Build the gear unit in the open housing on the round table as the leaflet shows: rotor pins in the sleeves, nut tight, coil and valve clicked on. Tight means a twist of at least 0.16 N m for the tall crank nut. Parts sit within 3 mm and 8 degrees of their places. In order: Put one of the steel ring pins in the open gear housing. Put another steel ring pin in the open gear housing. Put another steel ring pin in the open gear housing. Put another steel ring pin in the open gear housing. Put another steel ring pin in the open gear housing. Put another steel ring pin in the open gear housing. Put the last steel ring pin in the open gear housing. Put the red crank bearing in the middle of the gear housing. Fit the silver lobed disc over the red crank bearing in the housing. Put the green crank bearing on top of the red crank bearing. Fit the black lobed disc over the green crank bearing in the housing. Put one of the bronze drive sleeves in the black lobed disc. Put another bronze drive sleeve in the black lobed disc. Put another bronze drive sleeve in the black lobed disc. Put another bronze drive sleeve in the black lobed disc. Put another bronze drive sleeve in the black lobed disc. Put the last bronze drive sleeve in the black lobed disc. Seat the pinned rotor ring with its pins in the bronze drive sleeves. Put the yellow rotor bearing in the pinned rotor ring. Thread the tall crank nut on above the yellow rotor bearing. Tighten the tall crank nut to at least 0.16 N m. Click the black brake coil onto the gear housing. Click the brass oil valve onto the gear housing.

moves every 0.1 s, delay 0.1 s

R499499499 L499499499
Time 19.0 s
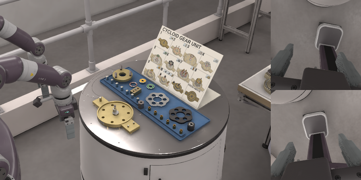C537 R443732492500600499541499409094e403640447 L405742563500600500541500409094e364640529

B501501496
B504504486
B507509472
R501500501 L501500501 B511513459
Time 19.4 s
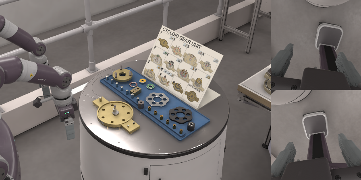C537 R444732490500600500537500407094e403640447 L409742562500600501537500407094e367640530

B515516446
B518519436
B520521429
B521522424
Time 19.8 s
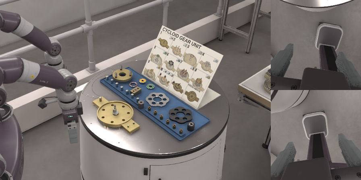C537 R450732485500600499520499402094e402640450 L428742562500600500520500402094e381640538

B522523422
B522523423
B520521428
B518519435
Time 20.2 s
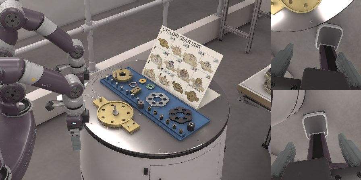C537 R456732476500600499498499400094e401640452 L452742557500600500498500400094e401640543

B515517443
B512514454
B509509468
B505505483
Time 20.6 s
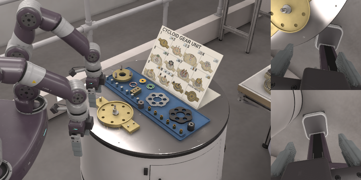C537 R459732470499600499484499401094e401640454 L466742551500600500485500401094e413640544

hold
B500501498
B501501498
B501501496
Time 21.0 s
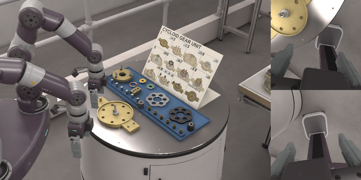C537 R459732469500600500483499401094e401640454 L466742549501600500483500401094e414640544

B502501494
B502502492
B502503491
B502504490
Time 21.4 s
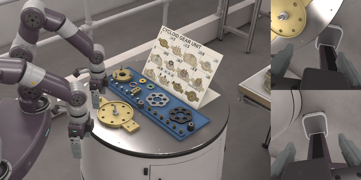C537 R459732468499600500481499402094e401640454 L469742548500600500481500402094e416640544

B503504488
B504504487
B504504486
B504505485
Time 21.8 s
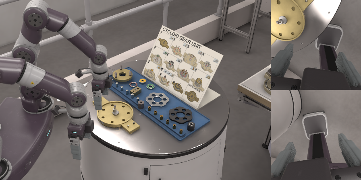C537 R460732467500600499477499403094e401640455 L472742546500600500478500403094e419640544

B504505484
B505505483
B505505483
B504505482
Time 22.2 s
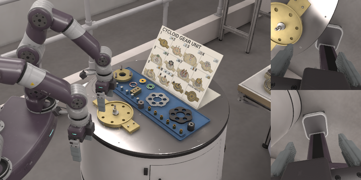C537 R460732465500600500473499404094e401640455 L476742543500600500473500404094e424640543

B504506481
B505506481
B505506482
B505505482
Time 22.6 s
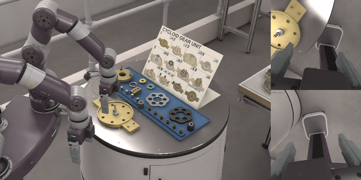C537 R461732462499600500468499405094e401640456 L481742540500600500468500405094e428640543

B505506482
B505506482
B505505482
B504505483
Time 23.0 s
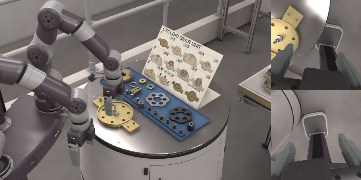C537 R461732460499600500463499407094e402640457 L486742536500600500463500407094e433640542

B504505484
B504505485
B504504486
B503504487
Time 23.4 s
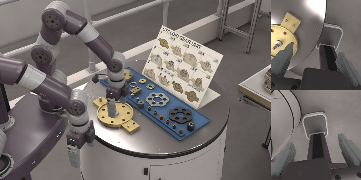C537 R461732457499600500459499409094e402640457 L489742533500600500459500409094e437640541

B503503489
B503503490
B503503491
B502503492
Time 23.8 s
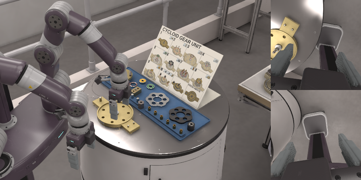C537 R461732456499600500456499410094e402640458 L491742531500600500456500410094e439640540

B501502494
B501502496
B501501497
hold
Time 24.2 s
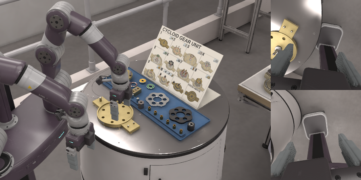C537 R461732455499600500455499411094e402640458 L492742530500600500455500411094e440640540

hold
hold
hold
hold
hold
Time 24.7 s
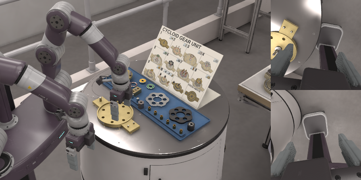C537 R461732455499600500454499411094e402640458 L492742529500600500455500411094e441640540

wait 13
B500500499
B504500490
B512499473
B519497456
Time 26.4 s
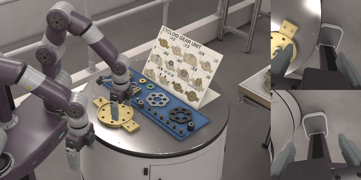C537 R461732454500600499453499412094e402640457 L493742528501600500453500412094e443640537

B522496449
B520496452
B514498466
hold
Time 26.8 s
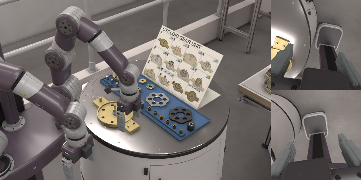C537 R461732439499600500441499419094e402640451 L503743507500600500442500419094e453640525

hold
hold
hold
hold
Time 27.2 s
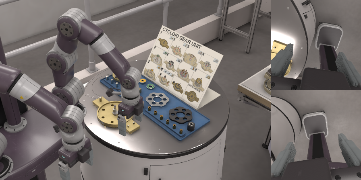C537 R459731439500600499440499420094e401639451 L502742508501600500441500419094e453640525

hold
hold
hold
hold
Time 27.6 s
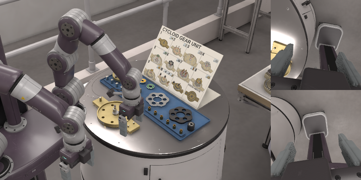C537 R460732438499600500440499420094e402640451 L503742506500600500441500419094e453640525

L499500510500501500460
L501502519500501500460
L502504534500502500460
L503505547500503500468
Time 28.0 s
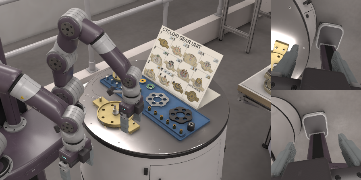C537 R460732438499600500440499420094e401640451 L503743512500600500440500420054e453640527

L504506555500504500500
L504507557501504499500
L504507558501504499500
L504507558501504500500
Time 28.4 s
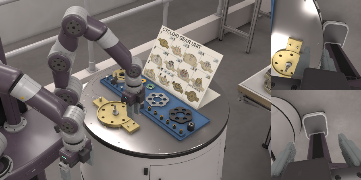C537 R460732439499600500440500420094e401640451 L505746534500600499436499424026e456641532

L504507559502504500500
L504507557502504500500
L503507557502504500500
L503506558502504500500
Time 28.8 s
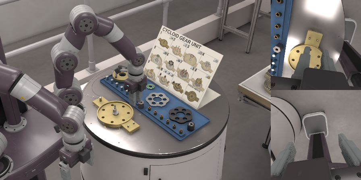C537 R460732439499600500440500420094e401640451 L507749558500600498431499427026e463643541

L504506559502504499500
L504507558502504499500
L504510558502504500500
L503513556501504500500
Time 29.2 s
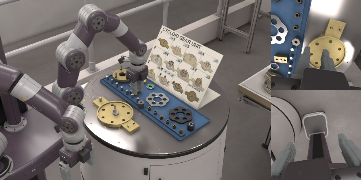C537 R460732439499600500440499420094e401640451 L509752582500600499427499432026e469649554

L503521551501503500500
L502527543502503500500
L501527528
L500522513
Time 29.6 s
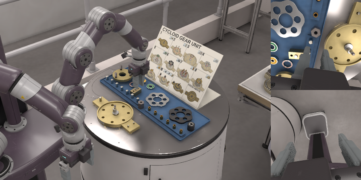C537 R460732439499600500440499420094e401640451 L510762602499600499424499435026e476658567

L499511503501500499500
L499503500
hold
hold
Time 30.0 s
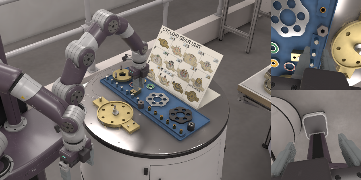C537 R460732439499600500440499420094e401640451 L511766603500600499424500435026e476660568

hold
hold
hold
L499498498
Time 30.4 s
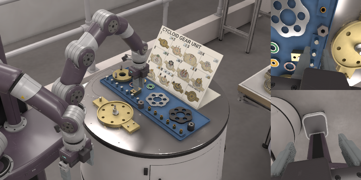C537 R460732439499600500440499420094e401640451 L511766604500600500424500435026e476660568

hold
hold
hold
L499505500
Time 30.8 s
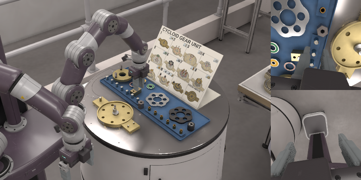C537 R460732439499600500440499420094e401640451 L511766603500600500424500435026e476659568

L498513500
L497523500
L497530500
L497531499
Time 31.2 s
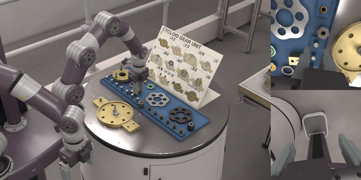C537 R460732439499600500440499420094e401640451 L510775604500600499424499435026e479664571

L498526499501501500500
L498519499
L498513499
L499506499
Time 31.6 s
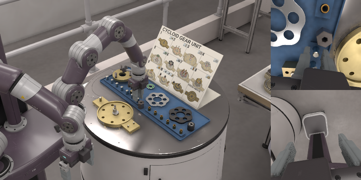C537 R460732439499600500440499420094e401640451 L510784603500600500423500436026e482670574

hold
hold
L499499499500500500474
hold
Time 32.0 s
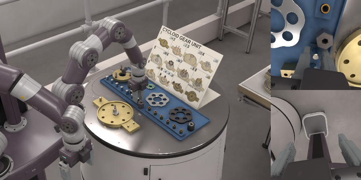C537 R460732439499600500440499420094e401640451 L510785603500600500423500436017e482670574

hold
hold
L499498500
L499491500
L497484499
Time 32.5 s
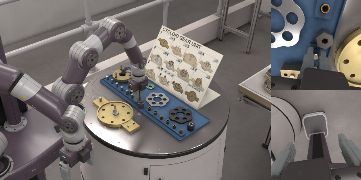C537 R460732439499600500440499420094e401640451 L510784604500600500423500436013e482669574

L486481494500498500500
L473483489500497500500
L459489485500496500500
L449496482500496500500
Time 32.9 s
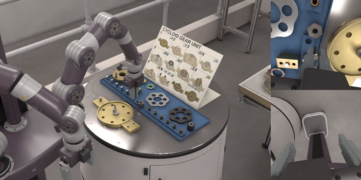C537 R460732439499600500440499420094e401640451 L500777600500600501426501433013e475662571

L445499480500496501500
L445499480499495501500
L447499480499495501500
L449500481500496501500
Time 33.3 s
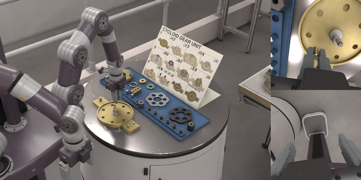C537 R460732439499600500440499420094e401640451 L478777592501600500430501428013e463656568

L461503485500497501500
L476505491
L489504496500499501500
hold
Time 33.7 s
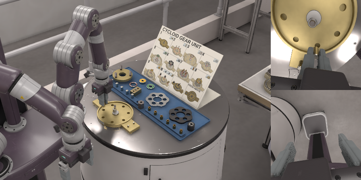C537 R460732439499600500440499420094e402640451 L467779588500600500432500426013e458655569

hold
hold
L499504497
L500508496
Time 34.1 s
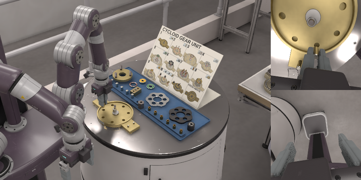C537 R460732439499600500440499420094e401640451 L467780588500600500433500426013e458656569

L500510497
L500508499
L499508499
L499508499
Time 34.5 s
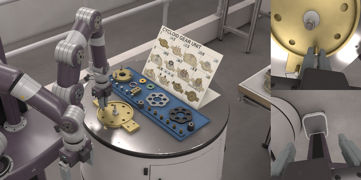C537 R460732439499600500440499420094e401640451 L467783587500600500433500426013e460659572

hold
L499501499
hold
hold
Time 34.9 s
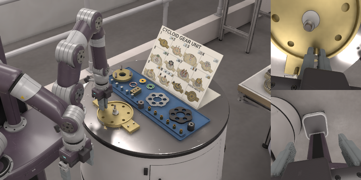C537 R460732439499600500440499420094e401640451 L467785587500600500433500426013e460660573

L499500499500500500510
hold
hold
L500499499
L500495499
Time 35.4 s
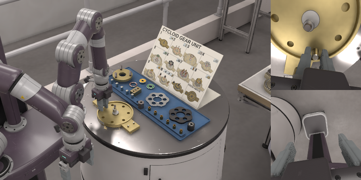C537 R460732439499600500440499420094e401640451 L467785587500600500433500426023e460660573

L500488499
L503482502500502500500
L509481505500506500500
L519485512500511500504
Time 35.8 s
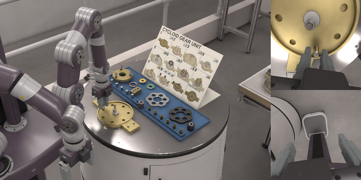C537 R460732439499600500440499420094e401640451 L468780588500600500431500428023e459656569

L528492518499515500500
L534497522499517500500
L536499523500518500500
L535499522500518499500
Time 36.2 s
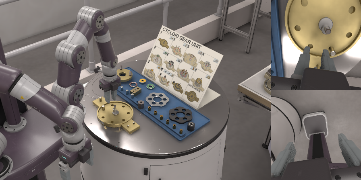C537 R460732439499600500440499420094e401640451 L480777596499600500417499444027e465658570

L534499522500518499500
L534499522500518499500
L534499522501518499500
L529499519501516499500
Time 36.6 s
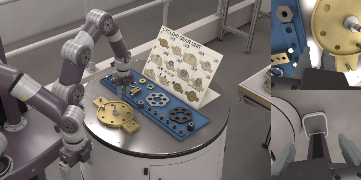C537 R460732439499600500440499420094e401640451 L495777605499600499405499468027e473663574

L522500514500512499500
L513500508500507499500
L505499503
hold
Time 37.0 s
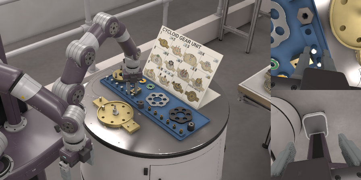C537 R460732439499600500440499420094e401640451 L503778610499600500402499482027e476666576

hold
hold
hold
L499503500
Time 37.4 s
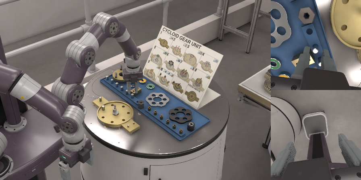C537 R460732439499600500440499420094e401640451 L503777611500600500402500482027e476666576

L499508499
L499512499
L499514499
L499512499
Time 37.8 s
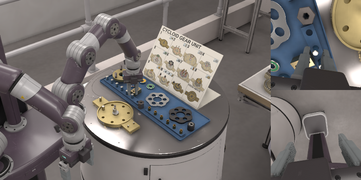C537 R460732439499600500440499420094e401640451 L503781611500600500402500482027e477669578

L498510499
hold
hold
hold
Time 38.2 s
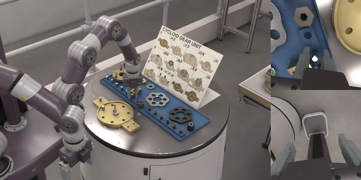C537 R460732439499600500440499420094e401640451 L503785611500600500402500482027e478671579

L500499499500500500474
hold
hold
hold
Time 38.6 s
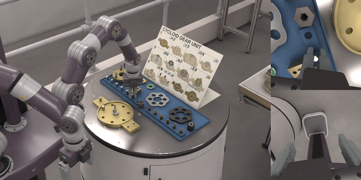C537 R460732439499600500440499420094e401640451 L503785611500600500402500482013e478671579

L499495499
L499487499
L499475500
L498463499
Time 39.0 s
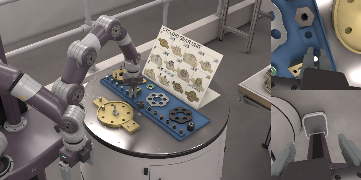C537 R460732439499600500440499420094e401640451 L503782611500600500402500482013e476668577

L494462493500497500500
L486470485500492500500
L477481475500488500500
L469490466499484500500
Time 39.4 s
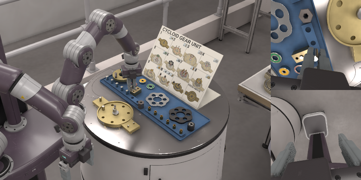C537 R460732439499600500440499420094e401640451 L499768607501600501403501475013e470657569

L465496461499482501500
L463498460499481501500
L463499460499481501500
L463499460499481501500
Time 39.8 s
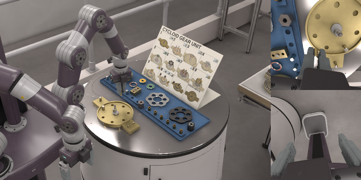C537 R460732439499600500440499420094e401640451 L485767591501600501413501452013e461650560

L464501461499481501500e484489482
L465505462500481501500e486491485
L472512469500485501500e493499493
L482522480499491500500e503511507
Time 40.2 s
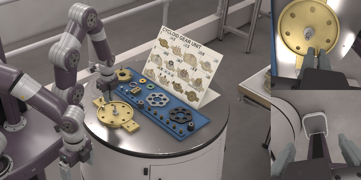C537 R460732439499600500440499420094e402639451 L471768576500600501428501430013e456647554

Re498502500 L491527490499496500500e510517516
L496524496
L499516499
L499506499
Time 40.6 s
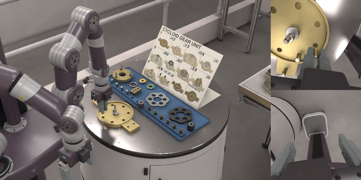C537 R460732439499600500440499420094e401640451 L468779572500600500432500426013e460654560

hold
hold
hold
L500504500
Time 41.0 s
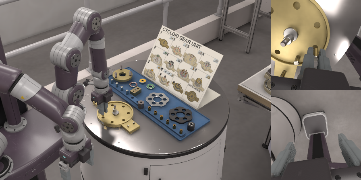C537 R460732439499600500440499420094e401640451 L468779572500600500432500426013e460654560

L500508500
Re500499500 L500509500e503509504
L499508499e502508502
Re500500500 L499507499e501508501
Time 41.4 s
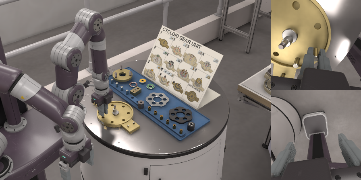C537 R460732439499600500440499420094e401640451 L468783572500600500432500426013e461657562

L499507499e502508502
L499504499e501505501
Le501502501
hold
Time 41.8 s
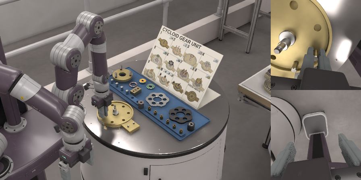C537 R460732439499600500440499420094e401640451 L468785572500600500432500426013e462659563

hold
hold
hold
L499500499500500500510
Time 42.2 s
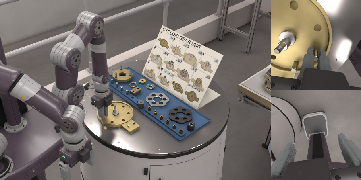C537 R460732439499600500440499420094e401640451 L468785572500600500432500426013e462659563

hold
hold
hold
L499494500
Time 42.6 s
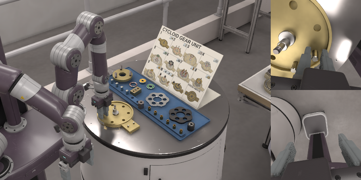C537 R460732439499600500440499420094e401640451 L468785572500600500432500426023e462659563

L499486500
L501477501500499500500
L503470505500498500500
L508472514500493500504
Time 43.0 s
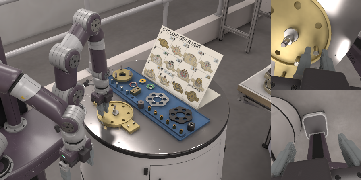C537 R460732439499600500440499420094e401640451 L469777573500600500433500425023e458653557

L516481528500487500500
L522491538500483500500
L525496544500481501500
L526499544500480500500
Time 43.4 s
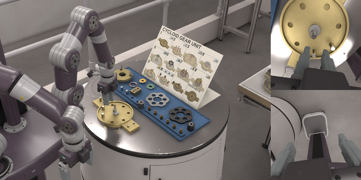C537 R460732439499600500440499420094e401640451 L477772587500600500451500413027e459652561

L526500544500480500500
L525499542500480500500
L524499542501480500500
L524501542501480499500
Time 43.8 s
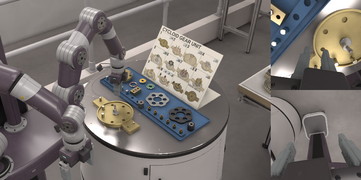C537 R460732439499600500440499420094e401640451 L488772606499600499479499402027e466659571

L523505541501481499500
L519510532501485499500
L512514519501491500500
L504512508
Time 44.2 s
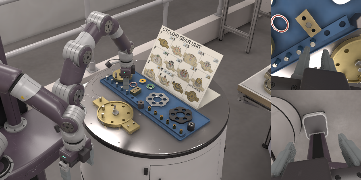C537 R460732439499600500440499420094e401640451 L495776619499600499500499400027e471667579

hold
L499501499
hold
hold
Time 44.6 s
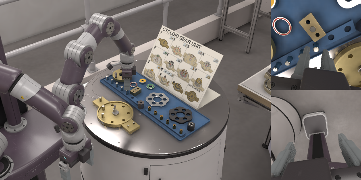C537 R460732439499600500440499420094e401640451 L496777620500600500500500400027e471669580

L500506499
L499513499
L499517499
L499516499
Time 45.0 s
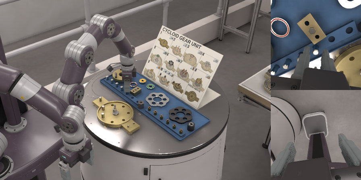C537 R460732439499600500440499420094e401640451 L496782620499600500500500400027e472672582

L499509499
hold
hold
L499499499500500499473
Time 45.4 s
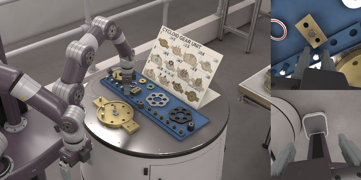C537 R460732439499600500440499420094e401640451 L496785620500600500500500400027e473673583

L500499499
hold
hold
L499498499
L499491499
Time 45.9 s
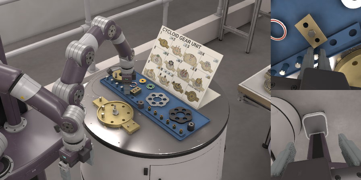C537 R460732439499600500440499420094e401640451 L496785620500600500500500400013e473673583

L499482499
L499469498
L498460495
L494464483500499501500
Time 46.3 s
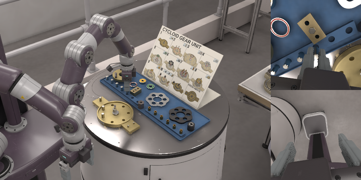C537 R460732439499600500440499420094e401640451 L496776619501600500500500400013e470666578

L490474469500497501500
L486486456500497500500
L484494449499497500500
L483498445499496501500
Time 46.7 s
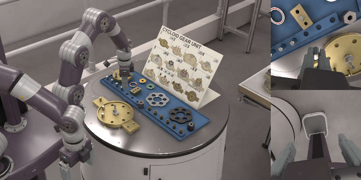C537 R460732439499600500440499420094e401640451 L491767606501600501503501400013e465656566

L483499444499496501500
L482499445499496500500
L482500445499497500500
L482502445499497500500
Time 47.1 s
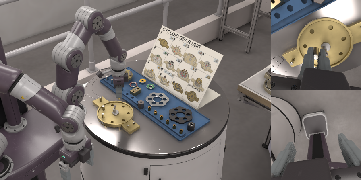C537 R460732439499600500440499420094e401640451 L485767583500600501510501400013e460650553

L483506449499497500500
L488517463499497500500
L493526478
L497527491
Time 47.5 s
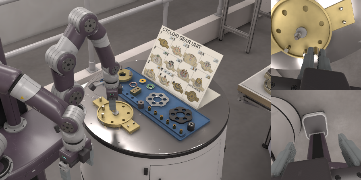C537 R460732438499600500440499420094e401640451 L479772566500600501513501401013e461651549

L499521498
L499511499
hold
L498499499
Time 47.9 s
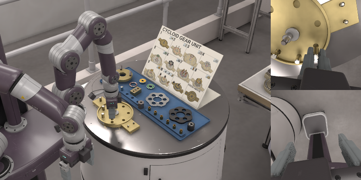C537 R460732439499600500440499420094e401640451 L479779565500600500513500401013e465654553

hold
L499500500
L500504500
L500508500
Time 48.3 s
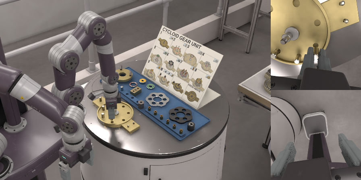C537 R460732439499600500440499420094e401640451 L479779564500600500513500401013e466655553

L500509499
L499508499
L499507499
L499507500
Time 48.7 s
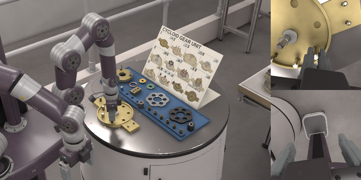C537 R460732439499600500440499420094e401640451 L479783565500600500513500401013e469658555

Re500499500 L499505499e501506501
hold
hold
hold
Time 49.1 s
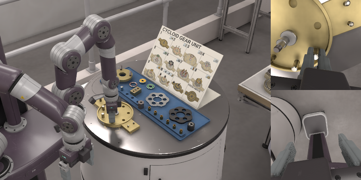C537 R460732439499600500440499420094e401640451 L479785565500600501513500401013e469659556

L499500499500500500510
hold
hold
hold
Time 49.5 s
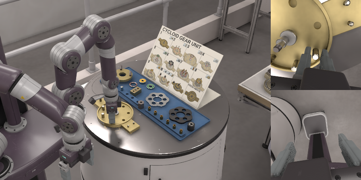C537 R460732439499600500440499420094e401640451 L479785564500600501513500401023e469660556

L499497500
L499490500
L500482500
L501473505500499500500
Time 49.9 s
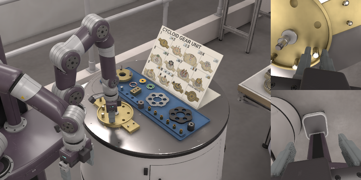C537 R460732439499600500440499420094e401640451 L479782565500600501513501401023e466656554

L501469512500497500504
L504475529500493500500
L506486546499490500500
L508495556499488501500
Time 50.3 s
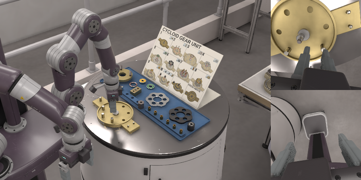C537 R460732438499600500440500420094e401640451 L481772576501600500522500402027e461652554

L509498559500487501500
L509500559501487500500
L508500558501487500500
L508500557501487500500
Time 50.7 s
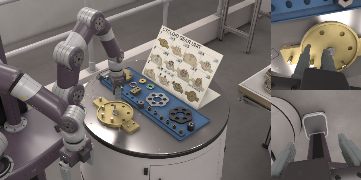C537 R460732439499600500440499420094e401640451 L485772600500600499539499408027e463657567

L508500558501487500500
L508503557501488500500
L507507552502489500500
L505513536502492500500
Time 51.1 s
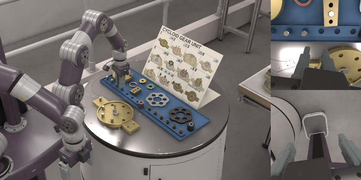C537 R460732439499600500440499420094e401640451 L488773623500600499554499416027e466666580

L502515518501496500500
L500510506501498500500
hold
hold
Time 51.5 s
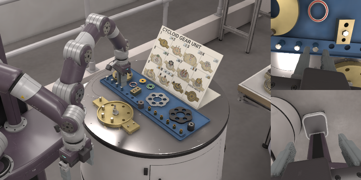C537 R460732439499600500440499420094e401640451 L489777628500600499558500418027e467671584

hold
L499507500
L499514500
L499517500
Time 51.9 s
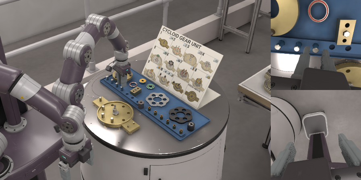C537 R460732439499600500440499420094e401640451 L489780628500600500558500418027e467672585

L499515499
L499509499
hold
hold
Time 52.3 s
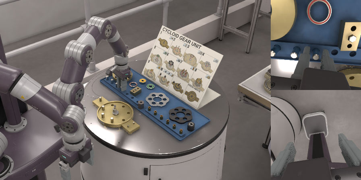C537 R460732439499600500440499420094e401640451 L488785628500600500558500418027e468675587

L499499499500500500474
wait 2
L500500499
L500498499
L500492498
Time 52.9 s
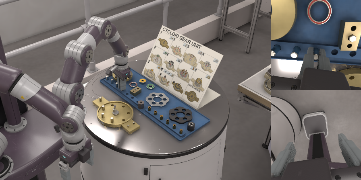C537 R460732439499600500440499420094e401640451 L488785628500600500558500418013e468675587

L500484495
L500481481
L501483465
L502489451
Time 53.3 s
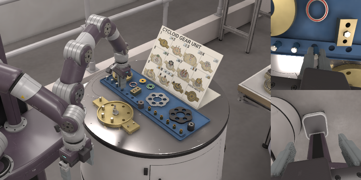C537 R460732439499600500440499420094e401640451 L489779623500600500558500418013e467668581

L503495444
L504499442
L504499442
L503499442
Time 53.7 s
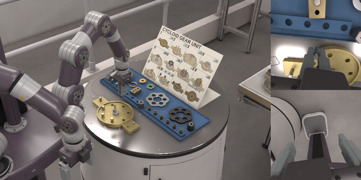C537 R460732439499600500440499420094e401640451 L490777601500600501558501418013e469661568

L502499442
L502499442
L502500446
L502503459
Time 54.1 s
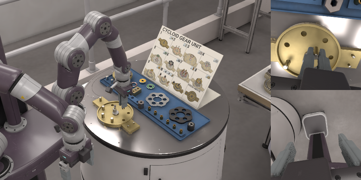C537 R460732439499600500440499420094e401640451 L492777577500600501558501418013e470657556

L501506474499500500500
L500505488
hold
hold
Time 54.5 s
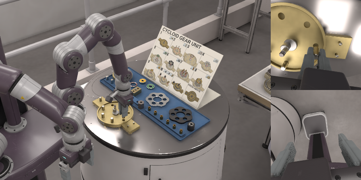C537 R460732439499600500440499420094e401640451 L493779568500600500558500419013e472657553

hold
hold
hold
L499503500
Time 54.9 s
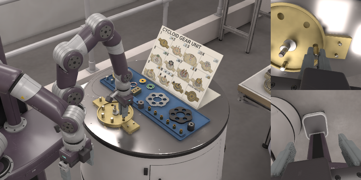C537 R460732439499600500440499420094e401640451 L493779568500600500558500419013e472657553

L499507500
L499509500
L499508499
L499507499
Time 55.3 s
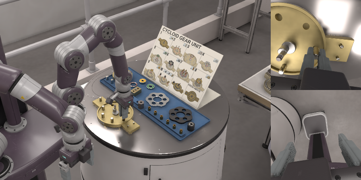C537 R460732439499600500440499420094e401640451 L493783568500600500558500419013e474660555

L499507499
L499507499
hold
hold
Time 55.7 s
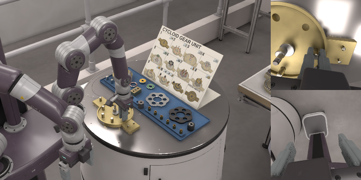C537 R460732439499600500440499420094e401640451 L493785568500600500558500419013e476661556

hold
L499500500500500500510
hold
hold
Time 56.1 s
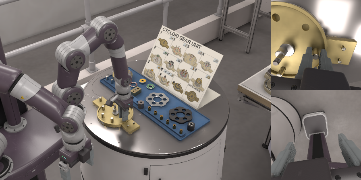C537 R460732439499600500440499420094e401640451 L492785568499600500558500418023e476661556

hold
L499498499
L499491499
L499483499
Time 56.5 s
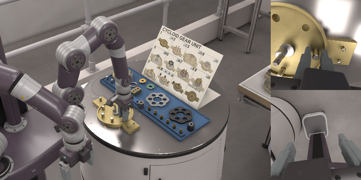C537 R460732439499600500440499420094e401640451 L493784568499600500558500418023e475660555

L499474503
L497469508500500500504
L495474524500499500500
L493484539500498500500
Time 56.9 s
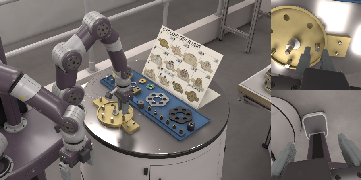C537 R460732438499600500440499420094e401640451 L492773573500600500558500419027e468654553

L492493550500498500500
L491498554500498500500
L490500554
L490500553501498501500
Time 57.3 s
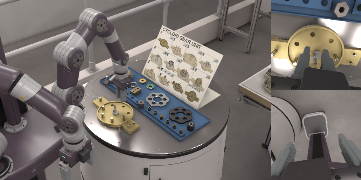C537 R460732439499600500440499420094e401640451 L489772594501600499560499420027e465656564

L490499554
L490499554501498500500
L490500555501498500500
L490501553502498500500
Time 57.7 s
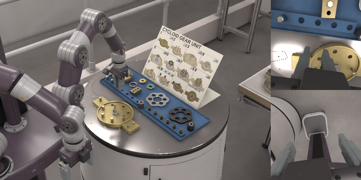C537 R460732439499600500440500420094e401640451 L485771616500600499562499422027e464662576

L491505551502498500500
L492508546501498500500
L494512531
L496514515
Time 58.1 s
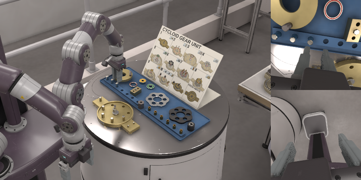C537 R460732439499600500440499420094e401640451 L482775635500600499564499423027e463671587

L498510505
hold
hold
hold
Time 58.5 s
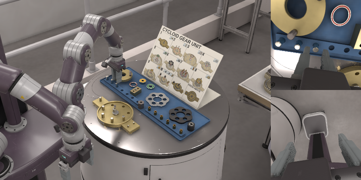C537 R460732439499600500440499420094e401640451 L482777636500600500564500423027e463673588

L499506499
L499514499
L499517499
L500515499
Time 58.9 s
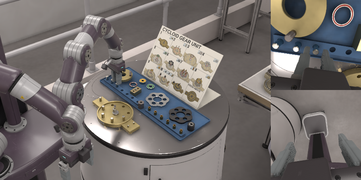C537 R460732439499600500440499420094e401640451 L481782636500600500564500423027e463676590

L500509498
hold
L499499499
L499499499
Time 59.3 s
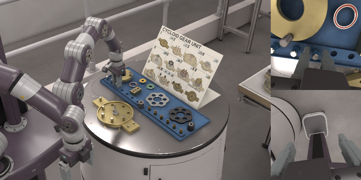C537 R460732439499600500440499420094e401640451 L482785636500600500564500423027e464677591

L499499499500500500474
hold
hold
hold
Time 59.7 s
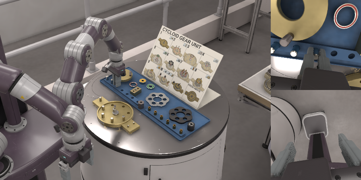C537 R460732439499600500440499420094e401640451 L481785636500600500564500423013e464677591

L500498499
L500491499
L501484496
L504482483
L508484468
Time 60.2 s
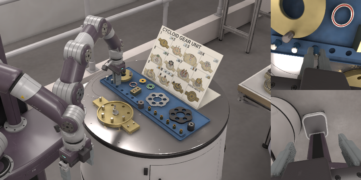C537 R460732439499600500440499420094e401640451 L482780633500600500564500423013e464673588

L513489456
L515495449
L516499445
L516499445
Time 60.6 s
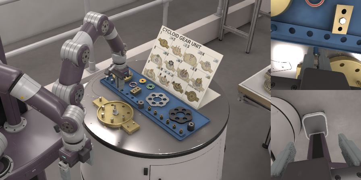C537 R460732439499600500440499420094e401640451 L488777614500600501564501423013e467665577

L516499446499500500500
L515499446
L515499446
L514500450
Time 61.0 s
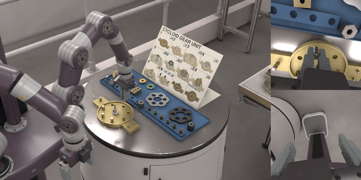C537 R460732439499600500440499420094e401640451 L495777592500600501564501424013e471660565

L511503463
L506506477499500500500
L502504490
L500501497
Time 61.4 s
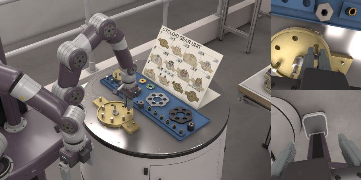C537 R460732439499600500440499420094e401640451 L498779581500600500564500424013e474660560

hold
hold
hold
hold
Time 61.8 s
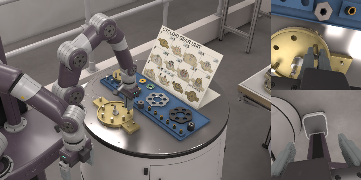C537 R460732439499600500440499420094e401640451 L498779581500600500564500423013e474660560

L499503499
L499507500
L498509500
L498509499
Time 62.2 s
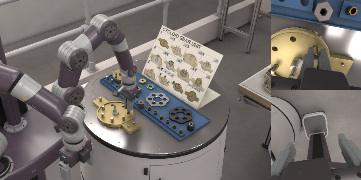C537 R460732439499600500440499420094e401640451 L498782581500600500564500423013e476662561

L499508499
L499506499
L499504499
hold
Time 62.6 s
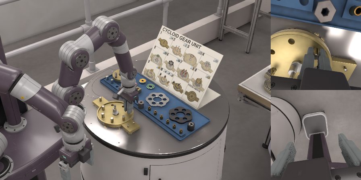C537 R460732439499600500440499420094e401640451 L498785581500600500564500424013e477664562

hold
L500500499500500500510
hold
hold
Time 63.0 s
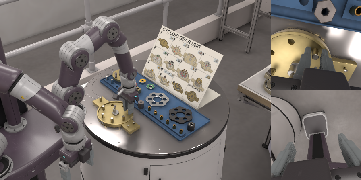C537 R460732439499600500440499420094e401640451 L498785581500600500564500424023e477664563

hold
L498494499
L499487500
L497482506500499500500
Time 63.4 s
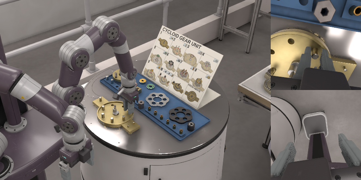C537 R460732439499600500440499420094e401640451 L498783581500600500564500423023e476663562

L493481516
L487485528500498500504
L484492542500497500500
L481497550500496500500
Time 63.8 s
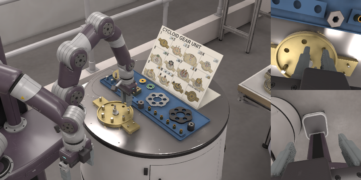C537 R460732438499600500440499420094e401640451 L494777592500600500567500425027e470660566

L480500552500496500500
L479500552501495500500
L479499552501495501500
L479499551501496501500
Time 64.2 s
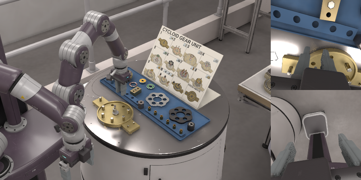C537 R460732439499600500440499420094e401640451 L486777614500600499571499430027e465665577

L479499552501496500500
L479500552501496500500
L480500550501496501500
L483500542502497501500
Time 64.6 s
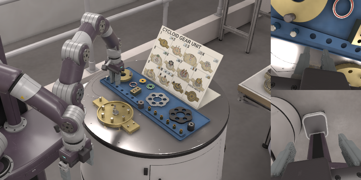C537 R460732439499600500440499420094e401640451 L478777635500600499575499434027e461672588

L488500530502498500500
L493499517
L497499506501499500500
hold
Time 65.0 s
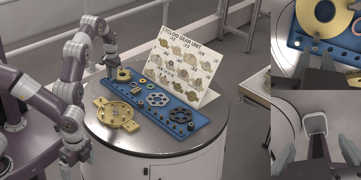C537 R460732439499600500440499420094e401640451 L474777644500600500577500436027e459676592

hold
hold
hold
L500507500
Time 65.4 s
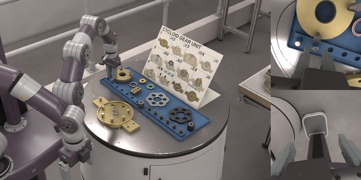C537 R460732439499600500440499420094e401640451 L474777644500600500577500436027e459676592

L499514499
L499517499
L500515499
L500510499
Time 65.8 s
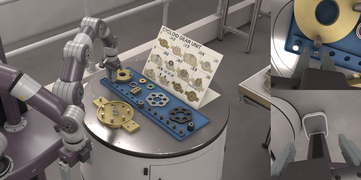C537 R460732439499600500440499420094e401640451 L474784644500600500577500436027e460680595

hold
hold
L499498498500500500474
hold
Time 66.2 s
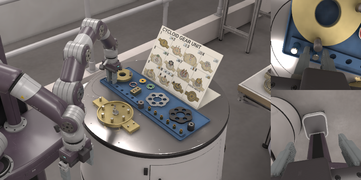C537 R460732439499600500440499420094e401640451 L474785644500600500577500436027e460680595

L500499499
hold
L500498499
L500492499
L500486497
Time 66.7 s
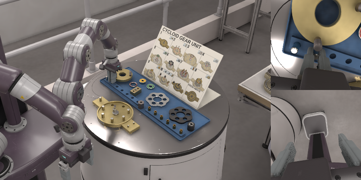C537 R460732439499600500440499420094e401640451 L474784644500600500577500436013e460680594

L504482486
L508482473
L513488460
L516494452
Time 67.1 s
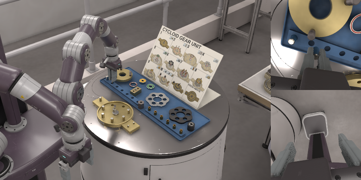C537 R460732439499600500440499420094e401640451 L477778637500600501577500436013e461671587

L517498449
L517499448
L516499448
L516499449
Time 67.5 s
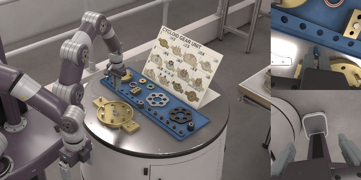C537 R460732439499600500440499420094e401640451 L484777616500600501577501436013e465664577

L516499450499500500500
L514500454
L510503466
L506506480
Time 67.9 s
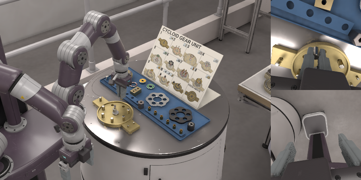C537 R460732439499600500440499420094e401640451 L490778597500600501577501436013e469661567

L502504491
hold
L499499499
hold
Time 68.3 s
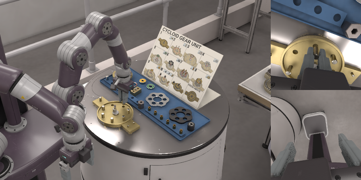C537 R460732439499600500440499420094e401640451 L492779594500600500577500436013e470661567

hold
hold
L499503500
L499507500
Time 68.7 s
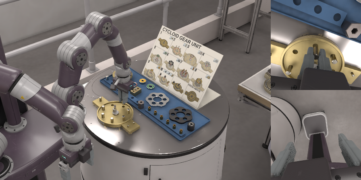C537 R460732439499600500440499420094e401640451 L492779594500600500577500436013e470662567

L499509499
L499508499
L499508499
L499507499
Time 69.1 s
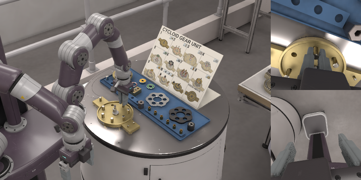C537 R460732439499600500440499420094e401640451 L492783594500600500577500436013e471664569

L499507499
hold
hold
hold
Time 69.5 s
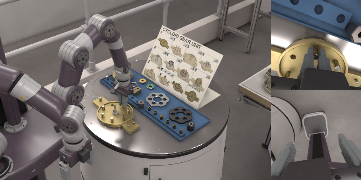C537 R460732439499600500440499420094e401640451 L491785594500600500577500436013e472665570

L499500499500500500510
L499500499500500500500
hold
hold
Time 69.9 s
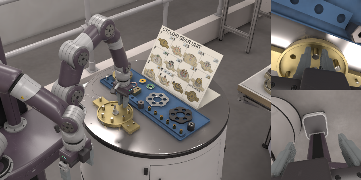C537 R460732439499600500440499420094e401640451 L491785594500600500577500436023e472665570

L499497499
L499490499
L499482500
L498473505
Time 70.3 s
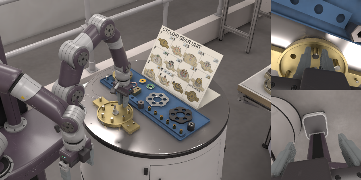C537 R460732439499600500440499420094e401640451 L491783594500600500577500436023e471663568

L494469512500499500504
L488476527500497500500
L482486542501496500500
L479495551501496500500
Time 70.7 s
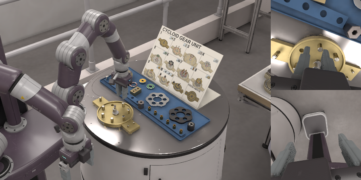C537 R460732438499600500440499420094e401640451 L488773601500600500578500438027e465659569

L478498554501495499500
L477500553501495499500
L477500553502495500500
L477499552502496500500
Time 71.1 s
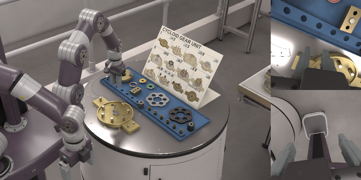C537 R460732439499600500440499420094e401640451 L479772624502600501582499443027e460664581

L477500553502496500500
L478503552502495500500
L480507548502495500500
L486512533
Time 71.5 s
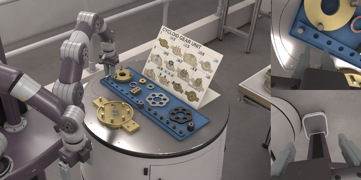C537 R460732439499600500440500420094e401640451 L470773645502600502586499449027e455674592

L492514517
L497509505
hold
hold
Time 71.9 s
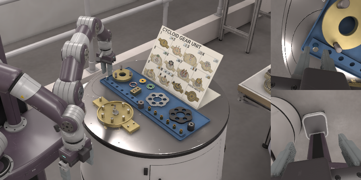C537 R460732439499600500440499420094e401640451 L467777652502600503587500450027e454679596

hold
L499507500
L499514500
L499517499
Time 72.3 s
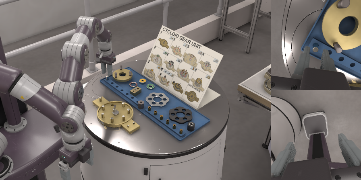C537 R460732439499600500440499420094e401640451 L467779652502600503587500450027e455681597

L500514498
L500509498
hold
hold
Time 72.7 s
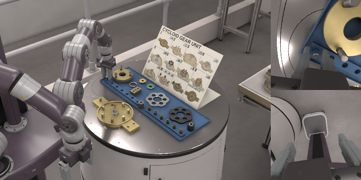C537 R460732439499600500440499420094e401640451 L467785652502600503587500450027e455683598

L500499499500500500474
hold
hold
hold
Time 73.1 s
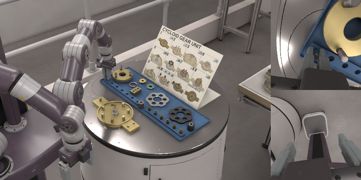C537 R460732439499600500440499420094e401640451 L467785652501600503587500450013e455683598

L499498499
L500491498
L500484495
L503482483
L505484468
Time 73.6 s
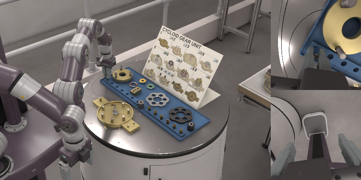C537 R460732439499600500440499420094e401640451 L467781651502600503587500450013e455678595

L508489455
L509494447
L510498444
L510499444
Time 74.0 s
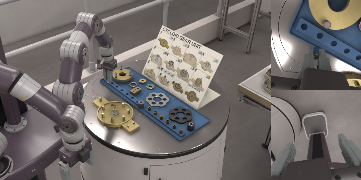C537 R460732439499600500440499420094e401640451 L471777633502600504587501450013e457667584

L510499443
L510499443
L509499445
L508500450
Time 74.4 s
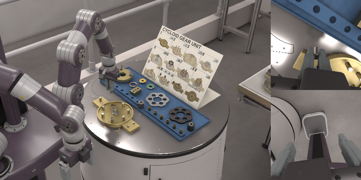C537 R460732439499600499440499420094e401640451 L475777610502600504587501450013e459660572

L506503463
L504506477
L502505490
L500502496
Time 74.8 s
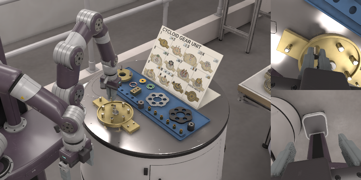C537 R460732439499600500440499420094e401640451 L478779597502600503587500450013e461659568

L499499499500499500500
hold
hold
hold
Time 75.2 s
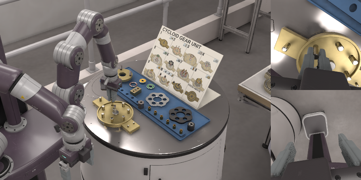C537 R460732439499600500440499420094e401640451 L478779597502600503587500451013e461659568

hold
L499504499
L499508498
L499509498
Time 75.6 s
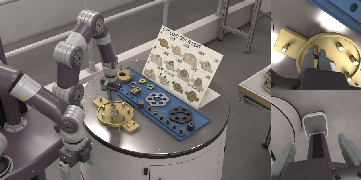C537 R460732439499600500440499420094e401640451 L478781596502600503587500451013e462661569

L499508499
L499507499
L499507499
L499504499
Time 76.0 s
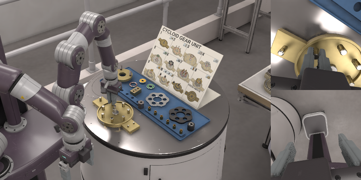C537 R460732439499600500440499420094e401640451 L478785596502600503587500451013e463663571

hold
hold
L500500499500500500510
hold
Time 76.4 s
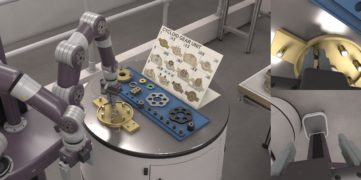C537 R460732439499600500440499420094e401640451 L478785596502600503587500451015e463663571

hold
hold
L499495499
L499488499
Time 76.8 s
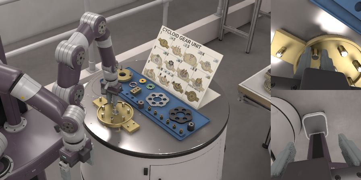C537 R460732439499600500440499420094e401640451 L478785596502600503587500451023e463663571

L502483505500499500500
L507483513500496500500
L515487525500492500534
L522493536500489500500
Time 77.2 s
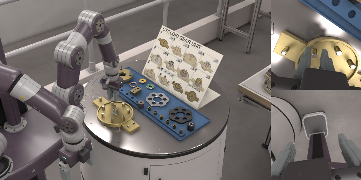C537 R460732439499600500440499420094e401640451 L481778602502600503590500456040e463661570

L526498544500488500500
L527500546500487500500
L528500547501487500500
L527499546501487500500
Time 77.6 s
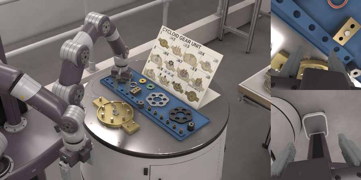C537 R460732439499600500440499420094e401640451 L492778621500600503596501473057e469668579

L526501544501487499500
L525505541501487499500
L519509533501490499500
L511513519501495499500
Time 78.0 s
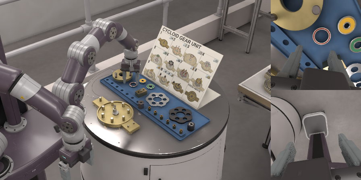C537 R460732439499600500440499420094e401640451 L502780638500600503600500490057e474681588

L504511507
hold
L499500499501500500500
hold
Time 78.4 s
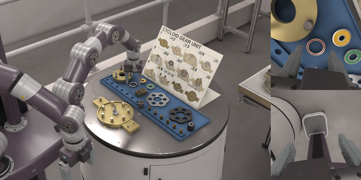C537 R460732439499600500440499420094e401640451 L504783640500600503600500492057e475684590

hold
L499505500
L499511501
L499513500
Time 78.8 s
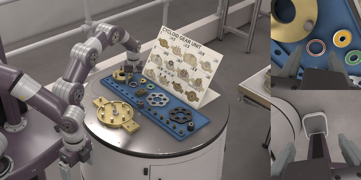C537 R460732439499600500440499420094e401640451 L503786640500600503600500492057e476686591

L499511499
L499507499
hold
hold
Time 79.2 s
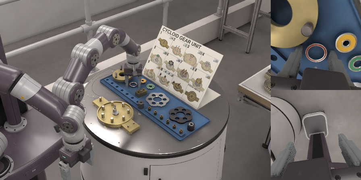C537 R460732439499600500440499420094e401640451 L503789640500600503600500492057e476688592

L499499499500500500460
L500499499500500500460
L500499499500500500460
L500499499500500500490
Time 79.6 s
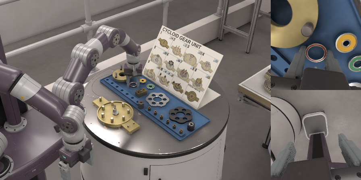C537 R460732439499600500440499420094e401640451 L504789640500600503600500492042e476688592

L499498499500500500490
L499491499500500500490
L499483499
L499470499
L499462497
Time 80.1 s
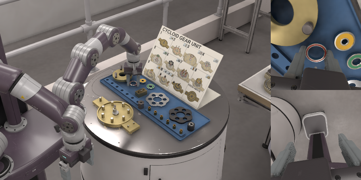C537 R460732439499600500440499420094e401640451 L503785640500600503600500492042e475684590

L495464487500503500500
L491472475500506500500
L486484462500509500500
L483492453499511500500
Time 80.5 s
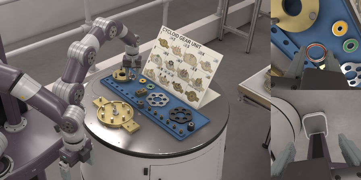C537 R460732439499600500440499420094e401640451 L501772633501600504599500486042e472671582

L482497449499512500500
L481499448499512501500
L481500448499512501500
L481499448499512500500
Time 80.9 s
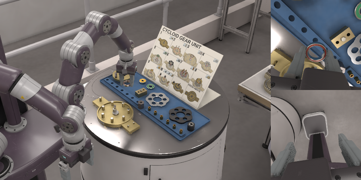C537 R460732439499600500440499420094e401640451 L494771613501600504595500470042e467661571

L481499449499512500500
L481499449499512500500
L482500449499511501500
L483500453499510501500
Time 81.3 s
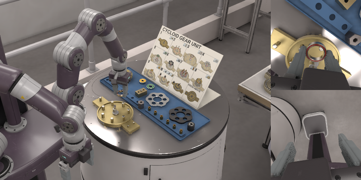C537 R460732439499600500440499420094e401640451 L486771592502600504589500454042e462654559

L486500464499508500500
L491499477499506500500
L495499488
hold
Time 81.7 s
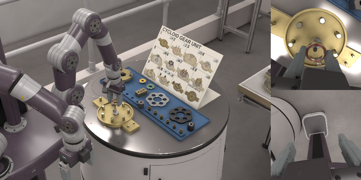C537 R460732439499600500440499420094e401640451 L482771579502600503583500445042e460652554

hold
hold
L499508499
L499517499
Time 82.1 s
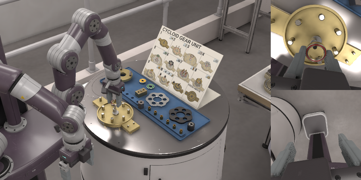C537 R460732439499600500440499420094e401640451 L482772579502600503583500445042e461653555

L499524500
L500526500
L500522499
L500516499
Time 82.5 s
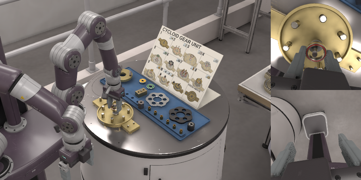C537 R460732439499600500440499420094e401640451 L482782579501600502583500445042e467659561

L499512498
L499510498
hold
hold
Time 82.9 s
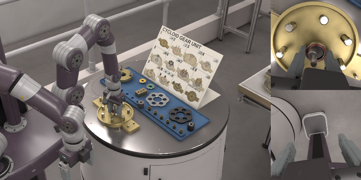C537 R460732439499600500440499420094e401640451 L482787579502600503583500445042e469663563

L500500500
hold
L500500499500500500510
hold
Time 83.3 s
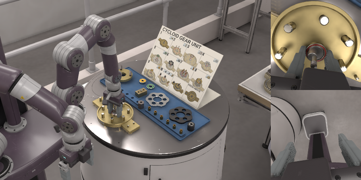C537 R460732439499600500440499420094e401640451 L482787579502600503583500445042e469663563

hold
hold
L499498500
L499491500
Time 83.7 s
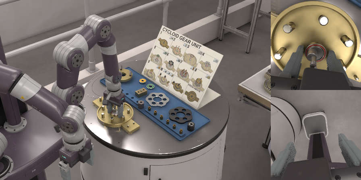C537 R460732439499600500440499420094e401640451 L482787579502600503583500445052e469663563

L499482500
L501471500
L505465501500501500507
L519470506500505500500
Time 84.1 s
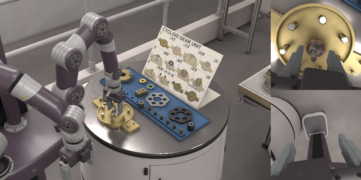C537 R460732439499600500440499420094e401640451 L483779579502600503583500445057e464655557

L534480511500509501500
L545491516500512502500
L550497518500513502493
L553500519500513501500
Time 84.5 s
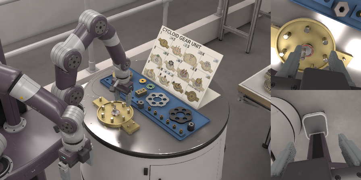C537 R460732439499600500440499420094e401640451 L497772584500600503575502434059e471657558

L552500518501513500500
L552499518501513500500
L552499518501514500500
L552501518500513501500
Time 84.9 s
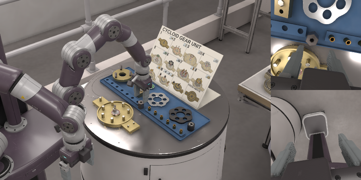C537 R460732439499600500440499420094e401640451 L519772592498600504561504421052e483665562

L550504518500512501500
L539512514501510500500
L527520509501508499500
L512523504
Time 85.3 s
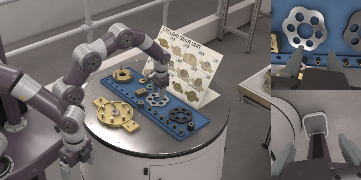C537 R460732439499600500440499420094e401640451 L538775599497600504548505412052e494677566

L503519501
L499511500
hold
hold
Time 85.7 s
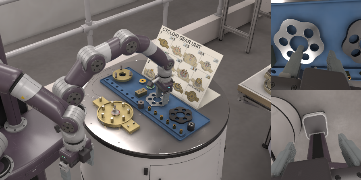C537 R460732439499600500440499420094e401640451 L540782599497600504546505411052e496681567

hold
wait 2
L498499500
hold
L498498499
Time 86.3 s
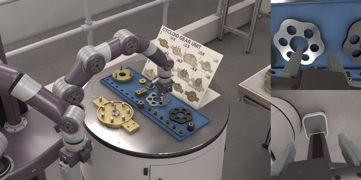C537 R460732439499600500440499420094e401640451 L540782600498600505546505411052e496681567

hold
hold
L499506501
L499512502
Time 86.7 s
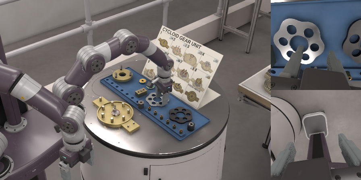C537 R460732439499600500440499420094e401640451 L540783600498600505546505411052e496681567

L499515502
L499513501500500499500
L499508500
hold
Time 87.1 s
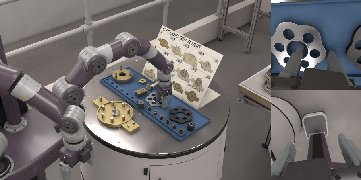C537 R460732439499600500440499420094e401640451 L540789600498600504546505411052e497685568

hold
L498498499500500500460
L499499499500500500460
L499499500500500500460
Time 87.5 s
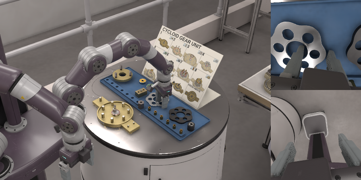C537 R460732439499600500440499420094e401640451 L540788600498600505546505411043e497685568

L499499500500500500490
L499498500500500500490
L499491500500500500490
L499482500
L499467500
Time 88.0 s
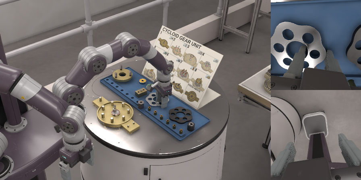C537 R460732439499600500440499420094e401640451 L540787600498600504546504411043e497683568

L496457497501501500500
L485459491501503500500
L471471485500505500500
L459484479500506500500
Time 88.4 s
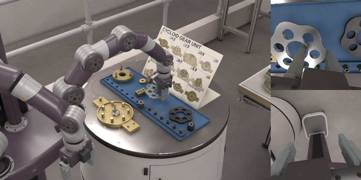C537 R460732439499600500440499420094e401640451 L536773598499600505544505410043e490671564

L452492476500506501500
L450496474500507501500
L449497473500508501500
L449497473500508501500
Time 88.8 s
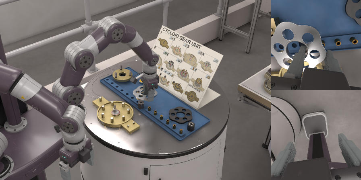C537 R460732439499600500440499420094e401640451 L518771588501600505535504406043e478660558

L449497473500507502500
L449498473501507501500
L450499474501507501500
L455504476500507501500
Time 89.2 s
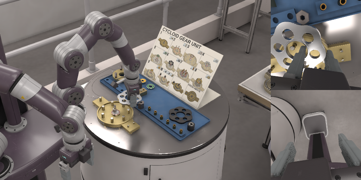C537 R460732439499600500440499420094e401640451 L497771577501600505524505403043e467653551

L462510480500506501500
L476514487
L490514495500501501500
L498508499
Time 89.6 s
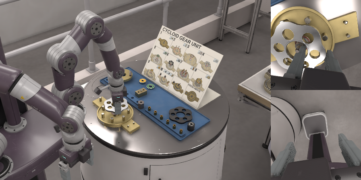C537 R460732439499600500440499420094e401640451 L484776570501600505518504402043e465654552

L499502500
hold
hold
hold
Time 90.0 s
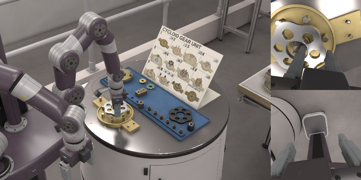C537 R460732439499600500440499420094e401640451 L484778570500600504518504402043e466655552

L499497499501500500500
L499499500
L499503499502500501500
L499506499
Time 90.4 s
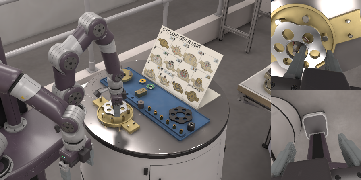C537 R460732439499600500440499420094e401640451 L484778570500600505518504402043e466656552

L499506499
L498506499
L499507500
L499507500
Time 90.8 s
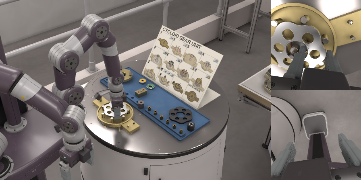C537 R460732439499600500440499420094e401640451 L484782570499600505518505402043e469659554

L499505500
L499502500
hold
hold
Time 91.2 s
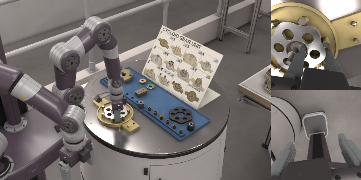C537 R460732439499600500440499420094e401640451 L484785570499600505518505402043e469661555

hold
L499499499500500500510
L499499499500500500505
L499499500
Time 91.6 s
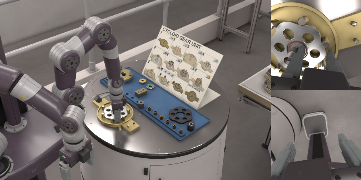C537 R460732438499600500440499420094e401640451 L484785570499600505518505402053e470661555

hold
hold
hold
hold
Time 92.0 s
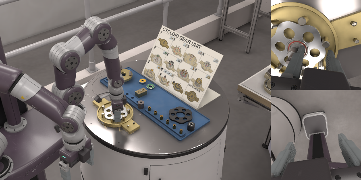C537 R460732439499600500440499420094e401640451 L484785570499600505518505402048e470661554

hold
hold
L499491499
L499483499
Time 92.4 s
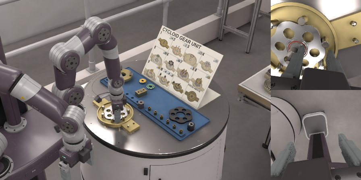C537 R460732439499600500440499420094e401640451 L484785570499600505518505402048e469660554

L500474498
L502470501500500500508
L508476512500496499500
L516485525500492499500
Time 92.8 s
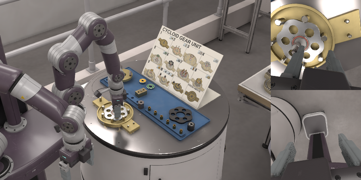C537 R460732439499600500440499420094e401640451 L485774571500600506518506402056e464653550

L524494537500488498500
L528498544500487498500
L529499547500486498500
L528499546500486497500
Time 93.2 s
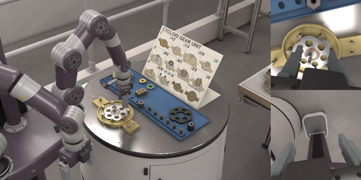C537 R460732439499600500440499420094e401640451 L495772586501600505534504406056e469656559

L528499546501486497500
L528499545502487497500
L529499546502486497500
L529499547501486497500
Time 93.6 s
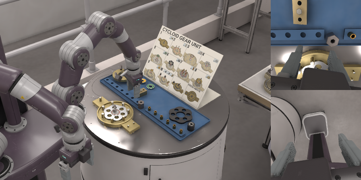C537 R460732439499600500440500420094e401640451 L507772605503600506552503415056e475664569

L529499547501486497500
L529500546501486497500
L528502546501486497500
L527505543501487497500
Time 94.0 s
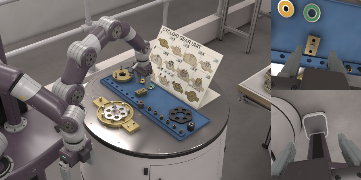C537 R460732439499600500440499420094e401640451 L520772625505600506568501427056e481675580

L520514532502491498500
L512522520502494499500
L505523509501497499500
L501519502
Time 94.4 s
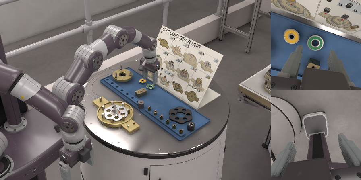C537 R460732439499600500440499420094e401640451 L527779637506600508577500436056e486688586

L499511499
hold
hold
hold
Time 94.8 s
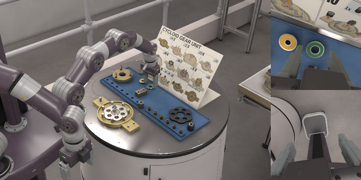C537 R460732439499600500440499420094e401640451 L527783637506599508577500436056e486690586

L499504500
L498510501
L498513500
L499511500
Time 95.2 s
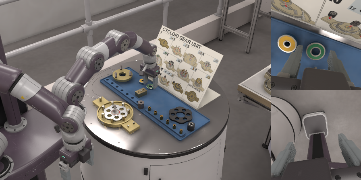C537 R460732439499600500440499420094e401640451 L527787637506599508577500436056e486692587

L499506499
L499502499
hold
hold
L499498499500500500460
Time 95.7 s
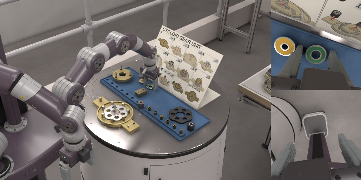C537 R460732439499600500440499420094e401640451 L527789637506599508577500436056e487694587

L499498499500500500460
L499499500501500500460
L499499500501500500490
L499494499500500500490
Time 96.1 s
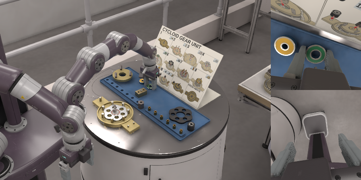C537 R460732439499600500440499420094e401640451 L527789637506599508577501436043e487693587

L499486499500500500490
L499474499
L499463498
L493461491
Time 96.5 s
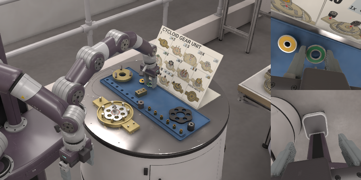C537 R460732439499600500440499420094e401640451 L527782637506599509577501436043e485687586

L483468479
L473481468
L466491460499499500500
L462497455
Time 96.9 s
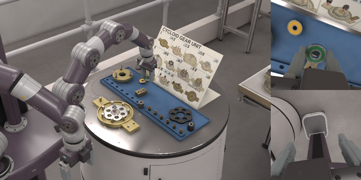C537 R460732439499600500440499420094e401640451 L520771628507599509577501436043e479672578

L462499454
L463499454
L462499454499499501500
L462499454
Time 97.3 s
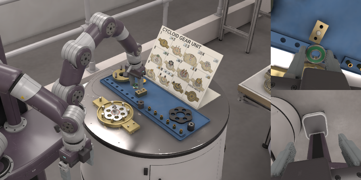C537 R460732439499600500440499420094e401640451 L505771610507599509577500437043e470660567

L462500454
L463500455
L464500456
L468500462
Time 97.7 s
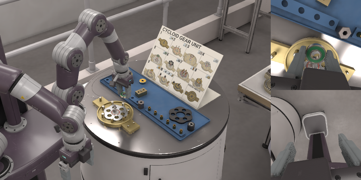C537 R460732439499600500440499420094e401640451 L490771591507599509578500437043e462654557

L476500472
L487499484
L494499492
hold
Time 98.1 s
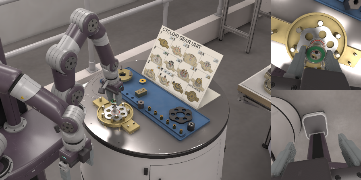C537 R460732439499600500440499420094e401640451 L482771581507599509578500437043e458651553

L499500500500499500500
hold
L499499499
hold
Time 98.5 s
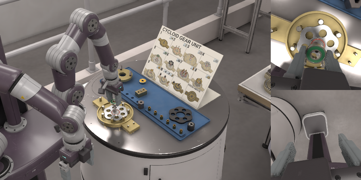C537 R460732439499600500440499420094e401640451 L481771581507599508578500438043e458651553

L499502498
L499509498
L499515498
L499518499
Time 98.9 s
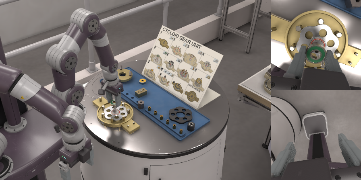C537 R460732439499600500440499420094e401640451 L481774581506599508578500438043e460654555

L499518500
L499514500
L498512499
L499512499
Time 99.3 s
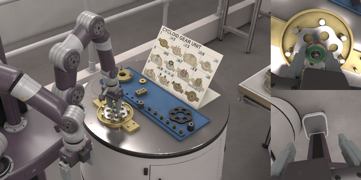C537 R460732439499600500440499420094e401640451 L481781581506599508578500438043e464658560

L499510499
hold
L499500499
hold
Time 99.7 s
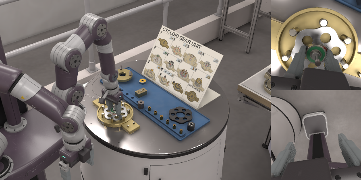C537 R460732439499600500440499420094e401640451 L481784581507599508578500438043e465660561

hold
L499499499500500500510
hold
hold
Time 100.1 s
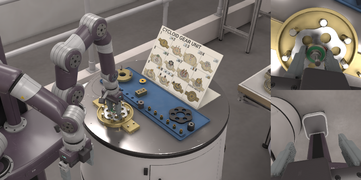C537 R460732439499600500440499420094e401640451 L481784581507599508578500438053e465660561

hold
L499496500
L500488500e497491496
Re502498500 L502479499e494484491
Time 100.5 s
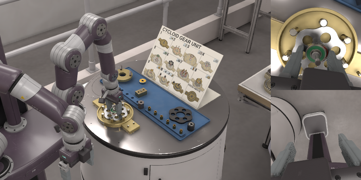C537 R460732439499600500440499420094e402639451 L481783581507599508578500438053e465659560

L505471499
L516472500499500500507
L533479500498499500500
L546489501498498501500
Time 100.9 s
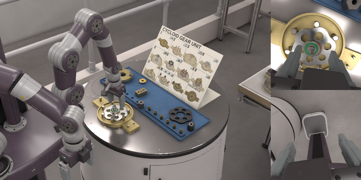C537 R460732439499600500440499420094e402639451 L488772581507600507579499438060e463653555

L553496502498498501500
L555499502497498500493
L554500501497498499500
L554499501497498499500
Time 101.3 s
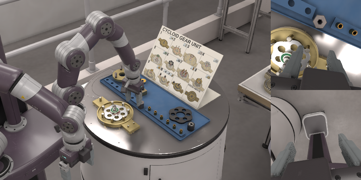C537 R460732439499600500440499420094e402639451 L511771582505600504581499441053e475657556

L553499501497498499500
L554499501497498499500
L555499501498498499500
L554500501498498499500
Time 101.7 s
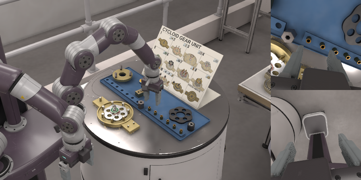C537 R460732439499600500440499420094e402639451 L533771583504600501583497444053e488665558

L554502501498498499500
L546509501498498499500
L533518500498499499500
L517523500499499499500
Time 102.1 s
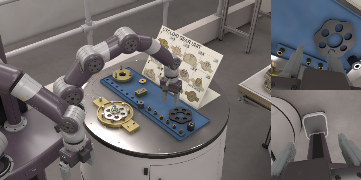C537 R460732439499600500440499420094e402639451 L552775584503600498584496446053e499677560

L506522500
L500515500
hold
hold
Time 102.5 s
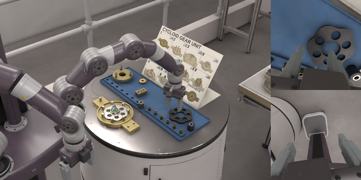C537 R460732439499600500440499420094e402639451 L554782584504600497584495446053e502683560

hold
hold
L500506500
L500512501500500499500
L499515501
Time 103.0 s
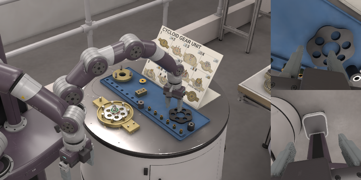C537 R460732439499600500440499420094e402639451 L554784584504600497584495446053e502684561

L499512501
L499507500500500499500
hold
L498499499
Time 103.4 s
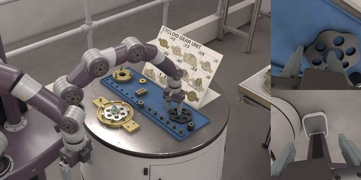C537 R460732439499600500440499420094e402639451 L554788584505600497584494446053e503687561

hold
hold
L499499500500500500460
L499499500500500500460
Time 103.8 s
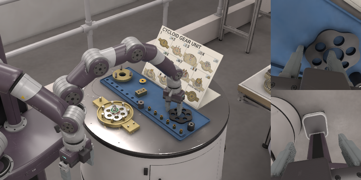C537 R460732439499600500440499420094e402639451 L554788584506600497584494446053e503687561

L499499500500500500460
L499498500500500500490
L499497500500500500490
L499490500500500500490
L498480500
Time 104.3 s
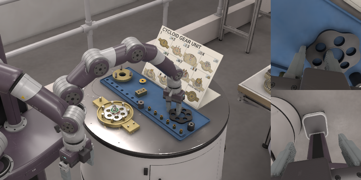C537 R460732439499600500440499420094e402639451 L554788584505600497584494446043e503686561

L498465499
L494456499
L481460501500502499500
L464472502500504499500
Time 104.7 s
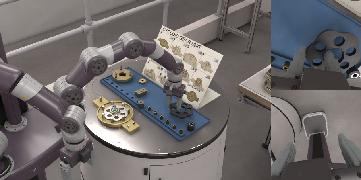C537 R460732439499600500440499420094e401639451 L553775584505600498584495446043e498675560

L450485503499505500500
L443493503499506500500
L441497504500506500500
L440497503500506500500
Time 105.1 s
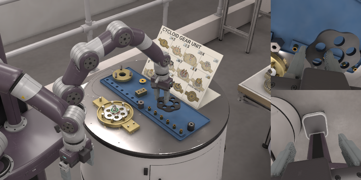C537 R460732439499600500440499420094e402639451 L533770585506600497579494439043e485664560

L440497503499506500500
L441498503499506500500
L441498503500506500500
L441498503500506501500
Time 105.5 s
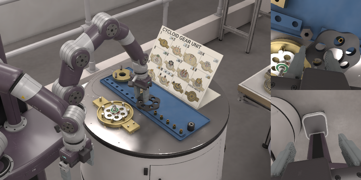C537 R460732439499600500440499420094e402639451 L509770587506600497574494433043e472657560

L440498503500507501500
L442499503500506500500
L446504502499505500500
L454510501499505501500
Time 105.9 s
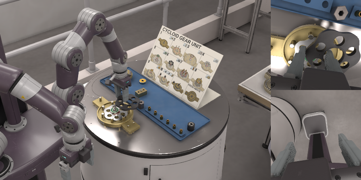C537 R460732439499600500440499420094e402639451 L485771588505600497567494426043e460654561

L472514501
L488516499500501500500
L497510499
hold
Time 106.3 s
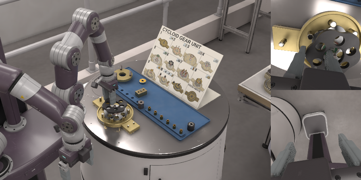C537 R460732439499600500440499420094e402639451 L475777589504600496564494424043e459657565

hold
hold
hold
hold
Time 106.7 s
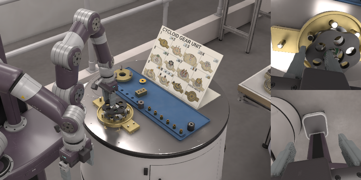C537 R460732439499600500440499420094e402639451 L475778589504600496564494424043e458657565

L500498499
L501498499
hold
hold
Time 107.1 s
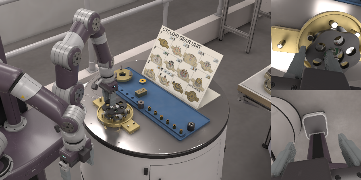C537 R460732439499600500440499420094e402639451 L475778589504600496564494424043e459657565

L499498499499500499500
hold
L499499499
L498502498
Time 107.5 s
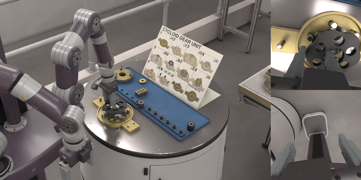C537 R460732439499600500440499420094e402639451 L475778589505600496564494424043e459657566

L498505498500500500500
L498505499
L499502499
hold
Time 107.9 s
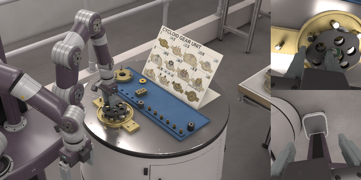C537 R460732439499600500440499420094e402639451 L475781589504600496564494424043e459659567

hold
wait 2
L500499499500500500510
L500499499500500500505
L499499499
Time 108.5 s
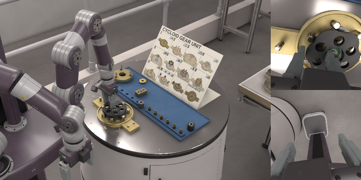C537 R460732439499600500440499420094e402639451 L475781589504600496564495424053e460659567

hold
hold
hold
hold
hold
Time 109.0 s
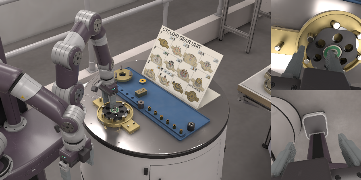C537 R460732439499600500440499420094e402639451 L475781589504600496564494424048e460659567

L499491500
L500483500
L506478500
L516480499501500500478
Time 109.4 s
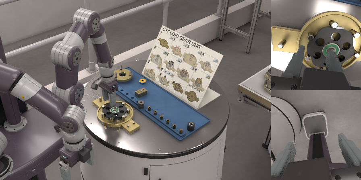C537 R460732439499600500440499420094e402639451 L476775589504600496564494424048e458656564

L533487499501500501500
L547495497
L556499496501500501500
L557499497501500501500
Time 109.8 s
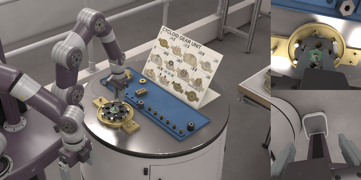C537 R460732439499600500440499420094e402639451 L493772588502600498565497424026e467656561

L557499496501500501500
L556501496501500501500
L553505496
L545511497501500500500
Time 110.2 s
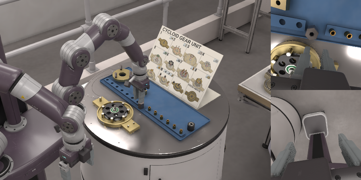C537 R460732439499600500440499420094e402639451 L516773587499600500565500424026e481662561

L528515498
L512516499
L502511499
hold
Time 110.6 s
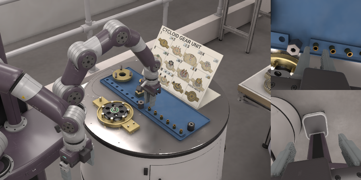C537 R460732439499600500440499420094e402639451 L524779587499600500565501424026e487668562

hold
hold
L499505500
L500510501
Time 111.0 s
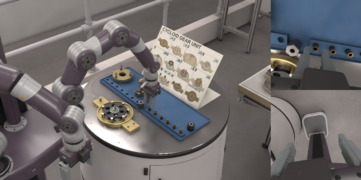C537 R460732439499600500440499420094e402639451 L524780587500600500565500424026e488669562

L500512501
L499511500
L498506499
hold
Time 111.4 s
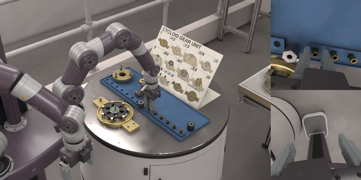C537 R460732439499600500440499420094e402639451 L524784587500600500565500424026e489672563

hold
L499499499500500499474
hold
L499499500500500500500
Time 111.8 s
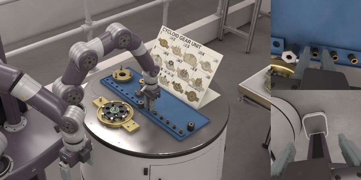C537 R460732439499600500440499420094e402639451 L524784587500600500565500424026e489672563

L498499500
hold
hold
L499498499
L499491500
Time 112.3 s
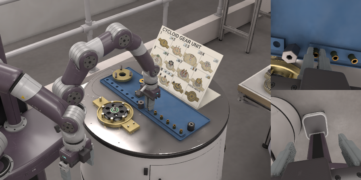C537 R460732439499600500440499420094e402639451 L524784587500600500565500424013e489672563

L498481499
L492472497
L483469493500499500500
L467477488500497500500
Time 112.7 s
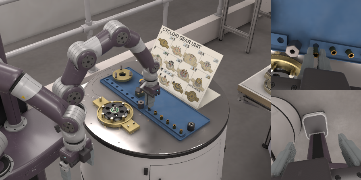C537 R460732439499600500440499420094e402639451 L522776586501600500565500424013e484664560

L453488482500495501500
L445495479499495501500
L444498478499495501500
L444499479500495501500
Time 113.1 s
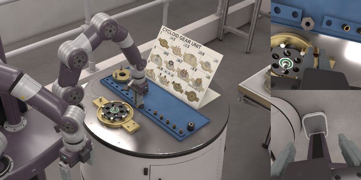C537 R460732439499600500440499420094e402639451 L504772579501600500569499428013e471655555

L448500480500495501500
L461503485
L475507490500498501500
L489505495
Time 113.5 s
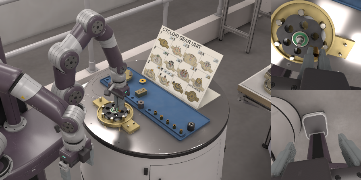C537 R460732439499600500440499420094e402639451 L485773572501600500573500432013e463652552

L496502498
hold
hold
L499504500499500499500
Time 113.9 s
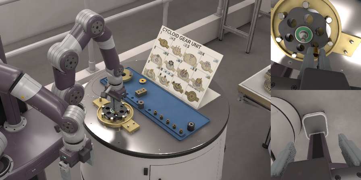C537 R460732439499600500440499420094e402639451 L484774571500600500574500432013e463653552

L499509501498500498500
L499511500499500498500
L500511499
L500509498
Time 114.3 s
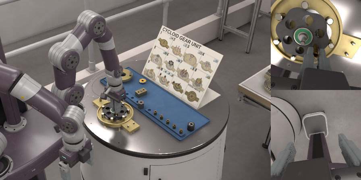C537 R460732439499600500440499420094e402639451 L484778572502600499574498432013e466656556

L500508499
L499508499
L499507500
L499504500
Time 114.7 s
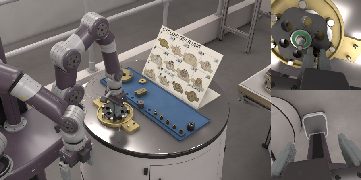C537 R460732439499600500440499420094e402639451 L484782571502600499574498432013e468658558

hold
hold
L499500499500500500510
L499500499500500500509
hold
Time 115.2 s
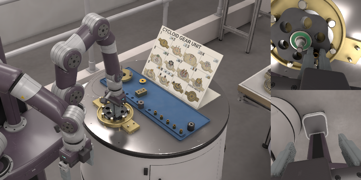C537 R460732439499600500440499420094e402639451 L484782572502600499574498432013e468659558

hold
hold
hold
L499495499
L499487499
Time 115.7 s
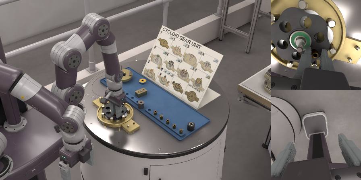C537 R460732439499600500440499420094e402639451 L484782571502600499574498432022e468658557

L501479500
L506473501
L518477502500500500504
L535487505500501500500
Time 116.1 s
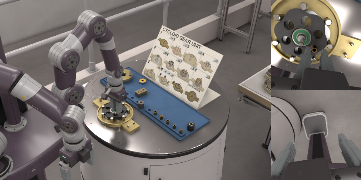C537 R460732439499600500440499420094e402639451 L486774572502600499574498432022e464652553

L549495507500502501500
L557499508
L558500509500501500500
L558499508500501500500
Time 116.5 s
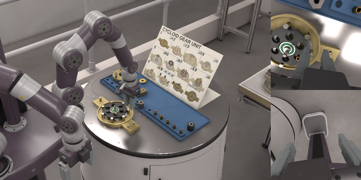C537 R460732439499600500440499420094e402639451 L506772575500600499573499431026e476657554

L555502507501502500500
L549508507
L537514505
L520518503
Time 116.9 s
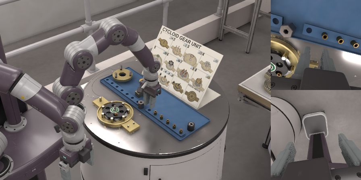C537 R460732439499600500440499420094e402639451 L528774578499600500571501430026e489666556

L506515501
hold
hold
hold
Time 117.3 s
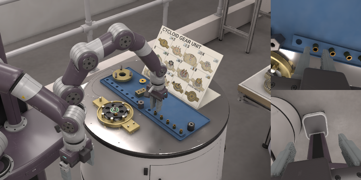C537 R460732439499600500440499420094e402639451 L531779579500600500571500430026e491669557

hold
L500505500
L500511500
L499513500500501500500
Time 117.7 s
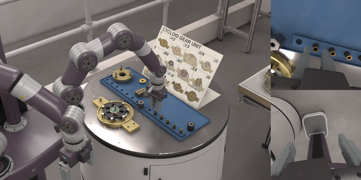C537 R460732439499600500440499420094e402639451 L531780579500600500571500430026e492671558

L499510500
L498506500
hold
hold
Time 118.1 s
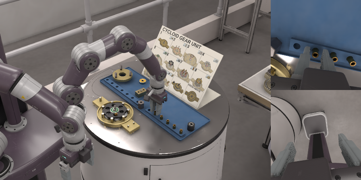C537 R460732439499600500440499420094e402639451 L531784579500600500571500429026e493673558

L499499499500500500474
hold
hold
hold
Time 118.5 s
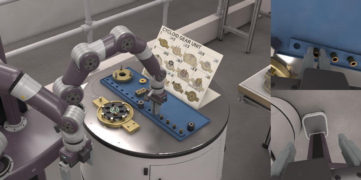C537 R460732439499600500440499420094e402639451 L531784579500600500571500429013e493673558

L499497500
L499490500
L499481500
L498468499
L494460499
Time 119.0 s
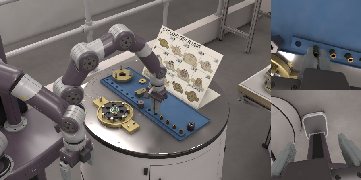C537 R460732439499600500440499420094e402639451 L531777579500600500571500429013e490668557

L479464498
L462475497
L449487496
L442495496
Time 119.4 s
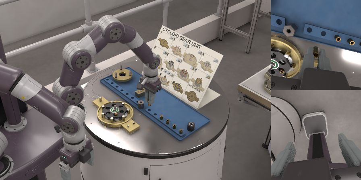C537 R460732439499600500440499420094e402639451 L519766578501600500571500429013e478657554

L439499496
L439499495500499501500
L440499495
L440500495
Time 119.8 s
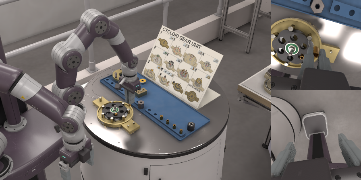C537 R460732439499600500440499420094e402639451 L494766576501600500571499430013e464651551

L444506495
L453512495
L470517497
L486517499
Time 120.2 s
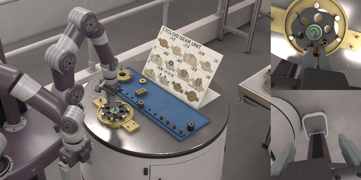C537 R460732439499600500440499420094e402639451 L476771575501600500571499430013e457650552

L496512499
hold
hold
hold
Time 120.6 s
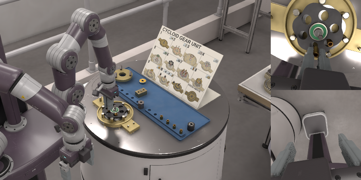C537 R460732439499600500440499420094e402639451 L475774575500600500571500430013e459652554

hold
hold
L499504500
L498509500
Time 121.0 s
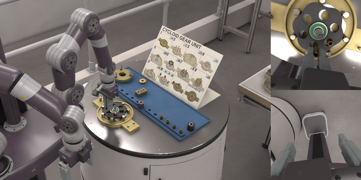C537 R460732439499600500440499420094e402639451 L475775574500600500571500430013e459652555

L499511499
L500510498
L500509498
L500508499
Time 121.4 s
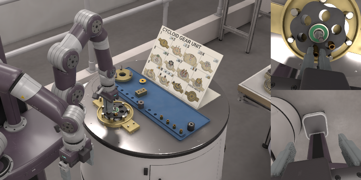C537 R460732439499600500440499420094e402639451 L475779574500600500571500430013e462656558

L499508499
L499508499
hold
hold
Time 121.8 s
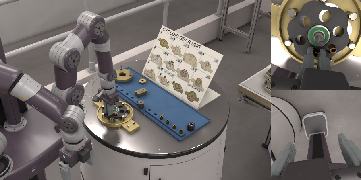C537 R460732439499600500440499420094e402639451 L475783574500600500571500430013e464658560

hold
hold
L499499500500500500510
L499499500500500500509
hold
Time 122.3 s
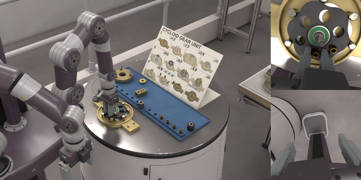C537 R460732439499600500440499420094e402639451 L475782574500600500571500430022e463658560

hold
L500495499
L500487499
L505479498500501500500
L514475498500504500500
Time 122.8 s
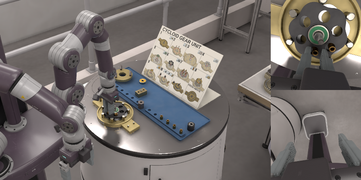C537 R460732439499600500440499420094e402639451 L476778574500600500571500429022e461654557

L529478498500506500504
L544487497500509500500
L554495496499511500500
L558499496499511499500
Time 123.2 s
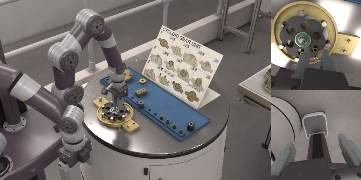C537 R460732439499600500440499420094e402639451 L492772573499600501562501421026e467653552

L558500496499511499500
L558500496500512499500
L557499495500512499500
L557499495500512499500
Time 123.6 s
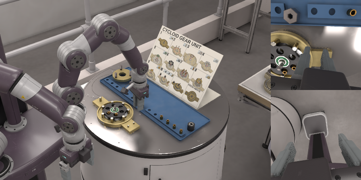C537 R460732439499600500440499420094e402639451 L516772572499600501548501412026e480659552

L554503496499511499500
L550509496499511499500
L538515497500508498500
L520517498500504498500
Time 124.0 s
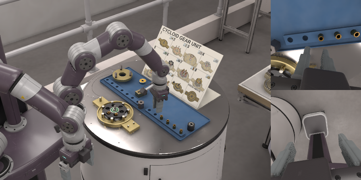C537 R460732439499600500440499420094e402639451 L536775571499600500535500406026e492667552

L506514499
L499507499
hold
hold
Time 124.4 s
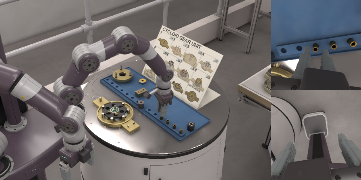C537 R460732439499600500440499420094e402639451 L538779570500600500534500406026e495670552

hold
L500505501
L500510501
L499512500
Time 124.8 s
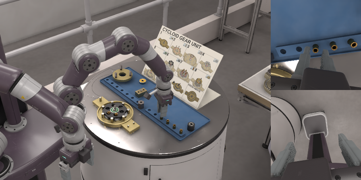C537 R460732439499600500440499420094e402639451 L538781571500600500534500406026e496672553

L499510499
L499506499
hold
L498499500
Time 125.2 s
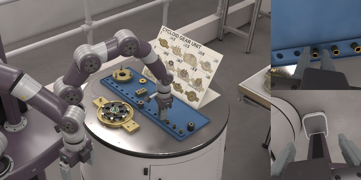C537 R460732439499600500440499420094e402639451 L539784571500600500534500406026e497674553

L498499500500500500474
hold
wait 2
L499497500
L499490500
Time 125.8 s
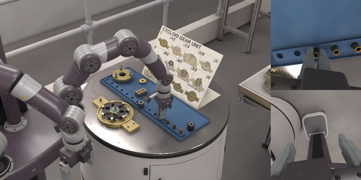C537 R460732439499600500440499420094e402639451 L538784571500600500534500406012e497674553

L499481500
L498468500
L494460500
L481464503500503500500
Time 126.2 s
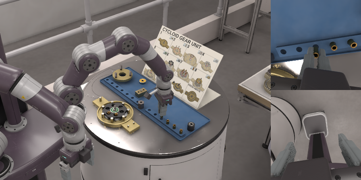C537 R460732439499600500440499420094e402639451 L538775571501600500534500406012e492667552

L465475506500506500500
L452487509500508501500
L445494511500509501500
L442498512500510501500
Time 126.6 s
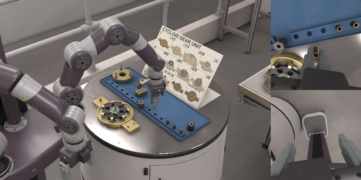C537 R460732439499600500440499420094e402639451 L524766574501600500526500403012e480657552

L441499511500510501500
L441500511500510501500
L442500511500510501500
L442499511500509501500
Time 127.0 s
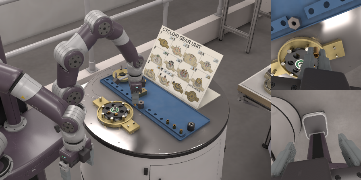C537 R460732439499600500440499420094e402639451 L500766579501600500512499401012e466652553

L442500510501509501500
L447506509501509501500
L454512508501508502500
L471517505500505502500
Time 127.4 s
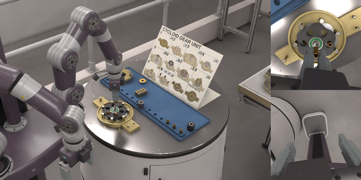C537 R460732439499600500440499420094e402639451 L478768583502600500499500400012e457651556

L487518501
L497512500
hold
hold
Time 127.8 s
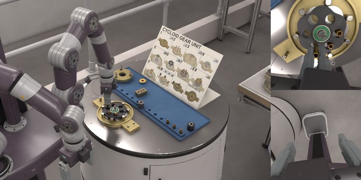C537 R460732439499600500440499420094e402639451 L473774584500600499496499400012e458653559

hold
hold
hold
L498504500
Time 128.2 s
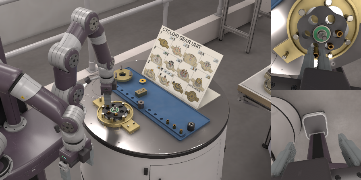C537 R460732439499600500440499420094e402639451 L473774584500600500496500400012e458653559

L498509499
L499511498
L500511498
L500509498
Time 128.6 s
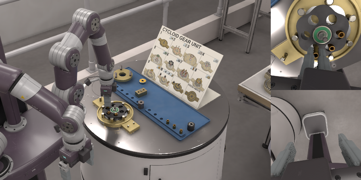C537 R460732439499600500440499420094e402639451 L473778584500600499496499400012e460656562

L500508499
L499508499
L499508499
L499504499
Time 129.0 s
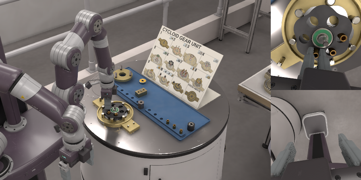C537 R460732439499600500440499420094e402639451 L473782584500600500496500400012e461659565

hold
hold
L499499499500500500510
hold
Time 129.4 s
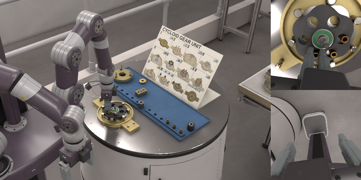C537 R460732439499600500440499420094e402639451 L473783584500600500496500400013e461659565

hold
hold
L499495500
L499487500
L505479497500499500500
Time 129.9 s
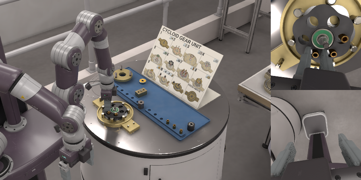C537 R460732439499600500440499420094e402639451 L473781584500600499496499400022e460658564

L514474494500496500500
L528477491500493500504
L542487487500491500500
L552495484500489500500
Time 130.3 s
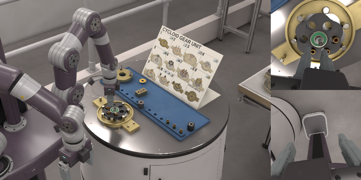C537 R460732439499600500440499420094e402639451 L481772581500600500503500400026e463653556

L556499483500488499500
L557499483500488499500
L556499482499487499500
L555500482499487499500
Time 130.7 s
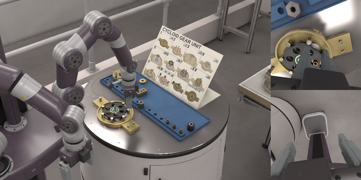C537 R460732439499600500440499420094e402639451 L504772575499600501520501402026e475656553

L555500482499487499500
L556500482500488499500
L556499483500488498500
L553503484500488498500
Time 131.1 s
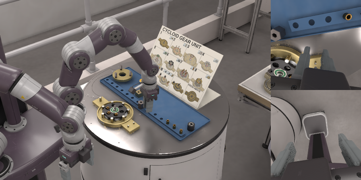C537 R460732439499600500440499420094e402639451 L527772568499600500537501407026e487662549

L548508485500489499500
L534514488500492499500
L518518493
L506514498
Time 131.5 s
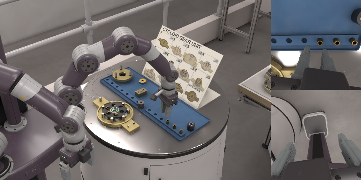C537 R460732439499600500440499420094e402639451 L544776563499600501550501413026e497671547

L500507499
hold
hold
L499499500
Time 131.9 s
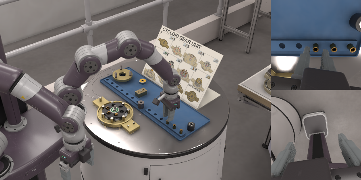C537 R460732439499600500440499420094e402639451 L545779562500600500550500413026e498672548

hold
hold
hold
L498498501
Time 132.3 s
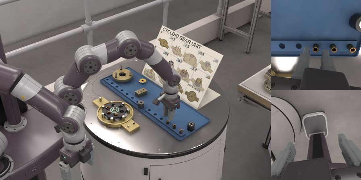C537 R460732439499600500440499420094e402639451 L545779562500600500550500413026e498673548

hold
hold
hold
L499505499500499500500
L499510499
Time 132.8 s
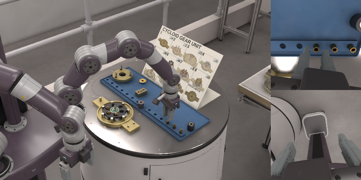C537 R460732439499600500440499420094e402639451 L545779563500600500550500413026e499673548

L499512500
L499511500
L499506500
L498502499
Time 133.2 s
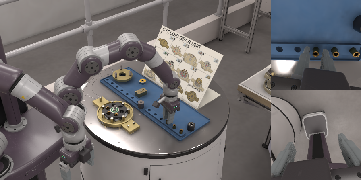C537 R460732439499600500440499420094e402639451 L545784563500600500550500414026e500676548

hold
hold
hold
L499499500500500500474
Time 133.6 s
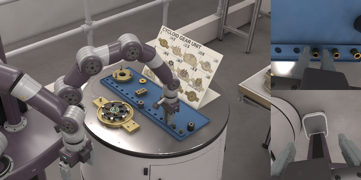C537 R460732439499600500440499420094e402639451 L545785563500600500550500414026e500676548

hold
hold
hold
L498494500
L498486500
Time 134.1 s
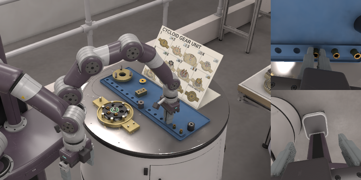C537 R460732439499600500440499420094e402639451 L545785563500600500550500414013e500676548

L496477501500499499500
L491470503500497500500
L480473507500493500500
L466481514500487500500
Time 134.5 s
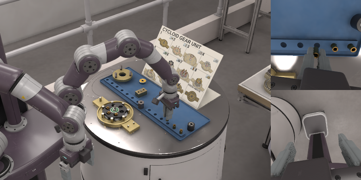C537 R460732439499600500440499420094e402639451 L543775564501600500553500415013e494668548

L455490518499482501500
L450496520499481501500
L450499520500481501500
L450499520501480501500
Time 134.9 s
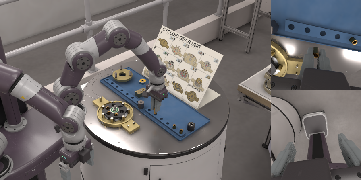C537 R460732439499600500440499420094e402639451 L526772571501600499572499431013e483661552

L450499520501480501500
L450499520500480501500
L450499520500480501500
L450499520501480501500
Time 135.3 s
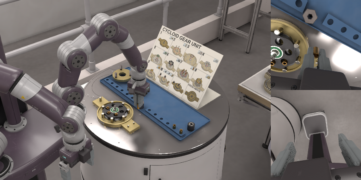C537 R460732439499600500440499420094e402639451 L505772579501600500589499454013e472656557

L450499520501481501500
L451499519500481501500
L458502516500484501500
L472506511501489502500
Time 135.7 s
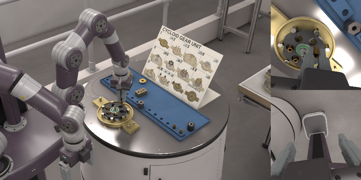C537 R460732439499600500440499420094e402639451 L486772588501600500598498480013e462654561

L485506506501494502500
L494503502
L498501500500499500500
hold
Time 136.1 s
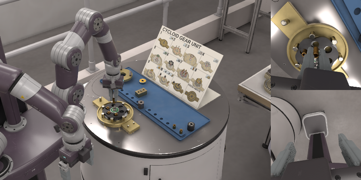C537 R460732439499600500440499420094e402639451 L480774590500600500599500487013e462655562

hold
hold
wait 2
L499499498
hold
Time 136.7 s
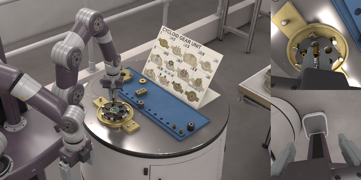C537 R460732439499600500440499420094e402639451 L480774590500600500599500488013e461655563

hold
hold
L499504499
L499508500
L500510499
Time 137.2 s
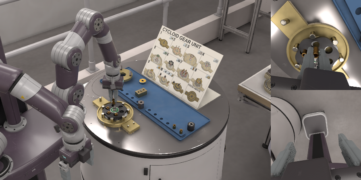C537 R460732439499600500440499420094e402639451 L480776590500600500599500487013e462657564

L500510499
L500509498
L500508498
L499508499
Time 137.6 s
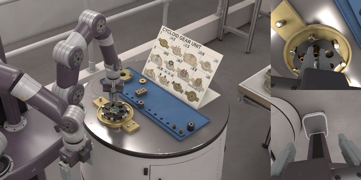C537 R460732439499600500440499420094e402639451 L480780590500600500599500488013e464659566

L499508499
hold
hold
L499499499
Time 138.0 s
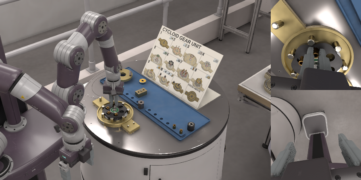C537 R460732439499600500440499420094e402639451 L480782590500600500599500487013e465661567

hold
L499499499500500500510
hold
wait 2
L499498499
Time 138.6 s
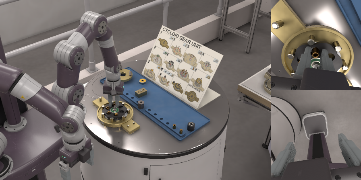C537 R460732439499600500440499420094e402639451 L480782590500600500599500487023e465661567

L499492499
L500484499
L506477496500502500500
L515475491500504500504
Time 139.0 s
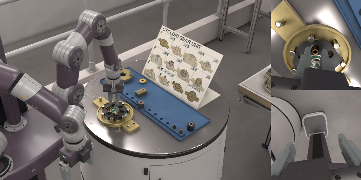C537 R460732439499600500440499420094e402639451 L481777589500600500599500487023e463657564

L529481484500507500500
L541490479500509500500
L547497476500511500500
L550499475499511499500
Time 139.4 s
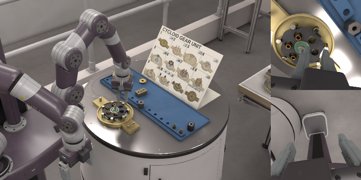C537 R460732439499600500440499420094e402639451 L497772582499600501597501475027e469655557

L548499475499511499500
L548499475499511499500
L548499475499512499500
L548500475499511499500
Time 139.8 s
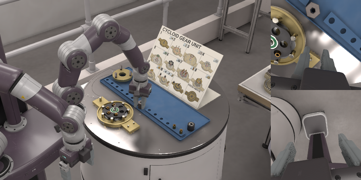C537 R460732439499600500440499420094e402639451 L517771572499600500592501460027e480659552

L548500475500511499500
L549500475500512499500
L548500475499511499500
L548501475499511499500
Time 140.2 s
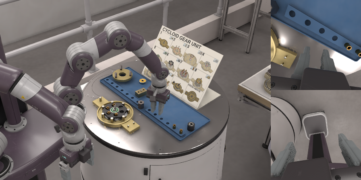C537 R460732439499600500440499420094e402639451 L537772562499600501584501446027e491665547

L543506477499510499500
L535513481500509499500
L521517489
L508516495
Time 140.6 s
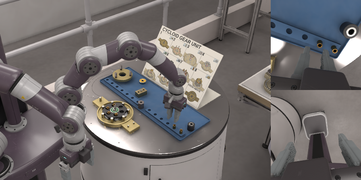C537 R460732438499600500440499420094e402639451 L552776554499600501577501437027e501674543

L500510499
hold
L498499500500501499500
hold
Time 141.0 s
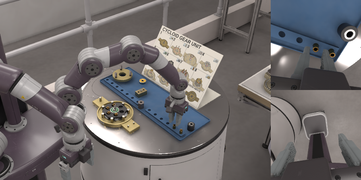C537 R460732439499600500440499420094e401639451 L552779554500600500577500436027e502675543

hold
L500505500
L500510501
L499512501
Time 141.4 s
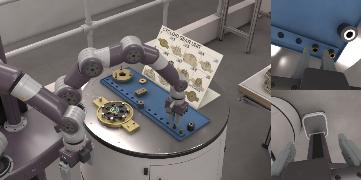C537 R460732439499600500440499420094e402639451 L553781554500600500577500436027e503677543

L498510500
L498506499
hold
hold
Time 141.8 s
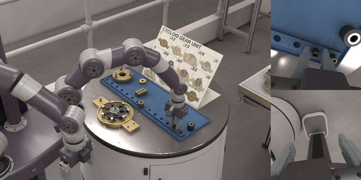C537 R460732439499600500440499420094e402639451 L553784554500600500577500436027e504679543

L498499500499500500473
hold
hold
hold
L499497500
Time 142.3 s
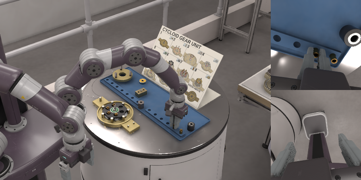C537 R460732439499600500440499420094e402639451 L552785554500600499577500436013e504679544

L499491500
L498484500
L493476502
L487472506
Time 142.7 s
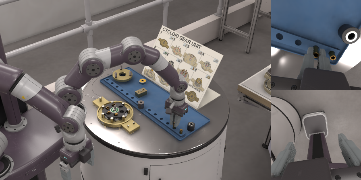C537 R460732439499600500440499420094e402639451 L552779555500600500577500436013e501675543

L473478513
L460487519
L453495523
L451498524
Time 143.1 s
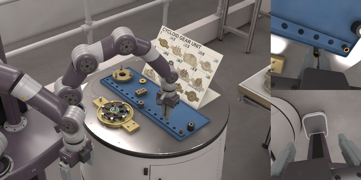C537 R460732439499600500440499420094e402639451 L538773562501600499577499436013e492666547

L451500524
L452500524
L451500524
L451499523
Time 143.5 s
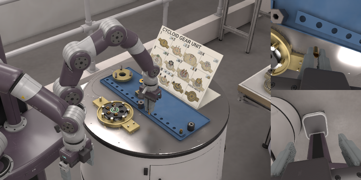C537 R460732439499600500440499420094e402639451 L519773572501600499577499436013e482660553

L451500523
L451500524
L453500523
L456500521
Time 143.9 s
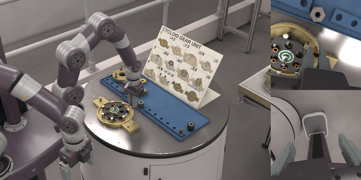C537 R460732439499600500440499420094e402639451 L499773582501600499577499436013e471657558

L466500516
L478500510
L489499505
L495499501501500500500
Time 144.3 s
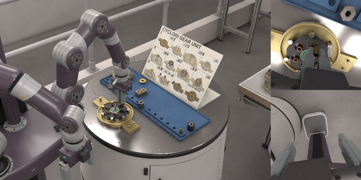C537 R460732439499600500440499420094e402639451 L489774587500600500577500436013e466656561

hold
hold
L498504500500500499500
L498509500499500498500
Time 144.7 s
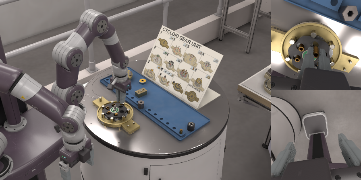C537 R460732439499600500440499420094e402639451 L489774587500600500577500436013e466656561

L499512499
L500511498
L500509498
L499508498
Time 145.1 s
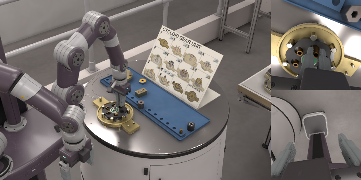C537 R460732439499600500440499420094e402639451 L489779586502600499577498436013e468659564

L499508499
L499507500
L499504500
hold
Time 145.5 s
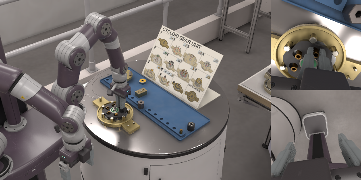C537 R460732439499600500440499420094e402639451 L489782587502600499577498436013e470662565

hold
L499499499500500500510
hold
hold
hold
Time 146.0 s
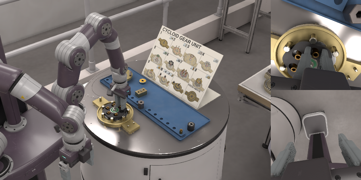C537 R460732439499600500440499420094e402639451 L489783586502600499577498436023e470662565

L500498499
L500492499
L503486497500500500504
L515486490
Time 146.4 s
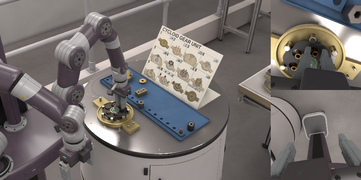C537 R460732439499600500440499420094e402639451 L490780586502600499577498436023e469660564

L528490482
L539495477
L546498474500500500500
L548499471500500500500
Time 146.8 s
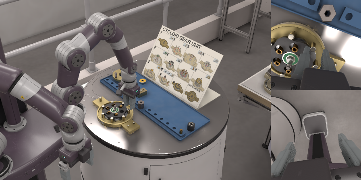C537 R460732439499600500440499420094e402639451 L505777578501600500577499436027e476660557

L548499471
L547499471
L548499471
L547500471
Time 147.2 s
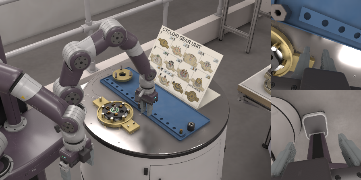C537 R460732439499600500440499420094e402639451 L525777566500600500577500436027e487663550

L548500471500500500500
L548500472
L548499472
L546499472
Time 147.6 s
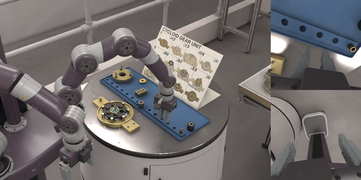C537 R460732439499600500440499420094e402639451 L545777555499600501577501436027e498670543

L542500474
L531503480
L518505488
L508504495
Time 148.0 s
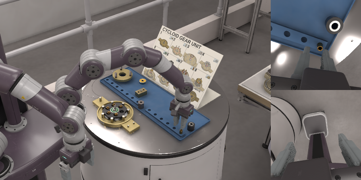C537 R460732438499600500440499420094e401639451 L559779546500600500577501436027e505678539

hold
hold
hold
L499499499500500500500
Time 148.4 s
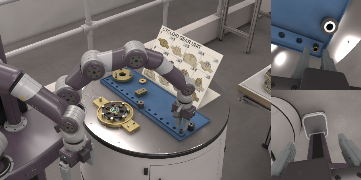C537 R460732439499600500440499420094e401639451 L559779546500600500577500436027e505679539

hold
L499501500
L499506501
L498510501
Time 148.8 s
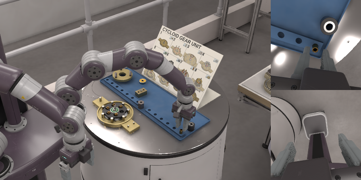C537 R460732439499600500440499420094e402639451 L560780546500600500577500436027e506680539

L498512500
L498509499
L499504499
hold
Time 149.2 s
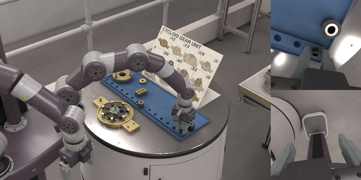C537 R460732439499600500440499420094e402639451 L560784546500600500577500436027e507682539

hold
L498499500500500500473
hold
hold
hold
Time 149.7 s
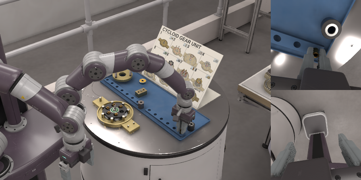C537 R460732439499600500440499420094e402639451 L560784546500600500577500436013e507682539

L499497500
L499491500
L497484500
L490477503
L480474508
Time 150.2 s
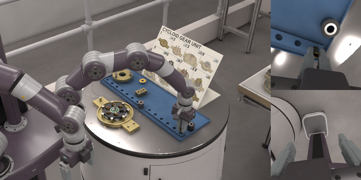C537 R460732439499600500440499420094e402639451 L559780546500600500577500436013e505678539

L467480515
L456489520
L450496522
L449498522
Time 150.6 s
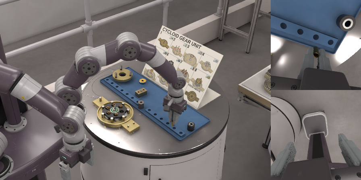C537 R460732439499600500440499420094e402639451 L545774553501600500577499436013e495667543

L449499522
L448499522
L448499523
L449499523
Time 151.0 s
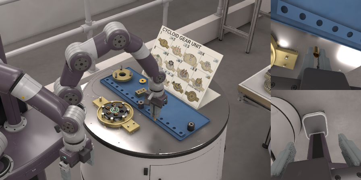C537 R460732439499600500440499420094e402639451 L525774562501600500577499436013e484660548

L449499523
L449499522
L451499521
L454499520
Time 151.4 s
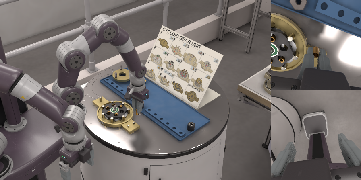C537 R460732439499600500440499420094e402639451 L504774572501600500577499436013e473656553

L464499515
L476499509
L488499505
L496499502
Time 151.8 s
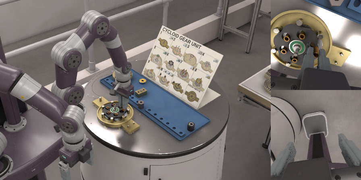C537 R460732439499600500440499420094e402639451 L491774577500600500577500436013e467655556

L499499500500500500500
hold
hold
L499504500
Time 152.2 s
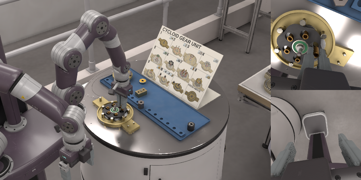C537 R460732439499600500440499420094e402639451 L491774578500600500577500436013e467655556

L499509500
L499511499
L499510498
L500509498
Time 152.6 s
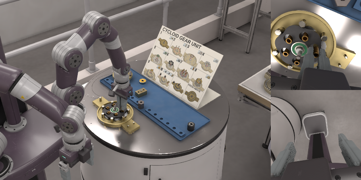C537 R460732439499600500440499420094e402639451 L491778578500600500577500436013e470658558

L500508498
L499508499
L499507500
hold
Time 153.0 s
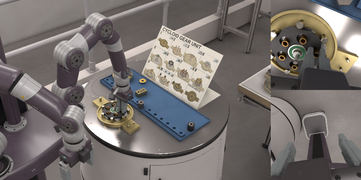C537 R460732439499600500440499420094e402639451 L491782577500600500577500436013e472660560

L499501499
hold
hold
L499499499500500500510
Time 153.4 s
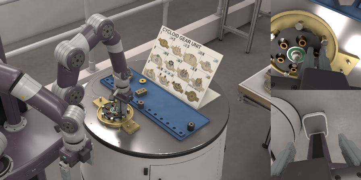C537 R460732439499600500440499420094e402639451 L491782577500600500577500436013e472660560

hold
hold
L499499500
L499498500
L499491499
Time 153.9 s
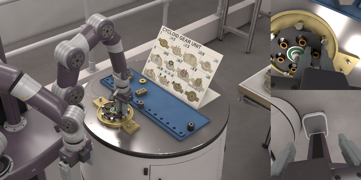C537 R460732439499600500440499420094e402639451 L491782578500600500577500436023e472660560

L499482500
L499474504500499500500
L500472511501498499504
L502480528502496499500
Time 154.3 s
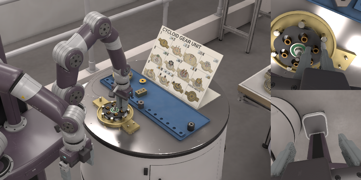C537 R460732439499600500440499420094e402639451 L491775579500600500577500437023e467655556

L505490545502494499500
L507497555503493499500
L507499558504492498500
L506500558504492498500
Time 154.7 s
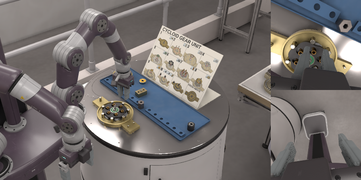C537 R460732439499600500440499420094e402639451 L493771597502600503582500443027e467658565

L506499558504492498500
L506499558504492498500
L506499558505492498500
L506500558505492498500
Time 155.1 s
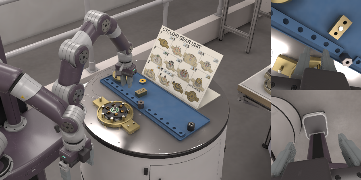C537 R460732439499600500440500420094e402639451 L496771621504600508588500453027e468665577

L506500558505493498500
L506500557504493498500
L506499554504493498500
L504499541504494499500
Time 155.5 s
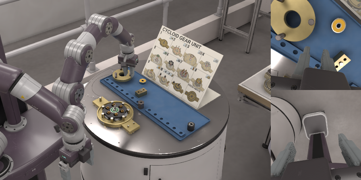C537 R460732439499600500440499420094e402639451 L499771645505599513593500463027e470676588

L502499527504496499500
L501499513
hold
hold
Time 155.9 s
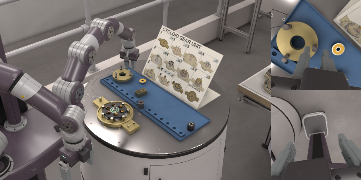C537 R460732439499600500440499420094e402639451 L500771655506599516594500467027e470680592

hold
L499505499500499500500
L498511500500499499500
L498516500
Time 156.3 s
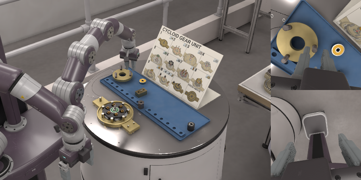C537 R460732439499600500440499420094e402639451 L500772655506599516595500468027e470681592

L499518499
L499518499501500500500
L499514499
L500507499
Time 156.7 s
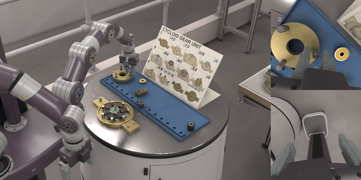C537 R460732439499600500440499420094e402639451 L499780656506598517595499468027e471685594

hold
hold
L499498499500500500473
hold
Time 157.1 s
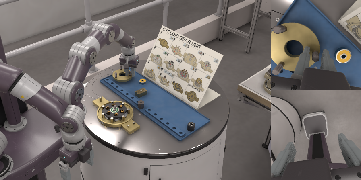C537 R460732439499600500440499420094e402639451 L500781656506598517595500468026e471685594

hold
hold
L500497499
L500491499
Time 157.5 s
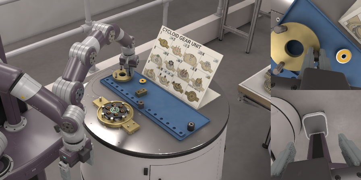C537 R460732439499600500440499420094e402639451 L499781656506598517595500468013e471685594

L500481499
L499466499
L498456495501501501500
L496460483501506501500
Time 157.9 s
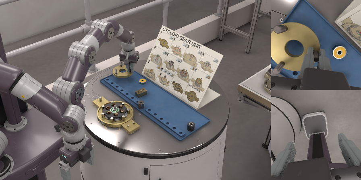C537 R460732439499600500440499420094e401639451 L500770655507598517595499468013e469678591

L494472470500511500500
L491485456499515501500
L490492449500517501500
L490496445500519501500
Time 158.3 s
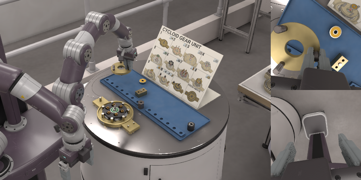C537 R460732439499600500440499420094e402639451 L497763639511598516586499450013e465665580

L489498444499519501500
L489498443499520501500
L489498443500520501500
L488497445500519501500
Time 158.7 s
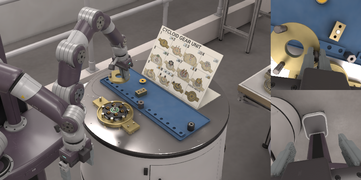C537 R460732439499600500440499420094e402639451 L493763617515598513569499428013e461656568

L488498444499519501500
L489498444499520501500
L489498444500520501500
L488498444500519501500
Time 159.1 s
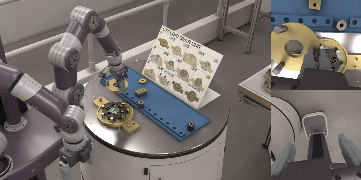C537 R460732439499600500440499420094e402639451 L489763594517598508547499411013e456650555

Re500501500 L488499444500519501500e492488476
L489503447500519500500e496490482
L490507454499517500500e499494488
L492512470499511501500e503502496
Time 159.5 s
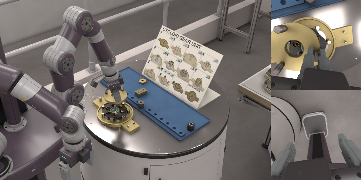C537 R460732439499600500440499420094e402639451 L485765573518598504522499402013e453647547

L495514485e507507503
L497509495
hold
L499498500
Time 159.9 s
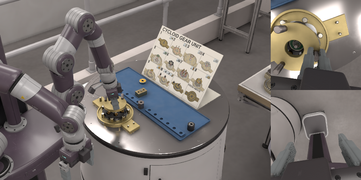C537 R460732439499600500440499420094e401640451 L484769569518598502518499402013e455649548

hold
L499499499502501500500
L499502499
L498504499502500500500
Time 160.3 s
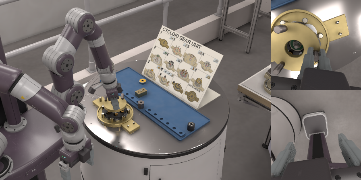C537 R460732439499600500440499420094e401640451 L484770569518598503518500402013e455649548

L498505499502500500500
L498505499
L499505499
L499505499
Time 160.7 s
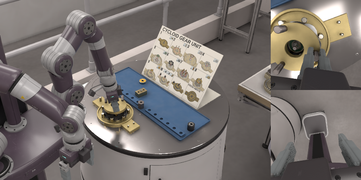C537 R460732439499600500440499420094e401640451 L484773569517598503517500402013e456652548

L499506500
L498506499
L498503499
hold
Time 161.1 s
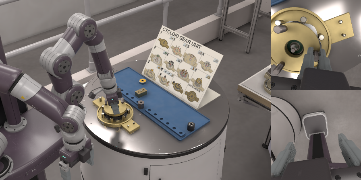C537 R460732439499600500440499420094e401640451 L484776569517598504518501402013e456655548

L499498499501500500500
hold
hold
hold
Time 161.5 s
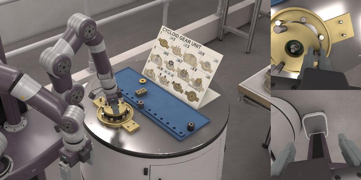C537 R460732439499600500440499420094e401640451 L484776569517598504518501402013e456654548

L499500500500500499512
hold
hold
L499499499
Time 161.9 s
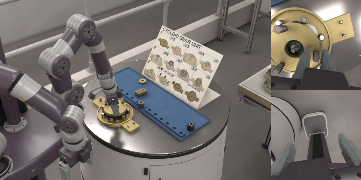C537 R460732439499600500440499420094e401640451 L484776569518598504518501402025e456655548

L500497499
L500490499
L500483502
Re500501500 L503478511500496501500e506479509
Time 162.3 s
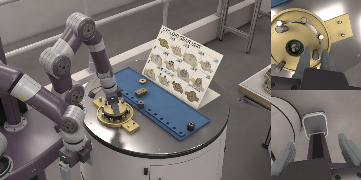C537 R460732439499600500440499420094e401640451 L484772569518598504518501402025e455652547

Re500502500 L508477522500493501527e511479516
Re500502500 L515485536499490501500e516489525
L520494548499487500500
L521499553500485501500
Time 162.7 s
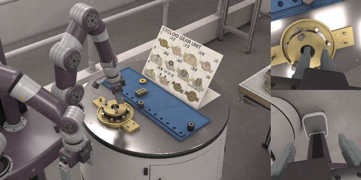C537 R460732439499600500440499420094e401640451 L490766583517598505531500405030e461647556

L521499554500485501500
L521499553500485500500
L521499552500484500500
L521499552501484500500
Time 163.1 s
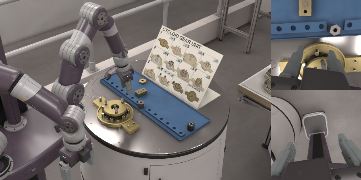C537 R460732439499600500440499420094e401640451 L499766605514599507550499414052e467652568

L521499553501485501500
L521499553500485501500
L521500554500485500500
L521500553501485500500
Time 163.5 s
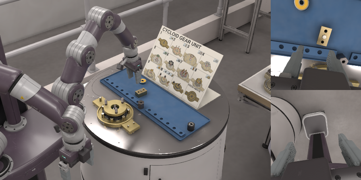C537 R460732439499600500440499420094e401640451 L508766627511599509568499426052e473662579

L520501551501485500500
L518506546501486500500
L515514538501488500500
L509526523501493500500
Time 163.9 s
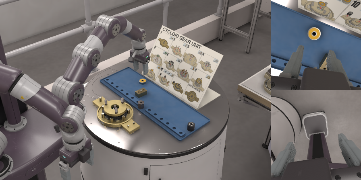C537 R460732439499600500440499420094e401640451 L515769646508599511581500441052e478678589

L504534510
L501532502
L500522499
L499511499
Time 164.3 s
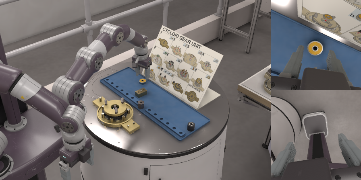C537 R460732439499600500440499420094e401640451 L517781649507599511582500443052e481687593

hold
hold
hold
L499504499
L499509500
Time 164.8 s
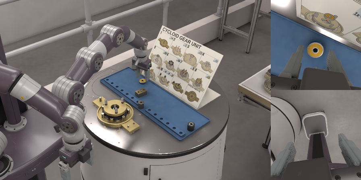C537 R460732439499600500440499420094e401640451 L517782649508599512582500443052e481688593

L499511500
L499510499
L499506499
hold
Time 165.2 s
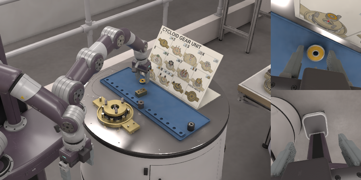C537 R460732439499600500440499420094e401640451 L516787649508599511582500443052e481691594

hold
L499498499500500499460
L499499499500500500460
L499499499500500500460
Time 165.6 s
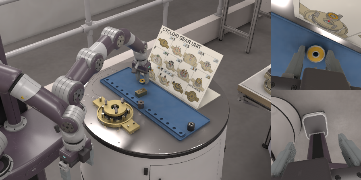C537 R460732439499600500440499420094e401640451 L516787649508599511582500443039e481691594

L500499499500500500490
L500498499500500500490
L500491499500500500490
L499480499
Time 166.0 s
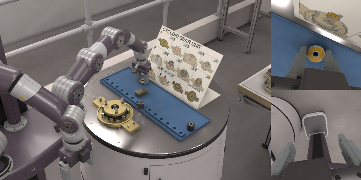C537 R460732439499600500440499420094e401640451 L517786649508599511582500443039e481690594

L499464499
L498453498
L496453492500499500500
L491464483500498500500
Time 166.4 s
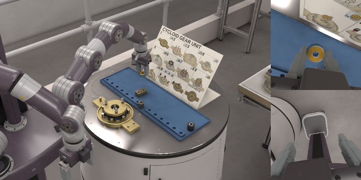C537 R460732439499600500440499420094e401640451 L516770648508599512582500443039e478679590

L484477469500496500500
L477488456499495501500
L474495448499494501500
L473497446499494501500
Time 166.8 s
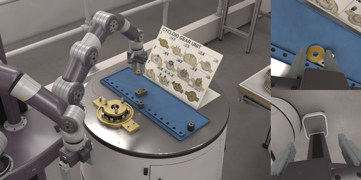C537 R460732439499600500440499420094e401640451 L508764632508599513586500449039e473664579

L473498447499494501500
L472499447499494500500
L472500447499494500500
L473500448499494501500
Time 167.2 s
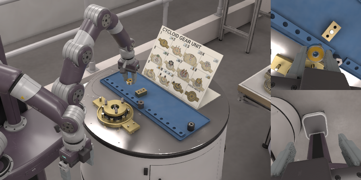C537 R460732439499600500440499420094e401640451 L497764611507599514590500456039e467653567

L473499448499494501500
L473499447499494501500
L473503448499494500500
L476507453499494500500
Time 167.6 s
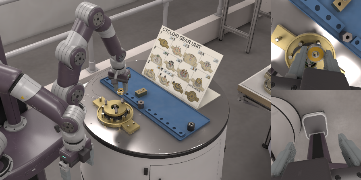C537 R460732439499600500440499420094e401640451 L487764590505599514593500464039e461646556

L483512468499496500500
L491515483499498501500
L496511493
hold
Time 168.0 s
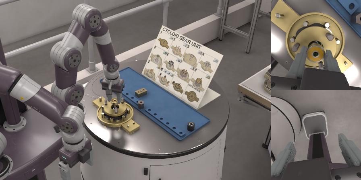C537 R460732439499600500440499420094e401640451 L482769581504599513595500468039e462648554

hold
hold
hold
hold
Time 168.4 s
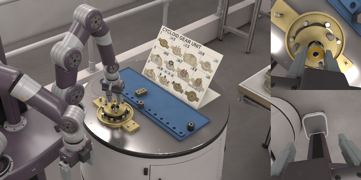C537 R460732439499600500440499420094e401640451 L482769581504599513595500468039e462648554

L499504499
L499509499
L500510500
L500510500
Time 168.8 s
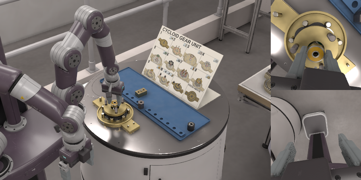C537 R460732439499600500440499420094e401640451 L482773581504599513595500468039e463651555

L499510499
L499509499
L499505499
hold
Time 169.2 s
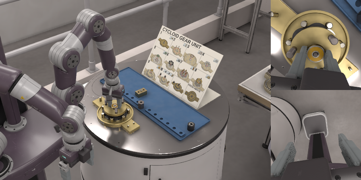C537 R460732439499600500440499420094e401640451 L482777581504599513595500468039e464654556

hold
L499499499500500500510
L499499499500500500507
hold
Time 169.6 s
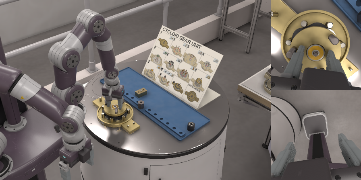C537 R460732439499600500440499420094e401640451 L482777580505599513595500468046e464654556

hold
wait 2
L499492500
L500484500
L502478501500499500500
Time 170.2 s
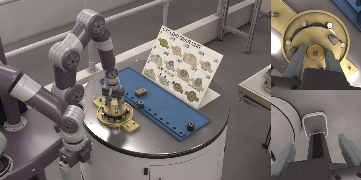C537 R460732439499600500440499420094e401640451 L482774581505599513595500468046e463651555

L507475503499498500496
L520482508497494501500
L534491514495491501500
L544497518495488501500
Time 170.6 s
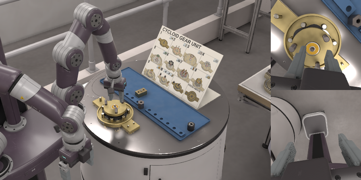C537 R460732438499600500440500420094e401640451 L488766583503599511596500474042e466648556

L547499520494487501500
L546502519494487500500
L543506518495488500500
L530515513497491500500
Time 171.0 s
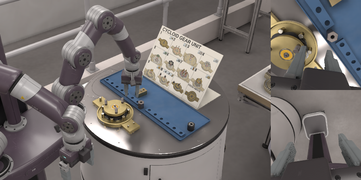C537 R460732439499600500440499420094e401640451 L507767592500600503600500492042e477655563

L517523507498495499500
L507523502
L501519500
L499510500
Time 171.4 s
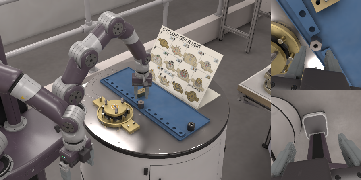C537 R460732439499600500440499420094e401640451 L514776595500600500600500498042e483663568

hold
hold
L498499499
L498500499
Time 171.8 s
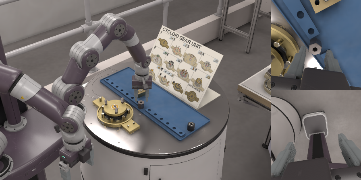C537 R460732439499600500440499420094e401640451 L514777595500600500600500498042e483663568

L498504500500499500500
L498509500
L498513500
L499516500
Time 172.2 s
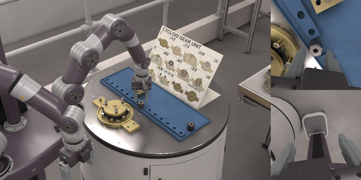C537 R460732439499600500440499420094e401640451 L514780595500600500600500499042e485666569

L499515499
L499511499
L499505499
hold
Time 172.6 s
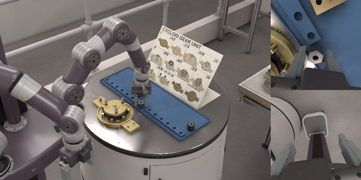C537 R460732439499600500440499420094e401640451 L514786595500600500600500499042e487669571

hold
L499499500500500500460
L499499500500500500460
L499499500500500500464
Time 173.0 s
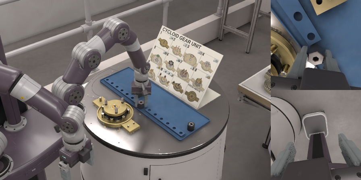C537 R460732439499600500440499420094e401640451 L514786595500600500600500499029e487669571

hold
L499498499
L499491499
L499481500
L499466500
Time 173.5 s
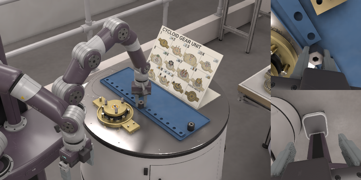C537 R460732439499600500440499420094e401640451 L514784595500600500600500499029e485667570

L498454499500499500500
L495456497500498500500
L493465496500496500500
L487478494499491501500
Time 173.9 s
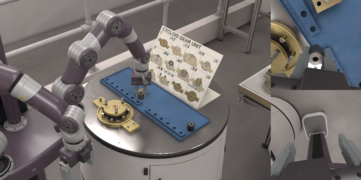C537 R460732439499600500440499420094e401640451 L513768594501600501600499501029e478656564

L483487493499485501500
L478492490500482500500
L474495488500481500500
L472497487500481500500
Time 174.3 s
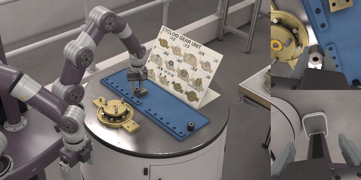C537 R460732439499600500440499420094e401640451 L506763591500600500598500522029e472651560

L473498488500481501500
L474498488500482501500
L474499488500482501500
L474500488500481500500
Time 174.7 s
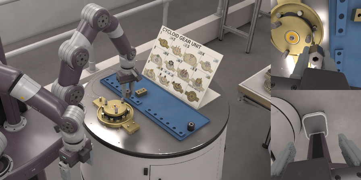C537 R460732439499600500440499420094e401640451 L495763586500600500588500547029e466648558

L473501488500481500500
L476503489500482500500
L481506491500483501500
L487510494500489501500
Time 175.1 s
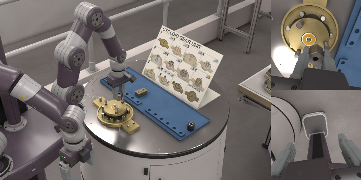C537 R460732439499600500440499420094e401640451 L485764582500600500572499569029e462647556

L492511496e505503508
L496507497e504502507
L498502499500500500500
L499499499
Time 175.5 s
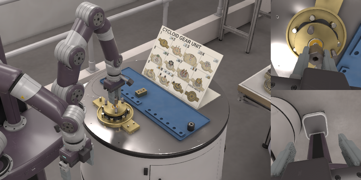C537 R460732439499600500440499420094e402639451 L482768581500600500567500574029e464648559

hold
hold
hold
L499502499
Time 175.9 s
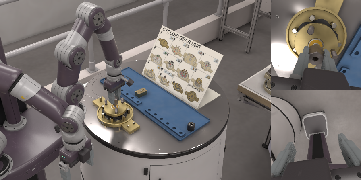C537 R460732439499600500440499420094e401639451 L482768581500600500567500574029e464648559

L499505499
L499506499
L499506499
L499505499
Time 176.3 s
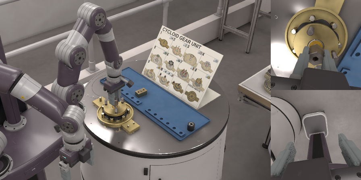C537 R460732439499600500440499420094e401639451 L482771581500600500567500574029e465649560

L499503499
hold
hold
hold
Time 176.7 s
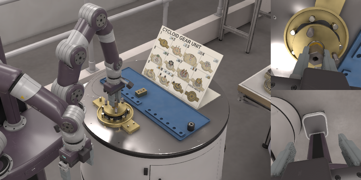C537 R460732439499600500440499420094e402639451 L482772581500600500567500574029e466650561

L499500499500522500500
L499500499500545500500
L499500499500556500500
L499500499500558500500
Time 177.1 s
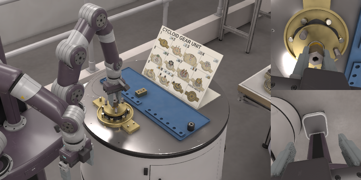C537 R460732439499600500440499420094e402639451 L482772581500600500595500532029e466650561

L499500499499557500500
L500500499499557500500
L500500499499557500500
L500500499499557500500
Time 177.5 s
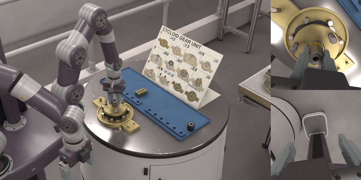C537 R460732439499600500440499420094e402639451 L482772581500600501588500453029e466650561

L500500499499557500500
L500500499499556500500
L500500499499556500500
L500500499499556500500
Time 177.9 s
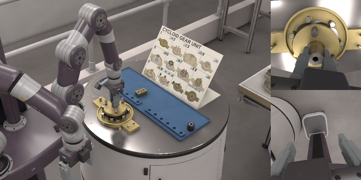C537 R460732439499600500440499420094e402639451 L482772581500600501525501403029e466650561

L500500499499556500500
L500500499499557500500
L500500499499556500500
L500500499499556500500
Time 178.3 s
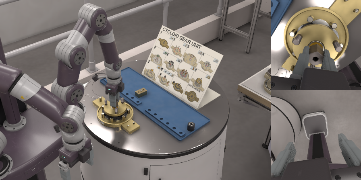C537 R460732439499600500440499420094e401639451 L482772581500600501447501415029e465650561

L500500499499557500500
L500500498499557501500
L500500498499556501500
L500500498499556501500
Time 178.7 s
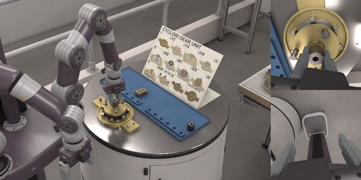C537 R460732439499600500440499420094e402639451 L482772581500600501402500480029e465650561

L499500498499557501500
L499500498499553501500
Re500501500 L499500499499533501500e504500504
L499500499499513501500
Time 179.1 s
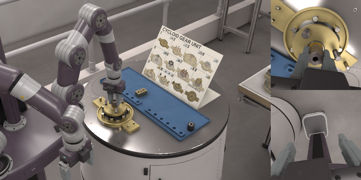C537 R460732439499600500440499420094e401640451 L482772581500600500412500547029e466650561

hold
hold
L499501498500500501512
hold
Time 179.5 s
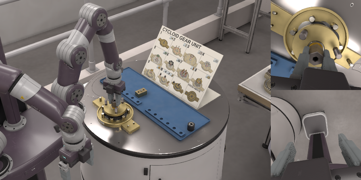C537 R460732439499600500440499420094e401640451 L482772581500600501413500549038e466650561

hold
L500499500
L499499500499496500500
L499499499500477500500
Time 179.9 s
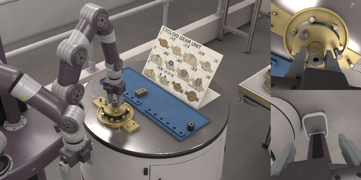C537 R460732439499600500440499420094e401640451 L482773581499600500412499547041e466650562

L499499499500457500500
L499499499501446500500
L499499499501444500500
L499499499500445500500
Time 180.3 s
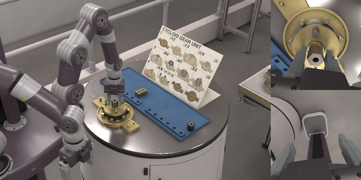C537 R460732439499600500440499420094e401640451 L482773580500600500402500480041e466650562

L499498499500444500500
L499498499500445500500
L499499499500444500500
L500499500500444501500
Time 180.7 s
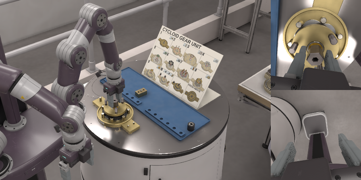C537 R460732439499600500440499420094e401640451 L482773580500600500447500415041e466650561

L500499500501445501500
L499499499501444500500
L499499499500444500500
L499499499500444500500
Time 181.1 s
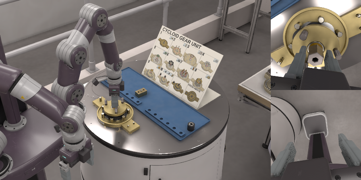C537 R460732439499600500440499420094e401640451 L482773580500600500524500403041e466650561

L499499499500444500500
L499499499500444500500
L499499499500444500500
L499499499501444500500
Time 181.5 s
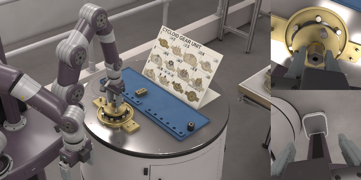C537 R460732439499600500440499420094e401640451 L482773581500600500587500450041e466650561

L499499499501444500500
L499499499500445500500
L499499499500445500500
L499499499500444500500
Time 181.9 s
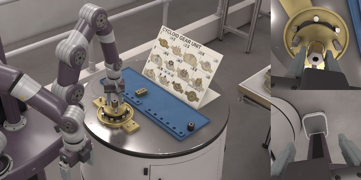C537 R460732439499600500440499420094e401640451 L482773580500600500596500528041e466650561

L500499499500444500500
L500499500500444500500
L499499499501445500500
L499499499501444500500
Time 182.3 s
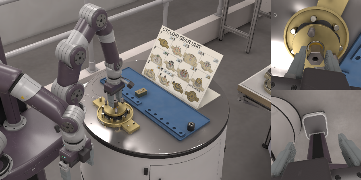C537 R460732439499600500440499420094e401640451 L482772581500600500546500589041e466650561

L499499499500448500500
L499499499500467500500
L499499499500487500500
hold
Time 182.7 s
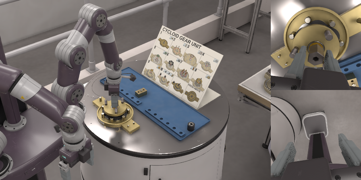C537 R460732439499600500440499420094e401640451 L482772580500600500498500600041e466650561

hold
L499499499500501500460
hold
hold
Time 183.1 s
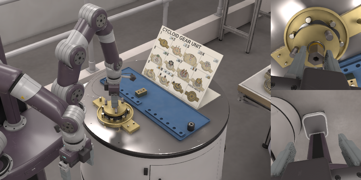C537 R460732439499600500440499420094e401640451 L482772581500600500499500600029e465650561

hold
L499499499500503500500
L499500499500522500500
L499500499500543500500
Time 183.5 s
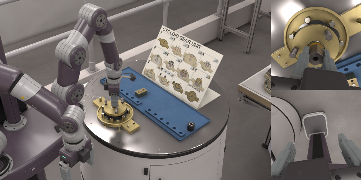C537 R460732439499600500440499420094e401640451 L482772581500600500510500599029e465650561

L499500499500554500500
L499500499500555500500
L499500499500555500500
L499500499500555500500
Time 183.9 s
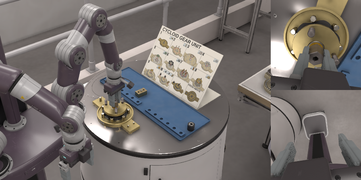C537 R460732439499600500440499420094e401640451 L482772581500600500578500562029e466650561

L499500499499555500500
L499500499499555500500
L499500499499556500500
L500500499499556500500
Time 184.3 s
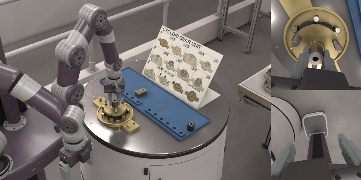C537 R460732439499600500440499420094e401640451 L482772580500600501599500488029e466650561

L500500499499556500500
L500500499499556500500
L500500499499556500500
L500500499499555500500
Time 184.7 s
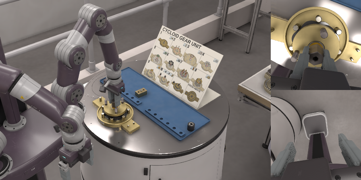C537 R460732439499600500440499420094e401640451 L482772581500600501560501420029e465650561

L500500499499556500500
L500500499499555500500
L500500499499556501500
L500500499499556501500
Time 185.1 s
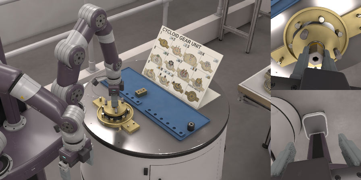C537 R460732439499600500440499420094e401640451 L482773581500600501483501401029e465650561

L500500499499556500500
L500500499499556500500
L500500499499556500500
L500500498499555500500
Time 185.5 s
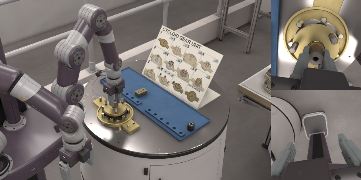C537 R460732439499600500440499420094e401640451 L482773581500600500417501444029e465651561

L500500498499556501500
L500500498499555501500
L500500498499555500500
L499500498499552500500
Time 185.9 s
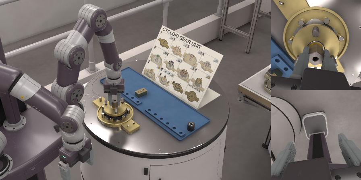C537 R460732439499600500440499420094e401640451 L482773581500600500402500520029e465651561

L499500498499534501500
L499500498499513501500
hold
hold
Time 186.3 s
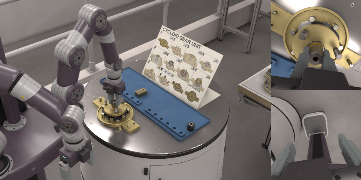C537 R460732439499600500440499420094e401640451 L482773581500600500413500548029e465651561

L499499498499500501512
hold
hold
hold
L499499500500496500500
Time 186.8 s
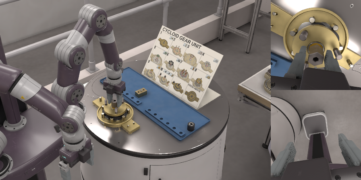C537 R460732439499600500440499420094e401640451 L482773580499600500413500549041e466651561

L499500500501477500500
L499500499501457500500
L499499499500446500500
L499499499500444500500
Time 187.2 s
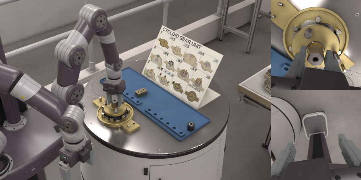C537 R460732439499600500440499420094e401640451 L482773580500600500400500510041e465651561

L500499499501445500500
L500499499501445500500
L499499499500444500500
L499499500500444500500
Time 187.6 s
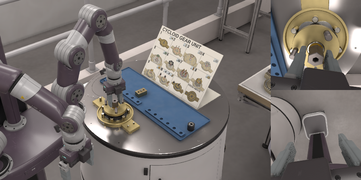C537 R460732439499600500440499420094e401640451 L482773580500600500424500435041e465651561

L499499500500444501500
L499499499500445501500
L499499499500445500500
L499499499501445500500
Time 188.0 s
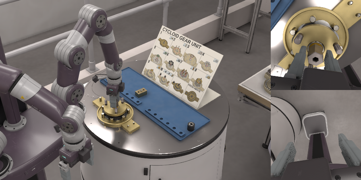C537 R460732439499600500440499420094e401640451 L482773581500600500494500400041e465651561

L499499499501444500500
L499499499500443500500
L499499499500445500500
L500499499500444500500
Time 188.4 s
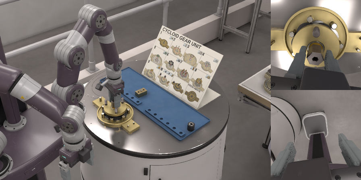C537 R460732439499600500440499420094e401640451 L482773580500600500568500427041e465651560

L500499499500445500500
L499499499500444500500
L499499499501445500500
L499499499501444500500
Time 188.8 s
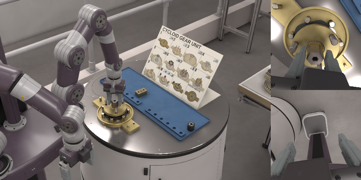C537 R460732439499600500440499420094e401640451 L482773580500600500600500499041e465651560

L499499499500445500500
L499500500500445500500
L499500500500444500500
L499499499501444500500
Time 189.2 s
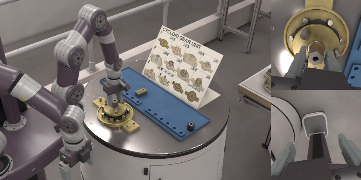C537 R460732439499600500440499420094e401640451 L482773581500600500571500571041e465651560

L499499499501444500500
L500499499500448500500
L500499499500466500500
hold
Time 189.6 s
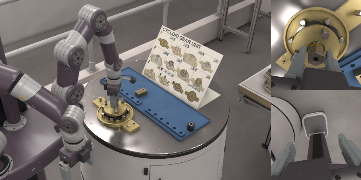C537 R460732439499600500440499420094e401640451 L482773580500600500503500600041e465651560

hold
hold
L499499500500500500460
hold
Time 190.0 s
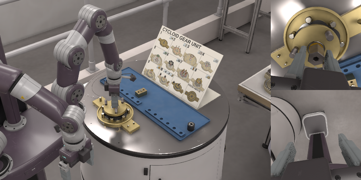C537 R460732439499600500440499420094e401640451 L482773580500600500498500600032e465651560

hold
L499499499
L499499499500512500500
L499499499500534500500
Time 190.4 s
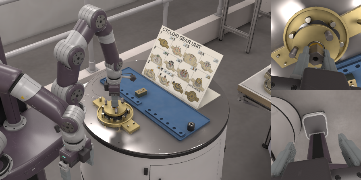C537 R460732439499600500440499420094e401640451 L482773581500600500503500600029e465651560

L499499499500550500500
L499499499500555500500
L499499499499556500500
L499499499499556500500
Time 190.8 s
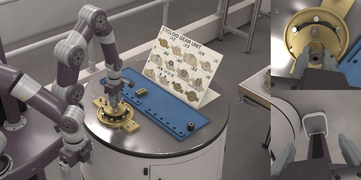C537 R460732439499600500440499420094e401640451 L482773580499600501571500571029e465651560

L499499499499556500500
L499499499499555500500
L499499499499556500500
L499499499499556500500
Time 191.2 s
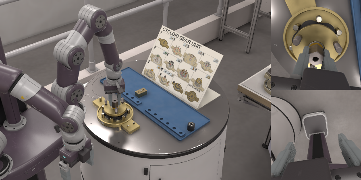C537 R460732439499600500440499420094e401640451 L482773580500600501600500498029e465651560

L500499499499556500500
L500499499499556500500
L500499499499556500500
L500499499499556501500
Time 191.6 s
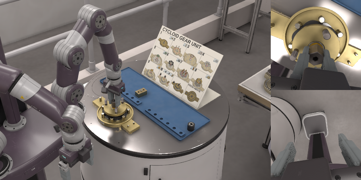C537 R460732439499600500440499420094e401640451 L482773581500600501567500426029e465651560

L500499499499556501500
L500499499499556501500
L500499499499556501500
L500499499499556500500
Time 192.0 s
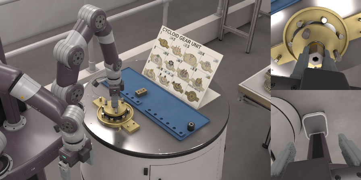C537 R460732439499600500440499420094e401640451 L482773581500600500493500400029e465651560

L500499499499556500500
L500499499499556500500
L500499498499555500500
L500499498499555500500
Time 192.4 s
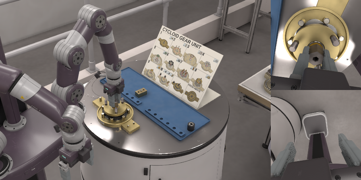C537 R460732439499600500440499420094e401640451 L482773581500600500423500437029e465651560

L500499498499555500500
L500499498499555500500
L500499498499555500500
L499499498499556500500e502499502
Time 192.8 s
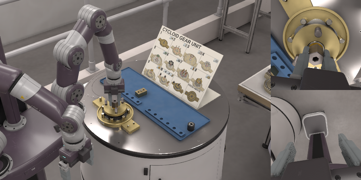C537 R460732439499600500440499420094e401640451 L482773581500600500401500511029e465651560

L499499498499544501500
L499499498499523501500
hold
hold
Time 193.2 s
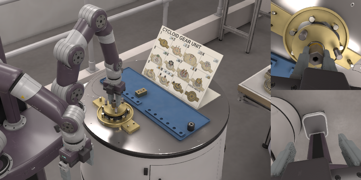C537 R460732439499600500440499420094e402639451 L482773581500600500413500549029e465651561

hold
hold
L499499498500500501512
hold
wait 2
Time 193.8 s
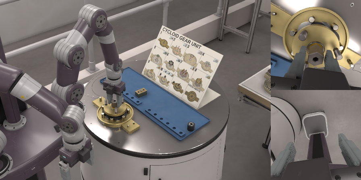C537 R460732439499600500440499420094e402639451 L482773580500600500413499549041e466651561

L499499500499496500500
L499499500500477500500
L499499499500457500500
L499499499501447500500
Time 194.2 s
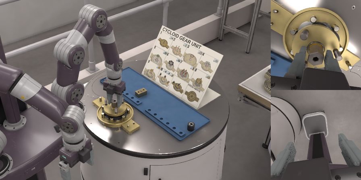C537 R460732439499600500440499420094e402639451 L482773581499600500404499529041e465651561

L499499499501445500500
L499499499500445500500
L500499499500444500500
L500499500500445500500
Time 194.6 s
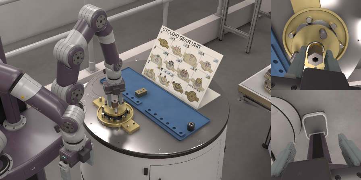C537 R460732439499600500440499420094e402639451 L482773580500600500412500453041e465651561

L499499499501444500500
L499499499500444501500
L499499499500444501500
L499499499500443500500
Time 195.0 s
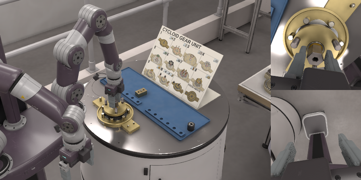C537 R460732439499600500440499420094e402639451 L482773580500600500473500404041e465651561

L499499499501444500500
L499499500501445500500
L499500499500444500500
L499499499500445500500
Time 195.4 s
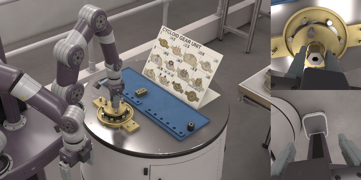C537 R460732439499600500440499420094e402639451 L482773581500600501551501414041e465651560

L500499499500444500500
L500499500500444500500
L499499499500444500500
L499499499501444500500
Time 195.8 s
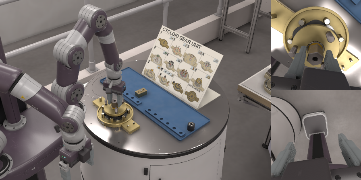C537 R460732439499600500440499420094e402639451 L482773581500600500597500477041e465651561

L499499499501444500500
L499499499500445500500
L499499499500445500500
L499499499500444500500
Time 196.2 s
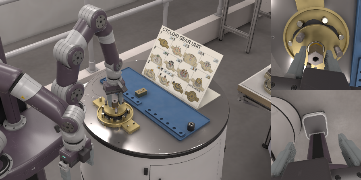C537 R460732439499600500440499420094e402639451 L482773580500600500584500555041e465651560

L499499499501445500500
L499499500501445500500
L500500499500448500500
L500499499500466500500
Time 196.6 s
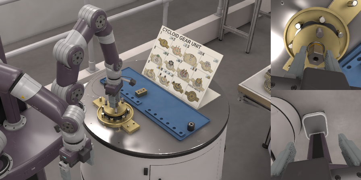C537 R460732439499600500440499420094e402639451 L482773581500600500519500598041e465651560

L499499499
L499499499500498500500
hold
hold
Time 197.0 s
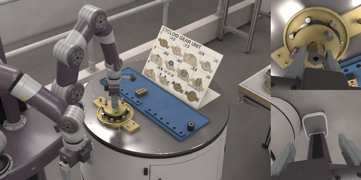C537 R460732439499600500440499420094e402639451 L482773580500600500498500600041e465651560

L499499499500500500460
hold
hold
hold
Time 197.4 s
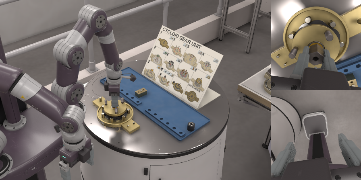C537 R460732439499600500440499420094e402639451 L482773581500600500498500600029e465651560

L499499499500504500500
L499499499500523500500
L499499499500543500500
L499499499500554500500
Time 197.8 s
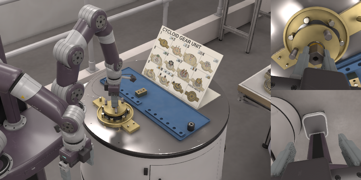C537 R460732439499600500440499420094e402639451 L482773581500600500520500598029e465651560

L499499499500556500500
L499499499500556500500
L499499499499555500500
L499499499499555500500
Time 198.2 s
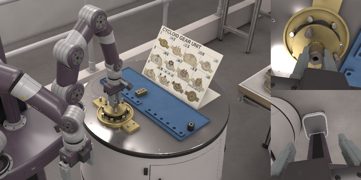C537 R460732439499600500440499420094e402639451 L482773580499600501584500554029e465651560

L499499499499555500500
L499499499499556500500
L499499500499556500500
L500499499499556500500
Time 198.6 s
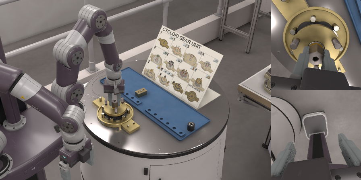C537 R460732439499600500440499420094e402639451 L482773580500600501597500478029e465651560

L500499499499556500500
L500499499499556500500
L500499499499556500500
L500499499499556500500
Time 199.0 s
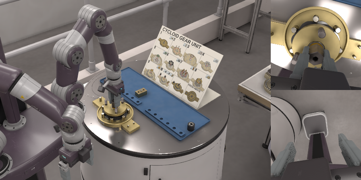C537 R460732439499600500440499420094e402639451 L482773581500600501551500414029e465651560

L500499499499555500500
L500499499499556500500
L500499499499557500500
L500499499499556500500
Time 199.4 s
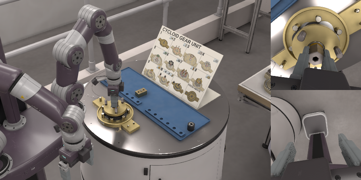C537 R460732439499600500440499420094e402639451 L482773581500600501473501404029e465651560

L500499499499556500500
Re500501500 L500499498499555500500e503499503
L500499498499556500500
L500499498499556500500
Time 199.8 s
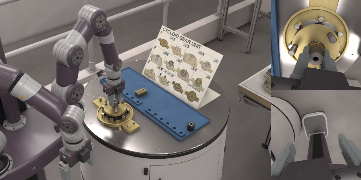C537 R460732439499600500440499420094e402639451 L482773581500600500412500452029e466651561

L500499498499555501500
L500499498499555501500
L499499498499553500500
L499499498499534501500
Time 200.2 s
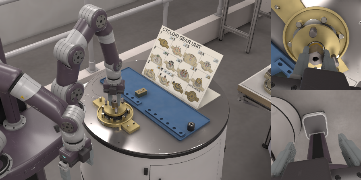C537 R460732439499600500440499420094e402639451 L482773581500600500404500530029e466651561

hold
hold
L499499498500500500500
hold
hold
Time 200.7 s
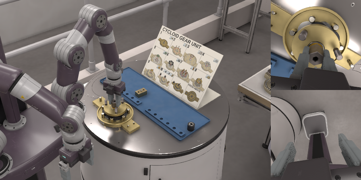C537 R460732439499600500440499420094e402639451 L482773581500600500413500549029e466651561

L499499498500500501512
hold
hold
hold
L500500500500496500500
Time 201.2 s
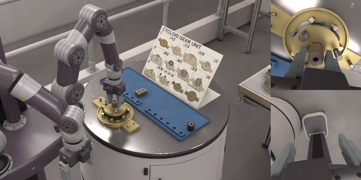C537 R460732439499600500440499420094e402639451 L482773580499600500413499549041e466651561

L499499500500477500500
L499499499500457500500
L499499499500447500500
L499499499501445500500
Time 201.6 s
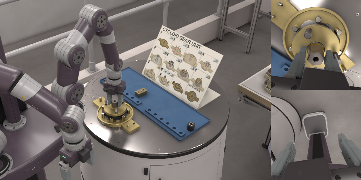C537 R460732439499600500440499420094e402639451 L482773580499600500401499510041e466651561

L499499499501444500500
L499499499500444500500
L499499500500444500500
L499499500500444500500
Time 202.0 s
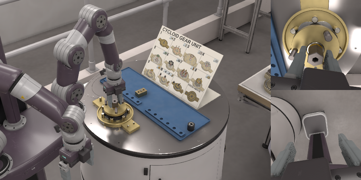C537 R460732439499600500440499420094e402639451 L482773580500600500424500435041e465651561

L500499499501445500500
L500499499501445501500
L499499499500444501500
L499499499500444500500
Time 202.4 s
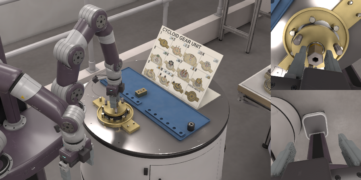C537 R460732439499600500440499420094e402639451 L482773580499600500494500400041e466651561

L499499499500444500500
L499499499500445500500
L499499500501444500500
L499499500501444500500
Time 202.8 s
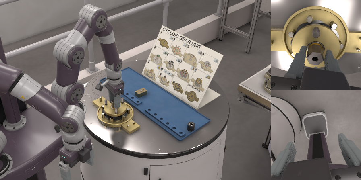C537 R460732439499600500440499420094e402639451 L482773580500600500568500426041e465651561

L499499499500445500500
L500499499500445500500
L500499499501444500500
L499500499501444500500
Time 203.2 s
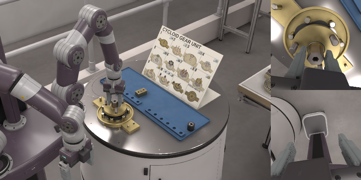C537 R460732439499600500440499420094e402639451 L482773581500600500600500498041e466651561

L499499499500444500500
L499499499500444500500
L499499499500445500500
L499500499501444500500
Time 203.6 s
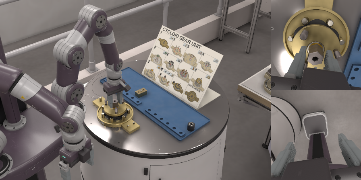C537 R460732439499600500440499420094e402639451 L482773580499600500571500571041e465651561

L499499499501444500500
L499499499500448500500
L499499499500467500500
L499499499500487500500
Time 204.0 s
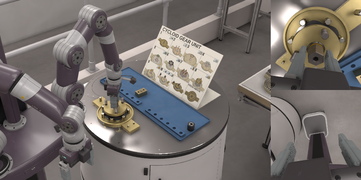C537 R460732439499600500440499420094e402639451 L482773580500600500503500600041e465652561

hold
hold
L499499500500501500460
hold
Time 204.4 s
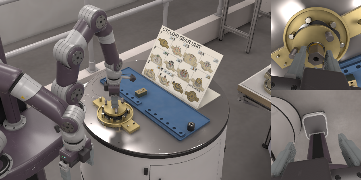C537 R460732439499600500440499420094e402639451 L482773580500600500498500600038e465651561

hold
hold
L499499499500504500500
L499499499500522500500
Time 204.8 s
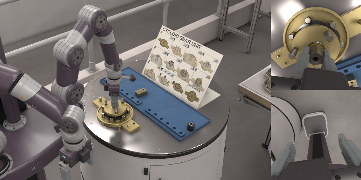C537 R460732439499600500440499420094e402639451 L482773581500600500500500600029e465651561

L499499499500541500500
L499500499500551500500
L499500499500553500500
L499500499500554500500
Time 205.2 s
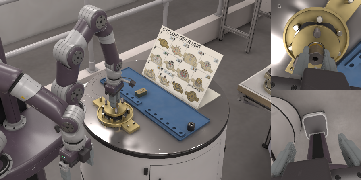C537 R460732439499600500440499420094e402639451 L482773581499600500562500579029e465651560

L499500499499554500500
L499500499499554500500
L499500499499554500500
L499500499499554500500
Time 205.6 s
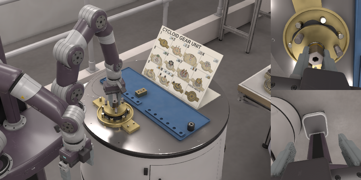C537 R460732439499600500440499420094e402639451 L482773581500600501599500512029e465651560

L499500499499554500500
L500500499499553500500
L500500499499553500500
L500500499499553500500
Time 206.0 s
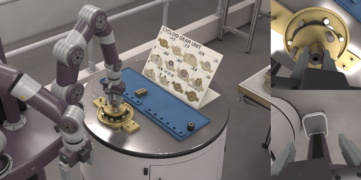C537 R460732439499600500440499420094e402639451 L482773581500600501579500439029e465651561

L499500499499553500500
L499500499499554500500
L500500499499554500500
L500500499499553500500
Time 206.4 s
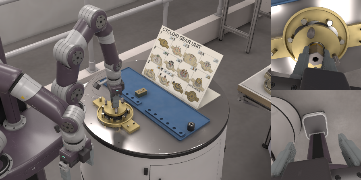C537 R460732439499600500440499420094e402639451 L482774581500600501515500401029e465651561

L500500499499554500500
L500500499499554500500
L500500499499554500500
Re500501500 L500500499499554500500e503499503
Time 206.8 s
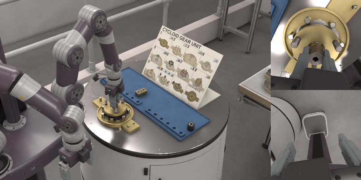C537 R460732439499600500440499420094e402639451 L482774581500600500441501420029e465652561

L499500499499554500500
L499500499499554500500
L499500499499551500500
L499500499499541500500
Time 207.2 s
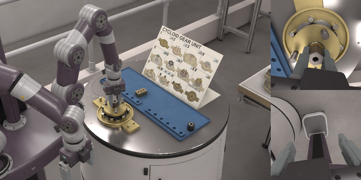C537 R460732439499600500440499420094e401640451 L482774581500600500401500483029e466651561

L499499499499529501500
L499499499499522501500
L499499499500520500500
L499499499500513500500
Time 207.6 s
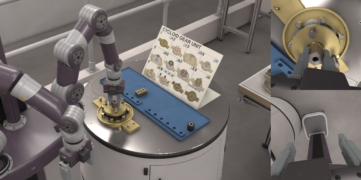C537 R460732439499600500440499420094e401640451 L482774581500600500402500518029e466651561

hold
hold
L499499499500502500511
hold
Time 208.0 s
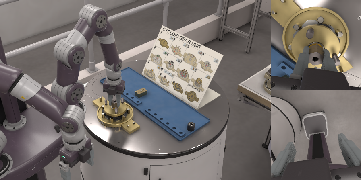C537 R460732439499600500440499420094e401640451 L482774581500600500402500522040e466651561

hold
hold
L500498499
L500492499
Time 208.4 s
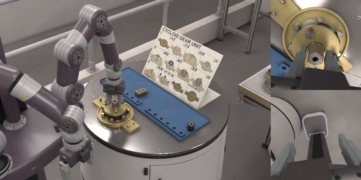C537 R460732439499600500440499420094e401640451 L482773581500600500403500523040e466651561

L500484499
L505480497500497500500
L513480494499493500506
L527487491499489500500
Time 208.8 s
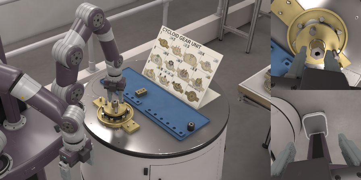C537 R460732439499600500440499420094e401640451 L485766580500600500402500519046e463647556

L539494488498485500500
L545499487498482499500
L546500487498481499500
L545500486498481499500
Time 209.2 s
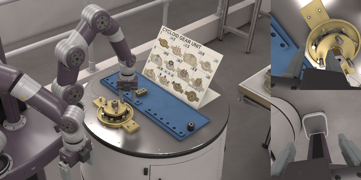C537 R460732439499600500440499420094e401640451 L502765575500600498400500495046e471649554

L544500485498481498500
L544499486499481498500
L545499486499481498500
L545500486498482498500
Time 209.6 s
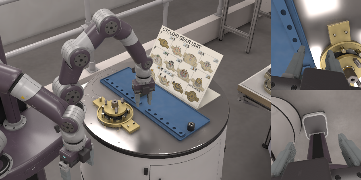C537 R460732439499600500440499420094e401639451 L521765569502600497405501468046e481653551

L546500487498482498500
L545500487498481499500
L545499486498481499500
L544499486498481498500
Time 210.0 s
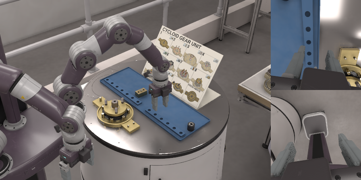C537 R460732439499600500440499420094e401639451 L540765564504600495417501444046e491659549

L545500487499481498500
L544500487499481498500
L544500487498482498500
L543503487498482498500
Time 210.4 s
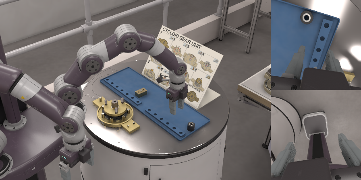C537 R460732439499600500440499420094e401639451 L559765558507600495435500424046e500668546

L540507488499482498500
L529516492499487499500
L516524495499493499500
L506526499
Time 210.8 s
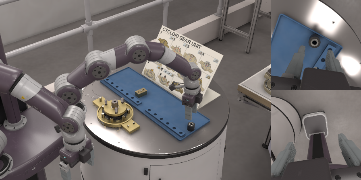C537 R460732438499600500440499420094e401639451 L572771555508600495450499413046e508679545

L501520500
L498511500
L498503500
hold
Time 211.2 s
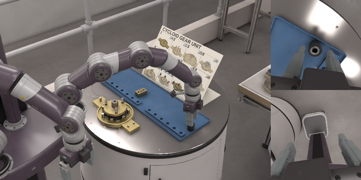C537 R460732439499600500440499420094e401639451 L572777555509599494450500413046e510683545

hold
L499499500
Re497506500 L499500500
L498504501
L498509501
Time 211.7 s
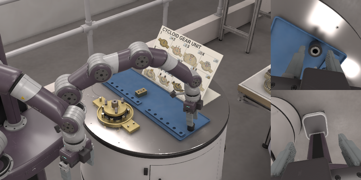C537 R460732439499600500440499420094e400641451 L572778555509599495450500413046e510684545

L499513500
L498518500
L498516500
L499512500
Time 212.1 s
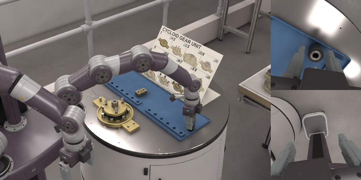C537 R460732439499600500440499420094e401641451 L572785555509599494450500413046e511688546

L498506500
hold
hold
hold
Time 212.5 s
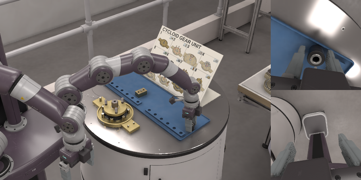C537 R460732439499600500440499420094e401641451 L572787555509599494450500413046e512689546

L499499499500500500460
L499499499500500500460
L499499500500500499468
hold
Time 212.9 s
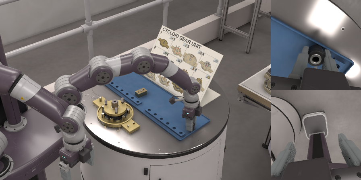C537 R460732439499600500440499420094e401641451 L572787555509599494450500413032e512689546

L499494500
L499487500
L499473500
L498458500
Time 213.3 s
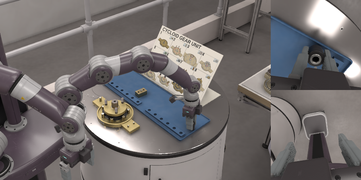C537 R460732439499600500440499420094e401641451 L572782555510599494450500413032e510686545

L495451501500499500500
L489457503500496501500
L479470508500492501500
L465481515500487501500
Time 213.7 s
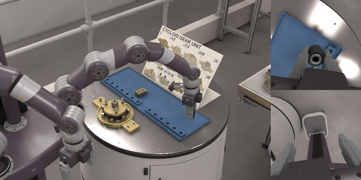C537 R460732438499600500440499420094e401641451 L568766557510599495455500410032e504674545

L454490520500483500500
L449495522500481500500
L448497522500481501500
L448498522500481501500
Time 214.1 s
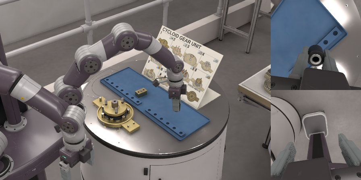C537 R460732439499600500440499420094e401641451 L549764565511599498479500402032e492662549

L448499522500481501500
L448499522500481501500
L448499522500480501500
L448498522500480501500
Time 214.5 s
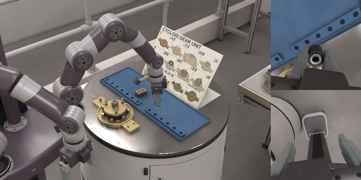C537 R460732439499600500440499420094e401641451 L528764575512599500507499400032e480655552

L448498522501480501500
L448499522501481501500
L447499522500481501500
L447499523500480501500
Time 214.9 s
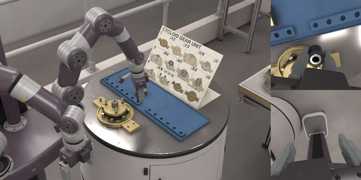C537 R460732439499600500440499420094e401641451 L507764584511599503534499406032e469651555

L448499523500480501500
L449499522500480502500
L448499522501480502500
L448499521501481501500
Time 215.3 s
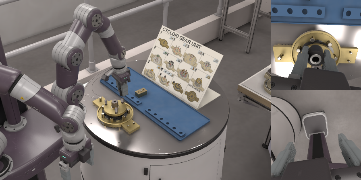C537 R460732439499600500440499420094e401641451 L487764593509599506559499419032e459649558

L447500521500481501500
L449502521500481501500
L457509519501484501500
L470519513501489501500
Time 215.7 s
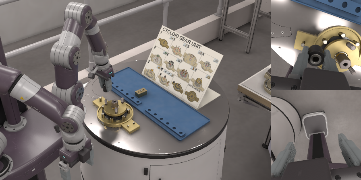C537 R460732439499600500440499420094e401641451 L467765602508599508577499437032e450649563

L483524506500493502500
L493522502
L498516499
hold
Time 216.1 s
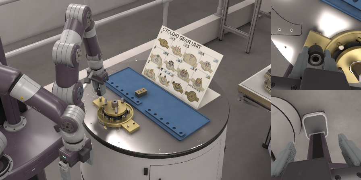C537 R460732439499600500440499420094e401641451 L462774604506600508581500441032e451654570

hold
hold
hold
L499504499
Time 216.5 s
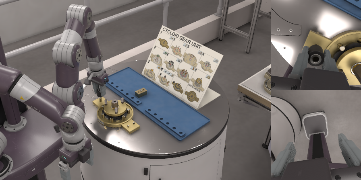C537 R460732439499600500440499420094e401641451 L462775604506599508581500441032e451654571

L499507499
L499508499
L499508499
L499510498
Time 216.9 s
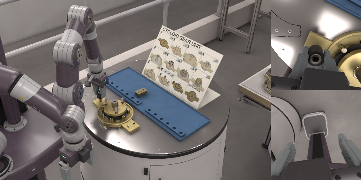C537 R460732439499600500440499420094e401641451 L462778604506600508581500441032e452657573

L500512498
L500513499
L499511499
L499506499
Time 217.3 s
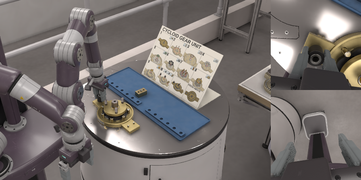C537 R460732439499600500440499420094e401641451 L462784604506600508581500441032e453661576

hold
hold
hold
L500502499
L500504499
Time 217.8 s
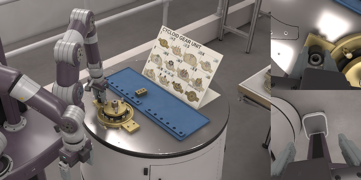C537 R460732439499600500440499420094e401641451 L462784604506599508581500441032e453661577

L500506499
L500508499
L500510499
L500511499
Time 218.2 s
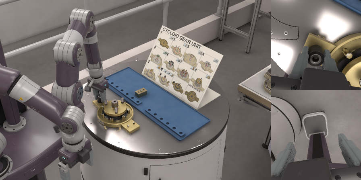C537 R459732438499600500440500420094e401641451 L462784604506599509581500441032e453662577

hold
hold
L500508499
L500504499
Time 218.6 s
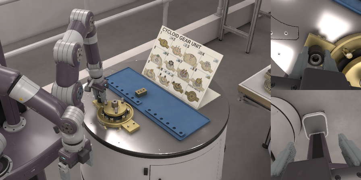C537 R459732438499600500440500420094e401641451 L462784604506599509581500441032e453662577

L500500499
L500497499
L500496499
hold
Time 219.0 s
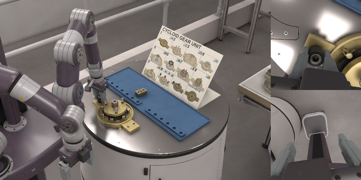C537 R460732439499600500440499420094e401641451 L462784604506599509581500441032e453661576

hold
L500497499500500500512
hold
hold
L499499498
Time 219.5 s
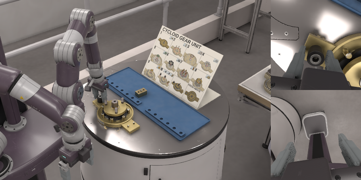C537 R460732439499600500440499420094e401641451 L462783604506599509581500441044e453661576

L499498499
L499491499
L501483499
L508479501500501500500
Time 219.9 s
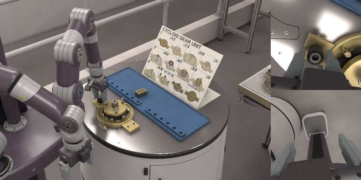C537 R460732439499600500440499420094e401641451 L462781604506599509581500441044e452658574

L518480505499503501500
L533487511498506502500
L547495515498509502500
L554500517498510501500
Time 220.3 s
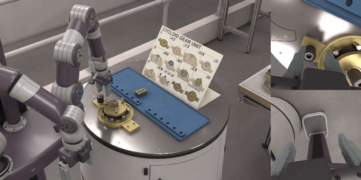C537 R460732439500600500440499420094e401641451 L472775607504600507577501436044e459657573

L555500517498510501500
L555500517498510501500
L554499517498510501500
L553500517498510501500
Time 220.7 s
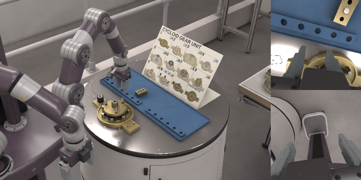C537 R460732439499600500440499420094e401641451 L495775614502600503567501426044e472664577

L550501516498509501500
L537506511499507500500
L522510506499504499500
L509507502500502499500
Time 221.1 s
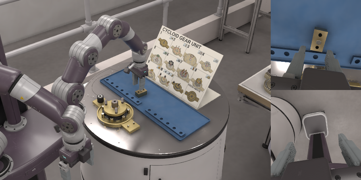C537 R460732439499600500440499420094e401641451 L513777620499600500559501419044e481673580

hold
hold
hold
L498505500
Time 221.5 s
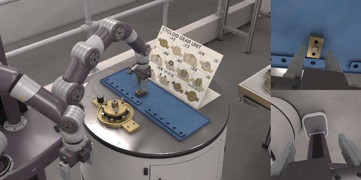C537 R460732439499600500440499420094e401641451 L514778621500600500558500418044e482674580

L498511501
L498516501
L499517500
L499516499
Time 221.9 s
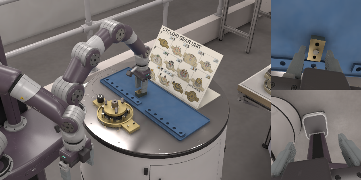C537 R460732439499600500440499420094e401641451 L514783621500600500558500418044e483678582

L499513499
L499507499
hold
hold
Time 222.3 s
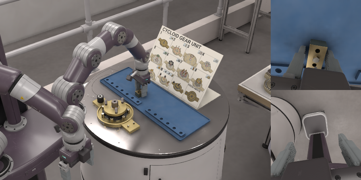C537 R460732439499600500440499420094e401641451 L514788621500600500558500418044e483680583

L499499499500500500460
L499499499500500500460
L499499499500500500460
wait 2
L500499499500500500462
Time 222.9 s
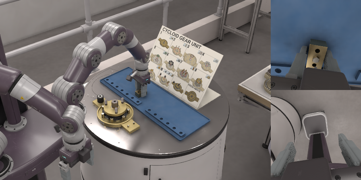C537 R460732439499600500440499420094e401641451 L514788621500600500558500418032e483680583

hold
hold
L499498500
L499491500
L499483499
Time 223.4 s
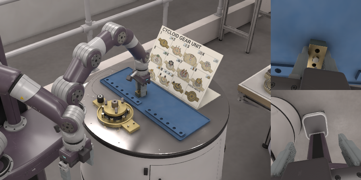C537 R460732439499600500440499420094e401641451 L514787621500600500558500418032e483680583

L499470498
L498462494
L495467480500499500500
L493477465500498500500
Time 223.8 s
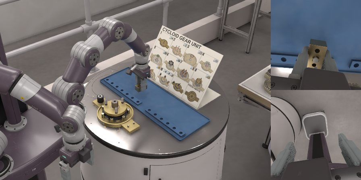C537 R460732439499600500440499420094e401641451 L513775618500600501558500419032e480670578

L491488453
L489494448499498500500
L488498445499498500500
L488498445499498500500
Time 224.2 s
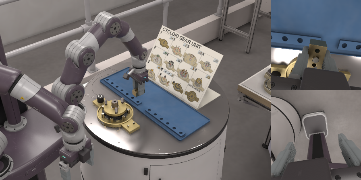C537 R460732439499600500440499420094e401641451 L509772597501600501561500420032e478661567

L488498445
L488498445499498500500
L488498446
Re500501500 L488499446499498501500e500489474
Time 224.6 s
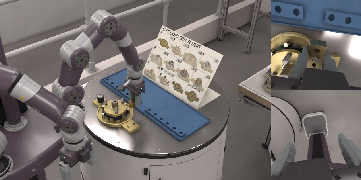C537 R460732439499600500440499420094e401641451 L505772575501600501563500422032e476655555

L489505450499498501500
L490511457500498500500
L494514473
L496514487
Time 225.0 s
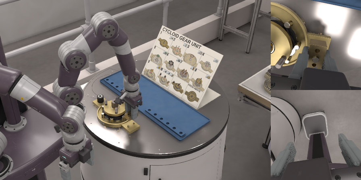C537 R460732438499600500440499420094e401641451 L502776558500600501564501424032e478654547

L498509496499500500500
hold
hold
hold
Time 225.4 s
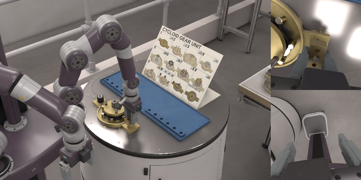C537 R460732439499600500440499420094e401641451 L502779558500600500564500424032e480656548

hold
hold
L500503500
L500508500500499500500
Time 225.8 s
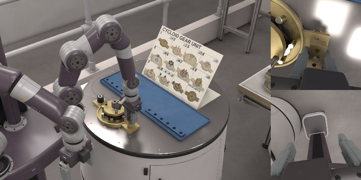C537 R460732439499600500440499420094e401641451 L502780557500600500564500424032e481656548

L499510500
L499508499
L499507499
L499508500
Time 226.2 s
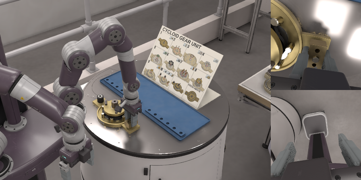C537 R460732439499600500440499420094e401641451 L502784557500600500565500424032e484660549

L499505500
hold
hold
hold
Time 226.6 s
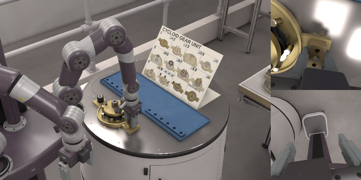C537 R460732438499600500440499420094e401641451 L502785557500600500565500424032e485661550

L499504500
L499506500
L499508500
L499510500
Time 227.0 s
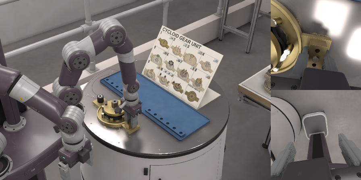C537 R459732438500600500440500420094e401641451 L502785557501600501565500424032e485661550

hold
L499510500
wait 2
L499506500
L499503500
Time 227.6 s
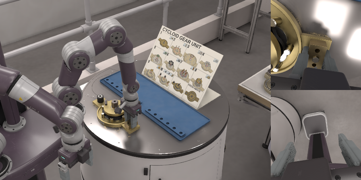C537 R459732438500600500440500420094e401641451 L502785557500600500565500424032e485661550

L499499500
L499496500
hold
hold
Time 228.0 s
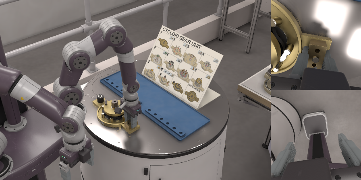C537 R460732439499600500440499420094e401641451 L502785557500600500565500424032e484661550

hold
hold
L499497500500500500510
hold
L498497499
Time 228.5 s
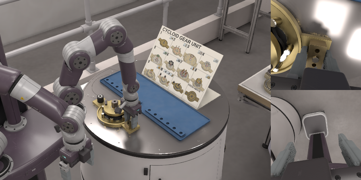C537 R460732439499600500440499420094e401641451 L502785558501600500565500424042e484660550

L499490499
L499480499
L499464499
L498451499
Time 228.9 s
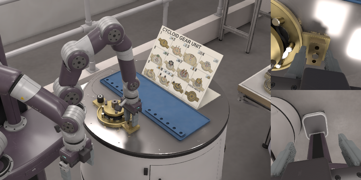C537 R460732439499600500440499420094e401641451 L502779558501600500565500424042e478654547

L498444499
L498445499500500501540
L499457500500500501540
L500472500499500501540
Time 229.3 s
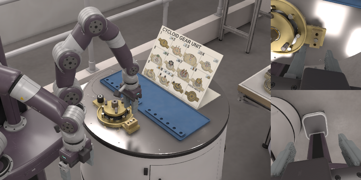C537 R460732439499600500440499420094e401641451 L502757557501600501565500424060e462643540

L500486500499500501519
hold
hold
hold
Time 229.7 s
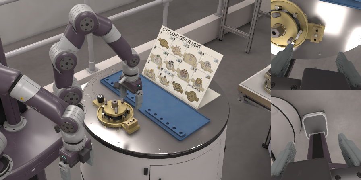C537 R460732439499600500440499420094e401641451 L502752558500600500565500424094e460642539

hold
hold
hold
hold
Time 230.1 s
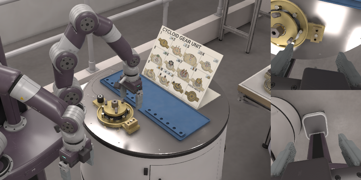C537 R460732439499600500440499420094e401641451 L502752557500600500565500424094e460642539

hold
hold
hold
hold
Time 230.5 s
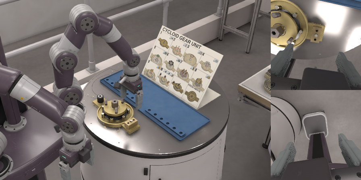C537 R460732439499600500440499420094e401641451 L502752558500600500565500424094e460642539

done
